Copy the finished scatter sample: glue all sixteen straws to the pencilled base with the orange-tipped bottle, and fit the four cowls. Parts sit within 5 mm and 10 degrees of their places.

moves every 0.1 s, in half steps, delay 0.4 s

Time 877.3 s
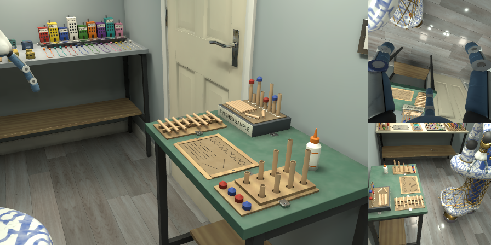C523 R393567442500600499478501598142t500418647i571541647m429541647e402480365

hold
B502502501
B508509505
B516518510
B524527515
B531534520
B537540523
B540545526
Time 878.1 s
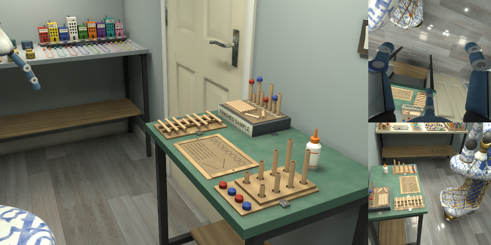C523 R394567446500600499477500597142t500418647i571541647m429541647e404480370

B543548527
B544549528
B544549528
B542548527
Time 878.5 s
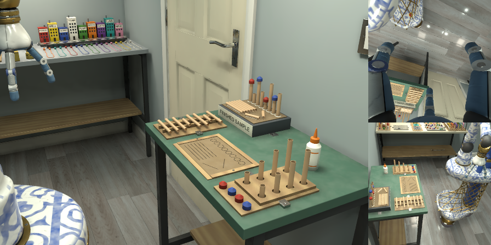C523 R398567466500600499471501596142t500418647i571541647m429541647e413480390

B539543524
B534537521
B527530518
B520523514
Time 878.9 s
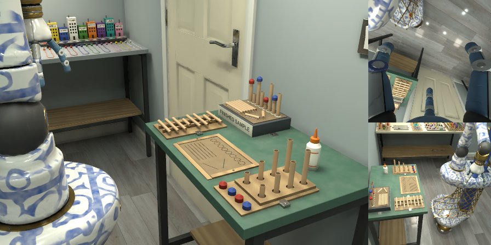C523 R401567491500600499463501593142t500418647i571541647m429541647e422480416

B513515508
hold
hold
hold
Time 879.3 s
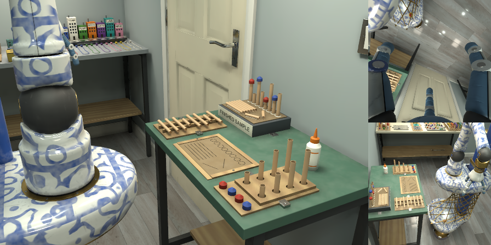C523 R402567507500600499458501591142t500418647i571541647m429541647e427480434

hold
R503500500
R514502495497500497500t500506500i495497500m505497500
R531506492494502494500t500512500i490494500m510494500
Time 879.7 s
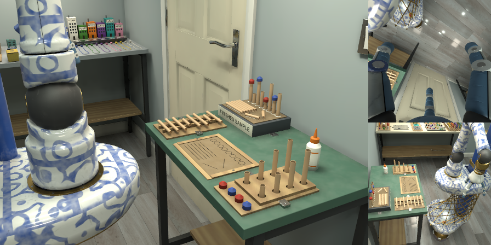C523 R402567509500600499457501590142t500418647i571541647m429541647e428480436

R560514487490504490500t500511500i490494500m510494500
R585518479487504487500t500509499i491495499m509495499
R602522473485504484500t500506500i491495500m509495500
R605522473483506483500t500505500i490495500m510495500
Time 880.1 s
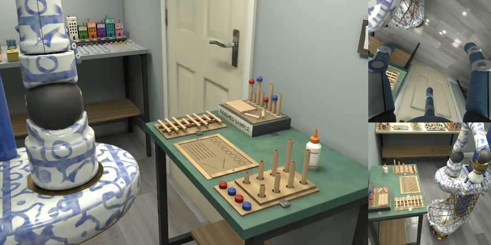C523 R406567508502600497458503591135t500425647i565538647m435538647e428480436

R608524473482506481500t500506500i490494500m510494500
R609524472482506481500t500507500i490494500m510494500
R609524472482506481500t500508500i490494500m510494500
R608522473483506480500t500508500i490494500m510494500
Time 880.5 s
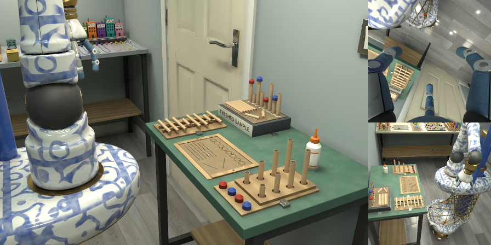C523 R426572503512598487462517591110t500435647i553531647m447531647e430480436

R608524473483504480500t500508500i496498500m504498500
R609524472483504480500t500508500i496498500m504498500
R609524472482506481500t500508500
R608524473482506481500t500501500i496498500m504498500
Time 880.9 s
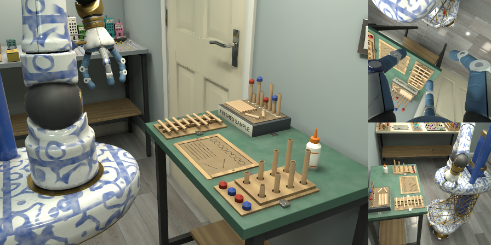C523 R449577497523594474469533589085t500444647i541524647m459524647e432481440

R608524473483504480500t500509499i486492497m514492497e505520548
R608524473483504480500t500504500i500499500m500499500
R608522473483504480500t500508499i494496499m506496499
R609524475483504480500t500499500i506504501m494504501
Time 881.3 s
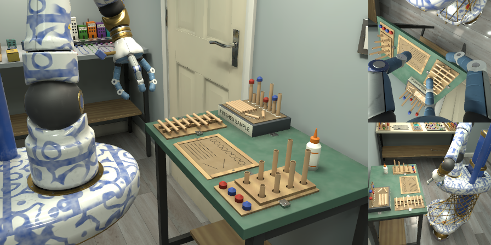C523 R472582490533586461477547585074t500453647i537522647m463522647e435484449

R608524473483504480500t500499500
R608524473483504480500
R609524475483504480500i503501500m497501500
R609524475485504481500
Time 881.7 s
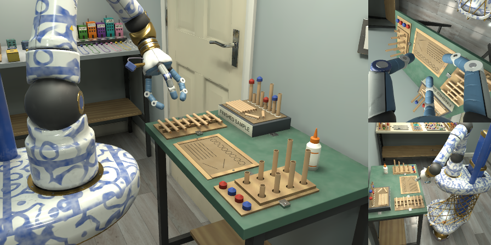C523 R495587484542575449488560579060t500459646i532518646m468518646e438489460

R609526475485504481500i501500500m499500500
R609526472482504481500e540566561
R609526475482504481500e543574559
R608524476485502481500
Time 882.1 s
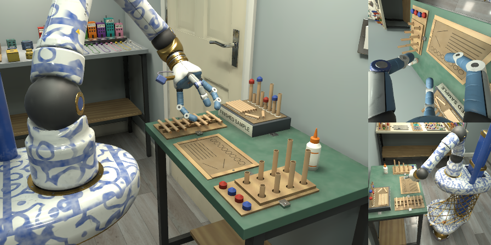C523 R518592478548563439499570571069t500457646i537521647m463521647e445499473

R609524475485502481500
R608524473483502480500
R606524475485502481500
R597524476486502483500
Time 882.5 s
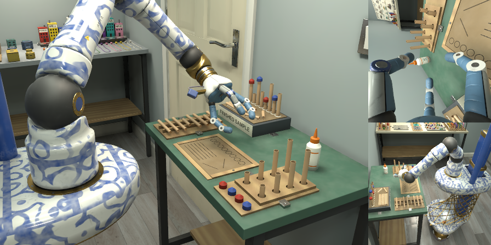C523 R542597472552548430511578561070t500457646i537521647m463521647e455514485

R574518481489502486500
R548512489492500491500
R523506497
hold
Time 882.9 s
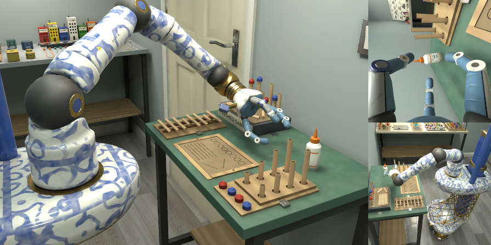C523 R564601466555533423523583551070t500457646i537521647m463521647e469532489

hold
hold
R507506490501500499500
R514512480
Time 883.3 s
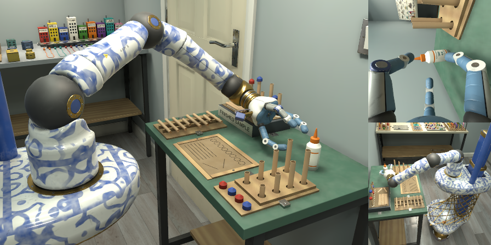C523 R570603465556528422526584548070t500457646i537521647m463521647e473539490

R520518472
R523520469
R526518466
R524514468
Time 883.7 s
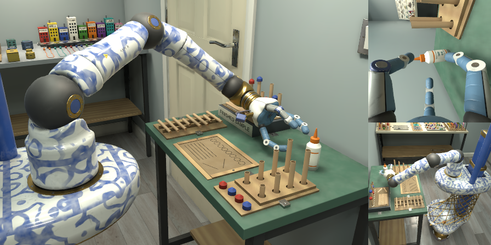C523 R572604463556528422527583548070t500457646i537521647m463521647e475539489

R519508473
R513506479
R509504486
R506502492
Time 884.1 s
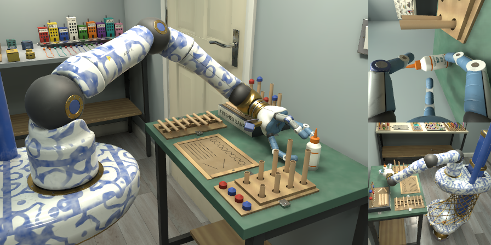C523 R577608456556528422527583548070t500457646i537521647m463521647e479542488

hold
hold
Rt500502500i498499500m502499500
R500500500t500508500i493496500m507496500
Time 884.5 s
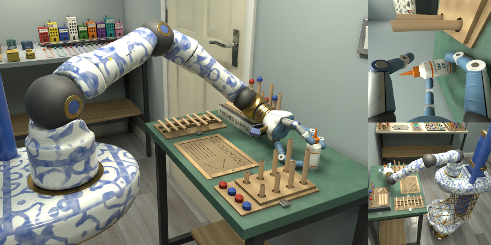C523 R579609453556528422527583549070t500457646i537521647m463521647e480543487

Rt500512500i490494500m510494500
Rt500512500i490494500m511494500
Rt500512500i489494500m511494500
Rt500511500m504498500
Rt500509500i498500499
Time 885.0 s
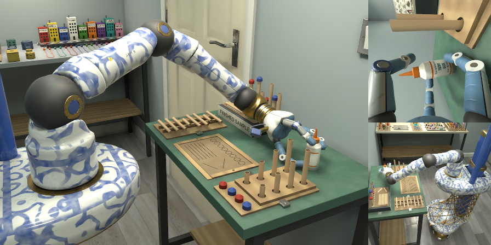C523 R579609453556528422527583549056t500465646i532518647m468518647e481543487

Rt500501499i494498497m508497497
Rt500504496i487494494m515491493
Rt500509494i482491492m520488490
Ri483493494m519490492
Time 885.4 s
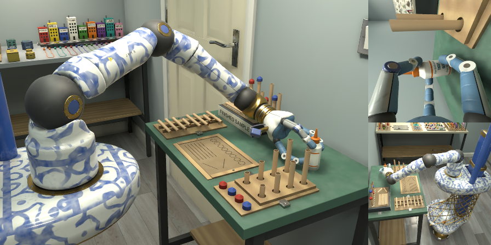C523 R579609453556528422527583549041t500476647i526514648m472515648e481543487

Ri486497495
Ri487499496m518491493
hold
Rm518490493
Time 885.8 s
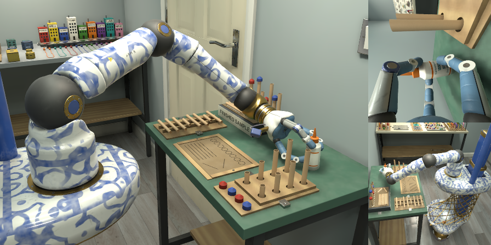C523 R579609453556528422527583549036t500477645i523510645m474514646e481543487

R500498500
R500488500
R500476500t500508497i486500496m518489493
R499456499
R497436500499500501500
R492414500494498508500
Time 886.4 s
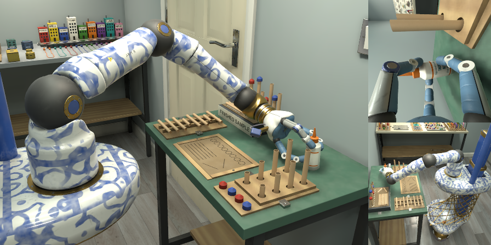C523 R579609453556528422526583549036t500477645i523511645m474514646e480542487

R484400498490496515500
R470404495483494528500
R458420494474490542500
R451452495467488552500
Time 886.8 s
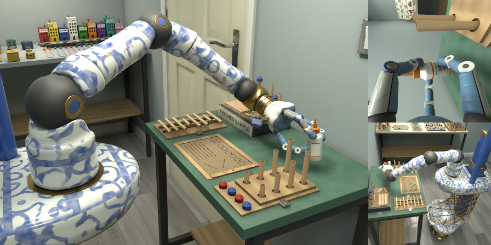C523 R579598453556528422525584548036t500478644i522512645m472514647e478533485

R446484496465486556500
R445508495464486557500
R445518495465486556500i488498496m520490491
R443522496467486558500
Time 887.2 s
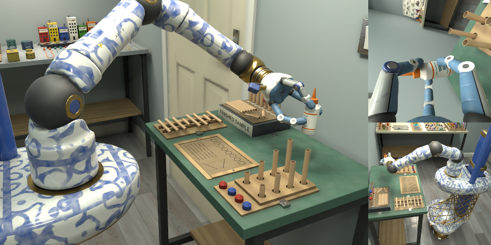C523 R571579452554530421500593536036t500478644i521512645m472514647e471517479

R445522495465488559500
R446522496464488557500e490496501
R446522496467486558500e490496501
R445522495468484559500
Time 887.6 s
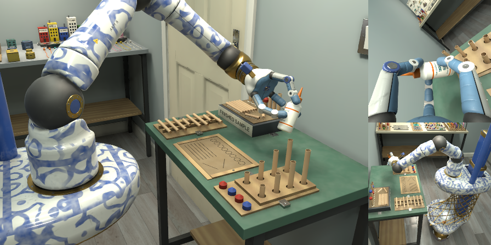C523 R559581451550531419458590509036t500478644i521512645m472513647e468512477

R446522494471484559500t499506498i489498496m521490491
R448522495472486560500
R448520495474486562500
R448520495474484562500
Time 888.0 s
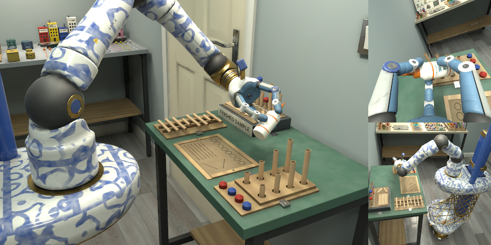C523 R547586450546531417425563482036t500478644i521512645m472514647e466510477

R446522496474484562500
R446522496474484562500
R448522495474484562500
R449522496472484560500
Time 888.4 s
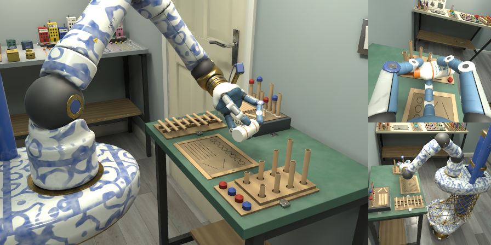C523 R536590449542533415409519463036t500477645i521512645m472513647e465507475

R449522496472484560500t499507498i490499497
R451526495475484558500e501508507
R456530495478486552500e503512511
R470534498485492537500
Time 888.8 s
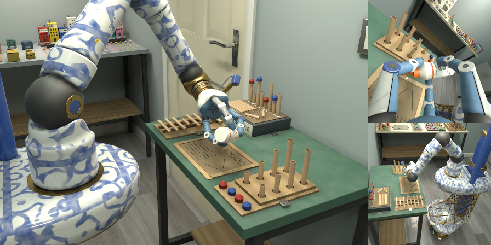C523 R525595448537534414417470453036t500477645i521512645m472513647e466507474

R486532500493496518500
R494520500t499504498i492500498m519492492
Rt499503499i494501499m516493494
Rt499503499
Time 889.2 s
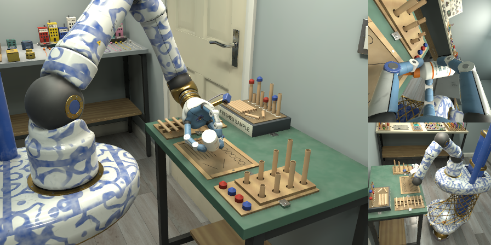C523 R515601447534532412442433453036t500478645i522512646m473514647e467510476

Rt499503499m517492493
R500502500t499503498i493501498m518491492
R497514500
R496524501501502501500t499504498m517492493
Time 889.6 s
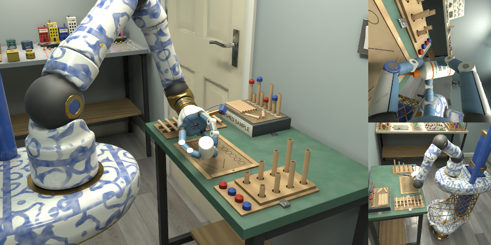C523 R513605447534532411446430454037t500477645i523512646m473514647e467511477

R496526501
R497522500t499505498i490501497m518492492
R510514490t499507498i489500497m520491492
R523504481t499508497i487499495m521490491
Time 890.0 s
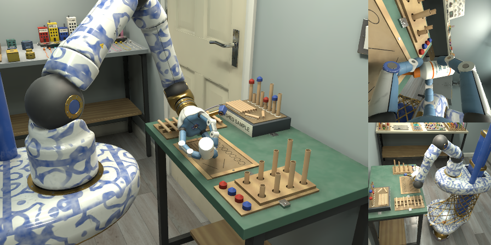C523 R513607447533532411446430454037t500476645i523512646m474513646e468513478

R530500474t499507497m519490491
R530498476t499507498i486498495
R533490491t499506498
R532484505t499506498i487498496
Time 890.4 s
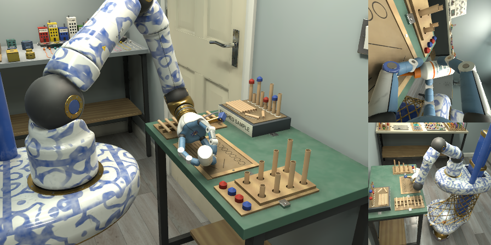C523 R514611446533533411446430454036t500477645i523513646m474514646e470515479

R528496509t499505498i490500497m517492493
R518512510t499503499i493501498m515493495
R512512521t499503499
R508504531t499505498i490500497m518491493
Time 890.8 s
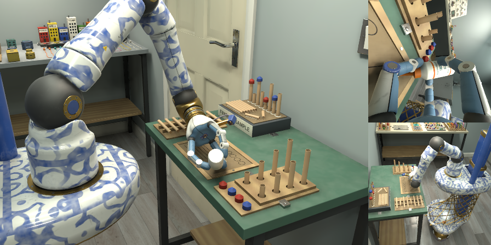C523 R521609443532533411446430454036t500477645i523513646m474513646e473515477

R507500538t499506498i488499496m521489491
R509496535t499507497i486497495m522489490
R525490514t499507497m520490491
R543482492t499505498i489499497m517492493
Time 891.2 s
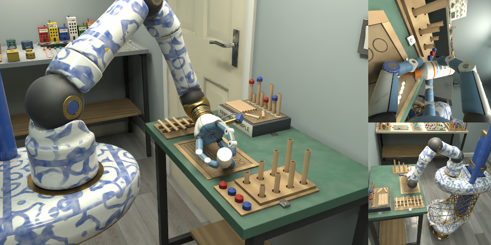C523 R525611447532533411446430454037t500477645i523513646m474514646e475518478

R545486484t499504499i491500498m515493494
R538496485t499505498i489499497m517492493
R528508489499498499500t499507497i487498495m520490491
R520514492t499508497m521490490
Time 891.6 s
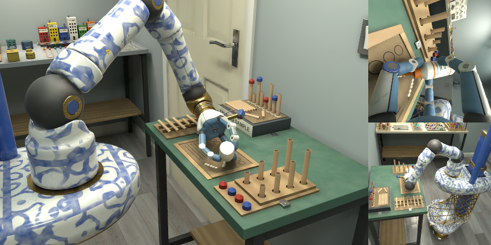C523 R529609452532533411446430454036t500477645i523513646m474513646e476520478

R509512497t499507497m520491491
R501504501m519491492
R493490513t499507498i487498496
R487484524
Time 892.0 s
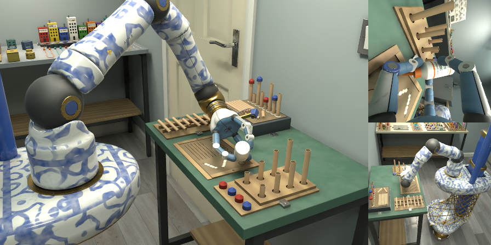C523 R536609449533533411446430454036t500477645i523513646m474513646e480522477

R487494524
R491510517e493512513
R497512508e496514513
R497504506
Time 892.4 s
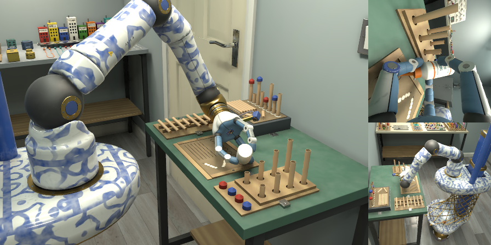C523 R536609450533533411446430454036t500477645i523513646m474513646e479522478

R493492513
R488484522
R490494524
R491510517
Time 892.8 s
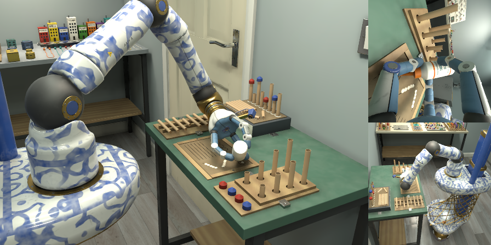C523 R535610454533532411446430454036t500477645i523513646m474513646e478523480

R496514510
R497506506t499507497i488498496
R493492513
R488482522
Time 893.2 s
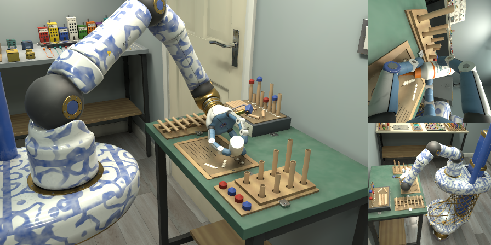C523 R532609458533533411446430454036t500477645i523513646m474513646e476524481

R490494524
R491510517
R496514510
R497504506
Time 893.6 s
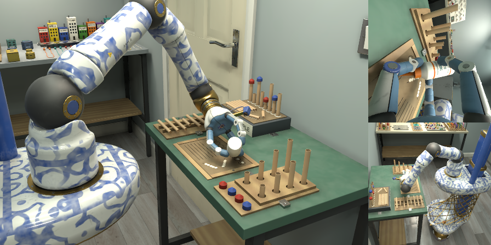C523 R531609460533532411446430454036t500477645i523513646m474513646e475524482

R494486514
R488472522
R490478518
R497492506
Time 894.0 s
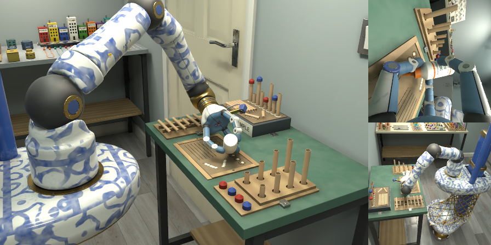C523 R530611464533532411446430454036t500477645i523513646m474513646e475526483

hold
hold
R499508501
R497518503499500501500
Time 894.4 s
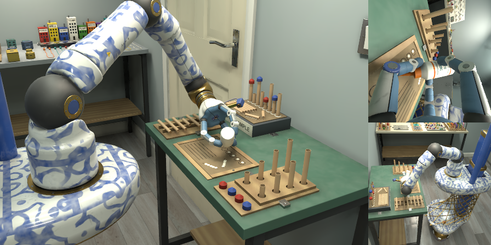C523 R528607467533533412446430454036t500477645i523513646m474513646e473524483

R496520504
R496518504
R496512501
R499504501
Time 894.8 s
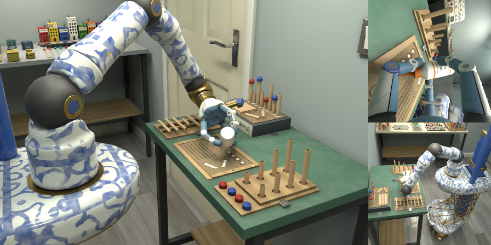C523 R528608467533532411446430454036t500477645i523513646m474513646e474526484

R493492513
R487486524
R487494524t499506497i487497495m520492491
R494508517
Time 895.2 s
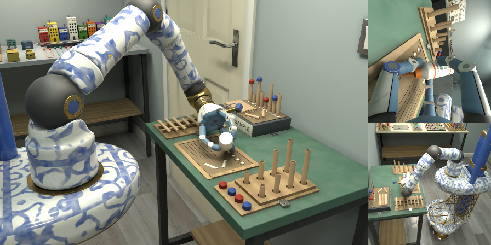C523 R527611468533532411446429454036t500478645i523513646m474513646e474528485

R497512508
R497504506
R493492513
R490486524
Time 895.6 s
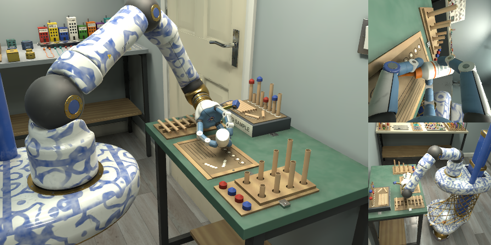C523 R525610472533532411446429454036t500477645i523513646m474513646e473528485

R490494524
R491508517
R494512508
R497504506
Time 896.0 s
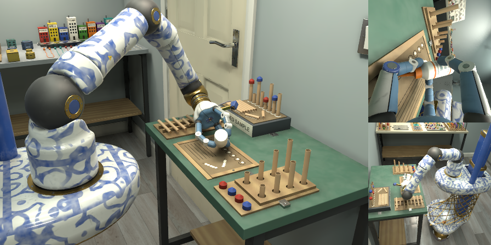C523 R524610475533532411446429454036t500477645i523513646m475513645e472529487

R493492513
R488486522
R488494522
R491508517
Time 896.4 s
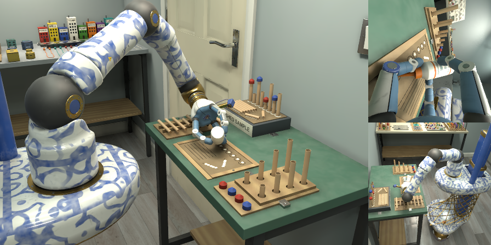C523 R522611478533532411446429454036t500477645i523513646m475513645e471531488

R497512508
R496504501
R483492491
R466484485
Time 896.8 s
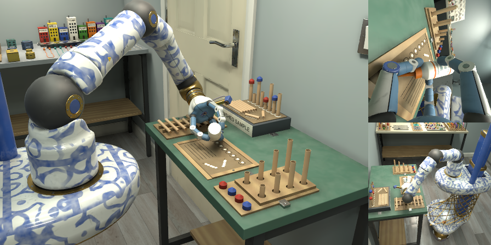C523 R520610481533532411446429454036t500477645i523513646m475513645e470531489

R462486484
R468496487
R476508490500502500500t499506498m519493492
R485516490
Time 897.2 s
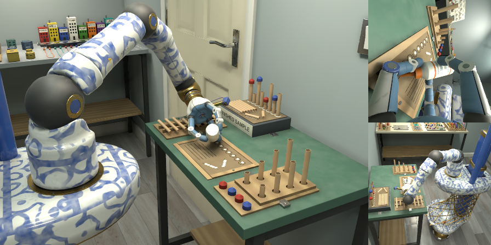C523 R518610481533532411446429454036t500477645i523513646m475513645e468530489

R497512483e496500501
R509504475
R519500459
R526500447
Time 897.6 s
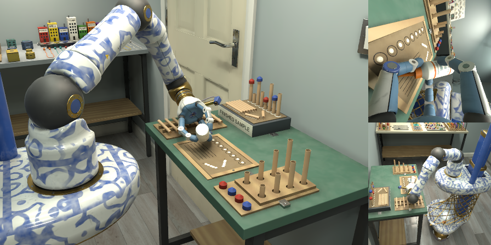C523 R511610479533532411446429454036t500477645i523513646m475513645e467528489

R529500441
R528498442
R523498452
R515498466
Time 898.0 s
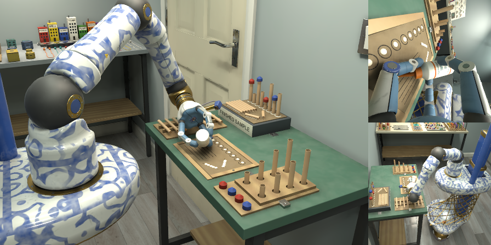C523 R514612472533532411446430454036t500477645i523513646m475513645e468525486

R503490480
R493484490
R489496494
R489510497
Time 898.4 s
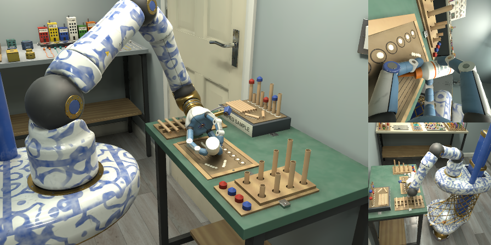C523 R519611461533532411446429454036t500477645i523513646m475513645e471522483

R487512510
R486504525
R481500541
R475500552
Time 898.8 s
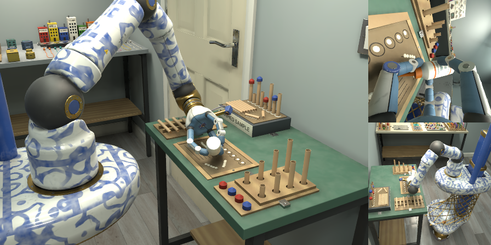C523 R518610458533532411446430454036t500477645i523513646m475513645e470521482

R471500559
R471500559
R477500548e481518518
R484498532e484510513
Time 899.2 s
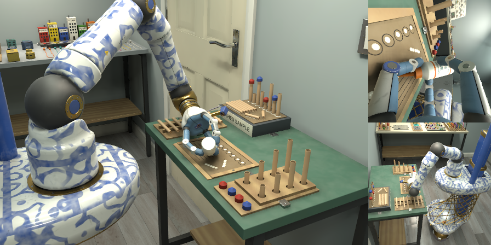C523 R514611465533532411446430454036t500477645i523513646m475513645e468523485

R484486513
R486476500
R492480494
hold
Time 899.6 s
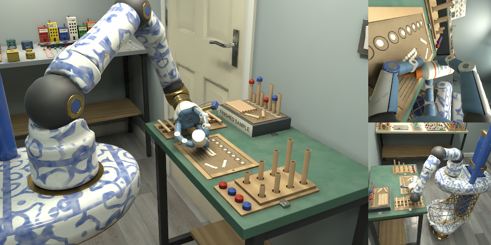C523 R509611476533532411446429454036t500477645i523513646m475513645e465526489

R500498500
hold
R500500500
R500506497
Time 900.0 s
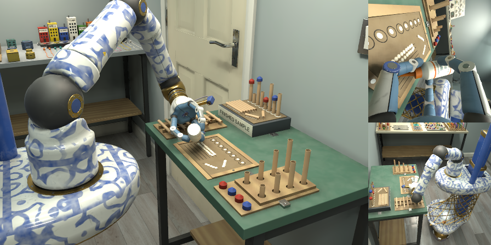C523 R507608476533532411446430454036t500477645i523513646m475513645e464523488

R497514494
R497518494
R497520494
R503512486
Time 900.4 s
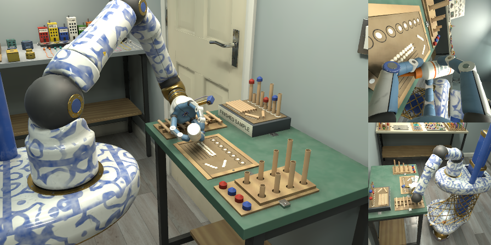C523 R507608476533532411446429455036t500477645i523513646m475513645e464524488

R512504475
R520500458
R525500445t499506498i485497494m518492493
R528500440
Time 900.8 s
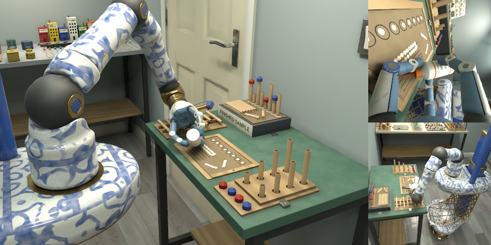C523 R506612474533532411446429455035t500478645i523513646m475513645e464526488

R529500441
R523498452
R515498466500498500500
R503490480
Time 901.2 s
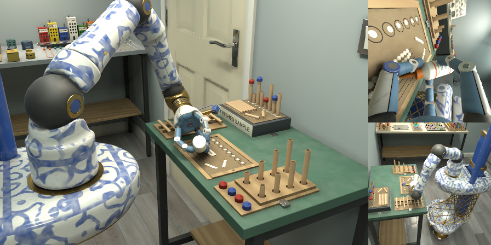C523 R511612464533532411446430454035t500478644i523513646m475513645e468522485

R493484490500500500500
R489496494e492494500
R489510497e491506508
R487512510
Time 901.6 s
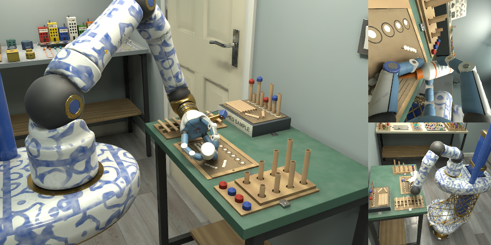C523 R515611456533532412446430454035t500478645i523513646m475513646e470519482

R486504525
R480500542
R475500555
R471500559
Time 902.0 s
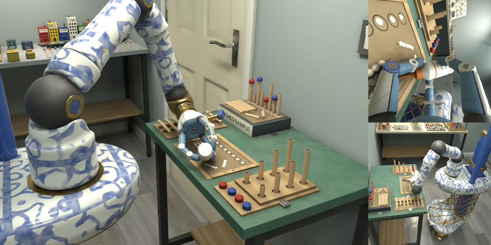C523 R512612456533532411446430454035t500478645i523513646m475513646e468519483

R471500556
R478500546
R484498532
R488490514
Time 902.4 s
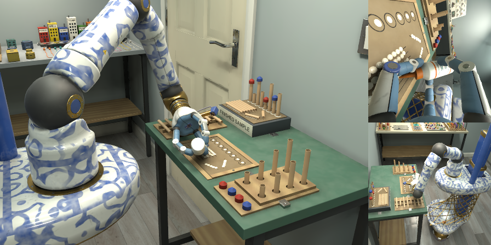C523 R508612465533533411446430454035t500478645i523513646m475513646e466521485

R489486500
R489496494
R490510493
R500512486
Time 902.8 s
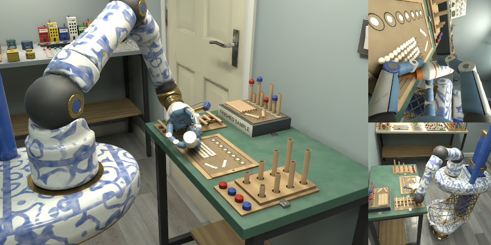C523 R503611474533532411446430454035t500478645i523513646m475513646e463524488

R510504473
R520500458
R526500447e510484485
R528500440e510482485
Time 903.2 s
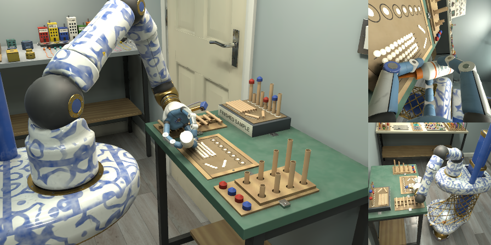C523 R502612472533532411446430454035t500478645i523513646m475513646e463523488

R526498441
R523498452
R515498466
R504490482
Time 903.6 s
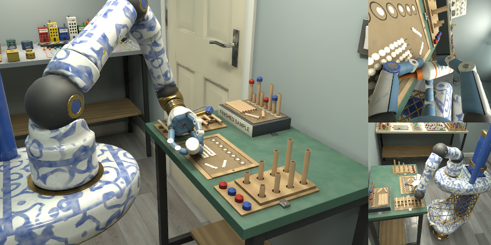C523 R507612462533533411446430454035t500478644i522513646m475513646e465520485

R493484490
R489496494
R489510497
R487512510
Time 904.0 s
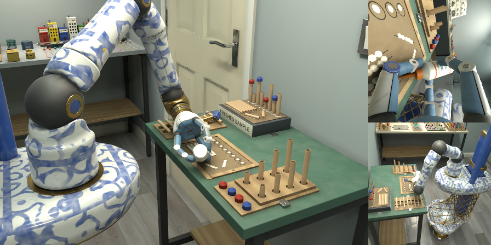C523 R510611454533533411446430454035t500478645i522513646m475513646e467518482

R486504525
R480500542
R474500553
R471500559
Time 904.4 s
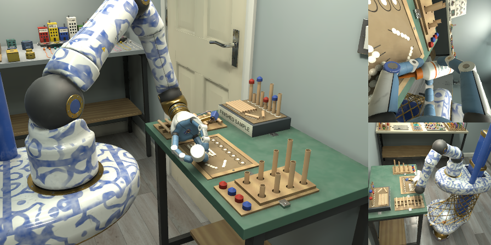C523 R507612454533532411446430454035t500478645i522513646m475513646e466518483

R472500558
R478500546
R485498531
R491486517
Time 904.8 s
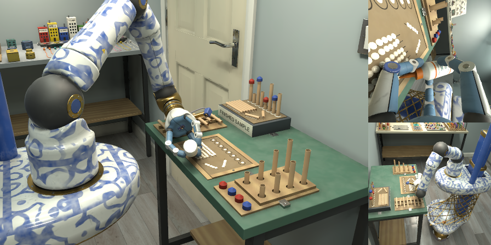C523 R502612464533532411446430454035t500478645i522513646m475513646e463520486

R497474506
R500480500
R501492499
hold
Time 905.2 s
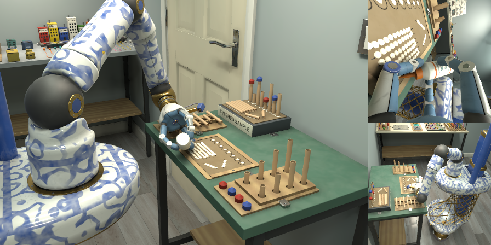C523 R499611472533532411446430454035t500478645i522513646m475513646e461522487

hold
R509498497504502490500e493498501
R520496495509506480500t499505498i486498495e493498501
R538494491516510465500
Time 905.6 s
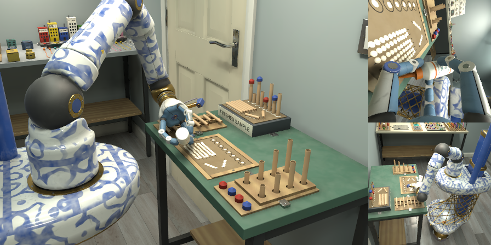C523 R499608472533532411446430454035t500478645i522513646m475513646e461520486

R555492485522514451500
R564490483526516441500
R567488483528516437500
R570488483528518434500
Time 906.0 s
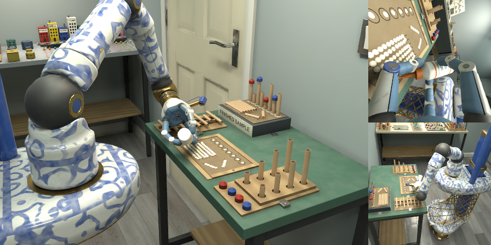C523 R503608471534533412434441452035t500478645i522513646m475513646e460519486

R570490483528518437500
R571490481528516437500
R571488481526516435500e500514508
R570488483526516435500e501518510
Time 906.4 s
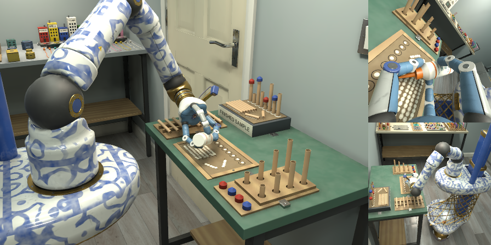C523 R518606467538534414411487456035t500478645i522513646m475513646e461519486

R571490484528518437500e508520509
R574490481532520438500e517518503
R577488481536522443500e523512497
R575486480539522445500
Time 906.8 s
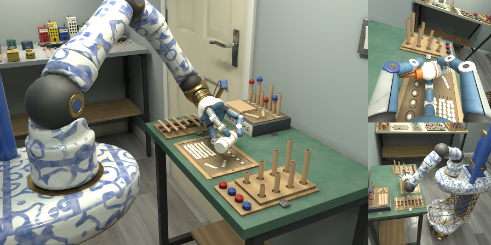C523 R533604463542532415412537470035t500478645i522513646m475513646e463522487

R577486478540524447500
R577488478542524448500
R578488480542524448500
R578486480542524448500
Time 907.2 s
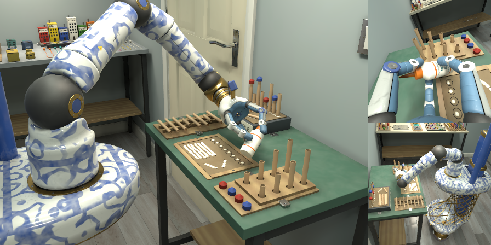C523 R549602459543535417434575498035t500478645i522513646m475513646e468525487

R578488480542524448500
R572500480540522452500
R564514483533518459500
R540526489522512473500
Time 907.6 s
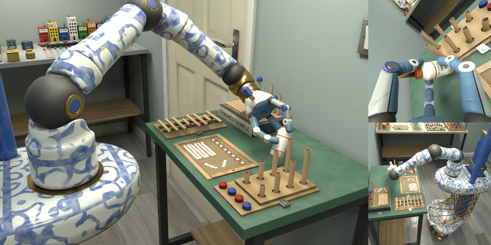C523 R564600456542543420465589529035t500478645i522513646m475513646e473526484

R518532496510506487500
R504522499504500496500
hold
hold
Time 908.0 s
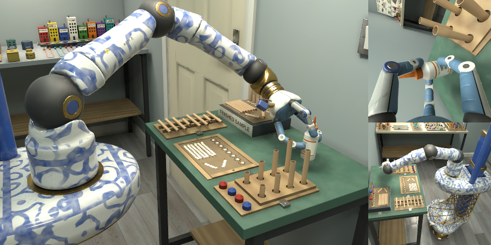C523 R579602452545550425503583556035t500478645i522513646m475513646e483531481

hold
R499506501499500499500
R499512501
R499514501499500499500
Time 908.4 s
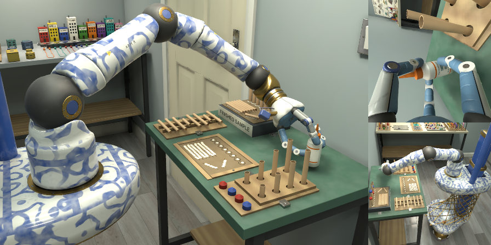C523 R580605452545550426504581558035t500478645i522513646m475513646e483533481

R500510500
R500508500t499505498m519493492
Rt499504499i490498497m515495495
R499502499t500501500i496499499m505498499
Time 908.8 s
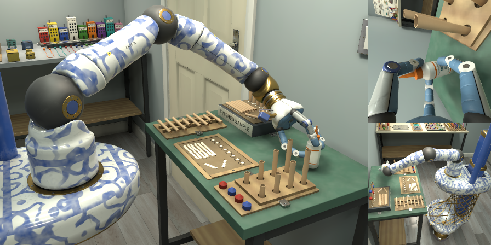C523 R579607452546549426505582557035t500478645i522513646m475513646e483534482

Rt500499500i500501500m499500500
Rt500499500i501501500
Rt500498500i501501500m499501500
Rt500498500i502502500m499501500
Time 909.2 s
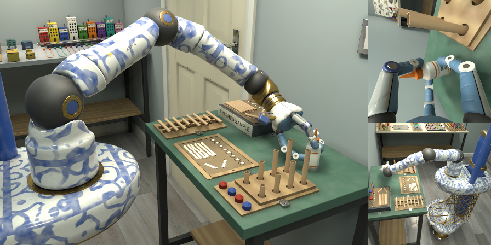C523 R579608452546549426505582557036t500478645i523513646m474514646e483535482

Rt500493500i505504500m496503500
Rt500486501i511507500m490507500
Rt500485501i511506500m490507500
Rt500489501m494504500
Rm498502500
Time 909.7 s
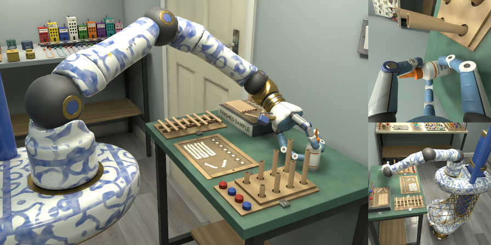C523 R579608452546549426505582557041t500475645i525514646m471515646e483535482

Rt500497500
hold
Rt500499500
hold
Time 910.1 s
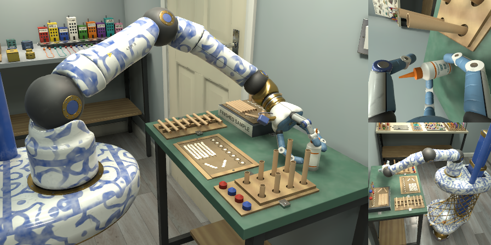C523 R579608452546549426505582557067t500460646i535520646m463521646e483535482

hold
R494492508
R490486518
R481476529
R477470536501502499500t500497500i503502500m497501500
R474470536504508499500t500491500i508505500m493504500
R473476535510514499500t500486500i513507500m488507500
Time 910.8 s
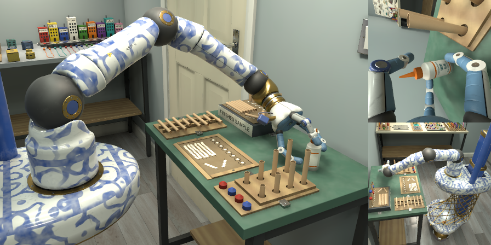C523 R579607453546549426505582557070t500457646i536521646m463522646e482534482

R463486545518524499500t500483500i515509500m486509500
R450494560527532499500t500484500i516509500m484509500
R441500571531538500500t500487500i513508500m487508500
R437502575533542499500t500490500e501508501
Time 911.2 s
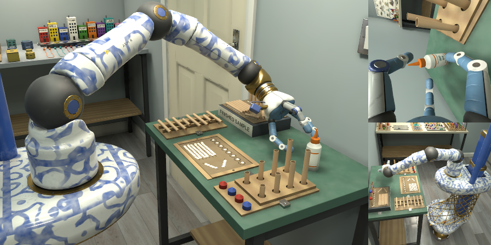C523 R574602460544550425508580559080t500451646i541524646m458524646e479531483

R434502578533542499500
R431502578534542500500
R434500575535544499500t500501500
R434500575535544499500t500501500
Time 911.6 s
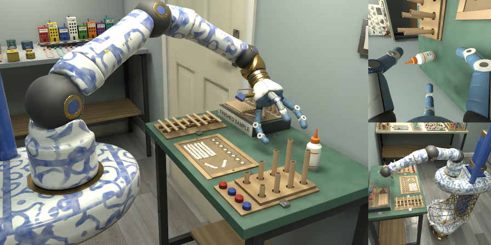C523 R562601474527564428524568570121t500432647i559534647m441534647e479530483

R432502577534542500500
R434502575534542500500
R432502577535544499500
R432502577535544499500
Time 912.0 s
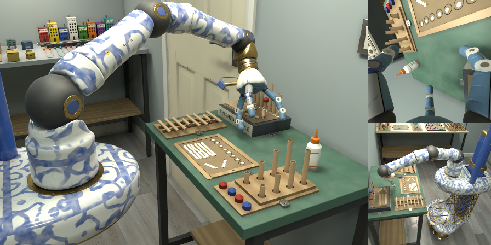C523 R547601490508580441547550573126t500429647i561536646m439536647e478529482

R432500574535542499500
R434502573535542499500
R438508566533538499500e465464495
R450514557527532499500
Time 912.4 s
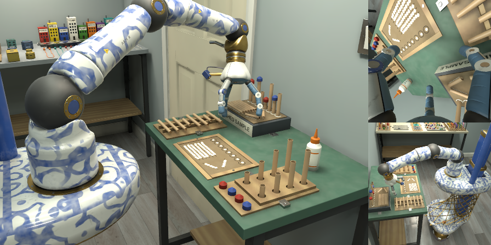C523 R533602507493592461569532565126t500429647i561536646m439536647e475524482

R467522538517522500500
R484526518510510502500
R494518506
hold
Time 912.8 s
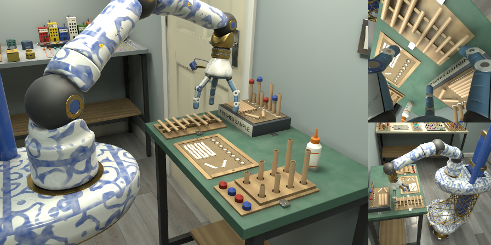C523 R519604523487598486586518548126t500429647i561536646m439536647e468516481

hold
hold
R501512499500502500500
R501522499
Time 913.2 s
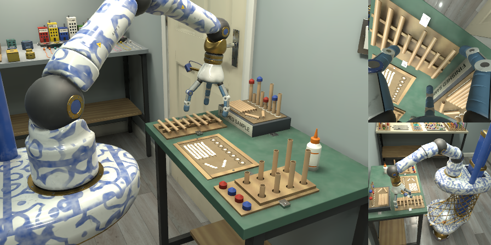C523 R516607527486599493589516543126t500429647i561536646m439536647e467516481

R503526500
R501522501t500503500i497498500m502499500
R500514500501500501500t500505500i495497500m504497500
R499508499
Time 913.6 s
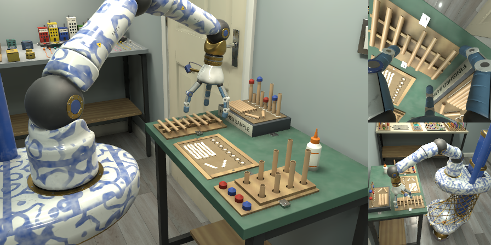C523 R515609527486599494589516542126t500429647i561536646m439536647e468517481

R500504500t500500501m501499500
Rt500504501i494496501m506497501
Rt500508501i489494502m511494502
Rt500509500i488493501m512493501
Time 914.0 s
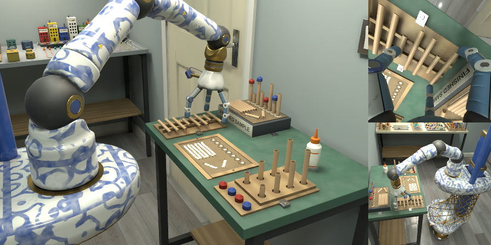C523 R516613527485599494589516542117t500433646i557533646m442533647e469519482

Rt500505500i489495501
Rt500495499i506504499m495504499
Ri510506499
hold
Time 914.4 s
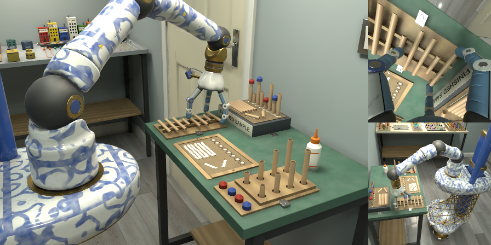C523 R516613527485599494589516542102t500440648i550528648m449529648e469519482

R500494500
R499484499t500499500
R499478490
R495476472
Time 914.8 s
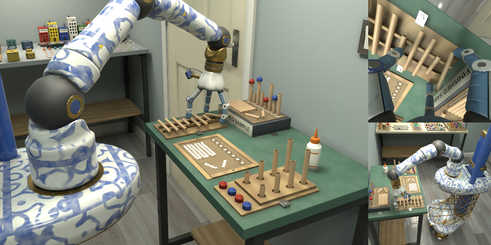C523 R516614527485599494589516542112t500435647i555532647m445532647e469519482

R492482446
R487490421
R484498404
R483502397
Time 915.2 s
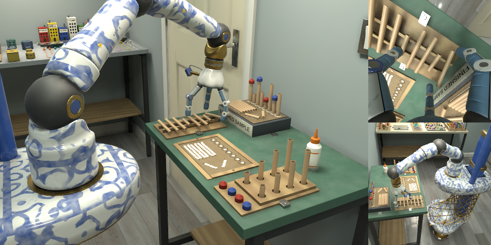C523 R515610524485599494589516542114t500435647i556532647m444533647e468515480

R483502397e482452459
R483502397e485458459
R483504397e488462456
R484504401
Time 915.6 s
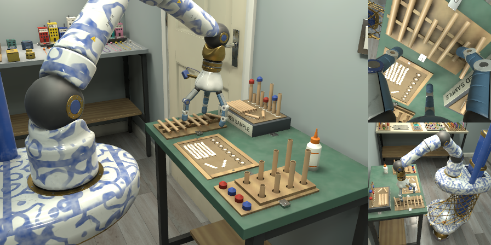C523 R512609505485599495589516542114t500435647i556532647m444533647e464503471

R487508418
R491514445
R496514470
hold
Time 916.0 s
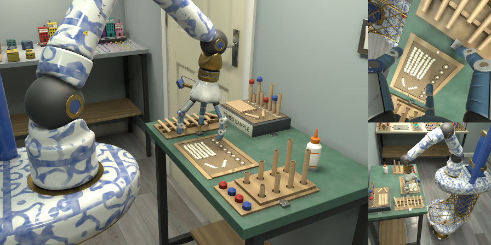C523 R508610484485599495589515542114t500435647i556532647m444533647e462495461

R500502497
hold
hold
R503490511t500496500i504503500m495502500
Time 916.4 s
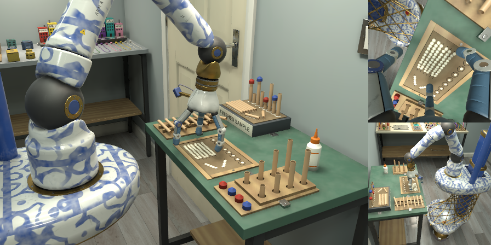C523 R507612476485599495589516542114t500435647i556532647m444533647e462494458

R505482528499496499500t500493500i507504500m493504500
R512480558496490496500
R516484585492486494500
R518486602490486493500
R521486605490484493500
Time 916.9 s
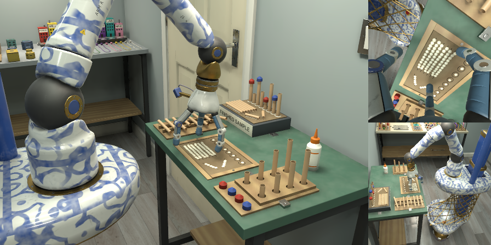C523 R508611477485599494589516542119t500432647i558534647m441534647e461494459

R523488606492484494500
R521490608492484494500
R520490604492484494500
R518492596493484493500
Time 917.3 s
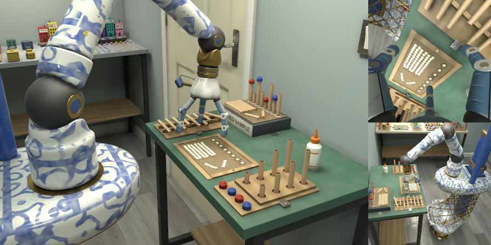C523 R511608495490599487585515550129t500427647i563536647m437536647e461501470

R515502570494488494500
R509512541497494497500
R505510517
R503504506
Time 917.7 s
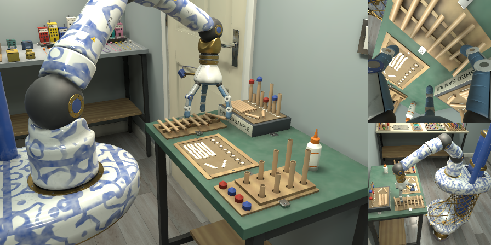C523 R516605517496598479579516559129t500427647i563536647m437536647e463514482

hold
hold
R501510499506500503500e500500500
R501522499510502507500
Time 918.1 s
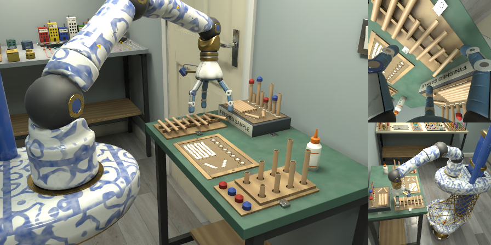C523 R518607525499597476577516562129t500427647i563536647m437536647e465520485

R501526499508504509500
R501522499
R501514499
R500508500
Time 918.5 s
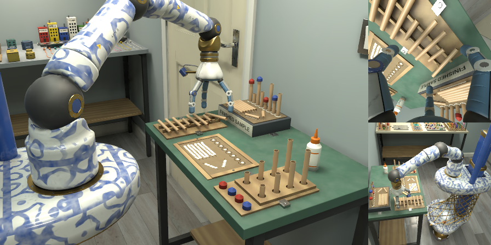C523 R518608525497598479577516562129t500427647i563536647m437536647e466520485

R500504500
hold
Rt500504500i498499500m501499500
Rt500506500i496498500m503498500
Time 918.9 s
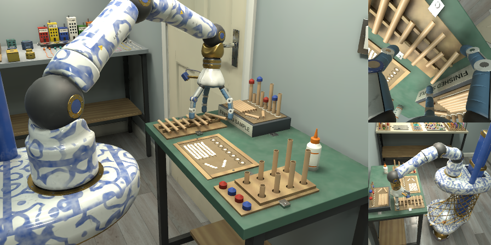C523 R518612525494598481578516561129t500427647i563536647m437536647e467521485

Ri496498500
Ri496498500m503498500
Ri497498500m503498500
Rt500501500m503498500
Ri496498500m503498500
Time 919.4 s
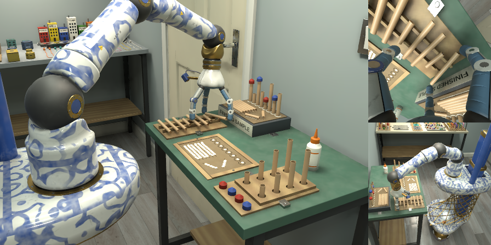C523 R518613525494598481578516561125t500431647i561535647m439535647e467522485

Rt500505501i491495501m508496501
Rt500508501i487493501m512494501
hold
Rt500496499i501502499m500502499
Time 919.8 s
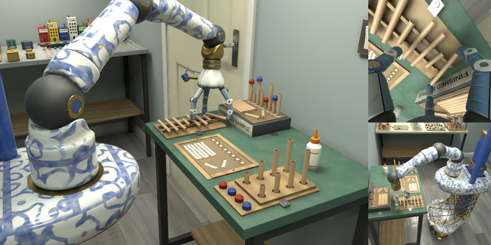C523 R518613525494598481578516561116t500434647i557533647m442533647e467522485

Rt500494499
Ri502503499m500503499
Ri501502500m501502500
hold
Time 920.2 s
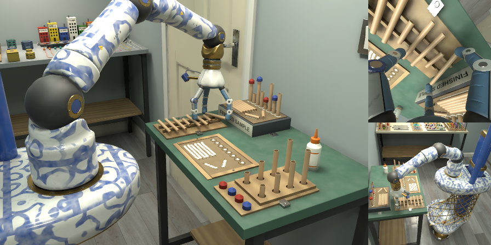C523 R518613525494598482578516561108t500441648i555530647m444530647e467521485

Ri499500501
Rm501499501
R500496500
R500488500i498499500
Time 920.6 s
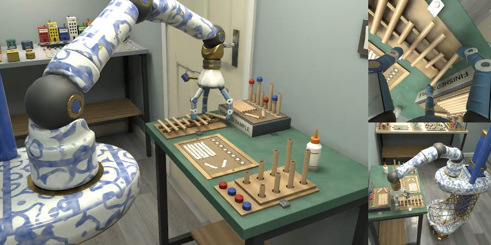C523 R518613525494598481578516561116t500435647i558533646m443534646e467521485

R499478493503500500500m501499500
R495476477503502500500
R491478453503506503500m501499500
R484486426503510503500
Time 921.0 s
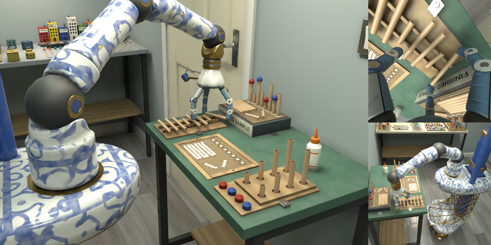C523 R518612525494598481578516561116t500435647i558533647m443533647e467521484

R480494405506514503500
R476498395506516503500
R477498394506516506500
R476498395506514506500i498499501m502499500
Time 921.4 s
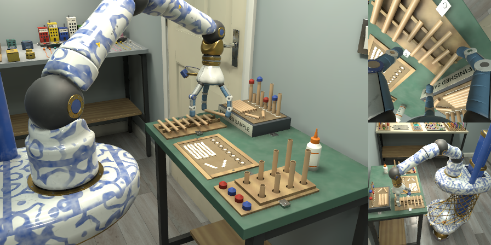C523 R516608519493598484579516559115t500435647i557533646m443533647e464511479

R476500395504514504500
R479506401504514504500m502500500e492466455
R483514413504512504500
R488522445501508504500
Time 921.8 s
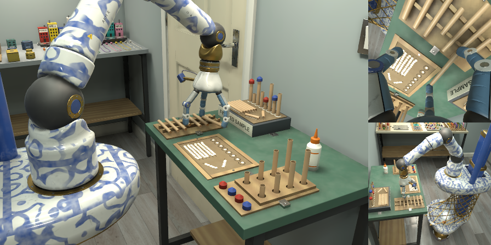C523 R511608497489599490585515551115t500435647i557533646m443532647e462498466

R495524472i498500500
R497516491m502500500
hold
R500500500
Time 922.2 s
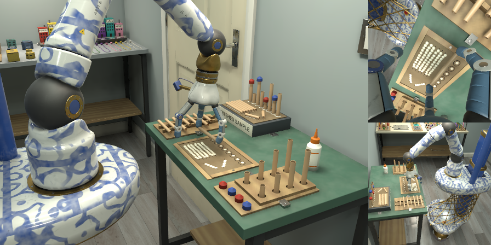C523 R507610478485599495589515543115t500435647i557532647m443532646e461493458

hold
R503502500
R504510501i497500500
R506516503500502500500
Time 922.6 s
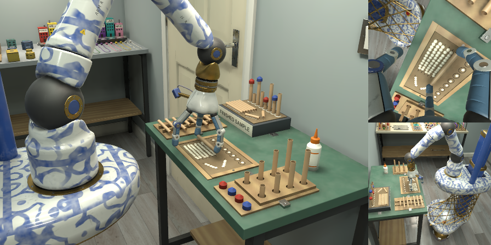C523 R506612475484599495589516543115t500435647i557532647m443532646e462493458

R507516504
R506512503m503500501
R503510500i498500500
R500506500
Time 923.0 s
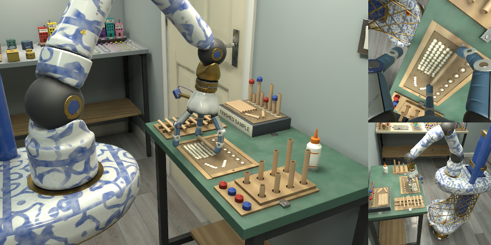C523 R507614476484599495589516542115t500435647i557533647m443532646e463495459

hold
Rt500496500i501502500m499502501
Rt500495500i503503500m498503501
Ri504503500
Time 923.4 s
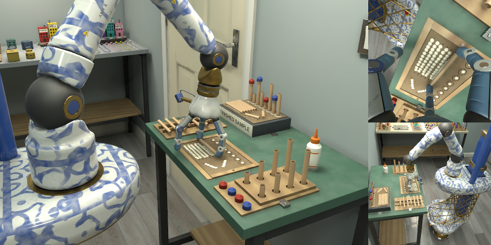C523 R508616476484599495589516542115t500435647i557533647m443533647e465496461

Rm498503500
Ri503501500m498503500
Rm497503499
Rm497503499
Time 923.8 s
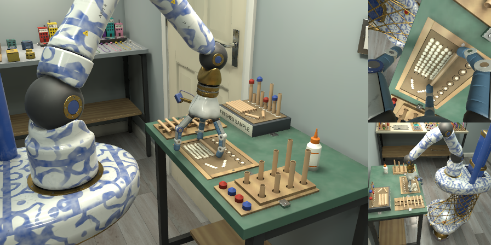C523 R508616476485599494590516542119t500432647i558534647m442533647e464496461

Ri503500500
Rm498502499
hold
Rm498500499
R499498501i503501499m499500500
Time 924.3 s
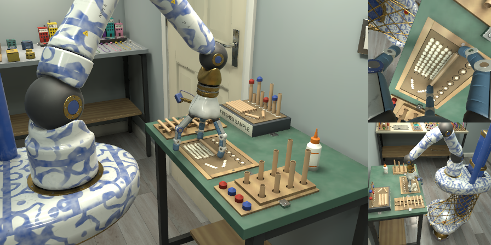C523 R508616476485599495590516542124t500430647i560535647m440536647e464496460

R499488501m500499500
R498476507t500498500i503502499
R498466524i501501500
R496464548t500499500
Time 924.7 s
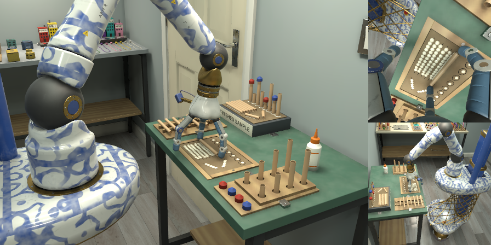C523 R508616476485599495590516542126t500430647i561535647m438537646e465496460

R493474579i499500501
R490488602
R489496612
R489498612
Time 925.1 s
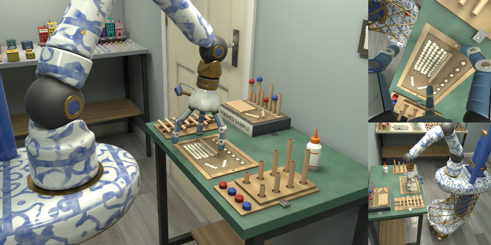C523 R508610481485599495589516542129t500428647i563536646m438536646e462494460

R490498610e492540552
R490498602
R492500575501498499500
R495500544
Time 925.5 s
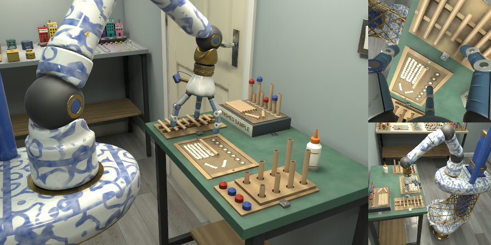C523 R505608504484599494589517542128t500428647i562536647m438536646e461500469

R498500521
hold
hold
hold
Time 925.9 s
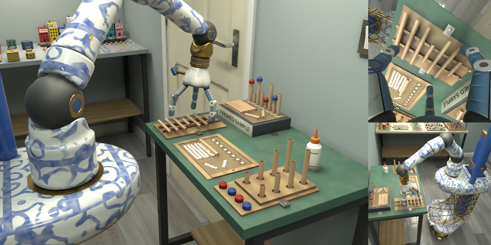C523 R504608520485599494589516542128t500428647i562536647m438536646e460507477

hold
R501510499
R501520499500502500500
R500524500
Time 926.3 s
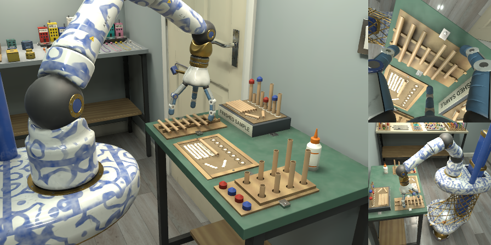C523 R504608521485599494589516542128t500428647i562536647m438536646e460507477

R500520500
R500514500
R500506500
R500502500
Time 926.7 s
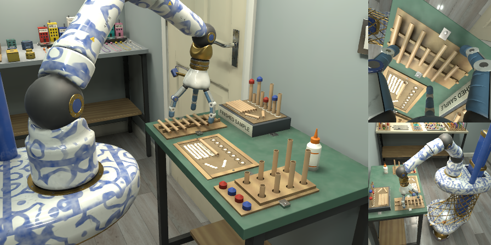C523 R504611521485599494590516542128t500428647i562536647m438536646e461509478

Rt500503500i499499500m504497501
Rt500505500i497498500m505496501
hold
Rt500503500i497498500
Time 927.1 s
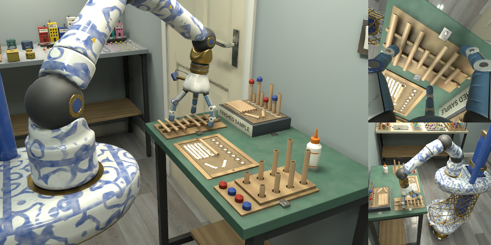C523 R504613521485599494590516542128t500428647i562536647m438536646e461510479

Rt500502500i497498500
Rt500499500i498499500m503499500
Rt500503501i493496501m508496501
Rt500499500i499500500m500501500
Rt500503501i495497501m504498501
Rt500506501i490495501m509496501
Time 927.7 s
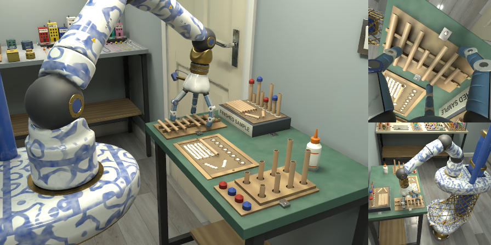C523 R504613521485599494590516542117t500434647i558533647m443533647e461510479

Rt500509501i487493501m512494501
Rt500506500i488494501
Rt500495498i500502499m499503499
Rt500493499m498504499
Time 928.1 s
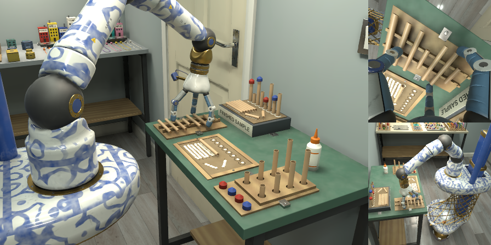C523 R504613521485599494590516542114t500435647i557532647m444532647e461510479

Rt500494499i500503499m498504499
hold
hold
Rm501500500
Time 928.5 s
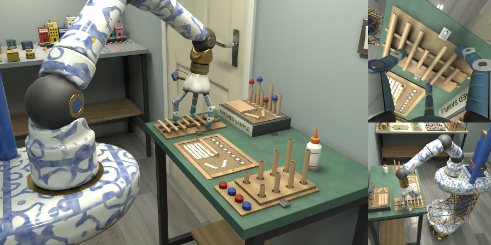C523 R504613521485599494590516542111t500439647i557531647m444531647e461510479

R500494500
R500484500
R500476486m502500500
R501476463i499500501
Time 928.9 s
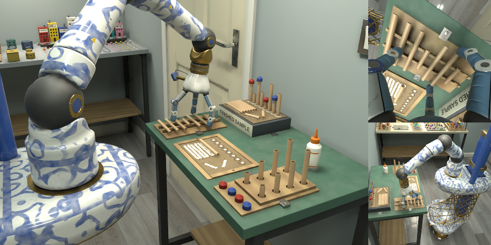C523 R504613521485599494590516542116t500435646i557533646m442534646e461510479

R501484432i499499501m502499500
R503494405
R502500390499500501500
R502502384i498499500m501499501
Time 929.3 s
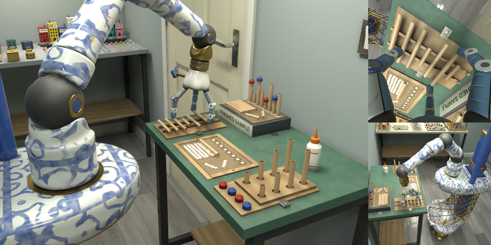C523 R504610518485599495590516542116t500435646i557534646m443534646e460506476

R502502384497498500500
R502504387e498472458
R501510404i498500500
R499516436
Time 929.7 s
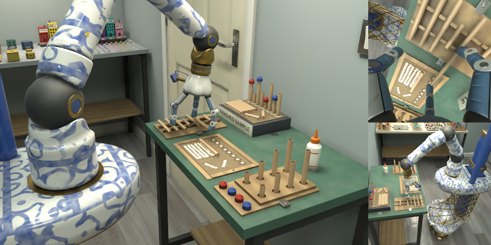C523 R504609499485599495589516542115t500435646i558533647m443533646e460499468

R500514466m502500500
R502508487
Rm503500500
hold
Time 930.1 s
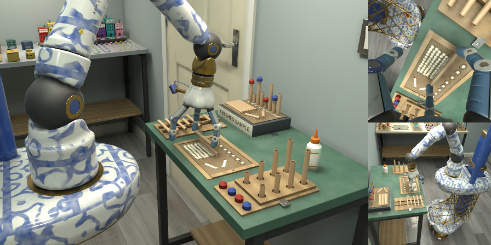C523 R504611476485599494589516542115t500435646i557533647m443533647e460492458

hold
hold
R500508500m502499500
R503516500501500501500
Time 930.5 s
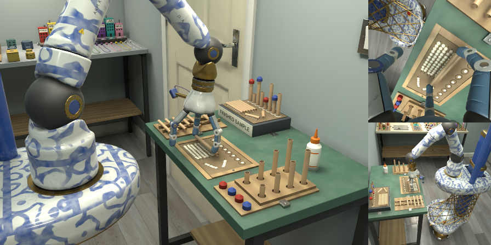C523 R505612475485599494589516542115t500435646i557533646m443533647e461493458

R504518501
R504516501503502500500
R501510501i497499501
R500506500500500500500
Rm502500501
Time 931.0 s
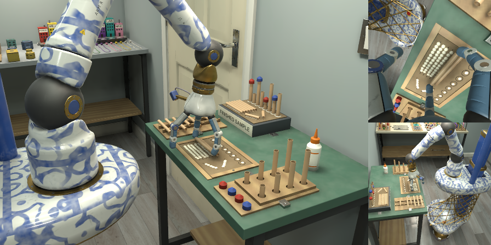C523 R505615475484599494589517542115t500435646i557533646m443532646e462494459

Rt500497500i500501501m500502501
Rt500495500i503502500m498503501
Ri503503500m497504500
Ri503503500m497504500
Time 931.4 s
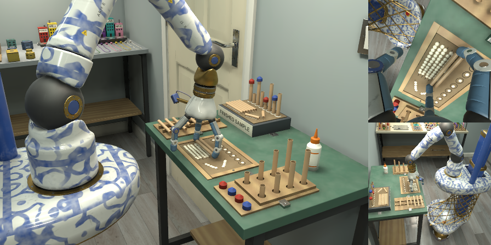C523 R505616475484599495589516542115t500435646i557533647m443532646e463495459

Ri504503500m497503500
Ri504503499m497503500
hold
Ri504502498
Ri504502499m499501499
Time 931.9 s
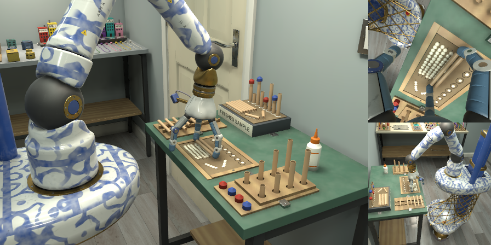C523 R505616475485599495589516542121t500430647i558534648m441535647e463494459

Ri501500500m499500499
Ri499499500
R500500500
R500490500m500500499
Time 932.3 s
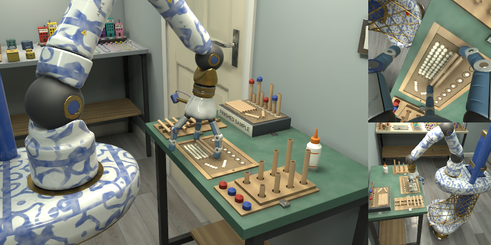C523 R505616475485599495589516542126t500430646i561536646m439536647e463495459

R500478503t500499500m499500500
R496466518m500500501
R492462541i501500500
R488472571m501499500
R485486593
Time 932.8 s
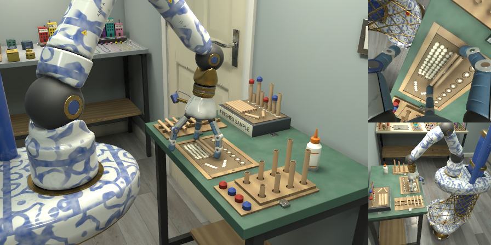C523 R505615475485599495589516542126t500430646i561535646m438536646e462494458

R482494607
R481498610e488530551
R482498607
R482500602
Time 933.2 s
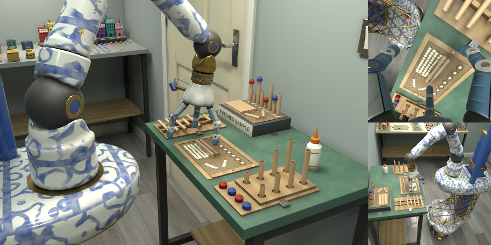C523 R503609486484599495589516542126t500429646i562535646m438536647e459494461

R486500575
R491500548
R495498524
hold
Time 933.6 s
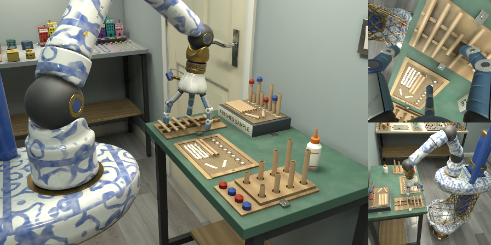C523 R499608509484599494589517542126t500429646i562535646m439535646e457501472

hold
R501500499
hold
R500500500
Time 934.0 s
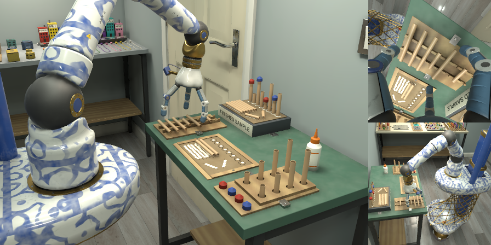C523 R498608518484599494589517542126t500429646i562535646m439535646e457503475

R500506500
R501516501
R501522501499500499500
R500522500
R500518500
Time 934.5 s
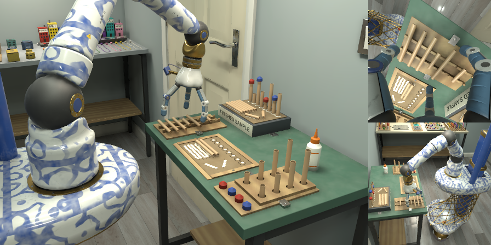C523 R498608518484599495589516542126t500429646i562535646m439535646e457504475

R501510499
R500504500
R499502499
Rt500503500i496498500m503498500
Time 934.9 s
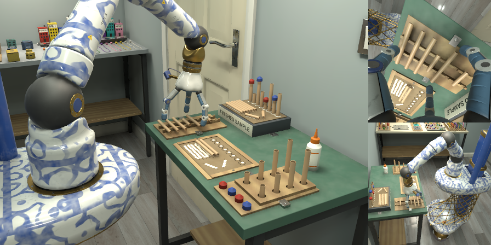C523 R498612518485599494589516542126t500429646i562535646m439535646e458506477

Rt500505500i495497500m505497500
hold
Rt500500501i498499501
Rt500503501i493496501m506497501
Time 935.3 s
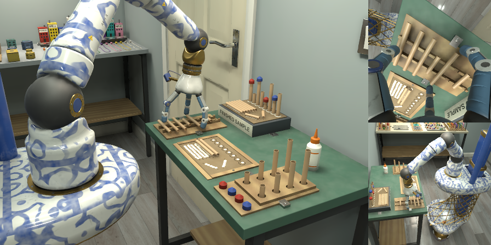C523 R498614518485599494589516542126t500429646i562535646m439535646e458506477

Rt500507501i488494501m511494501
Rt500509500i487493501m513493501
Rt500499499i501501500m499502500
Ri501503500
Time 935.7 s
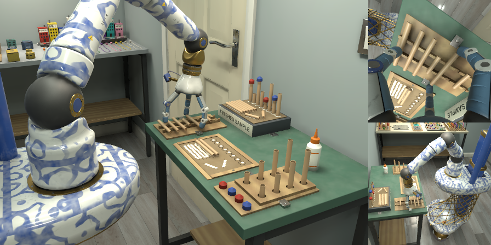C523 R498614518485599494589516542117t500433647i558533647m443533646e458506477

hold
Rm500502500
hold
R500498500
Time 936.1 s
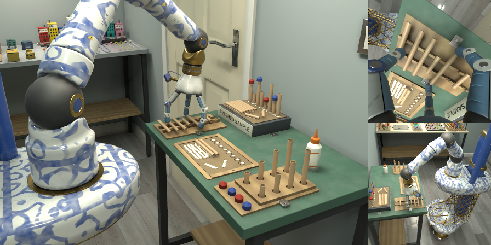C523 R498614518485599494589516542112t500438647i557531647m443531647e458506477

R500488500m501500500
R501478496
R502476476i499500500
R504480452
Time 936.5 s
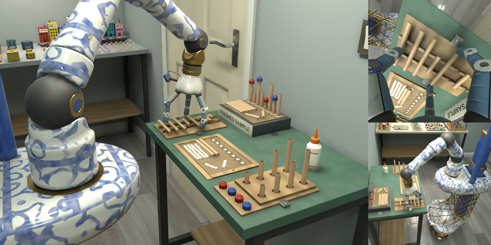C523 R498614518485599494589516542116t500435646i557533647m443534647e458506477

R507488421
R510496398m501499500
R511502388i498500500m502499500e501466455
R509504388e502472456
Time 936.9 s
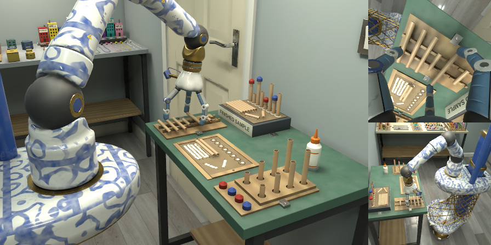C523 R498610515485599494589516542116t500435646i557533647m443534647e457502473

R509504388e505474456
R510506395i498499500e508478459
R508512422499500501500e509490475
R505516453
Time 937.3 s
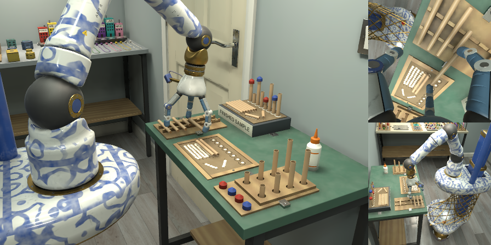C523 R500609494485599495589516542115t500435646i557533646m443533646e457494462

R502512479
hold
hold
Rm502499501
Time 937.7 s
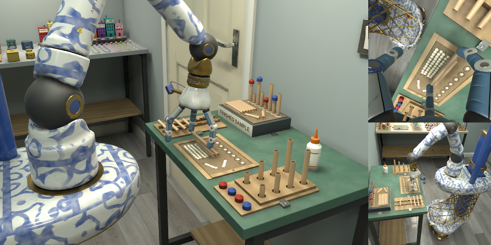C523 R502611475485599495589516542115t500435646i557533646m443533646e459491456

R500500500
R501508501i498500501
R503516503
R504518501501500499500
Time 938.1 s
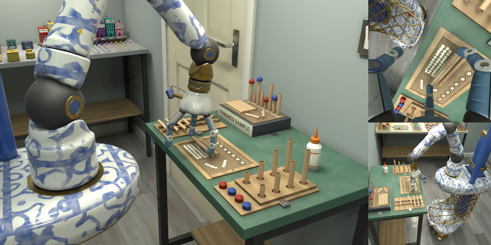C523 R502612473484599494589517542115t500435646i557533646m443533646e459492456

R503516500
R501510499i498499500m502499500
R500506500
hold
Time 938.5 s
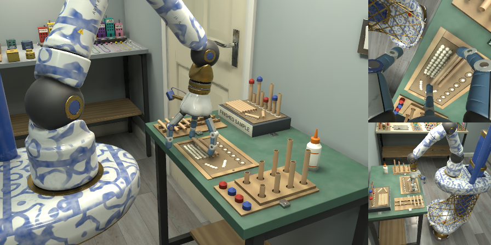C523 R502614474484599494589516542115t500435646i557533647m443532647e461493458

Rt500497500i501501500m500502500
Rt500495500i503502500m498503500
Ri503503500m497503500
Ri503503500m497503500
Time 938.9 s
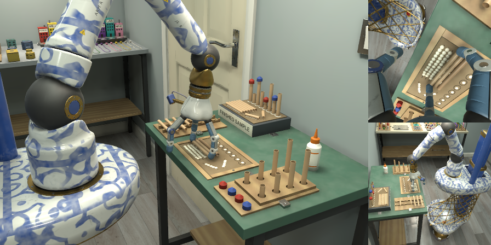C523 R503616474485599495589516542115t500435646i557533647m443532647e461493458

Ri503503500m497503500
Ri504502500m497502500
Ri504502500
hold
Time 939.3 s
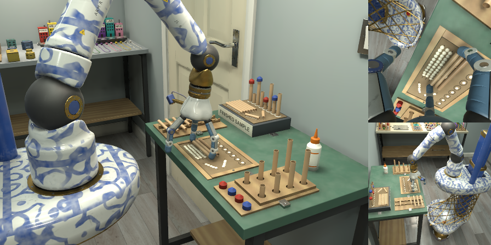C523 R502616474485599495589515542121t500430647i558534647m441534647e461493458

hold
Ri504503499
hold
Ri505503498m500500499
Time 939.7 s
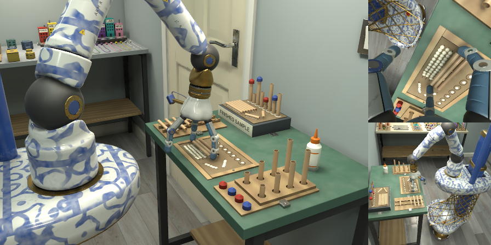C523 R503616474485599495589515542124t500430646i559534647m439536647e461493458

R499490501m500499499
R499478504t500499500i504502499m499500499
R494466517i499499500m499500500
R487464535m500500501
R474472565i497498501
R463486586
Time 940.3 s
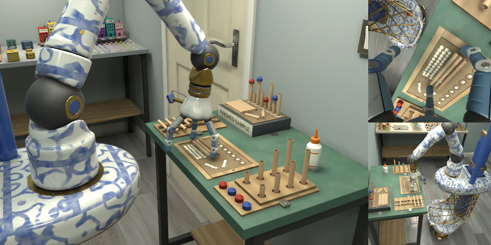C523 R502614474485599495589516542128t500430646i564537646m438536646e460492457

R459494598
R458496600
R459498596
R462500590e481522544
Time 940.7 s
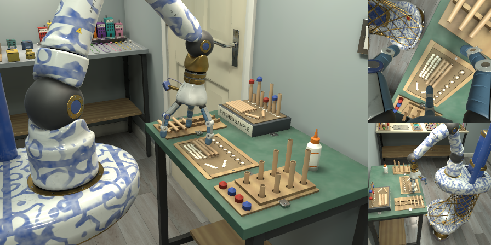C523 R497609486485599495589516542127t500429646i562536646m438536647e455492459

R471500570501500501500
R480498545
R491498520
R497500506500500500500
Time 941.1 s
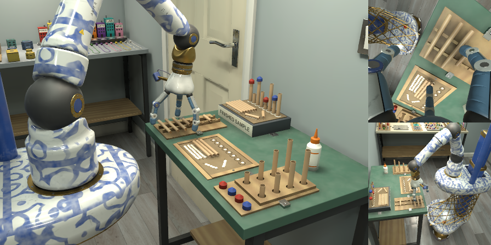C523 R489608507485599494589516542126t500429646i562536647m438536647e451496467

hold
hold
hold
hold
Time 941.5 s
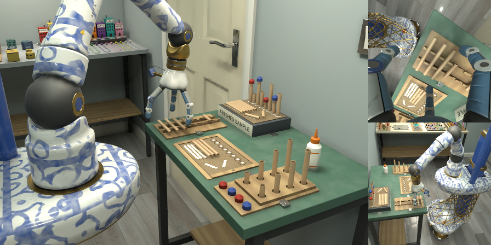C523 R486608513485599494589516542126t500429646i562536647m438536647e450497470

R501510499
R501520499
R500524500
R500520500
R500514500
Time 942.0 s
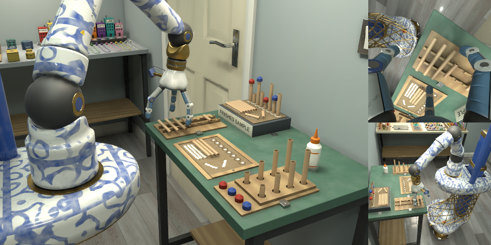C523 R486609513485599494589516542126t500429646i562536647m438536647e450498470

R500508500
hold
hold
Rt500502500i498499500m502499500
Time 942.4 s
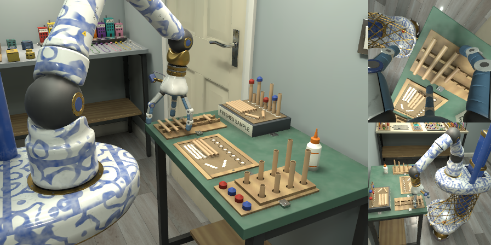C523 R486613513485599494589517542126t500429646i561536647m438536647e451499472

Rt500504500i496498500m504498500
Rt500504500i496498500
Rt500503500i497498500m503498500
Rt500500501
Rt500504501i493496501m507496501
Rt500501500i499500500m500500499
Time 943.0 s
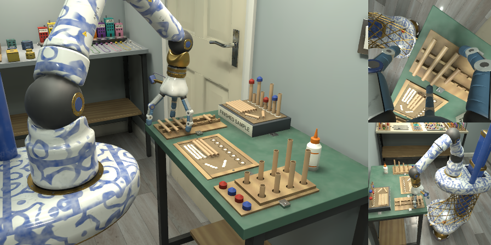C523 R486614513485599494589516542122t500431646i560535647m440535647e451500473

Rt500502500i495498501m504498501
Rt500504500i491495501m509496501
Rt500500499i500501500m501500500
Rt500499500
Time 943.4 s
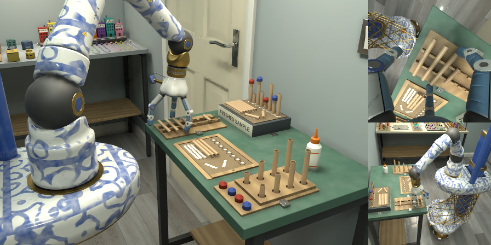C523 R486613513485599494589516542114t500435647i556532647m443532647e451500472

R500500500m500502500
Rt500499500m501501500
hold
hold
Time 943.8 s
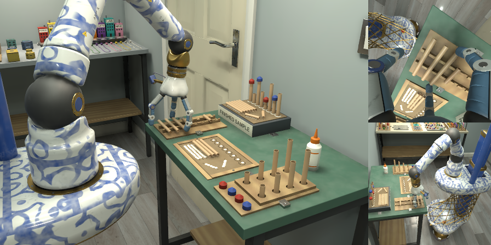C523 R486613513485599494589516542113t500437647i557532647m443532647e451500472

R500488500
R501478496
R507476479
R513480456m502500500
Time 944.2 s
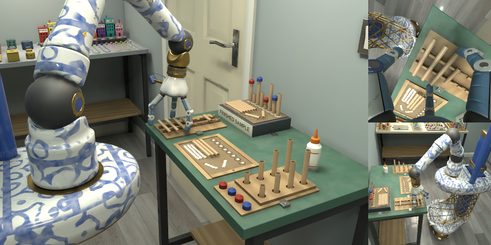C523 R486614513485599494589516542116t500435647i557533647m443533647e451500473

R524488430i499499500
R530496407
R533502399
R533504399i498500500
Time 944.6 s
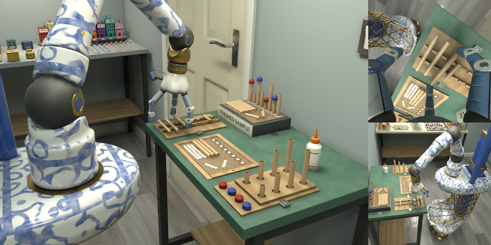C523 R488609508485599494589516542115t500435647i557533647m443533647e451496468

R533506399
R531506406e515490472
R522512431e512498486
R513516459i498500500
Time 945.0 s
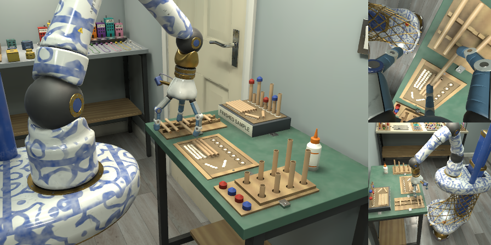C523 R494609488485599495589516542115t500435647i557533647m443533647e455491459

R506512483m502499500
hold
R500500500500500500500i498499500
Ri497499500
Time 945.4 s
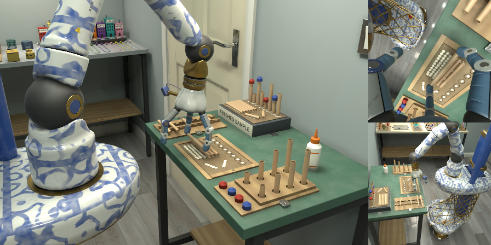C523 R499612473485599495589516542115t500435647i557533646m443533646e458490455

hold
hold
R501508501i498500500
R503516503
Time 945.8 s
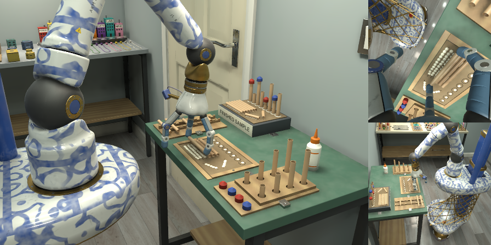C523 R499612472484599495589516542115t500435647i557532646m443533646e458490455

R504518501
R503516500
R501510501m502500501
R500506500i498500501
hold
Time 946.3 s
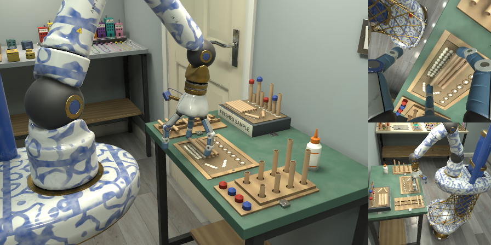C523 R500614473484599494589516542115t500435647i557532646m443533646e460492457

Rt500497500i500501501m500501501
Rt500495500i502503501m497502501
Ri503503500m497503500
Ri503503500m497503500
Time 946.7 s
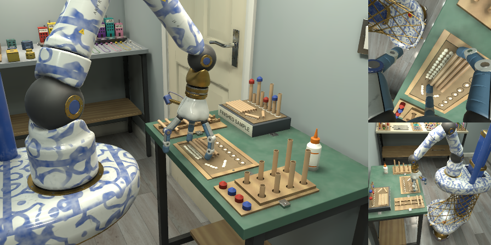C523 R500616473485599494589516542115t500435647i557533646m443533647e460493458

Ri504503500m497502499
Rm497502499
Ri504503499m497502499
Ri504503499m499500500
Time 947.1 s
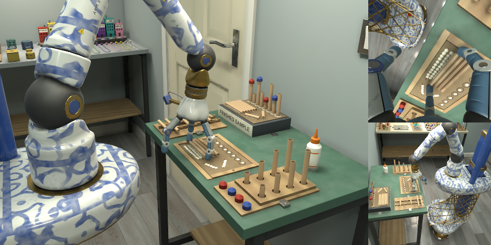C523 R500616473485599495589516542121t500430647i558534647m441534647e460492457

Ri505504499m500499500
Rm501499500
Ri505504498
R500500503
R499490501i503502499
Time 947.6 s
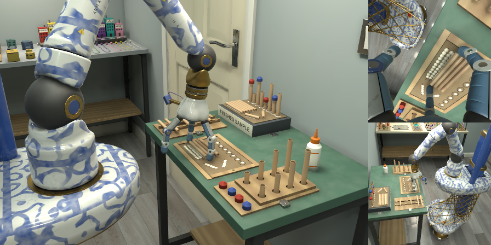C523 R500616472485599495589516542124t500430647i559535647m439535647e461492457

R499478501t500499500i500499500m499500500
R493468515i499498501
R481464535i498498501
R468472562
R456484581
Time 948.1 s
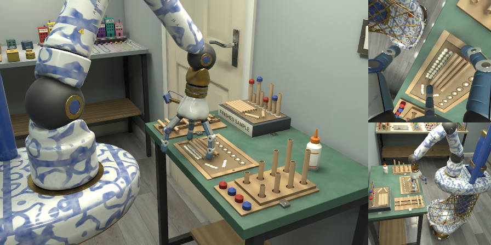C523 R500614473485599495589516542127t500430647i563538646m439535646e459491456

R449494594
R449498594
R451498593e474516539
R454498587
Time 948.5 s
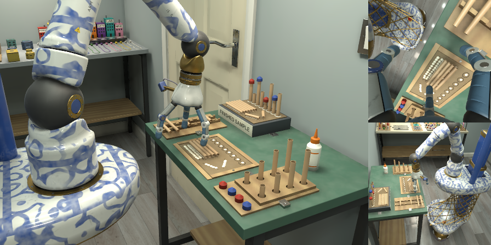C523 R494608485485599494589516542127t500429647i562536647m438535646e454490457

R464500566
R478500541
R490500521
hold
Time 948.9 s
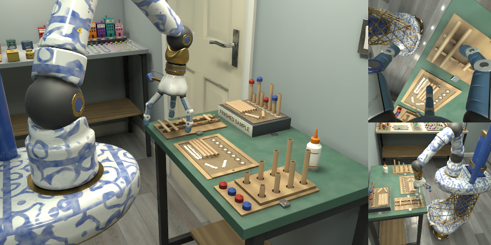C523 R483608504485599494589516542127t500429647i562536647m438535646e448493465

hold
hold
hold
R501510499
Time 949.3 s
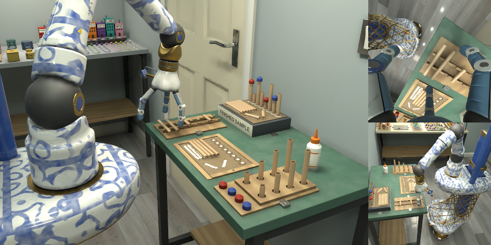C523 R480608510485599494589516542127t500429647i562536647m438535646e447495467

R501520499499500499500
R501524499
R500520500
R500514500
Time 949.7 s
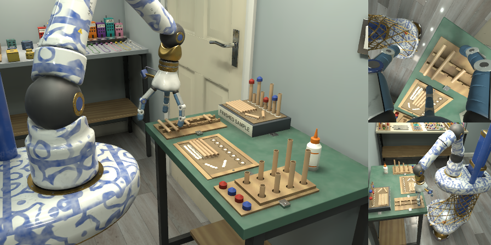C523 R480609510485599494589516542127t500429647i562536647m438535646e448495468

R500508500
hold
hold
Rt500503500i498499500m503499500
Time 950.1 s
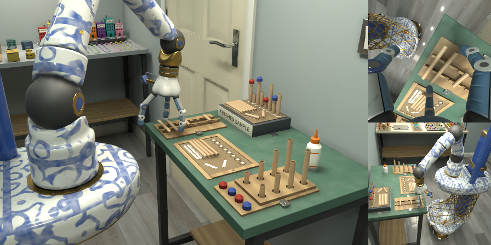C523 R480613510485599494589516542127t500429647i562536647m438535646e448497470

Rt500505500i496498500m505498500
Rm505498500
Rt500503500i497498500
Rt500501501i496498501m504497501
Rt500499500i499499500m501499500
Rt500499500i498499500m503499500
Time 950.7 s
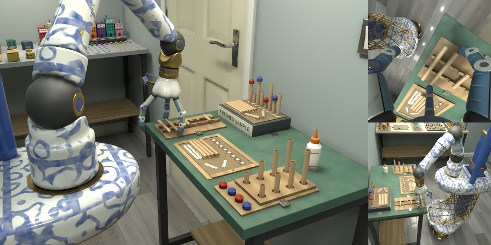C523 R480614510485599494589516542120t500432646i559534647m441534646e448497470

Rt500503501i494496501m507496501
Rt500508501i488494501m512494501
Rt500501500i499500500m499501500
Rt500498499
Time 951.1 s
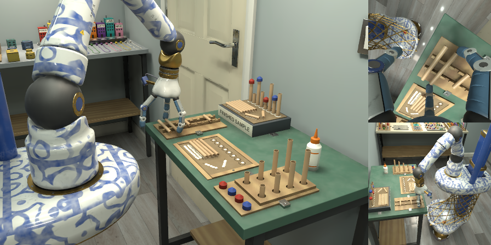C523 R480614510485599494589516542116t500433647i558533647m443532646e448497470

Rm499503500
Ri499501500m500502500
hold
hold
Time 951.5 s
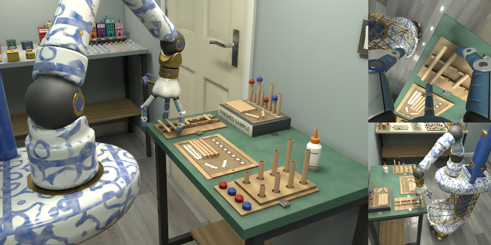C523 R480613510485599494589516542114t500436647i557532647m443532647e448497470

R500490500i499501499m501500500
R501478496
R507476479
R516480459i499500500m502500500
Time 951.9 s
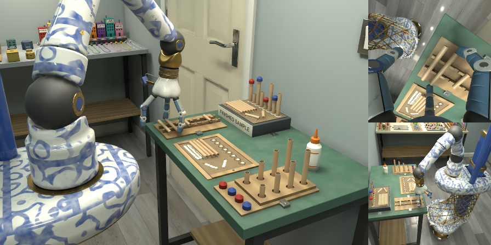C523 R480614510485599494589516542116t500435647i557533647m442534647e448497470

R529488433
R539496411i499499501m502499500
R542502403
R541504402
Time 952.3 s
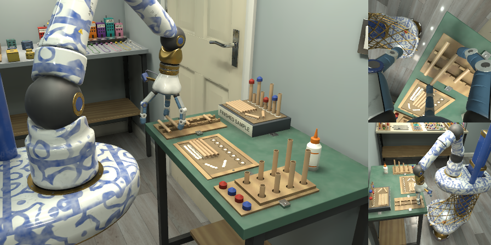C523 R482609506485599494589516542116t500435647i557534646m443533646e448494466

R541504404i498499501e517490472
R538506410e517494478
R528512434
R518516461i498499500
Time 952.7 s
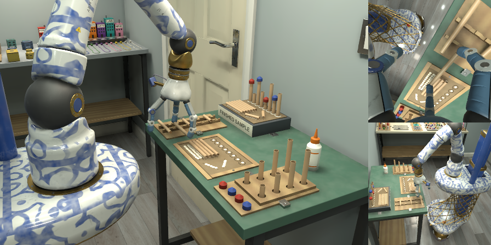C523 R490609486485599494589516542115t500435647i557533646m443533646e453490457

R509512483
hold
Ri498499500m502499501
hold
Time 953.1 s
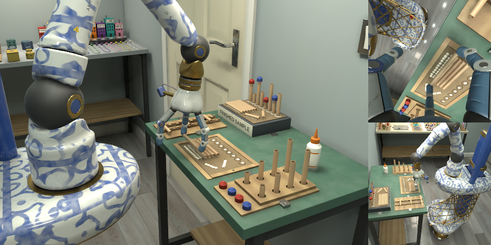C523 R497612472485599494589516542115t500435647i557533647m443533646e456489454

hold
R501508501501498501500i498500500
R504516501
R504518501
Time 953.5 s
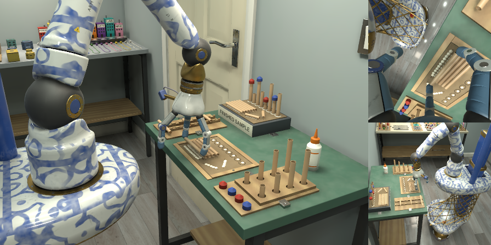C523 R497612471485599494589516542115t500435647i557532647m443533647e457489454

R501514501m503500500
R501510501
R500506500i498501500
R500502500
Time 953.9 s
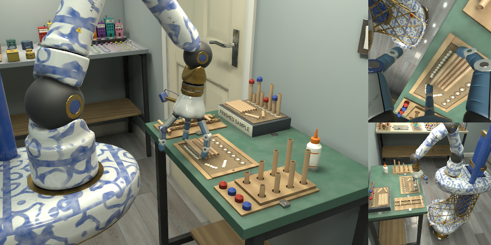C523 R498615471484599494589517543115t500435647i557532646m443532647e459491456

R500502500t500497500i500502501m500502500
Rt500495500i502503501m497503500
Ri503503501
Ri504504500m497503500
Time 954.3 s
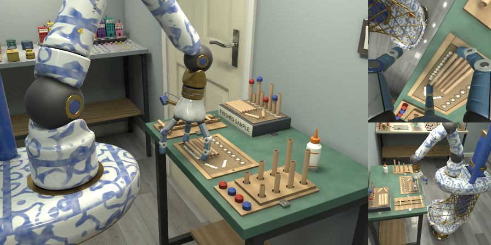C523 R498616472485599494589516543115t500435647i557533646m443533647e459491457

Rm497502500
Ri505505499m497502500
Ri505505499
Ri506505499
Ri506505498m499500500
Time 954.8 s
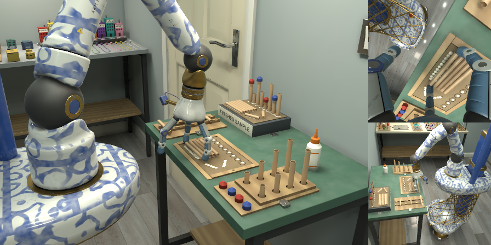C523 R498616471485599495589516543120t500430647i557533648m441535647e459491456

Ri506504498
Ri506504498m500499500
R500500500i500499500
R500490497i498497501m501499500
R499478501t500499500i498498501
R487472518
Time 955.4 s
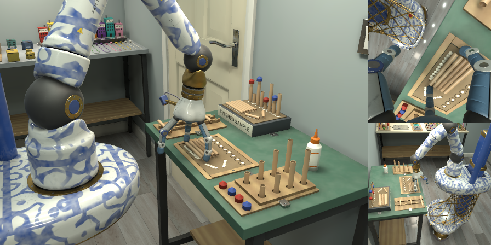C523 R498616472485599495589516543128t500430647i563538646m438536647e459491457

R475474538
R460480562
R449488580500502500500
R444492588
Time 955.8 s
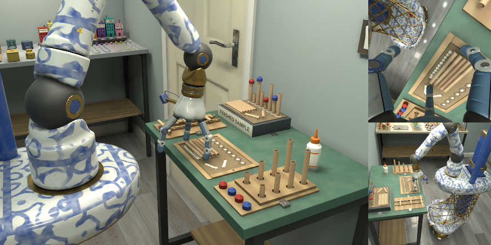C523 R497613472485599495589516543127t500429647i562536647m439535647e457490455

R442492590
R442492587e468512531
R447494580
R460494562
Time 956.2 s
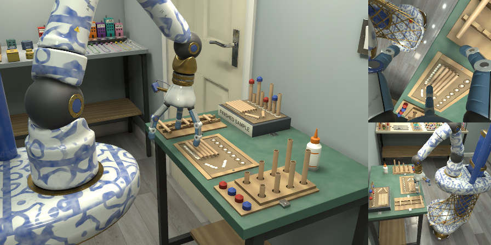C523 R488610486485599494589516542127t500429647i562536647m439535647e451490458

R474496539
R487498518
hold
hold
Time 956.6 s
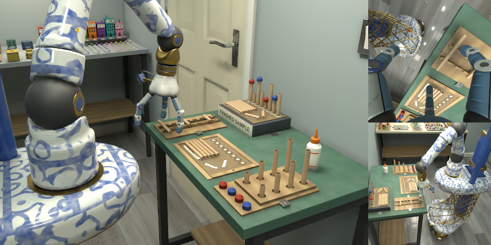C523 R477608503485599494589516542127t500429647i562536647m439535647e445492464

hold
hold
R501510499
R503522500
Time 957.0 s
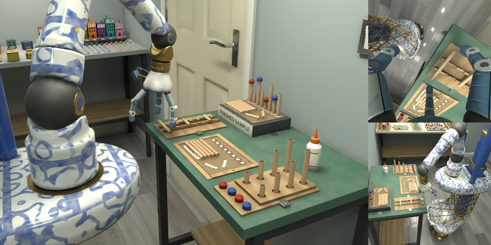C523 R474608507485599494589516542127t500429647i562536647m439535647e444492464

R503524500
R500520500
R499514499
R500508500
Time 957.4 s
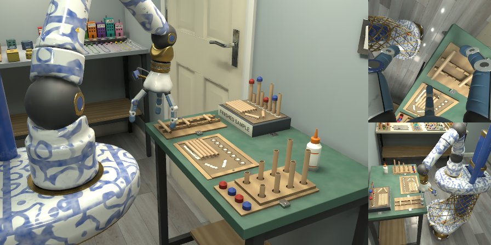C523 R474609507485599494589516542127t500429647i562536647m439535647e445493465

hold
hold
Rt500502500i498499500m502499500
Rt500504500i496498500m504498500
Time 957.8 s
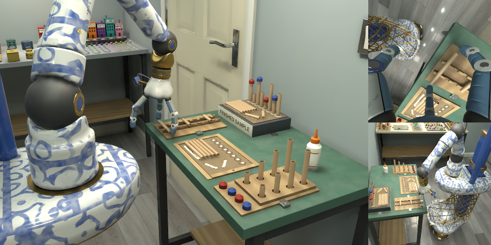C523 R474613507485599494589516542127t500429647i562536647m439535647e446495467

Rt500504500i496497500m504498500
Rt500503500i496498500
Rt500501500i500499500m501500500
Rt500502501i495497501m506497501
Rt500505501i490494501m510494501
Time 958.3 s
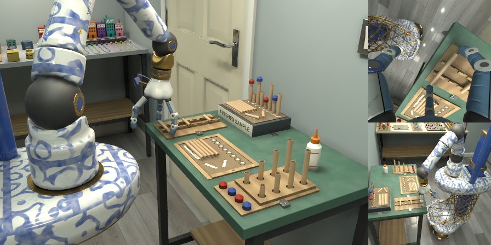C523 R475613507485599494589516542120t500432647i559534647m442534647e446495467

Rt500509501i487493501m514492501
hold
Rt500497499i500502500m499503500
Ri500503500
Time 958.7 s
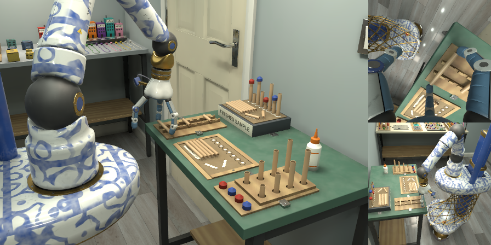C523 R475613507485599494589516542113t500435647i557532647m444531647e446495467

Rt500494499i500504499m498504499
hold
hold
hold
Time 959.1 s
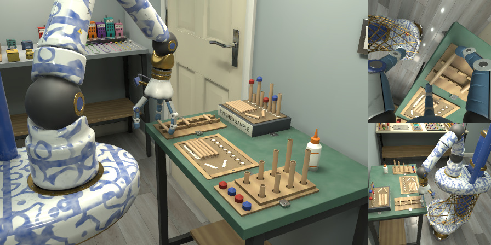C523 R475613507485599494589516542111t500438647i557531647m444531647e446495467

R500490500i499499500m501500500
R501480496m501499501
R510476479
R522478459i500499501m502499501
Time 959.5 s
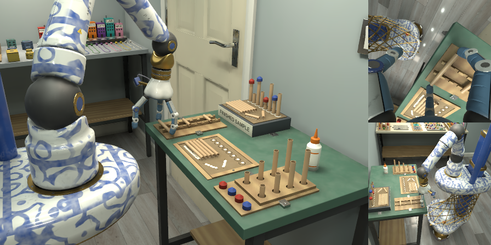C523 R475613507485599494589516542117t500435647i557534646m442534646e446495467

R535488435m502499500
R544498416i499499501m502499500
R549502407
R551504406497500500500i498499500
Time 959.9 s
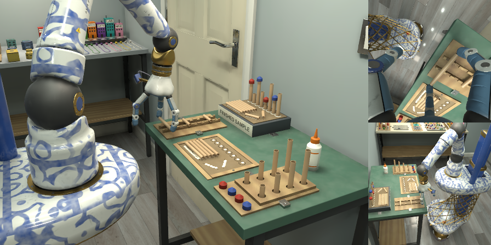C523 R477609503485599494589516542116t500435647i557533646m442533647e446492463

R549506407
R546506413e520496483
R533512437
R519516462
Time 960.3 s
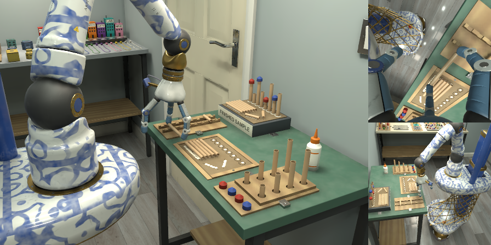C523 R487609484485599495589516542115t500435647i557533647m443533647e451488455

R507512485i498499501
R503504494
Rm502500500
Ri498500500
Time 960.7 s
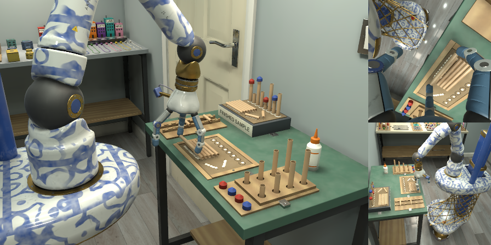C523 R494612470484599494589517542115t500434647i557532647m443533647e455488453

hold
R501508501
R503516503
R503518503503500500500
R501514501i497500500
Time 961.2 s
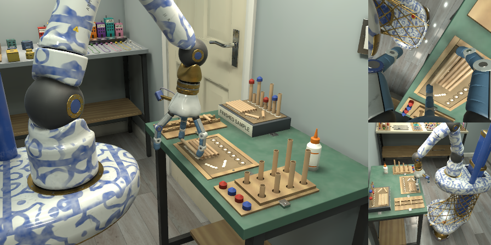C523 R494612470485599494589517542115t500434647i557532647m443533647e456488453

R503510500
R503506500
hold
Rt500497500i500502500m500501500
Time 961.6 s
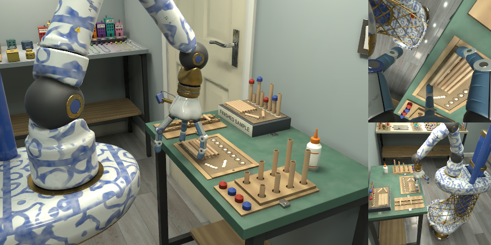C523 R495615470485599495589516542115t500434647i557532647m443533646e458490455

Rt500495500i503504500m498503501
Rt500496500i504504500m497503501
hold
R500502500i503502500m497503500
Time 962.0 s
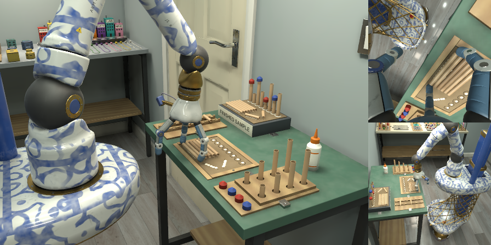C523 R495616470485599495589516542116t500434647i557533647m443533646e458490455

hold
Ri503501500m497503499
Ri503501499
hold
Ri503501499
Ri502500500m499500500
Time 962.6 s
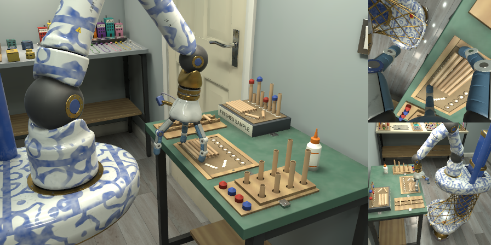C523 R495616470485599495589516542123t500430647i559536647m440535647e458490455

R500500500i500499500
R500490500
R500478500i499499500m500499500
R503476506m501499500
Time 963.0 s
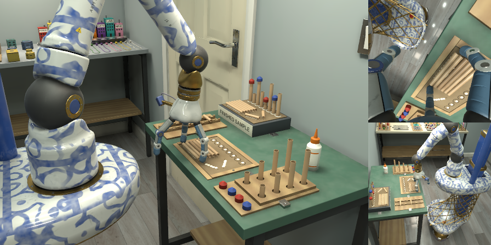C523 R495616470485599495589516542126t500430647i562536646m438536646e458490455

R505480517t500502500i497498500m502498500
R508486531t500508500i492495500m507496500
R514490543t500511500i489493500m511494500
R516494551t500509500i489494500m511494500
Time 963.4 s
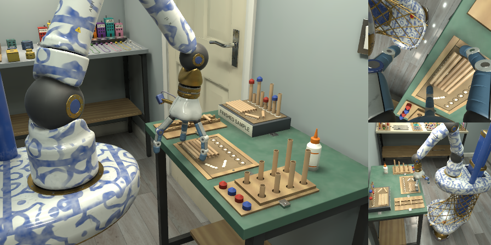C523 R495613470485599495589516542126t500430647i561536646m438536647e456489454

R519496557t500506500i489494500m511494500
R519498557t500504500i489494500m511494500
R519498557500500500500t500505500i489494500m511494500
R518498558t500507500i495497500m509494500
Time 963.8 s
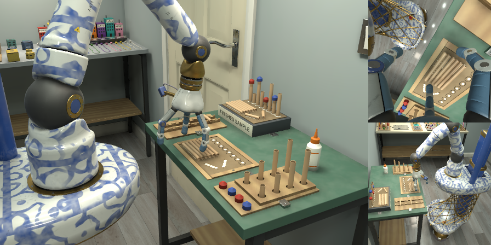C523 R497611477485599495589516542107t500439647i552530646m446531646e457491457

R519498560t500508500i496497500m504497500
R519496557t500509500i497498500m503498500
R519496557t500501500i499499500
R518498558t500503499i494497499m507496499
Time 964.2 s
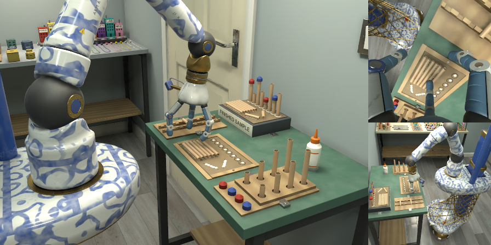C523 R502610490484599494589517542083t500445647i540523646m459524646e459495464

R518498558t500502500i499500500m501500500
R519498557t500505500e507532533
R519498557t500502500i499499500m501500500
R518498558t500505499i494496499m506496499
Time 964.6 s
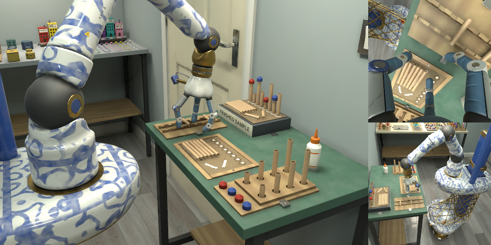C523 R506610502484599494589517542073t500452647i537521646m463521647e461501470

R518496553t500502500i501500500m499500500
R515498544
R511498537
R508498526
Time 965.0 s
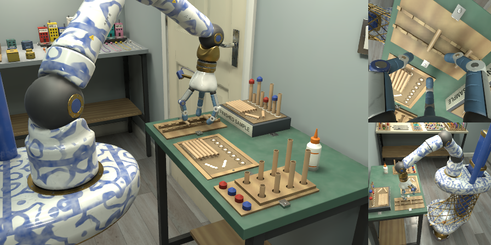C523 R509609515484599494589517542067t500456646i535520646m465520646e463508477

R505500514500500500500
R504500507
hold
hold
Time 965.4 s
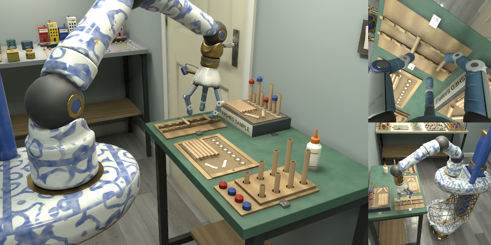C523 R512609524484599494589517542067t500458646i536520646m464520646e466514480

hold
R500510500
R500520500499500499500
R500524500
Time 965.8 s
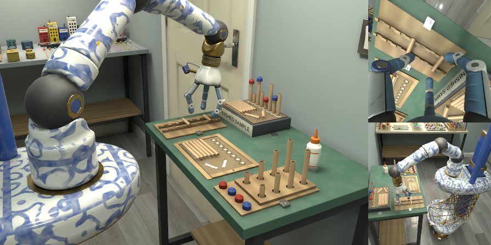C523 R513609525484599494589517542067t500458646i536521646m464521646e466515480

R500520500
R500514500
R500508500
hold
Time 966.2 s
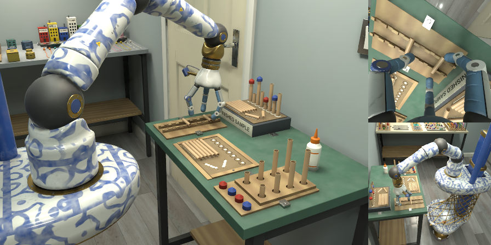C523 R513612525485599493589517542067t500458646i536521646m464521646e467516481

hold
Rt500502500i498499500m502499500
Rt500505500i496498500m504498500
hold
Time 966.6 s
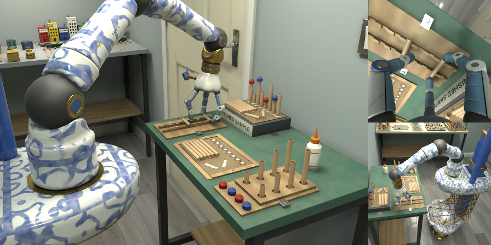C523 R513614525485599493589517542067t500458646i536521646m464521646e467517482

Rt500501500i499499500m502499500
Rt500504499i494497499m506496499
Rt500501500i499500500m501499500
Rt500504499i495498499m505498499
Rt500499501i500500501m500501501
Ri499500501
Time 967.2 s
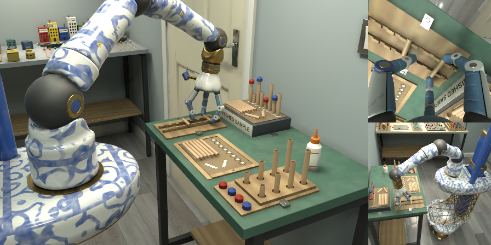C523 R513614525485599493589516542060t500462646i533519646m467519646e467517482

hold
hold
R499488499
R499478496
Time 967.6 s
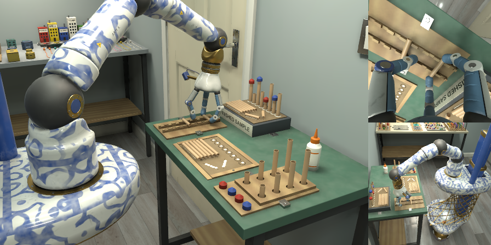C523 R513614525485599493589516542056t500465646i532518646m468517646e467517482

R502476482501504499500m502500499
R505480459500510500500
R508490428500518500500i498500499
R511500405500526500500
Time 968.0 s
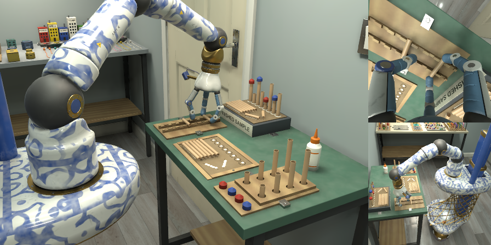C523 R513613525485599494589516542058t500463647i532518647m468518647e466516481

R511504391500528500500
R510504387499530501500e498464460
R510506387499530501500
R510506387500530500500
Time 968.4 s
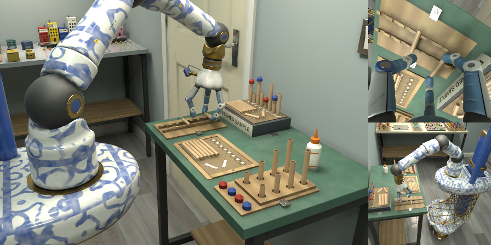C523 R514610514485599496593516533058t500463647i532518647m468518647e466507474

R512506386500530500500
R510506387499528501500
R510506393497528500500
R510504404497526500500
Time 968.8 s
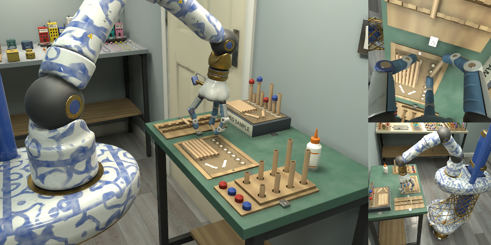C523 R516611491484599500598516512058t500463647i532518647m468518647e466500465

R507504427499518501500m502500500
R506502455499510501500
R502500479
R500500494499502499500i498500500m503499499
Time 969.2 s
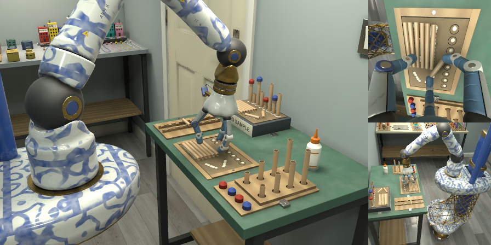C523 R518612468484599503598516490058t500463647i532518647m468518647e469496456

hold
hold
hold
R501508499
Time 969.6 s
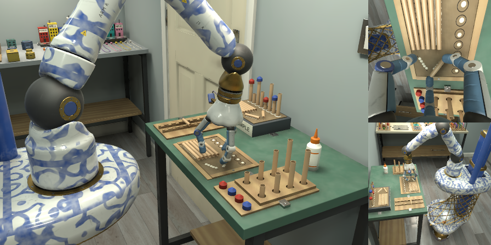C523 R519613459484599504597516483058t500463647i532518647m468519647e470495454

R504518499500500503500
R506520500m502500500e515516513
R504516501i497500499e510512513
R501510501
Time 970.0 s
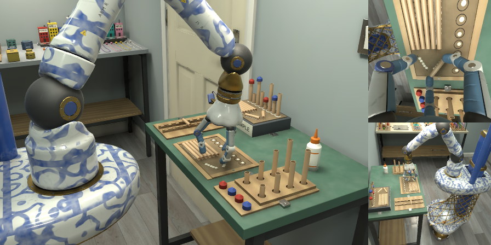C523 R520613459485599504597516483058t500463647i532518647m469518646e470495455

hold
R500502500
Rt500498500i500501500m500502500
Rt500496500i502502500m497503500
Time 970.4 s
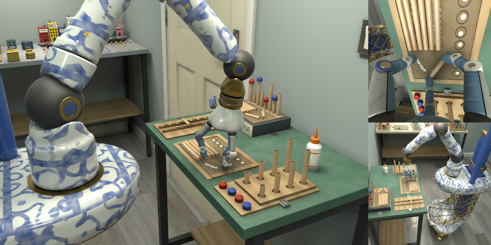C523 R520617459483599503597517483058t500463647i532519647m468518646e473498457

Ri503503500m496504500
Ri503503500
Rm496503501
Ri503502501m496503501
Rm496503501
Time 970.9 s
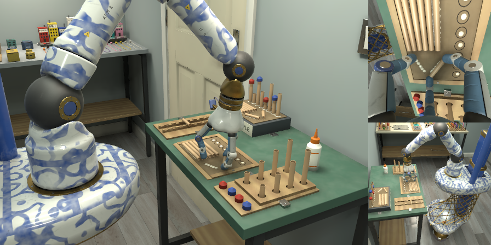C523 R520617459483599503597517483060t500461647i532519646m468519646e473498457

Ri503501501m496503501
Rm496503501
Ri503501500
Rm496502501
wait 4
Ri500500501
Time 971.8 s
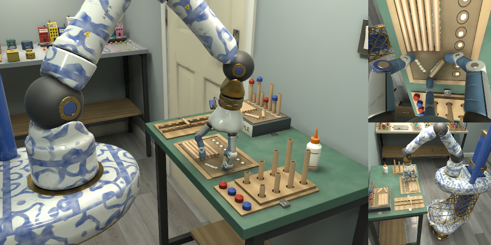C523 R520617459484599503597517483068t500459647i537522646m464521646e473498457

R500498500i500499501
R500488500
R497478506501498501500t500498500m497501501
R490472521501494501500m501499500
R481476544500488500500i500500499m502499499
R471486570500480500500
R462492590500474500500
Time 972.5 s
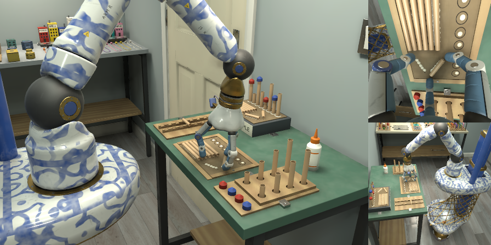C523 R520615459483599503597517483069t500459647i537521647m462523647e472498457

R458494597501470501500
R458494597503470500500
R459494598503470500500
R459494598503472500500e473512535
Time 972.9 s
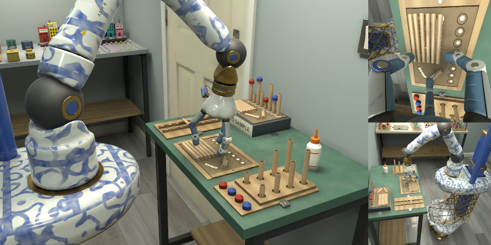C523 R514611473483599501598517497069t500458647i537521646m463521647e466495459

R456494598501472501500
R456494596500472500500
R461494591501472499500
R468496579503476500500
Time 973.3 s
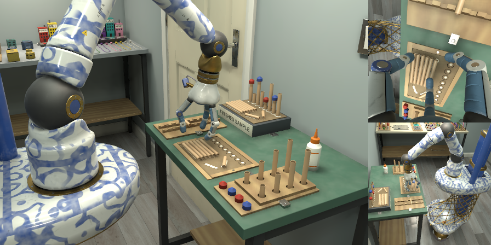C523 R506610494483599499597517519069t500458647i537521646m463521646e460497465

R477496556501484501500
R485498531501490501500
R494498511
R500500503
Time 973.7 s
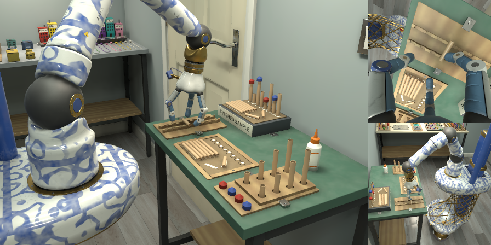C523 R497609513484599495591517538069t500458647i537521646m463521646e456501472

hold
R500500500
R500504500
R500514500499500499500
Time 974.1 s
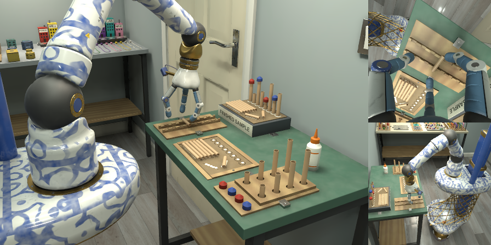C523 R495608517483598495589517542069t500458647i537521646m463521646e456502474

R501522499497500497500
R500522500
R500518500
R500512500
R500506500
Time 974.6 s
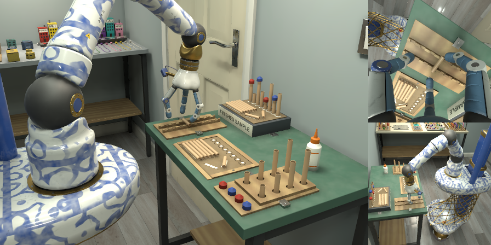C523 R495610517484599495589517542069t500458647i537521646m463521646e456503474

R500502500
hold
Rt500505500i496498500m504498500
Rm504497500
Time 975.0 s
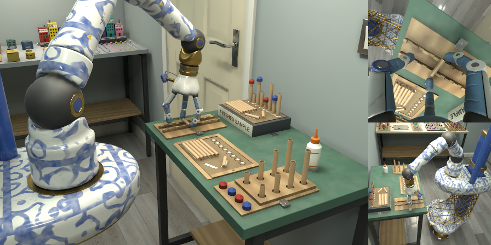C523 R495614517485599494590516541069t500458647i537521646m463521646e456505476

Rt500505500i496498500m504497500
Ri497499500
Rt500506498i493496498m507496498
Rt500501500i499499500m501499500
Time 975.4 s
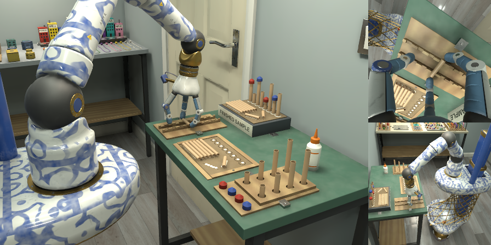C523 R495614517485599494590516541063t500461647i535520646m466520647e456505476

Rt500499500
Ri500501501m500501501
hold
hold
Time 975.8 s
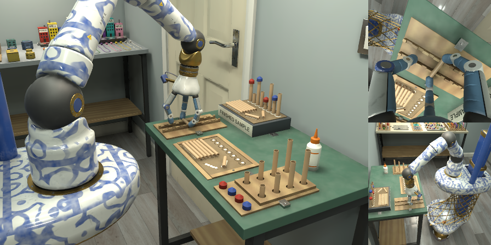C523 R495614517485599494590516541055t500466646i532517646m468517646e456505476

Ri499500500
R500496500
R500486500m501500499
R503478492500498500500m502500499
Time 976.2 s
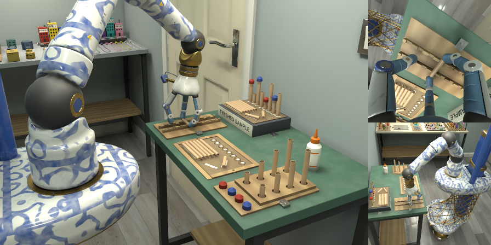C523 R495614517485599494590516541058t500464646i532518647m468518647e456505476

R506476472500494500500i498500499
R513482448500490500500
R520494420500486500500
R525502400500482500500i498500500
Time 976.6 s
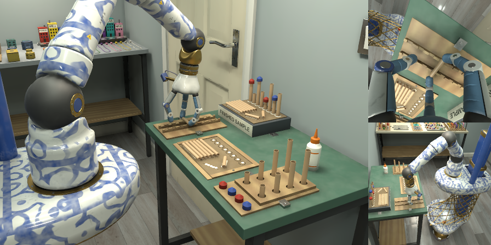C523 R496612516485599494589516542058t500464646i532518647m468518646e456503475

R527506393500480500500e509476461
R527506390499478499500m502500500
R527506390497478500500
R528506389499480501500
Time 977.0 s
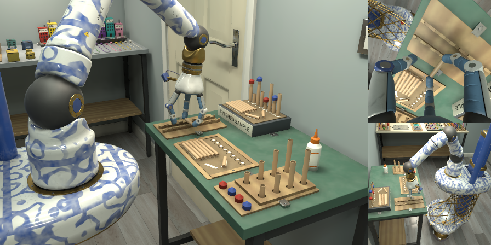C523 R499610501486599493585516551058t500464646i532518646m468518646e458497467

R527506390499480501500
R527506390499480499500m502500500
R526506394499480499500
R522504408497482500500
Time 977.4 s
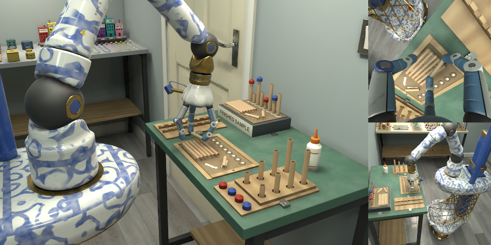C523 R505611478487599491576516563058t500464646i532519647m468518646e461493458

R516504434497488500500i497499500
R509502461499494499500
R503500483
hold
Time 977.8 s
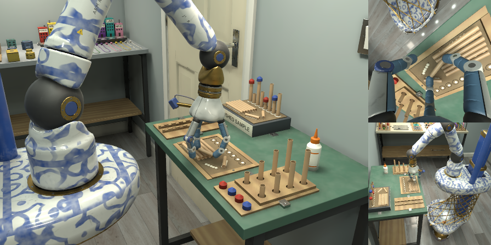C523 R511613456488599490566516574058t500464646i532519647m468519647e465490450

R501500501
R501500501499498501500
Rm503499500
R500500500500500500500
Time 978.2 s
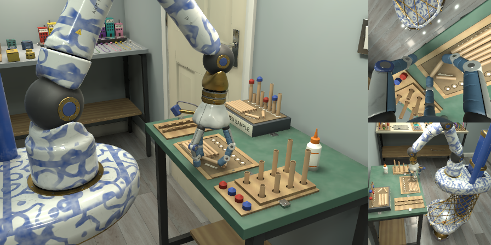C523 R512613450489599489564515575057t500464646i531518647m468519647e466490448

R500504500i498500499
R500512503
R503516506
R504516504m503499499
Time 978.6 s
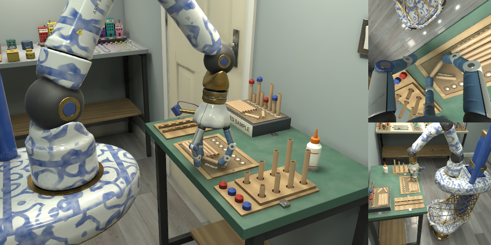C523 R512613451489599488563516576057t500464646i531518647m468518647e466490448

R503514503
R501510501
hold
R499502499
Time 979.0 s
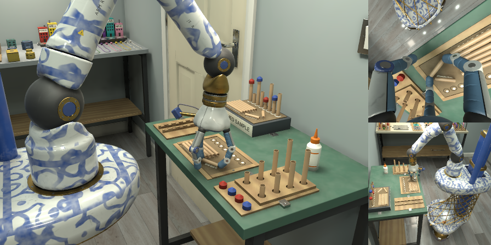C523 R512616451489599488563516576057t500464646i532518646m468518647e468492450

Rt500496500i501502500m498503500
Rm497503500
R500502500i502502500m497503500
Ri502502500m497503500
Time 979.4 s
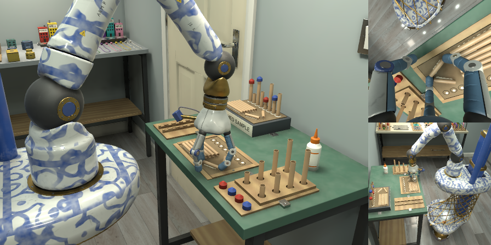C523 R513617452489599489563516576057t500464646i532518646m469517646e469492450

Rm497503500
Ri503503500m496503500
Rm496503501
Ri503503501
Ri504503501
hold
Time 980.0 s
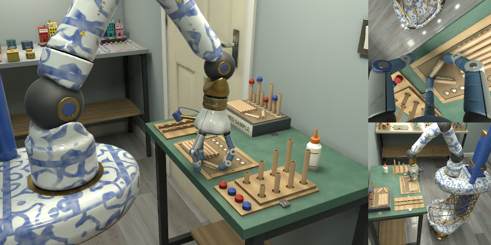C523 R513617451489599489563516576063t500460646i533519646m466520646e469492450

Rm497502501
R500498500i504503501
R500486500i505503501m497502502
R500478500i504502501m498501501
R504476496i500499500m501499500e487490496
R511480489501502499500t500504500i496497499m504497499e493492493
R519480482503502497500t500510500i491494499m509494499e499494487
R527480474504504496500t500512500i489494500m511493500
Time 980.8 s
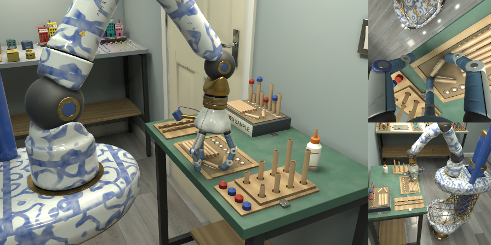C523 R513615451489599489563516576069t500460646i537522647m463522647e467491449

R533482468504504496500t500512500i490494500m510494500
R536484465506504494500t500512500i490494500m511494500
R537484464506504494500t500505500i490494500m509494500
R537482464506504494500t500504500i496497500m505497500
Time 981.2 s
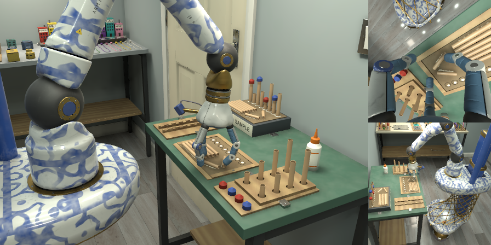C523 R516611449490599490564514575056t500466647i532519646m468519647e466490446

R537482464506504494500i496497500m504498500
R537484464506504494500t500504499i496498498m504498498
R536486465504504496500t500501500i499500500m501499500
R532490469504504496500i499500500
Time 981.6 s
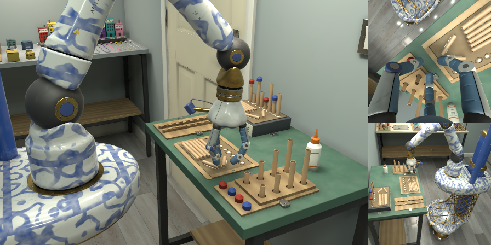C523 R524607442493600495567508574030t500478647i520512647m480511647e469489442

R526496475503504494500
R519502482
R510506490
R506506497501500499500
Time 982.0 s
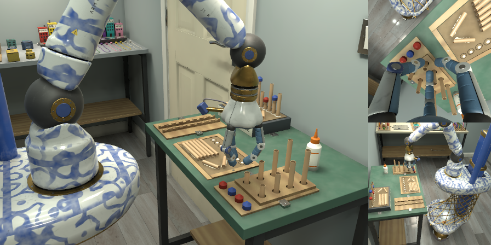C523 R532604434497600499569503572024t500481646i517510646m483510646e472489438

hold
hold
hold
R499514501
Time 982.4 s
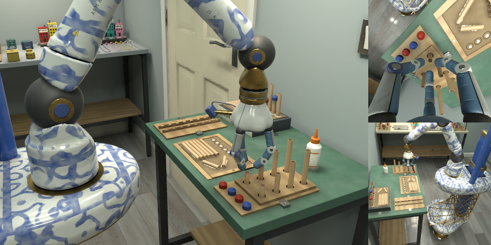C523 R535605431499600500571501571024t500480647i517510646m482510647e474490437

R499528501
R499530501
R499526501t500503500i498499500m503498500
R499518501t500505500i496498500m505497500
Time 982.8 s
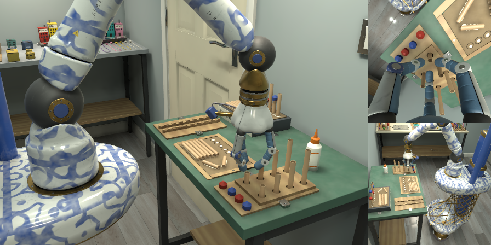C523 R535605431499600501571500571024t500480647i517510646m482510647e474491437

R500510500t500505500i496498500m505497500
Rt500505500i496498500m505497500
Rt500505500i496497500m505497499
R500500500t500504500i496497500
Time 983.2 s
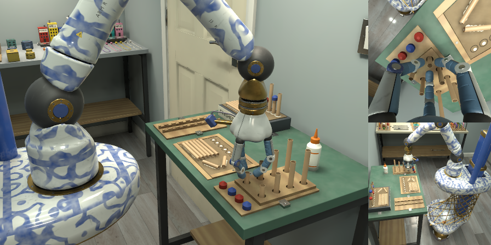C523 R535611432499600501571500571022t500482647i516510646m483509647e477493438

Rt500501499i499499499m502499499
R500498500t500504498i495497497m506497497
R500488500t500507496i491495494m510495494
R499474501t500508496i490494494m511494494
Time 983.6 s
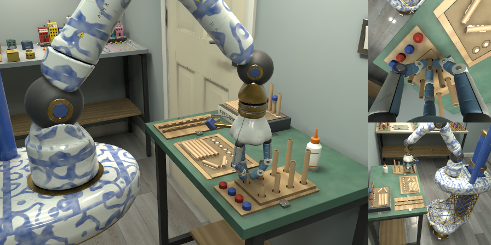C523 R535612432499600501571500571010t500488647i512507647m489506647e478493438

R493464507
R487464518
R474478542
R462494565e466490522
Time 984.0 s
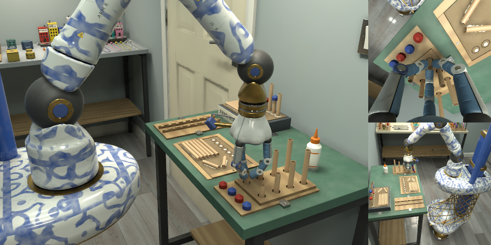C523 R535610432499600501571500571008t500489646i511507646m490505646e476492438

R456502581
R456506590
R462508593
R466508597
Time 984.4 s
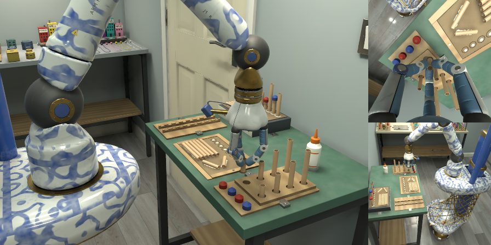C523 R531605438499600501571500571008t500489646i511506646m490505646e469488439

R470506599
R475506600
R482508596
R486506589
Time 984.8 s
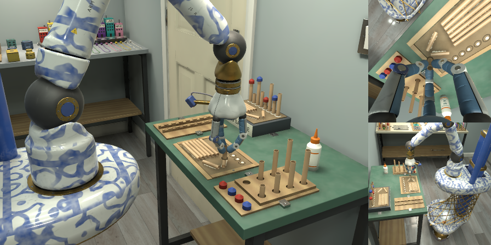C523 R523606454499600500571500571007t500489646i511506646m490505646e464488444

R491504568
R494502545
R500502523
hold
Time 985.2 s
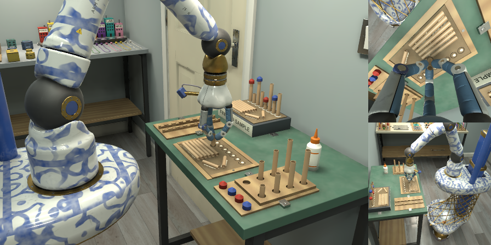C523 R517607477499600500571501571007t500489646i511506646m490505646e462491454

R500500500
hold
R501500499
R511502503499500499500
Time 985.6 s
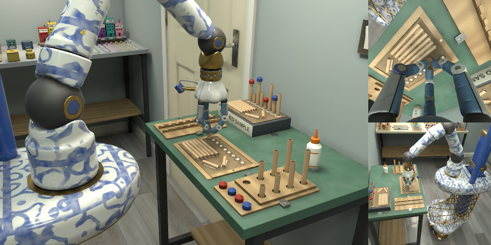C523 R516608486499600500571501571007t500489646i511506646m490505646e462493457

R520506509
R525510512
R524512510e512518521
R517514506e510516519
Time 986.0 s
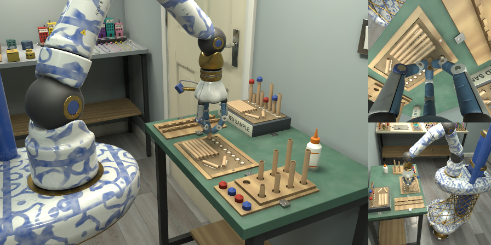C523 R516608486499600500571500571007t500489646i511506646m490505646e462493457

R507516504e508510511
R504514501e507506504
R501512499
R500506500
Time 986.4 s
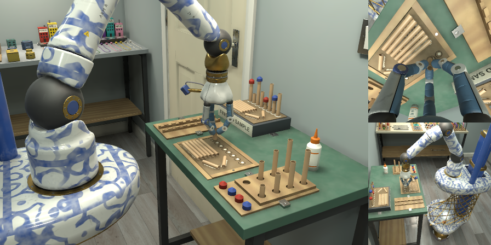C523 R521610488499600500571501571007t500489646i511506646m490505646e465496460

Rt500506497i492497496m507497496
Rt500502499i497499499m503499499
R500502500t500499500i501500500m499500500
Rt500498500i501500500m499500500
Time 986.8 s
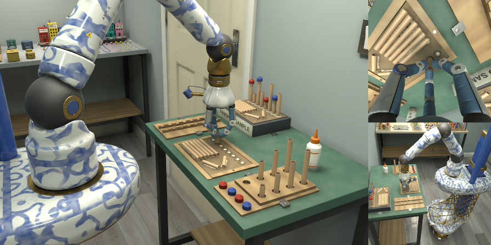C523 R522613488499600500571501571007t500489646i511506646m490505646e467498462

Rt500498500i502501500m498501500
Rt500498500i502501500m498501500
Rt500495500i504503500m496503500
Ri503502500m496503500
hold
Rt500498500
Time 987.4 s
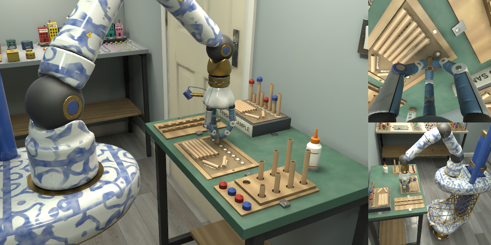C523 R522613488500600500571500571012t500487646i513507646m488506646e467498462

hold
hold
hold
R500486500
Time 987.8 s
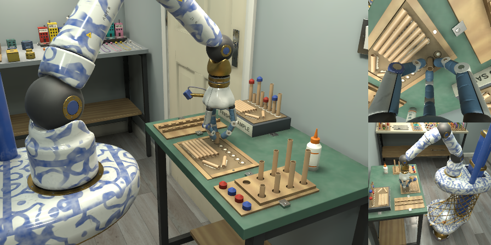C523 R522613488500600500571500571022t500481646i517509646m484509646e467498462

R500472497499500499500t500499500m499501500
R504462482
R509460461
R518468432
R525480411
R528488400
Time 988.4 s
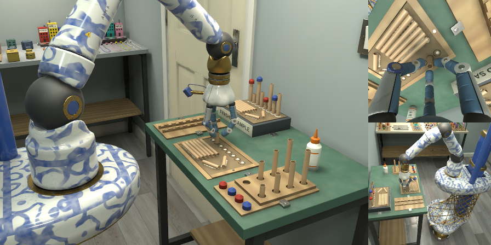C523 R522610488500600499571500571022t500481646i517509646m484509646e465495460

R528490397
R527492399
R527492399499500501500
R528492397
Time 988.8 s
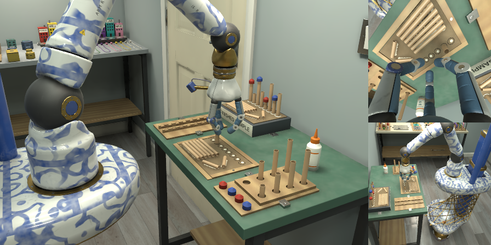C523 R526604473500600500571500571023t500480646i517509646m483510646e466491451

R527492399e519500473
R528492400
R528492400
R527500401
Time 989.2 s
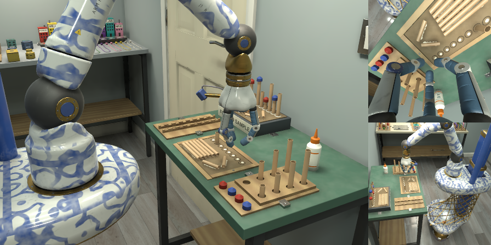C523 R532602451500600500571500571023t500480646i517509646m483510646e469489442

R524506407
R516516437
R509524466
R503516489
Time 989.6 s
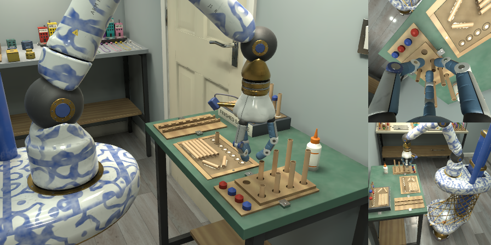C523 R538601430499600500571500571023t500480646i517509646m483510646e474490436

hold
hold
hold
R501516501
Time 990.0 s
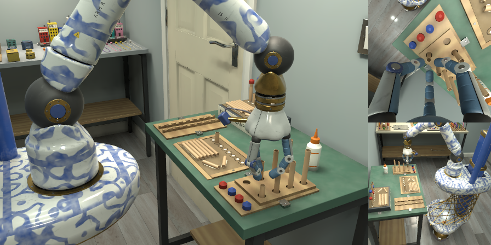C523 R542604418499600500571500571023t500480646i517509646m483510646e479492433

R501528501501500501500
R500532500
R500528500t500502500i499499500m502499500
R499518501t500504500i497498500m504498500
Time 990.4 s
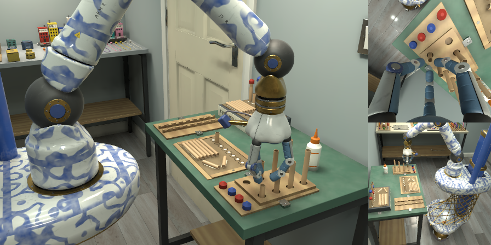C523 R542605418500600500571500571023t500480646i517509646m483510646e480493433

R500510500
Rt500504500i496498500m504498500
Rt500504500i496498500m504498500
Rm504498500
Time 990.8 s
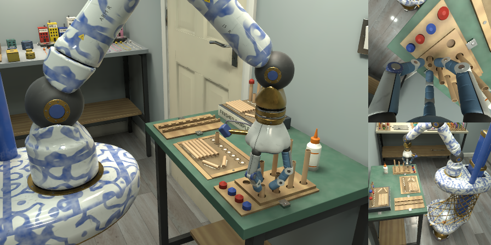C523 R542611418499600500571500571023t500481646i516509646m483510646e483495433

Rt500504500i496498500m504498500
R500498500t500501500i498499499m502498499
R500488500t500504498i494497496m506496496
R499476501t500507496i490494494m510494493
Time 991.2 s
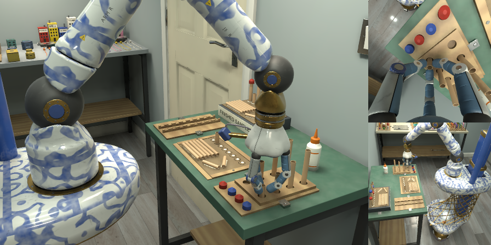C523 R542612418499600500571500571012t500486646i512507646m488507647e483495433

R494464508
R488462517
R474476539m509496495
R462494562e464484524
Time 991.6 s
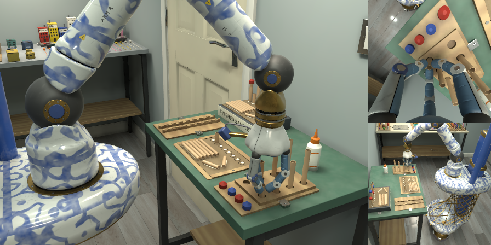C523 R542610418499600500571500571008t500487646i511506646m490506646e482494433

R458504580e464488529
R458506589e467490529
R462506590e471494528
R466508594
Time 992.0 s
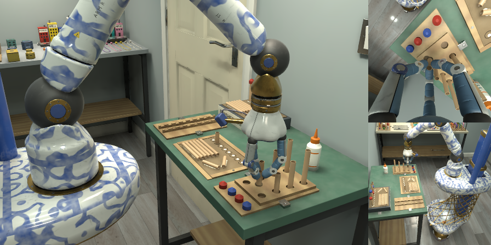C523 R538604424499600500571500571008t500488646i510506646m490505646e475490435

R472508597
R476506599
R483506595503500500500
R486508586
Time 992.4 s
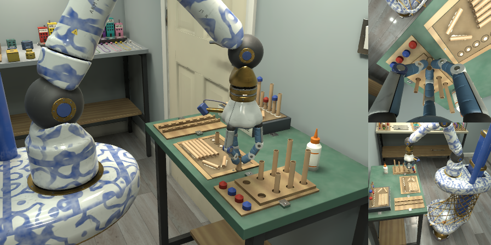C523 R529606442499600500571501571008t500488646i510506646m490505646e468489442

R491506568
R495502544
R498500521
hold
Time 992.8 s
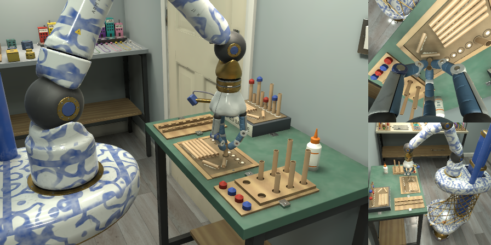C523 R524607463499600500571501571008t500488646i510506646m490505646e466491449

hold
hold
hold
R511502506499500501500
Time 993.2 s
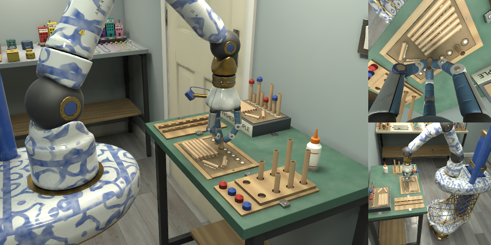C523 R523608471499600500571500571008t500488646i510506646m490505646e466492452

R521506510494500503500
R527512513
R524514513
R517514509t500507496i492494495
R508516503
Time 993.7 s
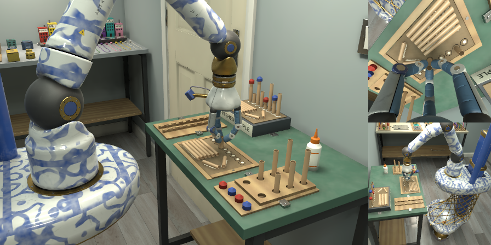C523 R525608472498600500571501571008t500488646i510506646m490505646e468493453

R504514501
R500510500
R500506500
Rt500505498i494496497m507497497
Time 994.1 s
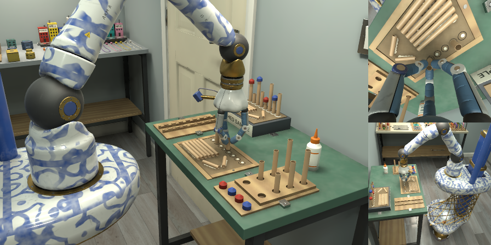C523 R529611474498600498571503571008t500488646i510506646m490506646e471497456

R500502500t500502499i498499499m502499499
Rt500499500i501500500m499500500
Rt500499500i501501500m499501500
Rt500498500i502501500m498501500
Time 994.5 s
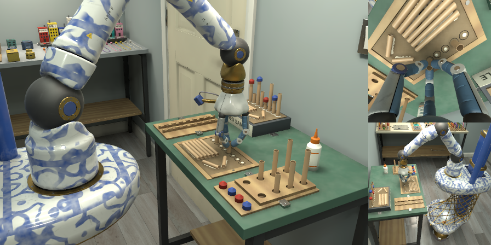C523 R529613474498600498571503571009t500487646i511506646m490506646e472497457

Rt500498500i502501500m498501500
Rt500497500i503502500m497502500
Rm497502500
Rt500498500i502502500m497502500
Rt500498501i502501501
Rm498501501
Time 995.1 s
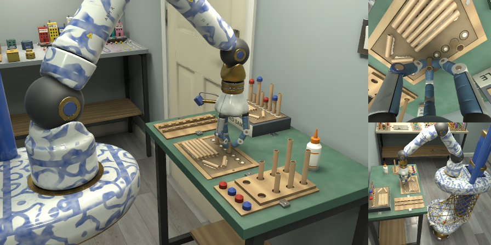C523 R529613474498600498571503571014t500485646i513507646m488507646e472497457

Ri501501501
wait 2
R500486500
R500472497t500499500i501501500m499501500
R506460483e485484487
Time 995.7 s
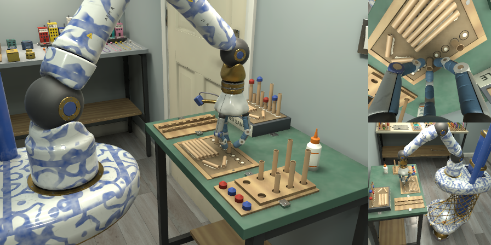C523 R529613474498600498571503571022t500481647i516509647m483509647e472497457

R515456463e489482480
R525462437t500499500e499484467
R534468411e510486459
R537476400501500499500e516490459
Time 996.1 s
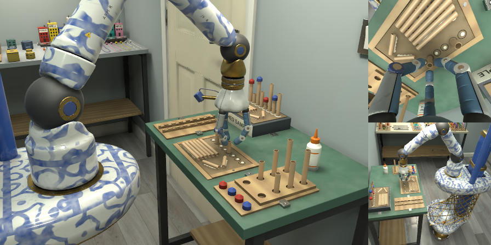C523 R530608473498600498571503571023t500481647i517510647m483510647e470495455

R538478402e516494462
R537482403e519498465
R535486410500500500500e522502468
R526496432e522504479
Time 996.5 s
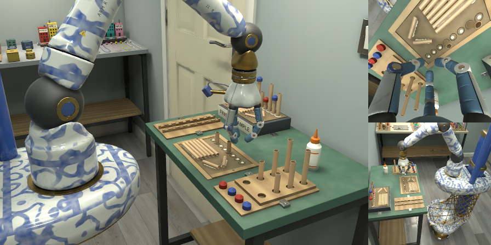C523 R536601456498600499571502571024t500480647i517510647m482510647e471492447

R515506461
R506508483
hold
hold
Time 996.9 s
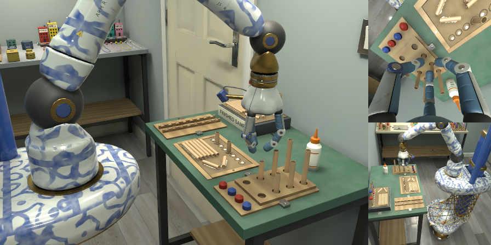C523 R543599438499600500571501571024t500480647i517510647m482510647e476492440

hold
R500514500501500499500
R500528500
R500532500
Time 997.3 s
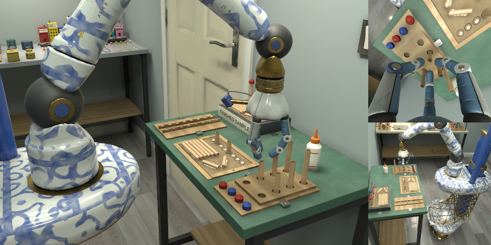C523 R544600436499600500571501571024t500480647i517510647m482510647e477493440

R500528500t500503500i497498500m503498500
R500518500t500505500i495497500m505497500
R500510500t500505500
Rt500505500i495497500m505497500
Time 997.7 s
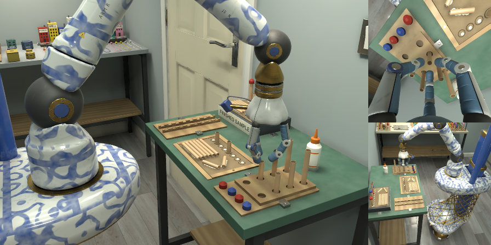C523 R544603436499600501571500571024t500480647i517510647m482510647e478494440

Rt500505500i495497500m505497500
Rt500503499i496498498m504498498
Rt500505497i493496496m507496496
R500498500t500508495i489493493m511494493
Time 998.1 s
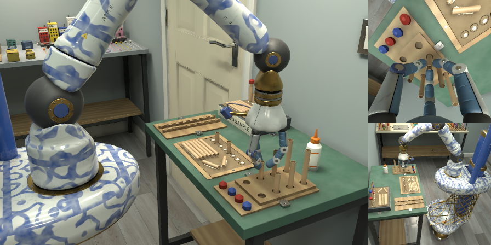C523 R544607436499600500571500571013t500486647i512507647m487507647e480495441

R500488500
R497476500
R487472507
R473478518
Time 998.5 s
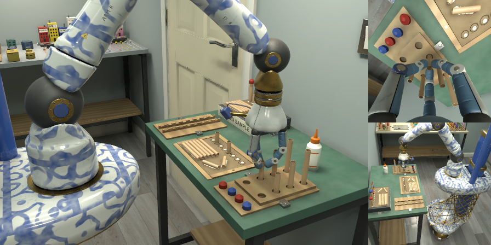C523 R544607436499600501571500571008t500488646i510506646m490506646e480495441

R453490540
R438498566
R441504585
R453506593
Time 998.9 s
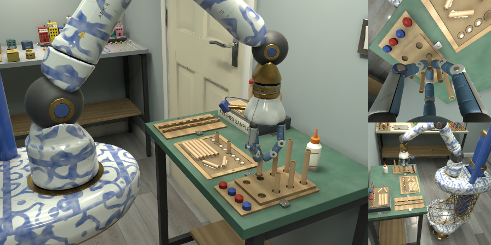C523 R542602437499600501571500571008t500488646i510506646m490506646e477493440

R473504576
R488502554
R495500527503500500500
hold
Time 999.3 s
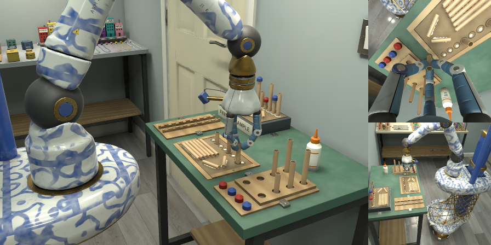C523 R530603454500600500571500571007t500488646i510505646m490506646e467489444

hold
hold
R511504506
R521508510i490495494m509494495
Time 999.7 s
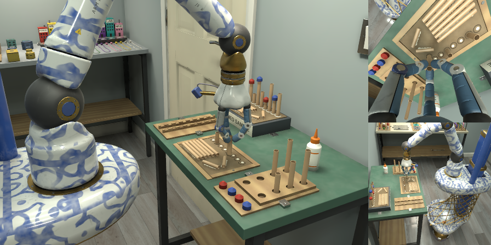C523 R528603461500600501571500571007t500488646i510505646m490506646e466489446

R525512514e518518521
R524514513
R517516509
R508516503
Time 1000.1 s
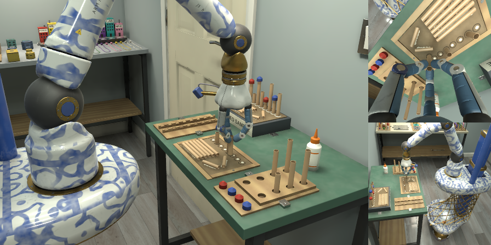C523 R530604462499600501571500571007t500488646i510505646m490506646e468491447

R503514500
R500512500
hold
R500502500t500505498i492496496m507495496
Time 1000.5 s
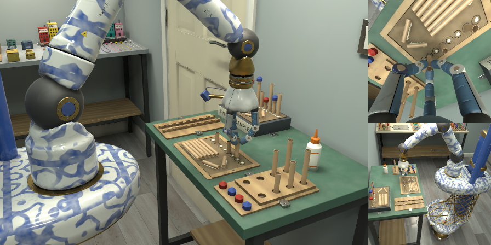C523 R534607464499600501571500571007t500488646i510506646m490506646e471494451

Rt500502499i497499499m502498499
Rt500499500i501500500m499500500
Rt500499500i501501500m499501500
Rt500498500i502501500m498501500
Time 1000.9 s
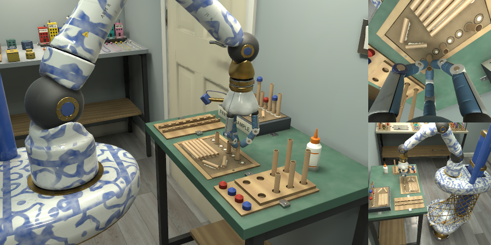C523 R534608464500600501571500571009t500487646i511506646m489506646e472494451

Rt500498500i502501500m498501500
Rt500496500i503502500m497502500
Ri504502500m497502500
Ri503502500m497502500
Rt500498500
hold
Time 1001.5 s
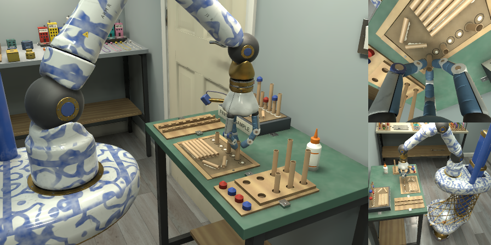C523 R534609464500600501571500571015t500484646i513507646m487508646e472495451

Ri501501500
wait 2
R500486500
R503472497t500499500i501500500m499501500
R513462482
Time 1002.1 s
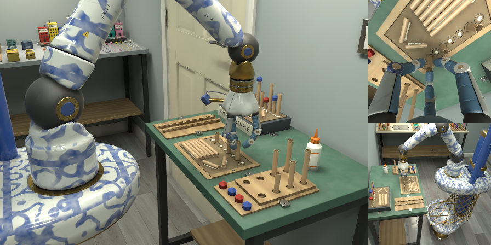C523 R534609464500600501571500571022t500481646i516509646m484509646e472495451

R529460464
R548460440
R559464426499500501500
R562468420
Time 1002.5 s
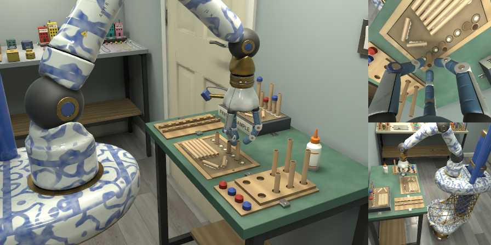C523 R535604463500600501571500571023t500480646i517510646m483510646e471493449

R559472426
R545486443499500499500
R527502465
R512506486
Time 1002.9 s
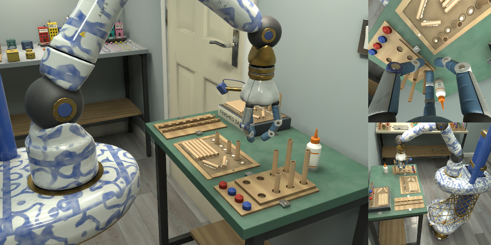C523 R546596449499600501571500571024t500480646i517510646m483510646e476494444

R503502494
hold
hold
R501514501
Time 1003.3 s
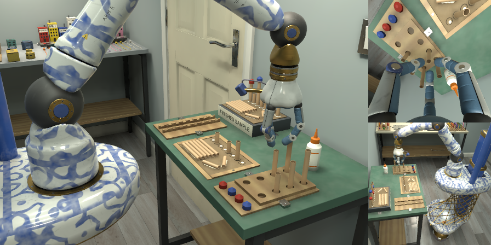C523 R553595440499600501571500571024t500480646i517510646m483510646e481496441

R500528500
R500530500
R500526500t500502500i498499500m501499500e508510511
R500518500t500504500i496498500m503498500
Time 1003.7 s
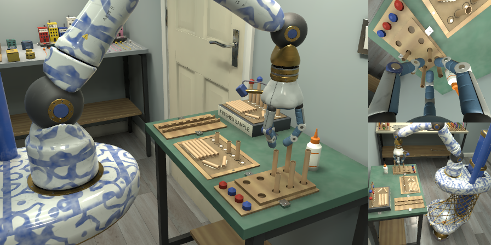C523 R553596440499600500571500571024t500480646i517510646m483510646e481496441

R500510500
Rt500504500i496498500m503498500
Rt500504500i496498500m503498500
R500500500i496498500m503498500
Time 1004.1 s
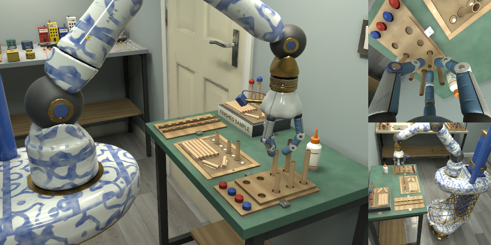C523 R553601440499600500571500571021t500482646i516509646m484510646e483498443

Rt500504500i496498500m504498500
R500498500m504498500
R500488500t500501499i497498498m503498498
R497476503t500504497i493496495m507496495
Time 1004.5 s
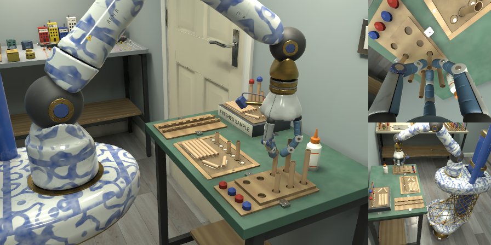C523 R553602440500600500571500571012t500487646i511507647m487507646e483498443

R483472508t500507496i489494493m510494493
R464476518
R440488536i491495495m509495495
R421498554
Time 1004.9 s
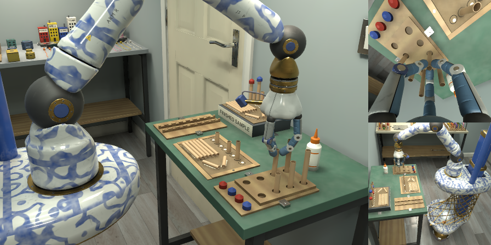C523 R553600440500600500571500571009t500487646i510506646m489506646e482497442

R416502565
R418502574
R427502580
R434502587
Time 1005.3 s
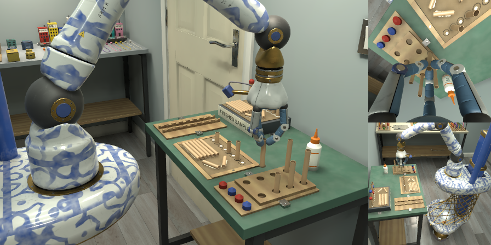C523 R541597447500600500571500571008t500488646i510505646m489506645e472491443

R441502591
R448502595
R458504597
R466504594e487512541
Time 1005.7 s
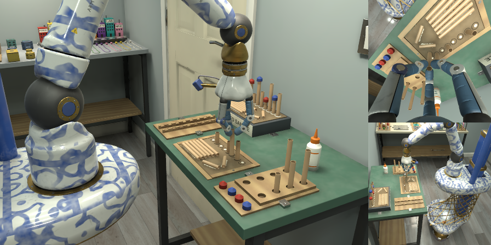C523 R525597464500600500571500571008t500488646i510505646m489506645e462487445

R478502575
R485500551
R494500523
hold
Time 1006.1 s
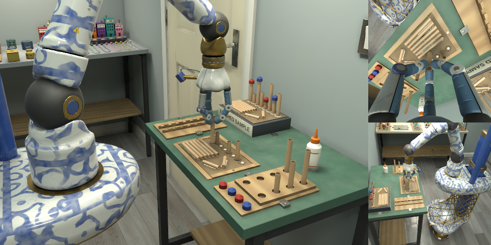C523 R516598484500600499571501571008t500488646i510505646m489506645e458489452

R500500500
hold
R503500500
R510502504
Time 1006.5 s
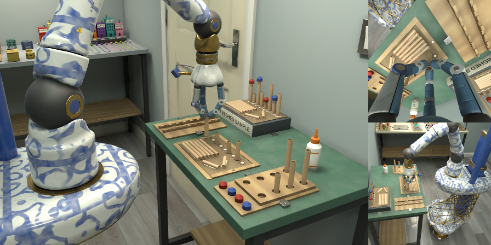C523 R514598491499600500571501571008t500488646i510505646m489506645e457490455

R520506509500500503500
R525510512
R525514512
R515514507
R507516504t500507496i492494495m509496496
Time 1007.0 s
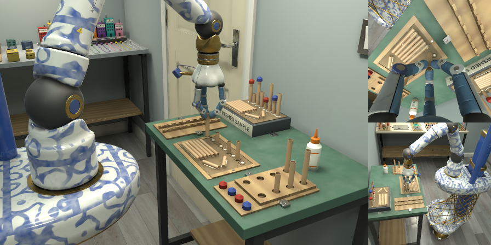C523 R516599492499600500571501571008t500488646i510505646m489506645e459491456

R501516501
R501512501
R500506500
Rt500505498i493496497m506497497
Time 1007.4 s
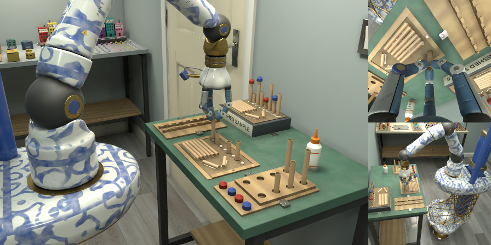C523 R519602494498600500571502571008t500488646i510505646m489506645e462494459

Rt500502499i498499499m502499499
Rt500499500i501500500m499500500
Rt500499500i501501500m499501500
Rt500498500i502501500m498501500
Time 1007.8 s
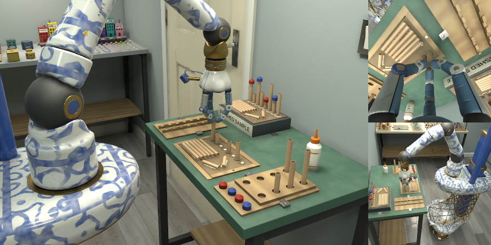C523 R519603494498600500571501571008t500488645i510505646m489506646e463495460

Rt500498500i502501500m498501500
Rt500497500i502502500m498501500
Ri503502500m498501500
Rt500498500i503502500m498501500
Rt500498501m498501501
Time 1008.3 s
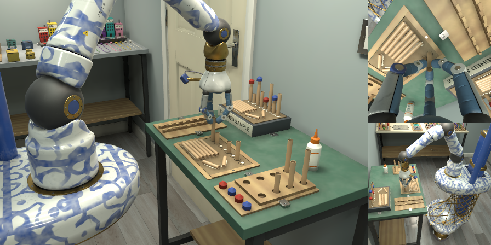C523 R519604494498600500571501571013t500485645i512506646m487507646e463495460

Rt500498501i502501501m498501501
Ri501501501
hold
hold
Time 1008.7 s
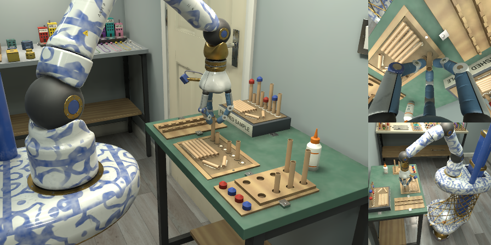C523 R519604494498600500571501571020t500482646i516509646m484509647e463495460

R500486500499500499500
R500472497t500497500i502502500m498502500
R500466480t500496500i503502500m497502500
R502472459m497502500
R502490431
R503508405
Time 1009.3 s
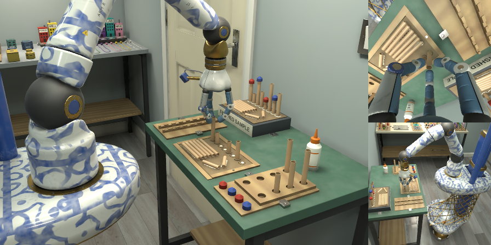C523 R519601494499600499571501571022t500481646i517510647m484509647e462494459

R501520395
R503524394
R503524394
R503524394
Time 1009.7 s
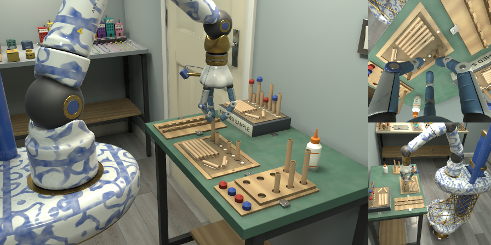C523 R520598480499600500571501571029t500478646i519511647m481511647e460489451

R501524395499500499500e509496475
R501524395
R501522398
R503522402
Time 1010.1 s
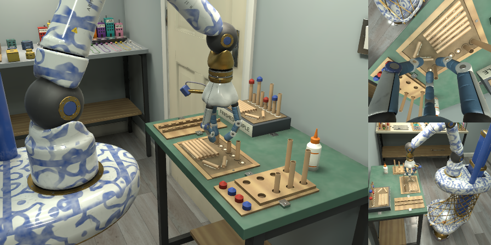C523 R520604457499600500570501571029t500478646i519511647m481511647e462487443

R502516425
R501510452
R500506477
hold
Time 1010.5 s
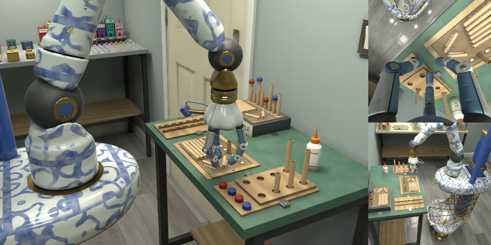C523 R521609436500600500570500571029t500478646i519511647m481511647e466486437

R500500500
hold
R500502500
R500512500
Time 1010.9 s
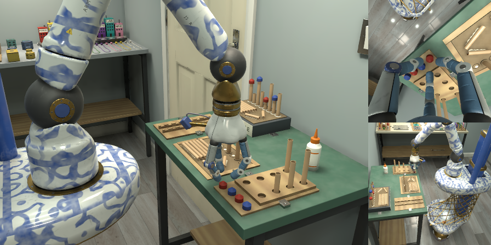C523 R521610429500600500571500571029t500478646i519511647m481511647e467487435

R500524500501500501500
R500530500
R500528500
R499518499
R499508499
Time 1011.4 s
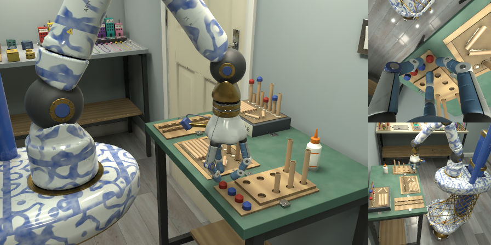C523 R521612429499600500570501571029t500478646i519511647m481511647e470488436

R500504500
hold
hold
Rt500502500i497498500m502499500
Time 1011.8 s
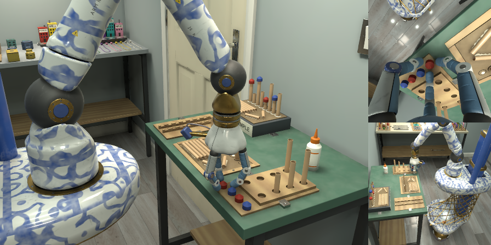C523 R521617429499600500571501571029t500478646i519511647m481511647e473490436

Rt500505500i495497500m504498500
hold
Rt500505500i495497499m504498500
Rt500499500m504498500
Ri499499499m504498500
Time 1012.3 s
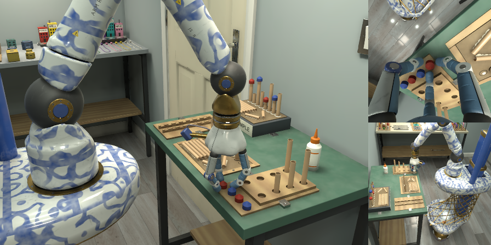C523 R521617429499600500571500571026t500479646i518510647m481511646e473490436

Rt500504499i496497498m502499499
Rt500507498i493497497m504498498
hold
hold
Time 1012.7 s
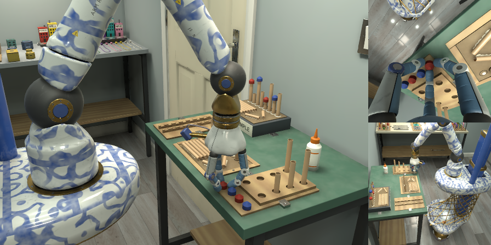C523 R521617429499600500571501571019t500480647i515508647m486508646e473490436

Ri496497498
hold
hold
R501490501
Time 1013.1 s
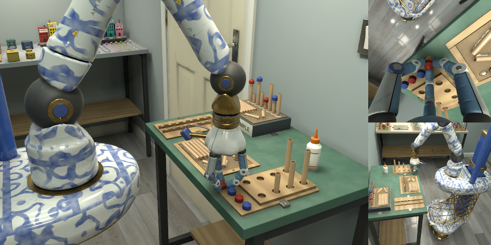C523 R521617429499600500571501571016t500481647i512508646m488507646e473490436

R501480504
R501472516t500504498i497498498m502499498
R507468533t500503499i497498499
R512466561
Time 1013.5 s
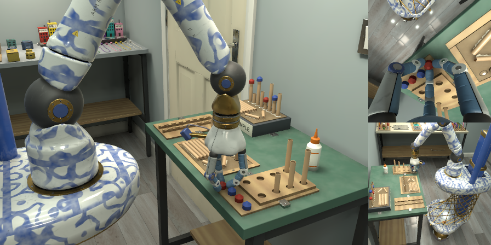C523 R521617429499600500571501571015t500482647i512507646m488507646e472489436

R516466582503500500500m502498499
R519468591i497497498
R518468594
R517470595t500504498i496497498e491508537
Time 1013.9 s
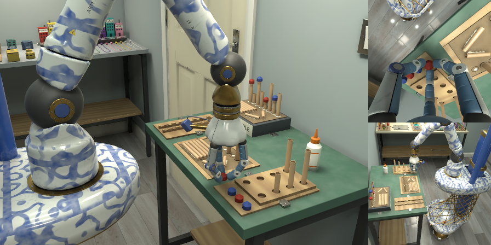C523 R522611434499600500571500571016t500482647i513508646m488508645e468487438

R517472592t500503498i497498498m502499499
R517478589t500504498i497497498m503499499
R516486579i496497498m503498499
R511504557t500503499i497497498
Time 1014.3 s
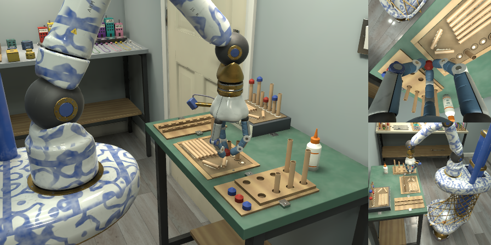C523 R525604454499600501571500571016t500482647i513508646m487507645e465488444

R505516528i497497499m502499499
R501514510
hold
R500500500
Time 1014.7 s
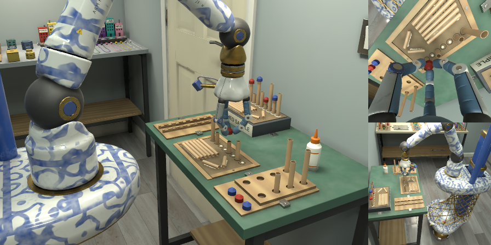C523 R529600471499600501570500571015t500482646i512508646m488508645e466492451

hold
hold
hold
R503512500503500503500
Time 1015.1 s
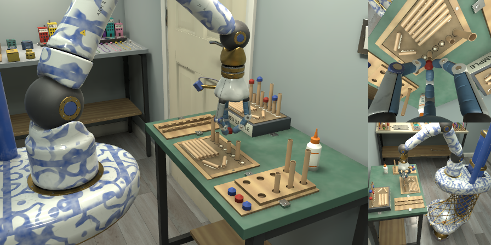C523 R529602474499600501571500571016t500482646i513508647m488508645e467492452

R504524501504500507500
R504526501
R501522501
R499514501500500500500
R500508500
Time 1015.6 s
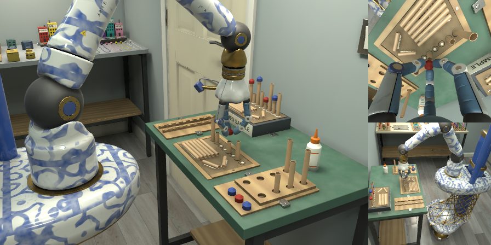C523 R529605474497600503571501571016t500482646i513508647m488508645e470494453

hold
R500502500
hold
hold
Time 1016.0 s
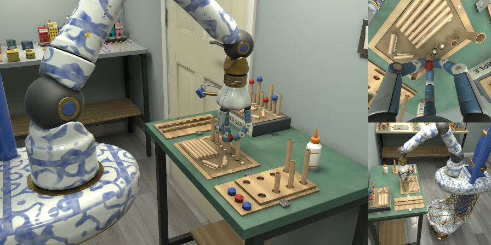C523 R530608474496600503571501571016t500482646i513508647m488508645e471495454

R500500497i496498498
R500502497
R499508499
R500512500
R500512500
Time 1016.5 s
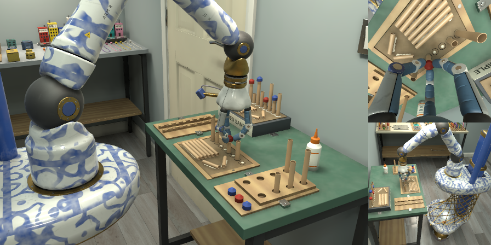C523 R530609474496600503571501571016t500482646i513508647m488508645e472495454

R500508500t500502499i497498498
R500504500t500501500i499499500m501500500
Rt500499500i501500500m499500500
Ri501501500m499501500
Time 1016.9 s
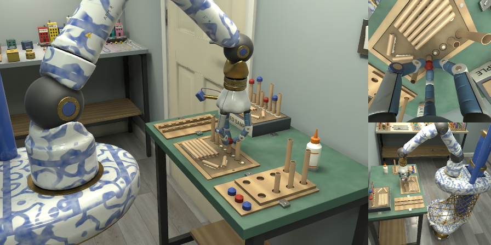C523 R530611474496600503571501571016t500482646i512508646m487508645e473496454

Rt500498500i502501500m498501500
Rt500497500i502501500m497502500
Ri503502500
Rt500499500i504502500m497501501
Ri503501500
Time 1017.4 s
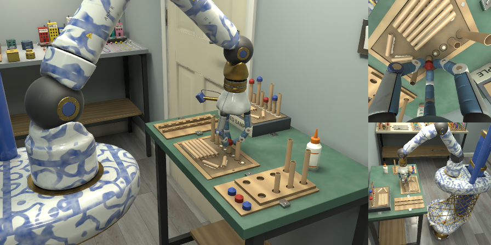C523 R530611474496600503571501571019t500481647i514509646m486509646e473496454

Rm498501501
Ri501500500
hold
hold
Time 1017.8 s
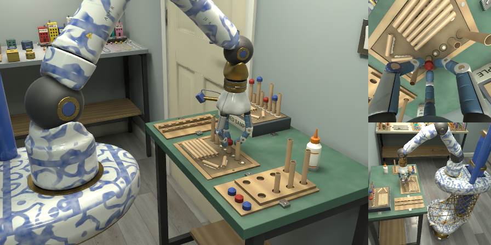C523 R530611474496600503571501571025t500479647i518511646m483510646e473497454

R500486500m499500500
R500470497t500499500i501500500m498501500
R499456487
R498452472
R495464441497500500500
R493482412
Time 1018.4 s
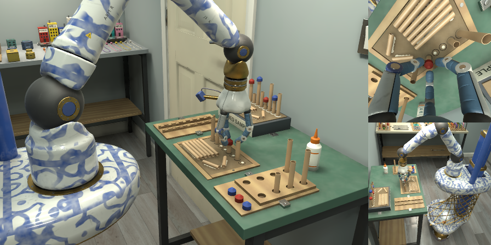C523 R530608474496600503571501571027t500478647i518511647m481511647e471495453

R492502397499500499500
R492516394499500499500e498488469
R490524395496500499500
R490526395
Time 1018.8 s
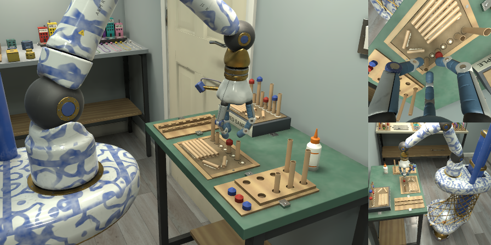C523 R529601462496600502571501571029t500478647i519511647m480511647e468490446

R490528395497500497500
R491526402
R493518426
R495512452497500500500
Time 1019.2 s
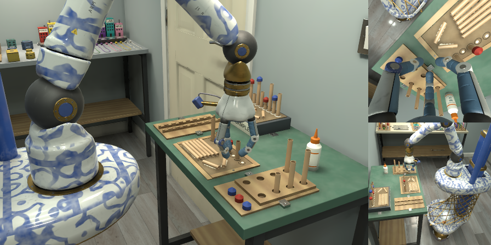C523 R527606440498600501571501571029t500478647i519511647m480511647e468488439

R499506476
hold
R500500500
hold
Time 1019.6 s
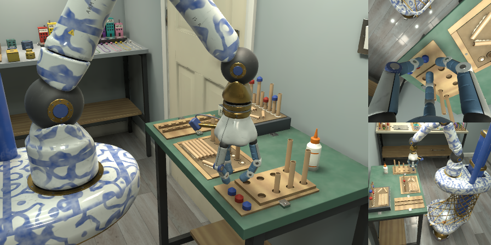C523 R525610423499600501571500571029t500478647i519511647m480511647e471488434

R500502500
R500512500
R500524503
R500530503501500499500
R500526500
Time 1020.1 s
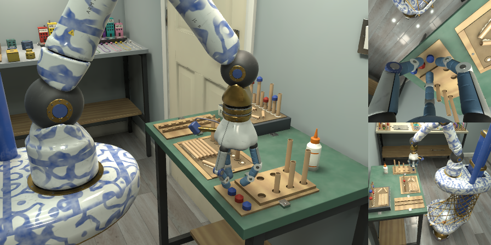C523 R525610422499600500571501571029t500478647i519511647m480511647e472488433

R499518499
R500510500
R500504500
hold
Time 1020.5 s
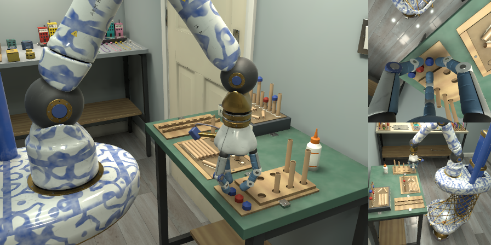C523 R525615423499600500571500571029t500478647i519511647m480511647e475491434

Rt500503500i498499500m502499500
Rt500505500i496498500m504498500
Rt500505500
Rt500505500i496498500m504497500
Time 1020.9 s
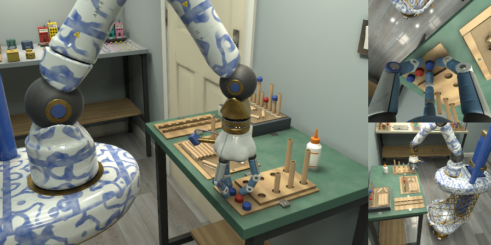C523 R525617423499600500571500571029t500478647i519511646m480511647e476491434

Rt500505500i496498500m504497500
Ri496498500m504497500
Rt500502499i498499499m502499499
Rt500504498i495497497m505497497
hold
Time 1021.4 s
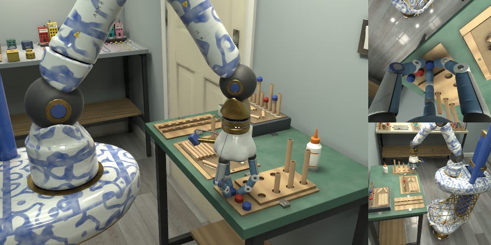C523 R525617423499600500571500571020t500483647i515509647m484509647e476491434

Rt500505498i494496497m506497497
hold
hold
R500492500
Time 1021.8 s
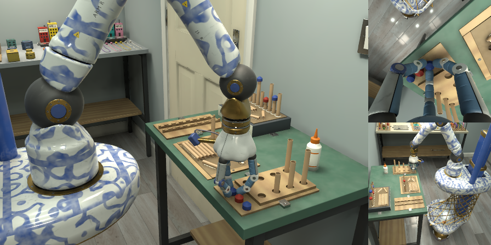C523 R525617423499600500571500571015t500485647i513508646m486508646e476491434

R500480503
R504468518
R509462541
R515462570
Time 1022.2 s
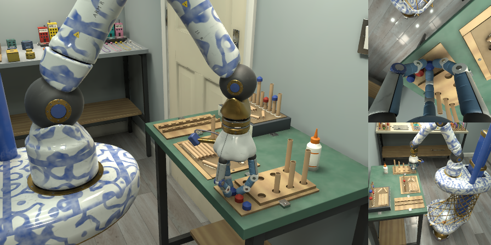C523 R525617423499600500571500571015t500485646i513508646m486508646e476491434

R519462591
R521462602
R521464602
R521466599e492508538
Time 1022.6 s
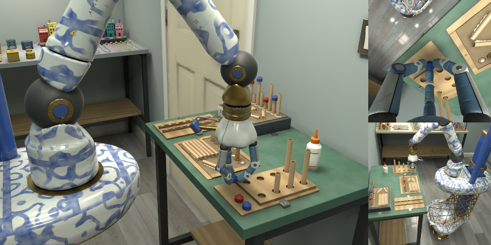C523 R527609431499600500570500571015t500485646i513508646m486508646e471489436

R520466595e494510537
R515474575e498510527
R509484547503500500500e498506516
R504492521
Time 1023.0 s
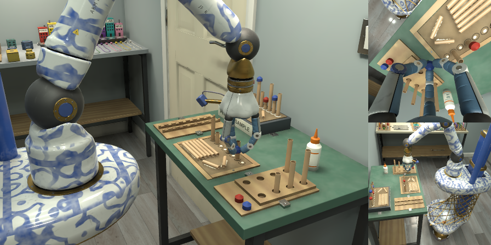C523 R532601452499600500571501571015t500485646i513508646m486508646e468489444

hold
hold
hold
hold
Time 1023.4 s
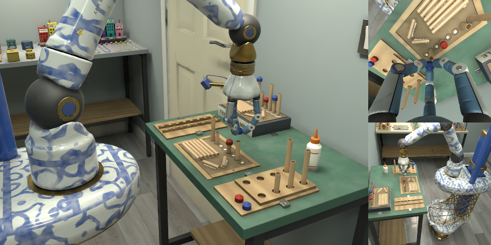C523 R534597464499600500571500571015t500485646i513508646m486508646e468491448

R500512500
R500524500499500501500
R500526500
R500520500
R500514500
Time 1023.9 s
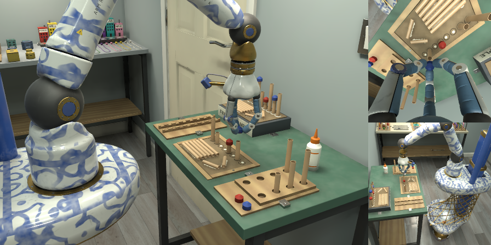C523 R534598464499600501571500571015t500485646i513508646m486508646e468491448

R500508500
R499504501
hold
hold
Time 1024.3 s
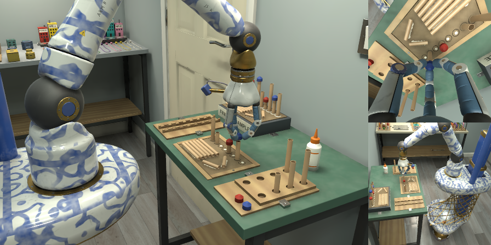C523 R534603464498600500571501571015t500485646i513508646m486508646e470493450

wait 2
R501500501
R501506501
R500512500
R500512497t500505498i494498498m505496498
R501510499t500504498i496498498m503497498
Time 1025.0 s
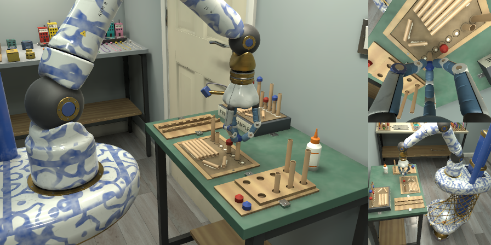C523 R534604464499600500571501571015t500485646i513508646m486508646e470493450

Rt500501499i499499499m501499499
Rt500499500i501500500m500501500
Rt500499500i501500500m499501500
Rt500498500i502501500m499501500
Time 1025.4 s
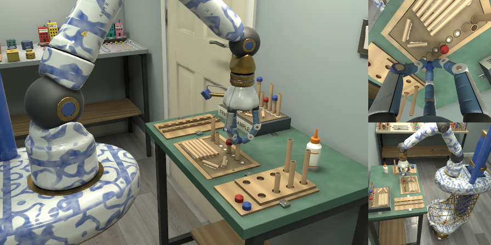C523 R534605464499600500571501571015t500485646i513508646m486508646e471494451

Rt500497500i502501500m498501500
Rt500496500i503502500m497502500
hold
Rt500498500i502501500
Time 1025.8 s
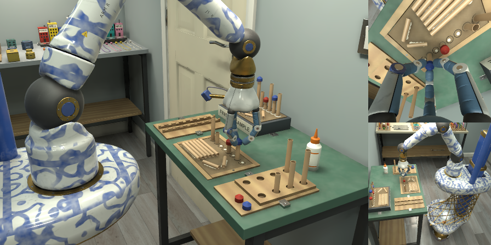C523 R534606464499600500571501571018t500484647i515508646m485509646e471494451

hold
Rt500499500
hold
hold
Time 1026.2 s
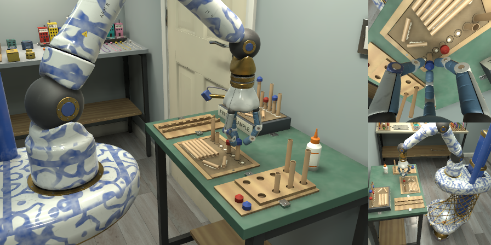C523 R534606464499600500571501571026t500479647i518510646m482510646e471494451

R499486501
R500472497
R507462479
R516462456
R528474428
R537486406
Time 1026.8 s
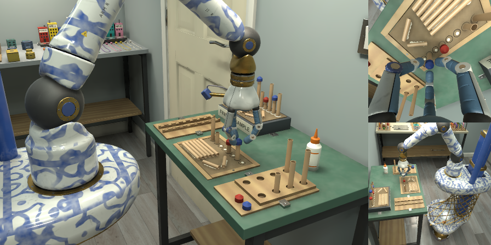C523 R534603464499600500571501571026t500479647i518510646m482510646e470493450

R541496396
R541498393
R540500394
R538502402
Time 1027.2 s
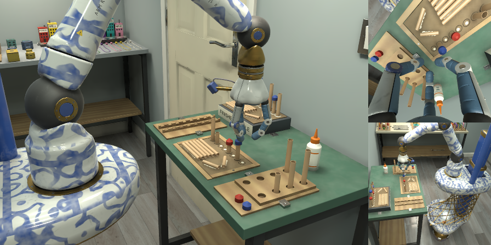C523 R539598450499600501571501571026t500479647i518510646m482510646e472491444

R529510427e531516486
R518516455
R507510482
R502504493
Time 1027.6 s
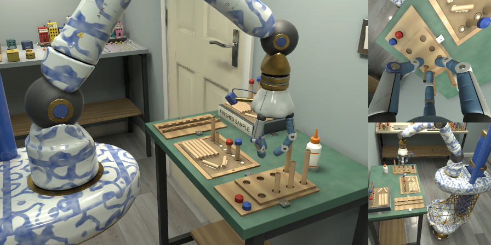C523 R548598428498600501571500571026t500479647i518510646m482511646e480494436

R500500500
hold
R500502500
R500514500
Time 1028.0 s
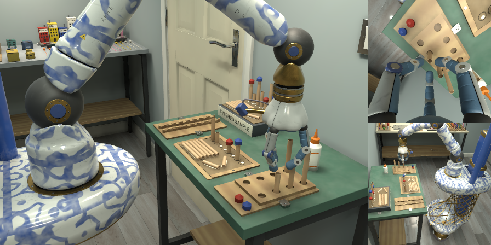C523 R550600422499600501571500571026t500479647i518510646m482511646e483496435

R501526501
R501530501
R500526500499500499500t500503500i498499500m502499500
R499518499t500505500i496498500m504498500
R500510500t500505500
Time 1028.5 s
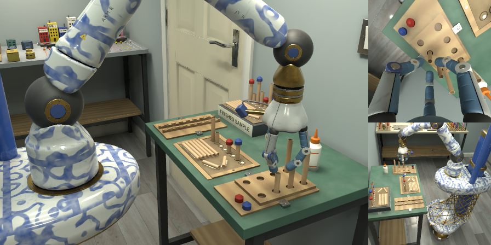C523 R550602422499600501571501571026t500479647i518510646m482511646e484497436

Rt500505500i496498500m504498500
Rt500505500i496498500m504498500
Rt500505500i496498500m504497500
Rt500504500i496497500m504497500
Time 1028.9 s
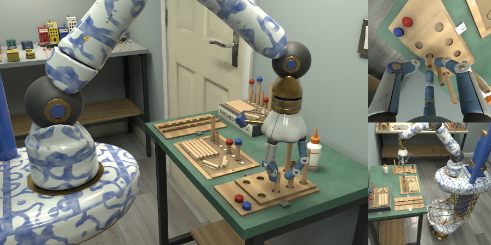C523 R551607422499600500571501571021t500482647i516509647m484509646e486498436

Rt500502499i498498499m502499499
R500488500t500504497i494496496m506497496
R499474501t500508496i490494494m510495494
R491464508t500508496i490495494
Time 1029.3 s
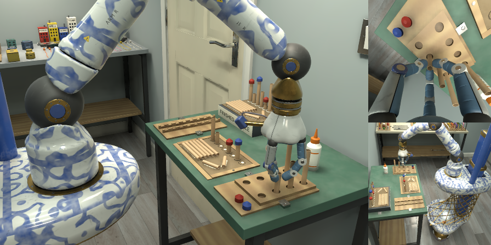C523 R551607422499600500571501571011t500488647i512507647m488507647e486498436

R481462518500498500500m509495495
R464476541500494500500
R447494563501494501500
R441504580501492501500
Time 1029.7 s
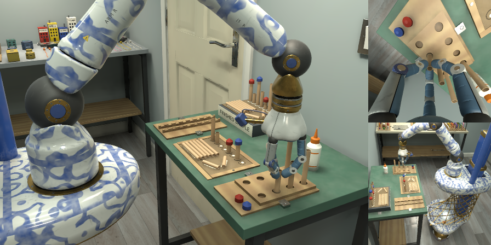C523 R551604422499600500571501571008t500489646i511506646m489506646e485497436

R439506587500492500500
R444506591500492500500
R448506593501492501500
R453508596501490501500
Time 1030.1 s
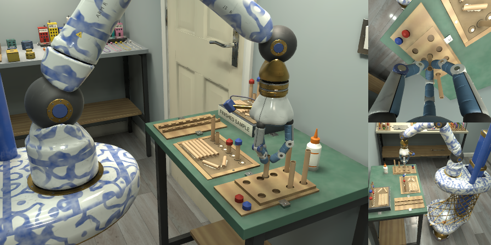C523 R542600433499600500568500573008t500489646i510506646m489506646e474491438

R456506598501490501500
R463506597500492500500e480504536
R469506591500492500500e483508537
R476504570501494501500e490508527
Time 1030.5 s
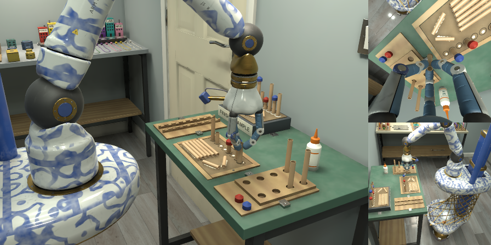C523 R530601452500600500563500577008t500489646i510506646m489506646e466488443

R485502545501496501500i492494495m510495495
R494502523
hold
R500500500503500500500
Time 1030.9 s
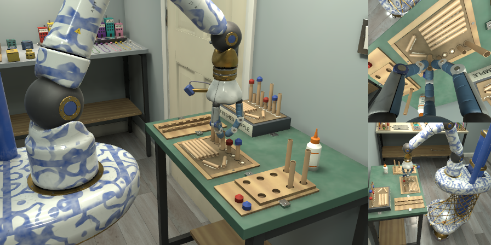C523 R522603472500600499558501581008t500489646i510506646m489506646e463490450

hold
hold
R510502504499500499500
R520506509497500497500
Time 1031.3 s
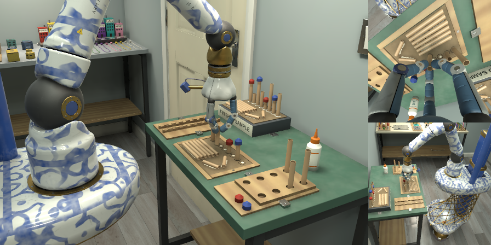C523 R521603476499600500557501582007t500489646i510506646m489506646e463490451

R525510512
R524512510
R515516507
R507518504
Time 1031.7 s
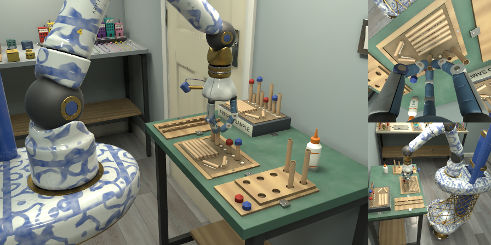C523 R522603477500600500557500582007t500489646i510506646m489506646e464491452

R501514501
R501510499
R500506500
R500502500t500505497i494495496m507497496
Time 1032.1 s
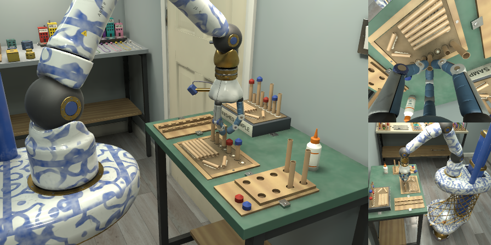C523 R526606479500600499557500582007t500489646i510506646m489506646e467494455

R500502500t500502499i498499499m502499499
Rt500499500i501500500m499500500
Rt500499500i501501500m499501500
Rt500498500i502501500m498501500
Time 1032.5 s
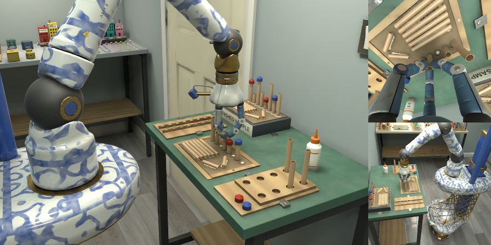C523 R527608479500600500557500582008t500489646i511506646m489506646e468494455

Rt500498500i502501500m498501500
Rt500496500i503502500m497502500
Rt500496500
Rt500496500i502502500
Ri502501501m498501501
hold
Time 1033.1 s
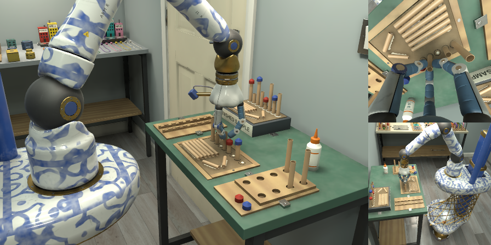C523 R527609479500600500557500582014t500486646i513507646m487507646e468495455

hold
R500486500
R501472499t500499501i501501500m499501500
R510466482500502500500
R525470462500504500500t500499500
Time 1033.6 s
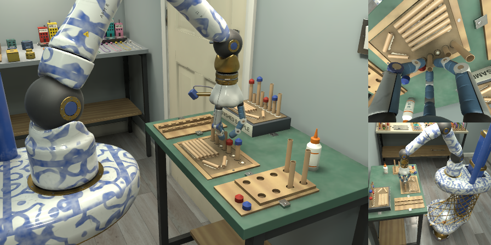C523 R527609479500600500557500582021t500481646i516509647m484509647e468494455

R539474440499506501500
R548480423499506501500
R552482413500508500500
R554482412500508500500
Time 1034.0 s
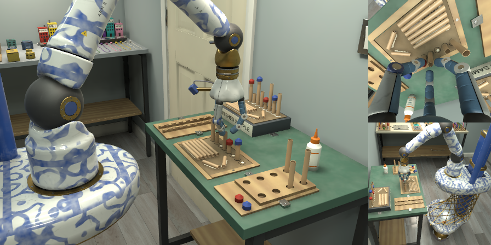C523 R528603476500600500558500581023t500480647i517510647m483510647e467492452

R554484414500508500500
R554484414500508500500e531510483
R554482414500508500500e534514484
R552484416499508501500
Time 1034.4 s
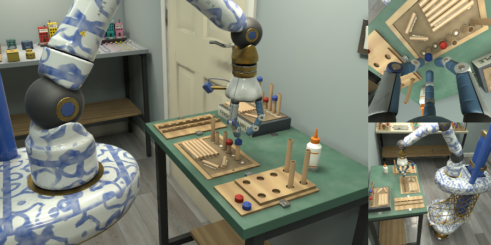C523 R538599460500600500562500578024t500480646i517510647m483510647e472492446

R552486416497508500500
R548488423499508499500
R535498444500506500500
R520510466500504500500
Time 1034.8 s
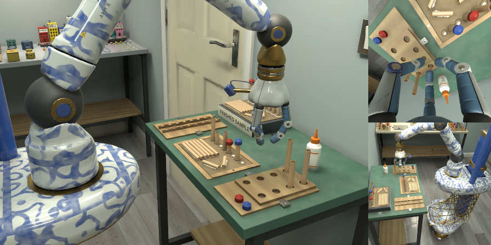C523 R550595442499600500567500575024t500480646i517510647m483510647e480495441

R509508486
hold
hold
hold
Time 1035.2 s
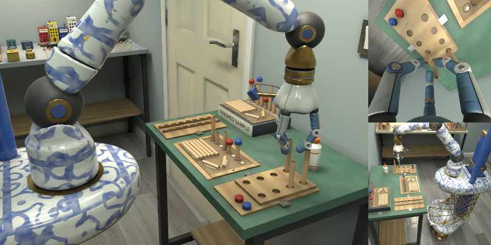C523 R559594428498600500570501571024t500480646i517510647m483510647e486499437

R500514500
R500528500
R501532499
R500526500501500499500t500502500i497498500m503498500
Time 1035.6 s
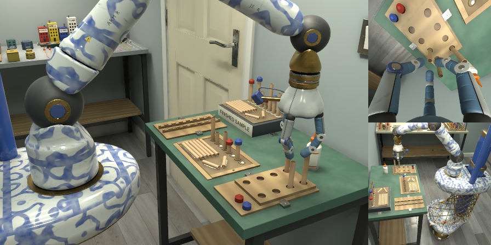C523 R560595427499600500571501571024t500480646i517510647m483510647e487499437

R500518500t500504500i495497500m505497500
R500510500t500504500
R500504500t500504501i495497500m505497500
Rt500504501i495497500m505497500
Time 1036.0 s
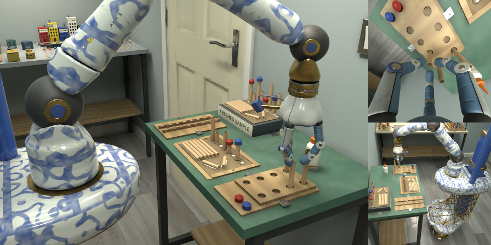C523 R560600427499600500571501571023t500481646i517510647m483510647e489501437

Rt500505500
Rt500503498i497498498m503498498
R500498500t500505496i493495495m507496495
R500488500t500507496i490494494m510494494
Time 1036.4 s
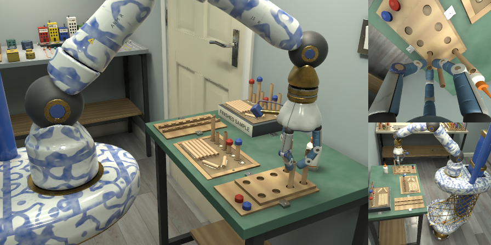C523 R560602426499600500571500571011t500486647i511507647m489506647e489501437

R499476501t500508496i490494494m510494494
R490472510500508500500
R478478521500518500500m510495494
R463488539500532500500
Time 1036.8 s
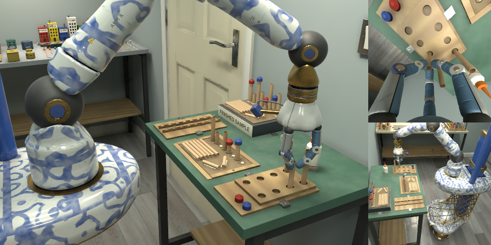C523 R560601427500600500571500571008t500487646i510506646m490505646e489501437

R448498553500544500500
R441502560500550500500
R438502563500552500500
R438502563501554501500e451484533
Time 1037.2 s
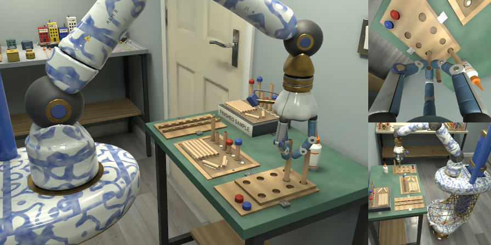C523 R555597431500600500579500561007t500487646i510506646m490505646e483497439

R438502563501554501500
R443502559500550500500
R448504550501544501500
R466502536501532501500
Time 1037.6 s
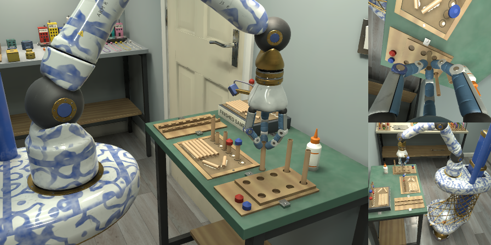C523 R542597444500600500596500527007t500487646i510506646m490505646e473492446

R478502524500520503500
R489500511
R496500501500502500500
hold
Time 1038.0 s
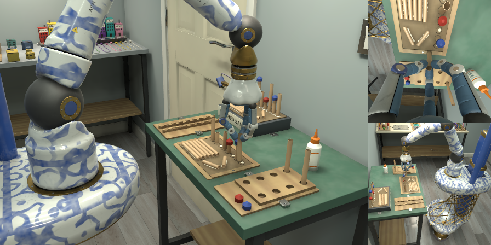C523 R532598455500600500600500495007t500487646i510506646m490505646e464490449

hold
R511502506501500501500
R521506513
R528512515
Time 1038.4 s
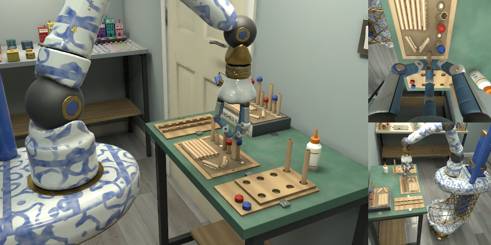C523 R530598456500600500600500491007t500487646i510506646m490505646e463490450

R525514512
R517516509
R508516506
R503514503
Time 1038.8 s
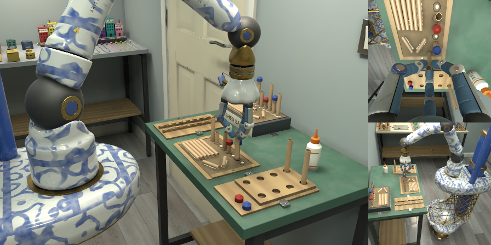C523 R534599458499600500600501491007t500487646i510506646m490505646e467492452

R500510500i490493494
R500506500
Rt500506497i493495495m507496496
R500502500t500502499i497498499m502499499
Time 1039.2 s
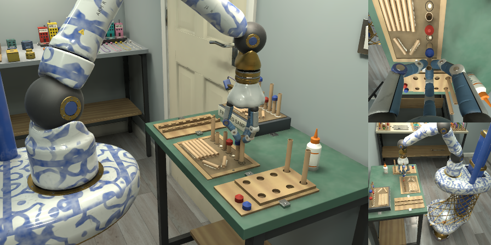C523 R536603459499600500600501491007t500487646i510506646m490505646e470495454

Rt500499500i500501500m499500500
Rt500499500i501501500m499501500
Rt500498500i502501500m499501500
Rt500497500i502501500m498501500
Rt500496500i504502500m496502500
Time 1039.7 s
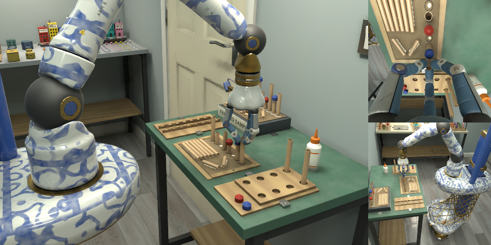C523 R536603459499600501600501491009t500487646i510506646m490506646e470495454

Rt500498500i504502500m496502500
Rt500499500i504502500m497502500
Rt500499500
Rm499501500
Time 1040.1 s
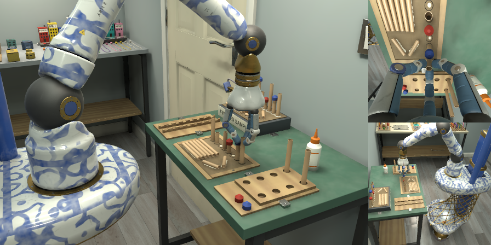C523 R536603459499600501600501491014t500484646i512507646m488507646e470495454

hold
hold
R500486500
R503472497500500503500t500499500i501500500m499501500
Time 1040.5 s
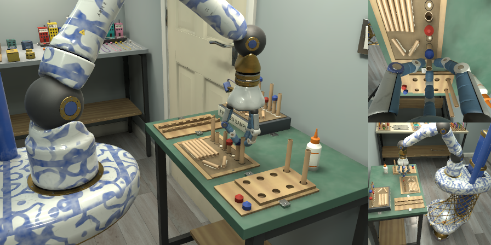C523 R536603459499600501600501491021t500481646i516510646m484509646e470495454

R517464489
R539464476500500500500
R561468463
R577472453
R581476452
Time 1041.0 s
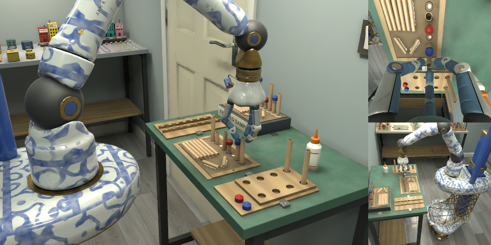C523 R538599459498600501600502491023t500480646i517510646m483510646e470494453

R577478456
R558484465
R537490478
R517494489499500499500
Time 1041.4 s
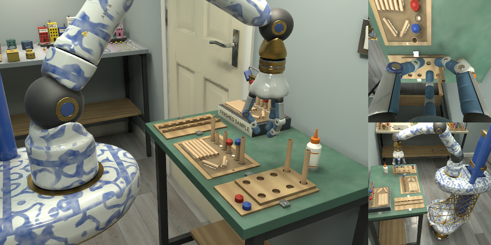C523 R553592450498600501600502491024t500480646i517510646m483510646e479498450

hold
hold
hold
R500514500e500506508
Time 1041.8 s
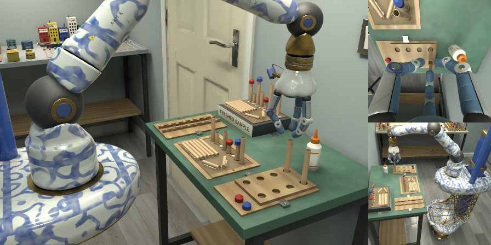C523 R562590444498600500600502491024t500480646i517510646m483510646e486503448

R501528499500500497500e504508510
R501532499
R501528499t500502500i498499500m502499500
R500520500t500504500i496498500m504498500
R500510500t500504500i496498500
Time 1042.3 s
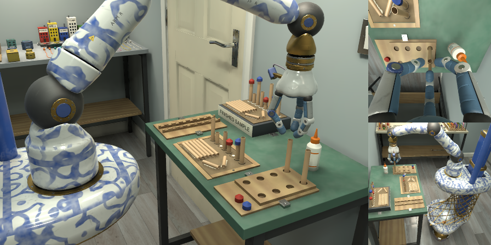C523 R562592444499600500600501491024t500480646i517510646m483510646e486504450

R500504500t500504500i496498500m504498500
Rt500504500i496498500m504497500
Rt500504500i496498500m504497500
Ri498499500m502499500
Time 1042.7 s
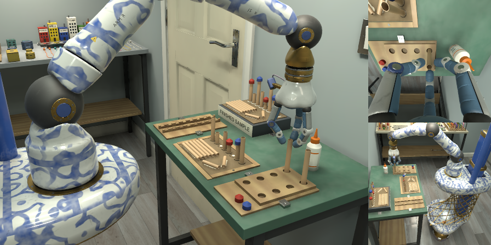C523 R562597444500600500600500491018t500483646i515508647m485509646e487505450

R499496499t500502499i496498498m504498498
R499486499t500505497i492495495m508495495
R497476503t500507495i489494493m510494493
R491470514t500507496m509494494
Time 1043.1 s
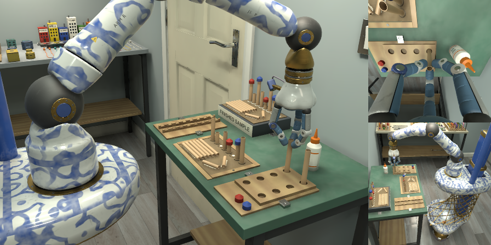C523 R562597444500600500600500491010t500487647i511507647m489507647e487505450

R478468529i491495495m509495495
R460470550
R445474567
R437476575
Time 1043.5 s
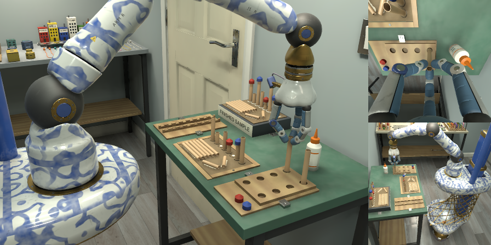C523 R562594445500600500600500491007t500488645i510506646m490506645e485503450

R434476573
R428474570
R424474565e438472505
R419476560e436472498
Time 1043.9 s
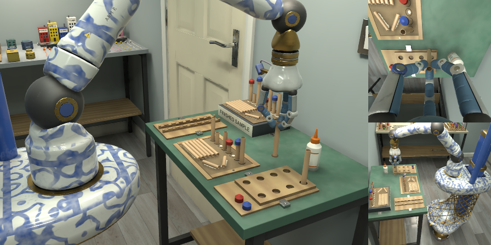C523 R553588456500600500600500491007t500488645i510506646m490506646e475497453

R417478553501500501500e438472488
R422486546
R430500537
R449532528
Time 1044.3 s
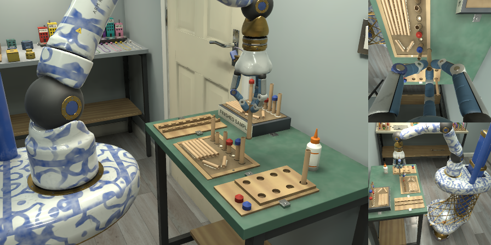C523 R537583471500600500600500491007t500488645i510506646m490506646e461490453

R467560515
R484560507
R494540503
R500520500
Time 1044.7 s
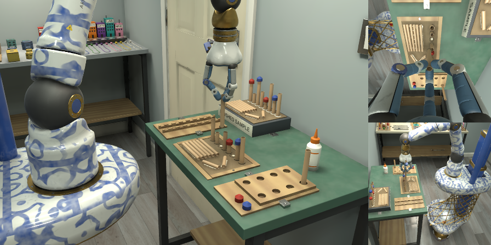C523 R521582480500600500600500492007t500488645i510506646m490506646e452487451

hold
R500500500
hold
R501500501
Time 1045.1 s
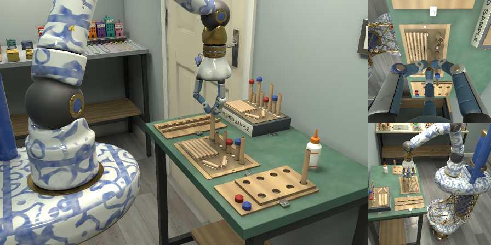C523 R518592481500600500600500491007t500488645i510506646m490506646e454489454

R510506504
R520510509
R527512510
R527514510
R518516507
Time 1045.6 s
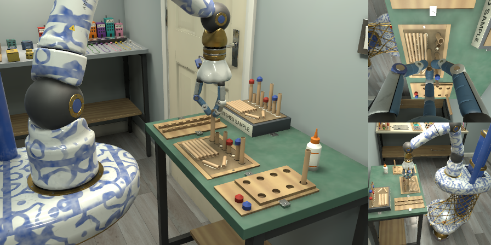C523 R518593481500600500600500491007t500488645i510506646m490506646e454489455

R510516504
R503514500
R500512500
hold
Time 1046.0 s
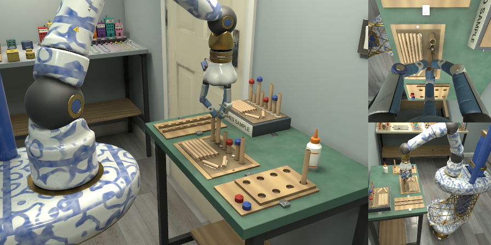C523 R524596483499600500600501491007t500488645i510506646m490506646e459493459

R500502500t500505498i494496497m506496497
Rt500502499i498499499m502499499
Rt500499500i501500500m500501500
Rt500499500i501501500m499501500
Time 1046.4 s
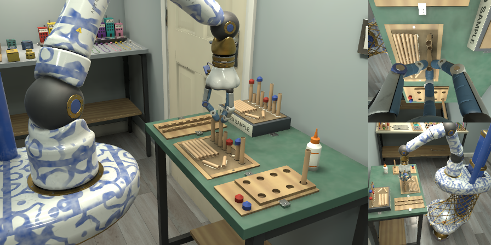C523 R524599484500600500600500491007t500488645i510505646m490506645e459493460

Rt500498500i502501500m498501500
Rt500498500i502501500m498501500
Rt500497500i502502500m497501500
Ri503502500m497502500
Rt500498500i503502500
Rt500498501m498502501
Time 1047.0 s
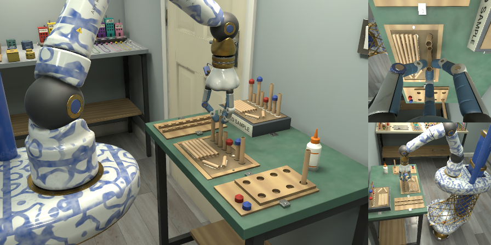C523 R524599484500600500600500491013t500485646i512507646m488507646e459493460

Ri502501501
hold
Rm499500500
Rm499500500
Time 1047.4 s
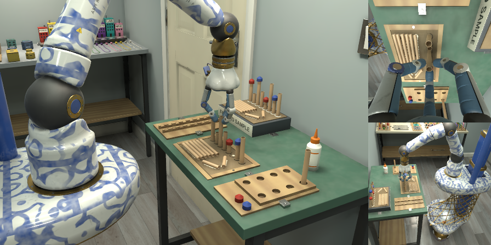C523 R524599484500600500600500491021t500481647i516509647m484509647e459493460

hold
R500498500
R501486499500500497500
R504472496t500499500i501501500m499501500
R514464483
R529462466
R547474443
R562486423499500501500
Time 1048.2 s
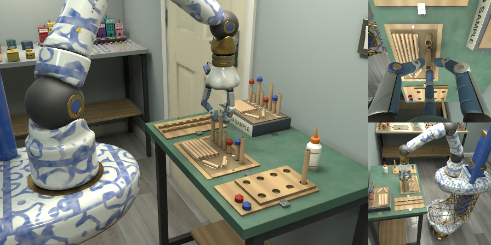C523 R525596483501600500600499491022t500481647i517510647m483509647e458492459

R572496413e547514491
R573498412e551518492
R572498413e554520487
R571500412e557524481
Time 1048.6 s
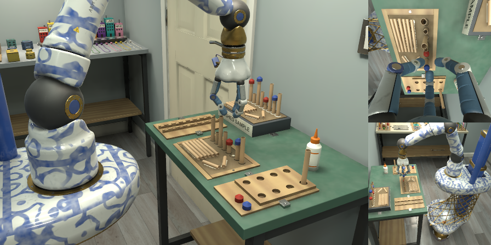C523 R534590472501600500600499491024t500480647i517510647m483510647e463492455

R570500415500500500500e558526480
R570500415
R569500416
R565498420
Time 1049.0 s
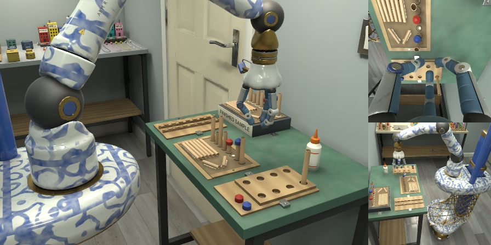C523 R549590454500600500600500491024t500480647i517510647m483510647e474496452

R550498437
R533500459
R516500482
hold
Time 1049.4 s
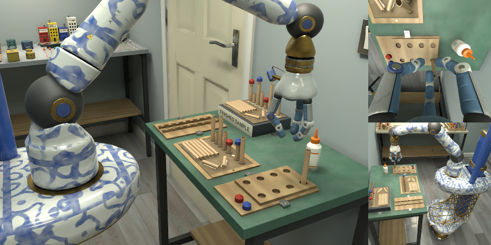C523 R564590436499600501600501491024t500480647i517510647m483510647e488503446

hold
hold
R500512500499500501500
R500526500
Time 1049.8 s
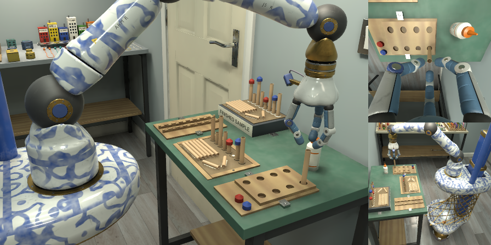C523 R569590431500600501600500492024t500480647i517510647m483510647e492505443

R500530500
R499526499t500503500i497498500m502498500
R500516500t500505500i495497500m504497500
R500510500t500505500m504497500
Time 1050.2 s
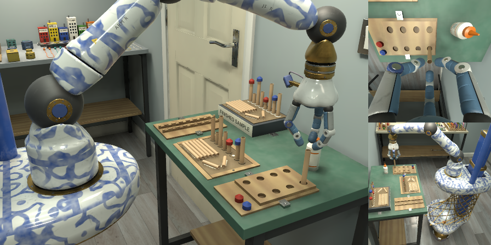C523 R569593431499600500600501492024t500480647i517510647m483510647e492506443

Rt500505500i495497500m505498500
Rt500505500i495497500m505498500
Rt500502500i498499500m503499500
Rt500503498i495497497m505497497
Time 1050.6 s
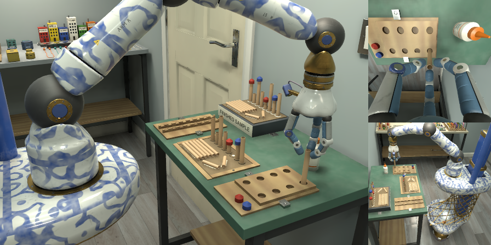C523 R569597431499600500600501492016t500485647i514508647m486508647e493508444

R500498500t500506496i491495494m508495494
R500488500t500509495i489493493m511494493
R497476500t500508496i490494494
R483472503m509495495
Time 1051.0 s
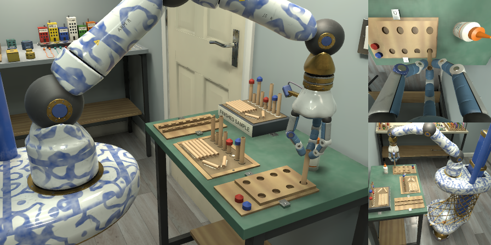C523 R569597431499600500600501492009t500488647i511506647m489507647e493508444

R466476508
R440484516
R420492524
R409496535e426452513
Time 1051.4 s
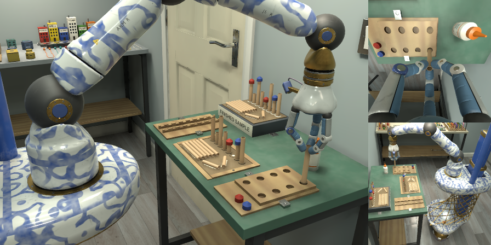C523 R567593431499600500600501492007t500489646i510506646m489506646e491505443

R410498545501500501500e425458512
R416498557
R421498565
R428498575
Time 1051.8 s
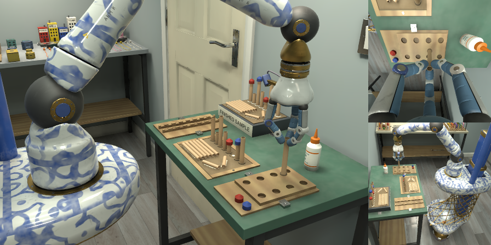C523 R552591436500600500600500492007t500489646i510506646m489506646e478495445

R438498580
R448498581
R461500577
R475508555
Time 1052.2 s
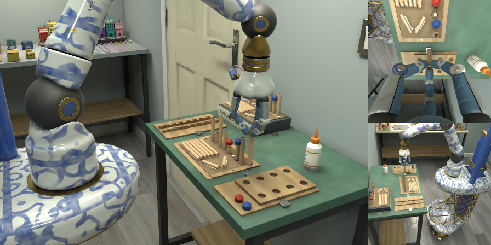C523 R535591450500600500600500492007t500489646i510506646m489506646e464489446

R487516530
R494512511
hold
hold
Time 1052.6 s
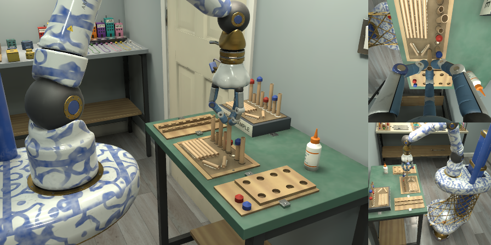C523 R526591465500600500600500492007t500489646i510506646m489506646e458487449

R501500499
hold
hold
R511502506
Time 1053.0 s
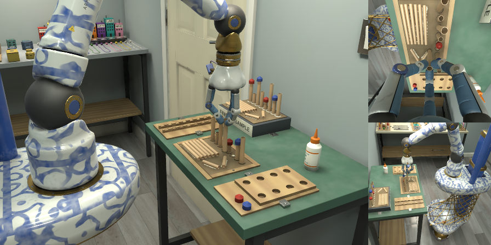C523 R525593466499600500600501492007t500489646i510506646m489506646e458488450

R521506510
R527512513
R524514513
R517514509
R508516503
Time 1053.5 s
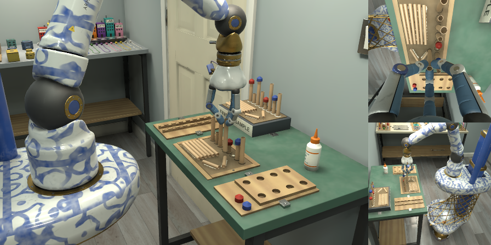C523 R527593467499600500600501492007t500489646i510506646m489506646e460489451

R503514500
R500512500
hold
R500502500t500506497i493496496m507496496
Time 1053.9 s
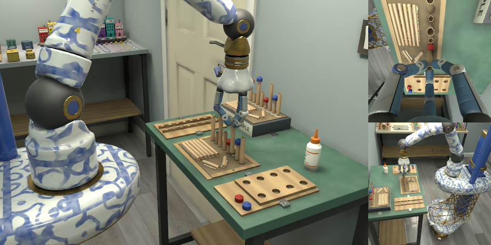C523 R531596469499600500600501492007t500489646i510506646m489506646e464492454

Rt500502499i498498499m502499499
Rt500499500i501500500m499500500
Rt500498500i501501500m499501500
Rt500498500i502501500m499501500
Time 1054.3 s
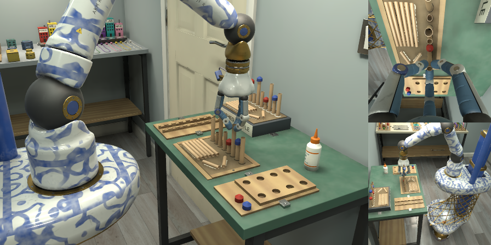C523 R531598469499600500600501492008t500488646i510506646m489506646e464493455

Rt500498500i502501500m498501500
Rt500496500i503502500m497502500
Ri504502500
Rt500497500
hold
Rm499501501
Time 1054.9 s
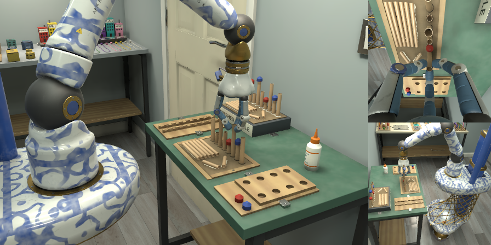C523 R531598469499600500600501492015t500485646i513507646m486508646e464493455

Rt500499501
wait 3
R500486500
R500472497t500498500i503502501m498501500
R499468487500494500500t500496500i504502501m497502500
R498474472500488500500
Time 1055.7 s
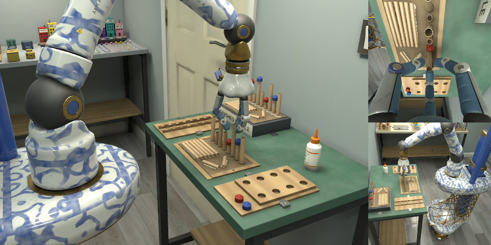C523 R531598469499600500600501492021t500481647i516509646m484510647e464493455

R498492446500476500500i502501500
R497512425500466500500e502488470
R496524409500458500500e509490469
R494530405500454500500
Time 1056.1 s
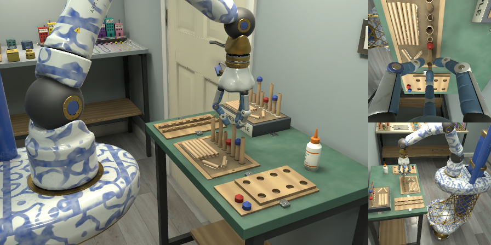C523 R531594468499600500600501493025t500479647i518510647m482510647e463491453

R496532401499454499500
R496532401497454500500
R494532402499454501500
R494532402499454501500
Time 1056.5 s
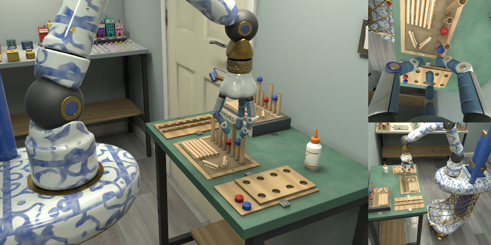C523 R530596451499600501598500520029t500477647i520511647m481511647e464488444

R496530412499458499500
R495530424499464499500
R498528449500476500500
R499524473499488501500
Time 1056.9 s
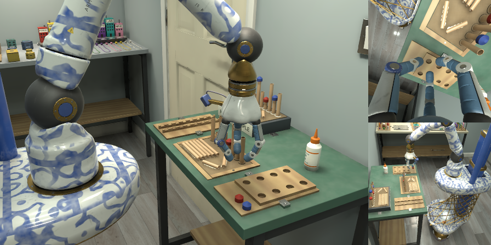C523 R530602433499600501588500548029t500477647i520511647m481512647e468487438

R500512489497494500500
hold
R500500500500500500500
hold
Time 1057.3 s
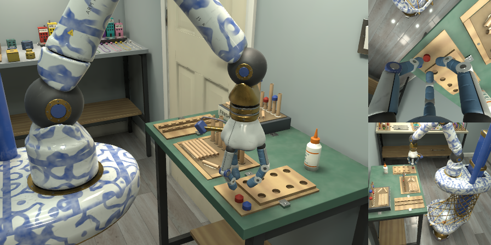C523 R529609416499600501572500570029t500477647i520511647m481512647e474489431

R500502500
R499512501
R499524501
R500528503
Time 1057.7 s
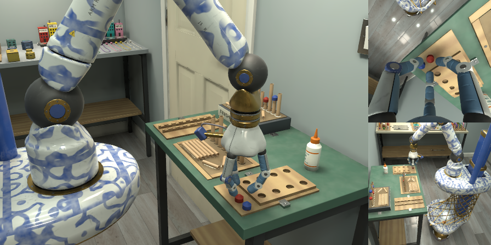C523 R529610416499600500571500571029t500477647i520511647m481512647e475490431

R500526500
R500518500
R500510500
hold
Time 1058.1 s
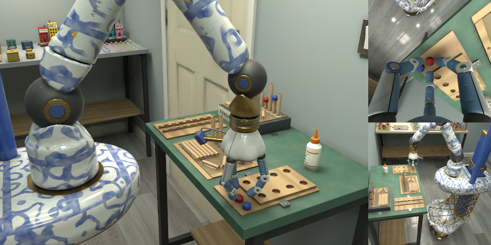C523 R529615416499600500571500571029t500477647i520511647m481512647e477491432

hold
Rt500504500i497499500m503498500
Rt500506500i495498500m504497500
Ri495497500m505497500
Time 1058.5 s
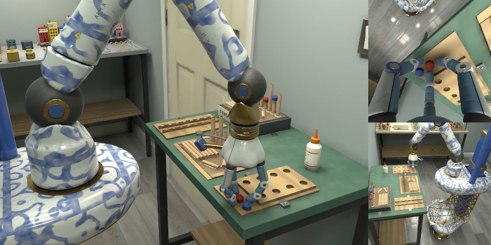C523 R529617416499600500571500571029t500477647i520511647m481512647e479492432

Rt500506500i495497500m505497500
Rt500505500i495497500m505497500
Rt500504498i496497498m504497498
Rt500504497i494497496m506496496
hold
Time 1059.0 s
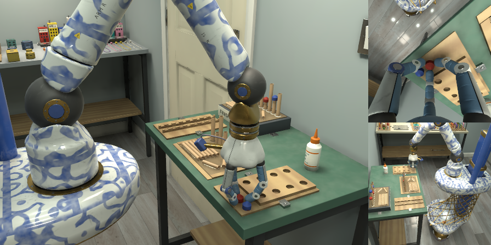C523 R529617416499600500571500571020t500483647i515509647m485509647e479492432

Ri495497497m505497497
Rm504498498
hold
R500498500
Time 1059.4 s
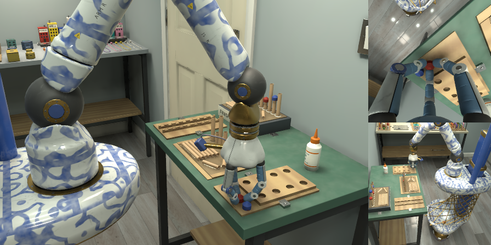C523 R529617416499600500571500571015t500485646i513508646m487508646e479492432

R500490500
R500480503
R494472517
R488466537
R481466563
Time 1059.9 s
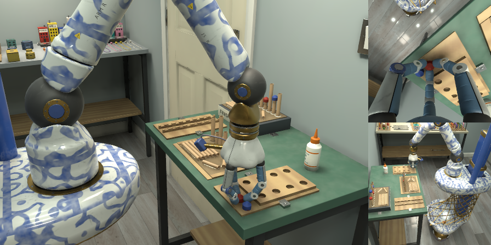C523 R529616416499600500571500571015t500485646i513508646m487508646e479492432

R476468585
R476468596e453486526
R479468599503500500500e454488525
R480468600
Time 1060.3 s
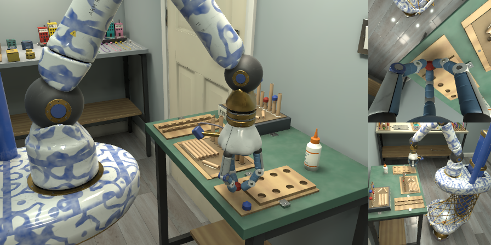C523 R526610424499600500571500571015t500485646i513508646m487508646e471488434

R483468600
R486468600
R489468600
R493468599
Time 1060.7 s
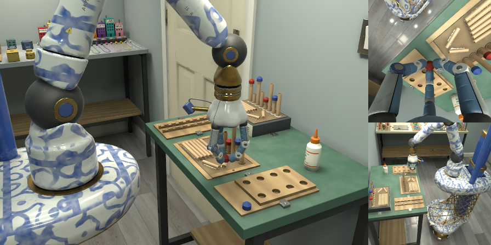C523 R521603444500600501571500571015t500485646i513508646m487508646e462486439

R494468600
R499468602
R501470599
R503478592
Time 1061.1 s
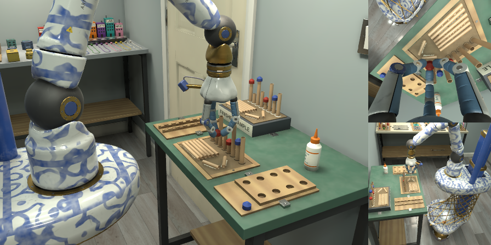C523 R519596465499600500571500571015t500485646i513508646m487508646e458485443

R505488579
R504506552
R503520523
R501516507
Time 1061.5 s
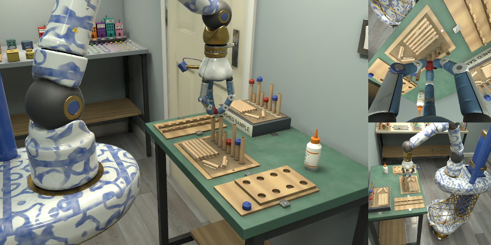C523 R519590486499600500571500571015t500485646i513508646m487508646e458488450

hold
hold
hold
hold
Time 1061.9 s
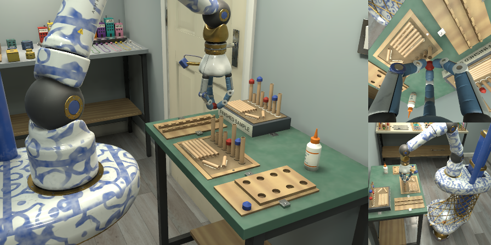C523 R519592493499600501571500571015t500485646i513508646m487508646e459491455

R500512500500500497500
R497524500
R499526501
R500522500
R500514500
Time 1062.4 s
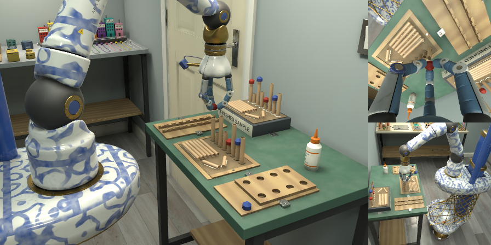C523 R519593493500600501571499571015t500485646i513508646m487508646e459491455

R500508500
hold
hold
hold
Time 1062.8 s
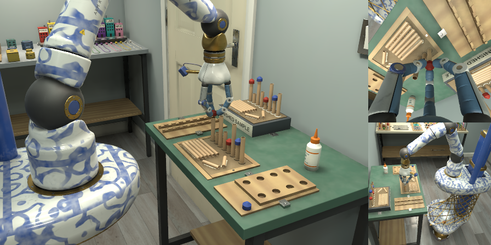C523 R519598494500600501571499571015t500485646i513508646m487508646e460492457

R499500499
R499502499
R500508500
R500512500
R501512499
R501508499t500503499i497498499
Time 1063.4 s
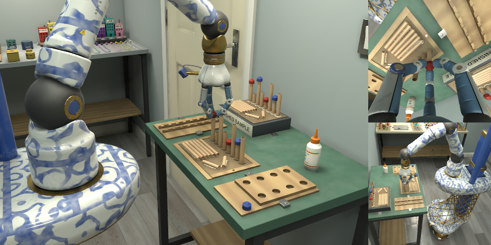C523 R519599493500600501571499571015t500485646i513508646m487508646e461492457

R500504500t500501500i499499500m501499500
Rt500499500i501500500m499500500
Rt500499500i501501500m499501500
Rt500498500i502501500m498501500
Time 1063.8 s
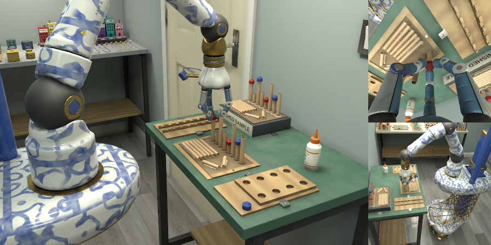C523 R519601493500600501571499571015t500485646i514508646m487508646e461493458

Rt500497500i502501500m498501500
Rt500497500i502501500m497502500
Rt500497500i502501500
Ri502501500m498501500
hold
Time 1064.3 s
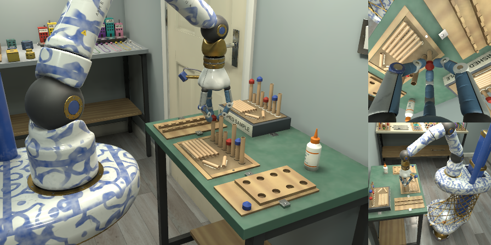C523 R519601493500600501571499571019t500483646i515509646m485509646e461493458

Ri501501500
hold
hold
R500486500
R500472497t500498500i501501500m498501500
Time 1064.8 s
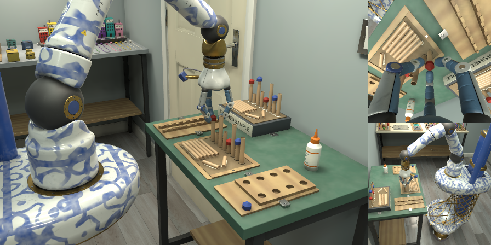C523 R519601493500600501571499571026t500479646i518510646m482510646e461493458

R500452492e482486487
R499444482
R496458453499502501500
R498482421499506501500
R501506401500506500500
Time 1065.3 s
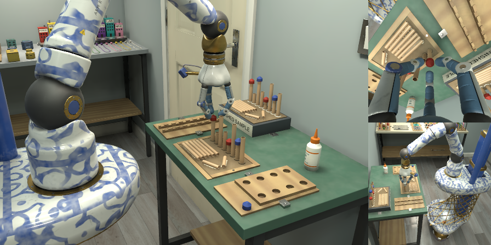C523 R519596493501600501571499571028t500478646i519511646m481511646e459491456

R501522395500506500500
R506528391499506501500
R509530388499506501500
R513530390497508500500
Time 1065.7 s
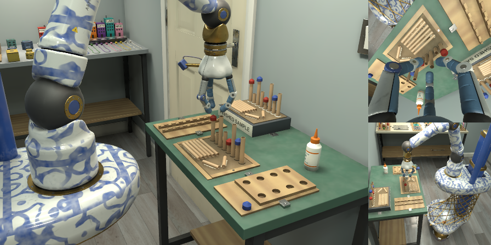C523 R519591478500600501573499569029t500477646i519511646m480511646e456486447

R516530390497508500500
R518530393497506500500
R520530391499506501500
R523530391499506501500
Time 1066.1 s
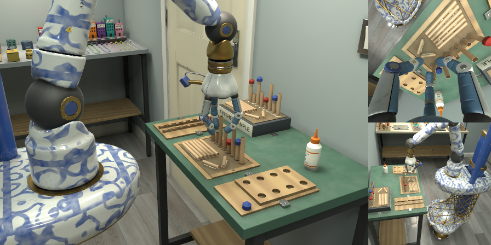C523 R521597455500600501576499565029t500477646i519511646m480511646e458485440

R526528394499506499500
R528528397499506499500e550520488
R528526403497506500500
R524522424497504500500
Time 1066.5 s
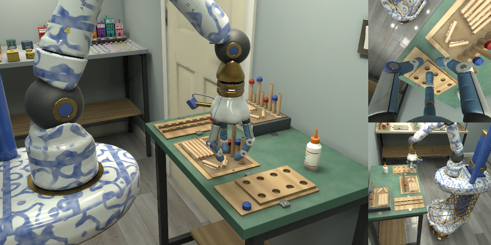C523 R525604432499600501579500561029t500477646i519511646m480511646e466486436

R515514449499504499500
R507506476
hold
hold
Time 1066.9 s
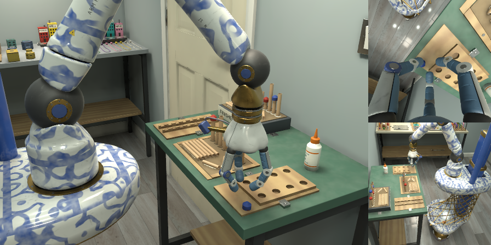C523 R531610412499600500581500558029t500477646i519511646m480511646e476490432

hold
R500512500
R500526500501500501500
R500530500
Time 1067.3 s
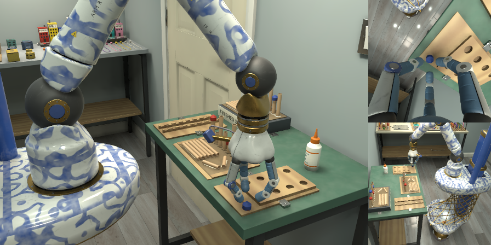C523 R532610409500600500582500557029t500477646i519511646m480511646e478491431

R500526500
R500516500
R500510500
hold
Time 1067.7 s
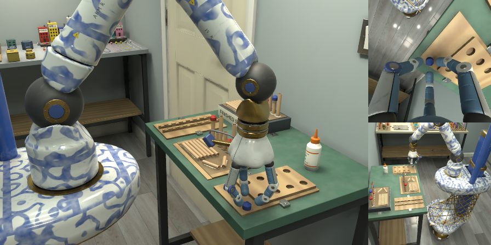C523 R532615409499600501582500557029t500477646i519511646m480511646e481493431

hold
Rt500502500i498499500m502499500
Rt500508500i496498500m507496500
Rt500503500m508495500
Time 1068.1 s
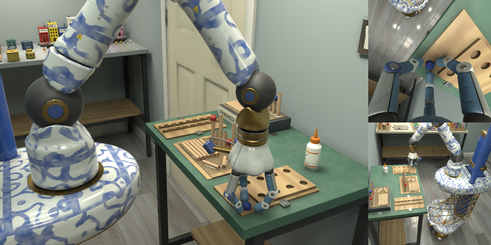C523 R532617409499600501582500557029t500477646i519511646m480511646e482494431

Rt500499499i496497500m504498500
Rt500498499i496497500m504498500
Rm502499500
Rt500503499i498499499m502499499
Rt500506498i496498497m505497497
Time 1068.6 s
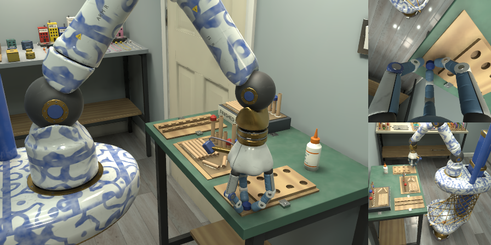C523 R532617409499600501582500557021t500478647i515509646m487508647e482494431

hold
Rt500504499
hold
Ri498498499
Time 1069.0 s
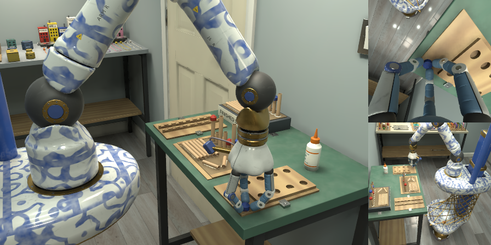C523 R532617409499600501582500557016t500479646i512507646m489506646e482494431

hold
hold
R500490500
R499478501
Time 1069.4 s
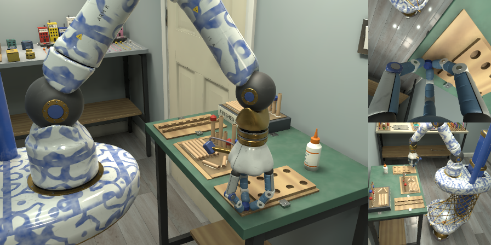C523 R532617409499600501582500557015t500480646i512507645m489506645e482494431

R497466514
R495456532
R495456564
R492460589
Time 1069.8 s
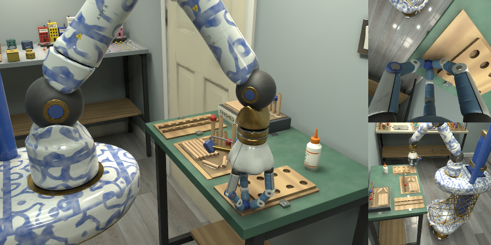C523 R532615410500600501582500557015t500480646i512507645m490506645e481493431

R489464603
R489466606
R490470605
R490470607
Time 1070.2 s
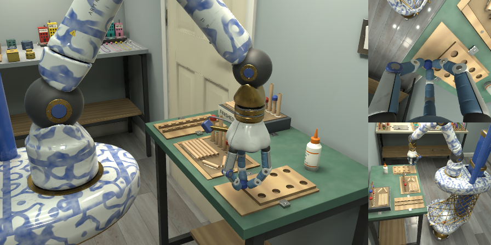C523 R531606422500600500582500557015t500480646i512507645m490506645e472489435

R490470607
R490468605e477500531
R490468605
R489470606
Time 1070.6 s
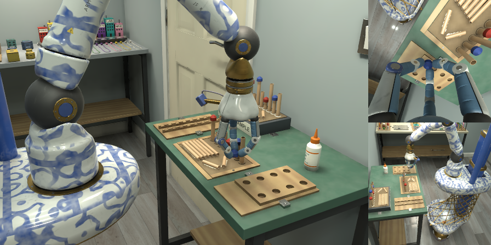C523 R528600441499600500582501557015t500480646i512507645m490506645e466487439

R489470603
R490472596
R493478573t500504499i498499500m503498499
R495486549
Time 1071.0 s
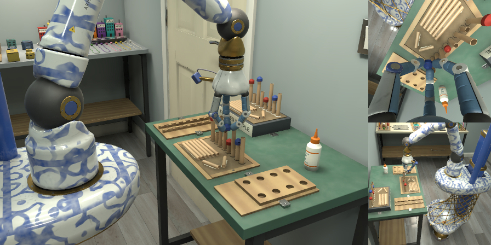C523 R526593467499600500582501557015t500480646i512507645m490506645e460487447

R497492523
Ri497498498
Rt500502499i498499499m501498499
R501500499
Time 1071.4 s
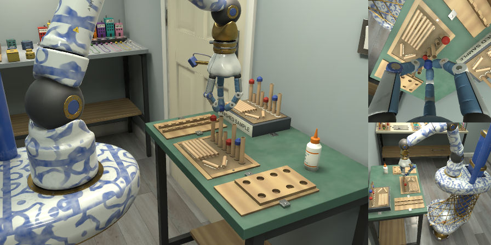C523 R524588483499600500582501557015t500480646i513508646m490507646e459489452

R501502501
R506512503501500501500
R508522503
R508526503
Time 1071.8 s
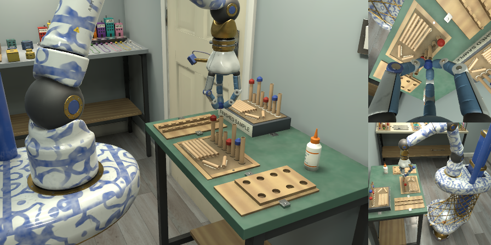C523 R524588483499600500582501557016t500480646i512508646m489507646e459489452

R501522501
R500516500
R500510500
hold
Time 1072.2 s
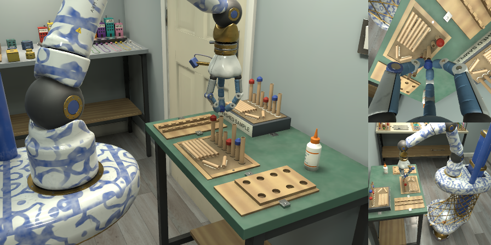C523 R525592484498600501582501557016t500480646i512508646m489507646e461491453

hold
hold
R500498497
R499500499
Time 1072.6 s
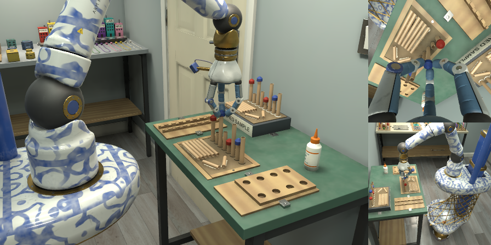C523 R525594484499600501582501557016t500480646i512508646m489507646e462491454

R499506499
R499510499499500501500
R500510500
R500510500t500502499i499500499m502499499
Rt500501500i499500500m501500500
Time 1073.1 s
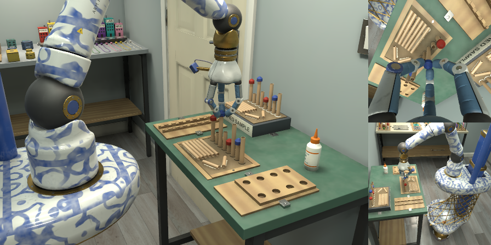C523 R525594484499600501582501557016t500480646i512508646m489507646e462491454

Rt500499500i501500500m499500500
Rt500498500i501500500m498500500
Rt500498500i502501500m498501500
Rt500498500i502501500m498501500
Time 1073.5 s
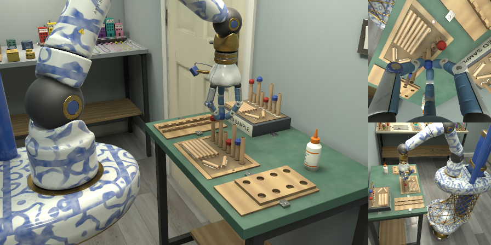C523 R525596484498600500582502557016t500480646i512508646m489507646e463492455

Rt500499500i504502500m496502500
Rt500501500m495503500
hold
Ri502501501m497501501
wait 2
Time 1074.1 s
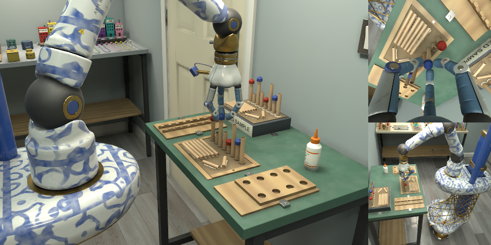C523 R525596484498600500582502557023t500477646i516510646m486509646e463492455

R500486500
R500474500501500499500t500497500i503501500m497501500
R493468496t500491500i508504500m492504500
R486470488t500486500i512506500m488507500
R472470480t500485500i514508500m486508500
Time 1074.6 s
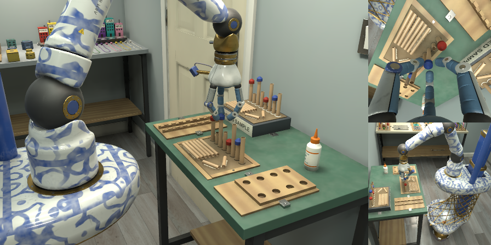C523 R525596484498600500582502557026t500479646i518511647m482511647e462492455

R459468473
R451468467
R450470465
R450470465
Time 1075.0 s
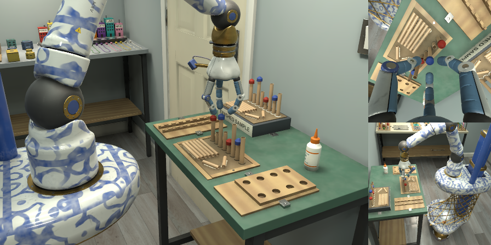C523 R523591483499600501582501557042t500470646i525514647m475514647e460489452

R448470464
R447470465
R451470467
R457474470
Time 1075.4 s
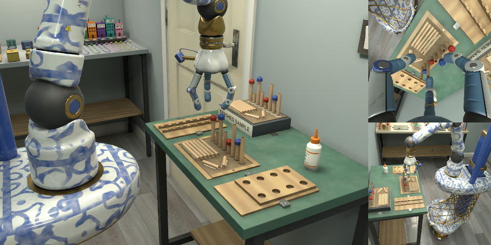C523 R513583476499600501582500558064t500460646i535520647m465520647e449482438

R462478475
R473484484
R485490490
R493496496
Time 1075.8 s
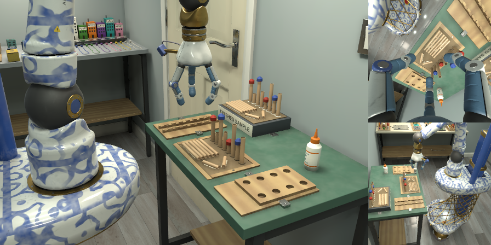C523 R502577468499600501582500558064t500460646i535520647m465520647e442479424

R499498499
hold
hold
R500500500
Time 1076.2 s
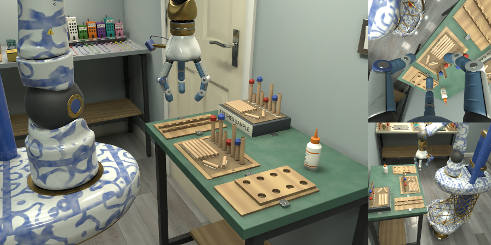C523 R497574465499600501582500558064t500460646i535520647m465520647e439478418

hold
hold
hold
hold
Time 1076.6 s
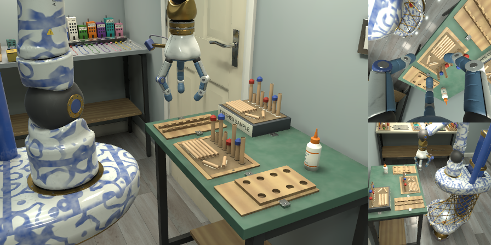C523 R497574465499600500582501558064t500460646i535520647m465520647e439478419

hold
hold
hold
hold
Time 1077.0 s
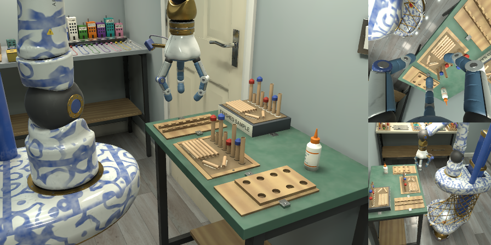C523 R497574465499600500582501558064t500460646i535520647m465520647e439478419

done
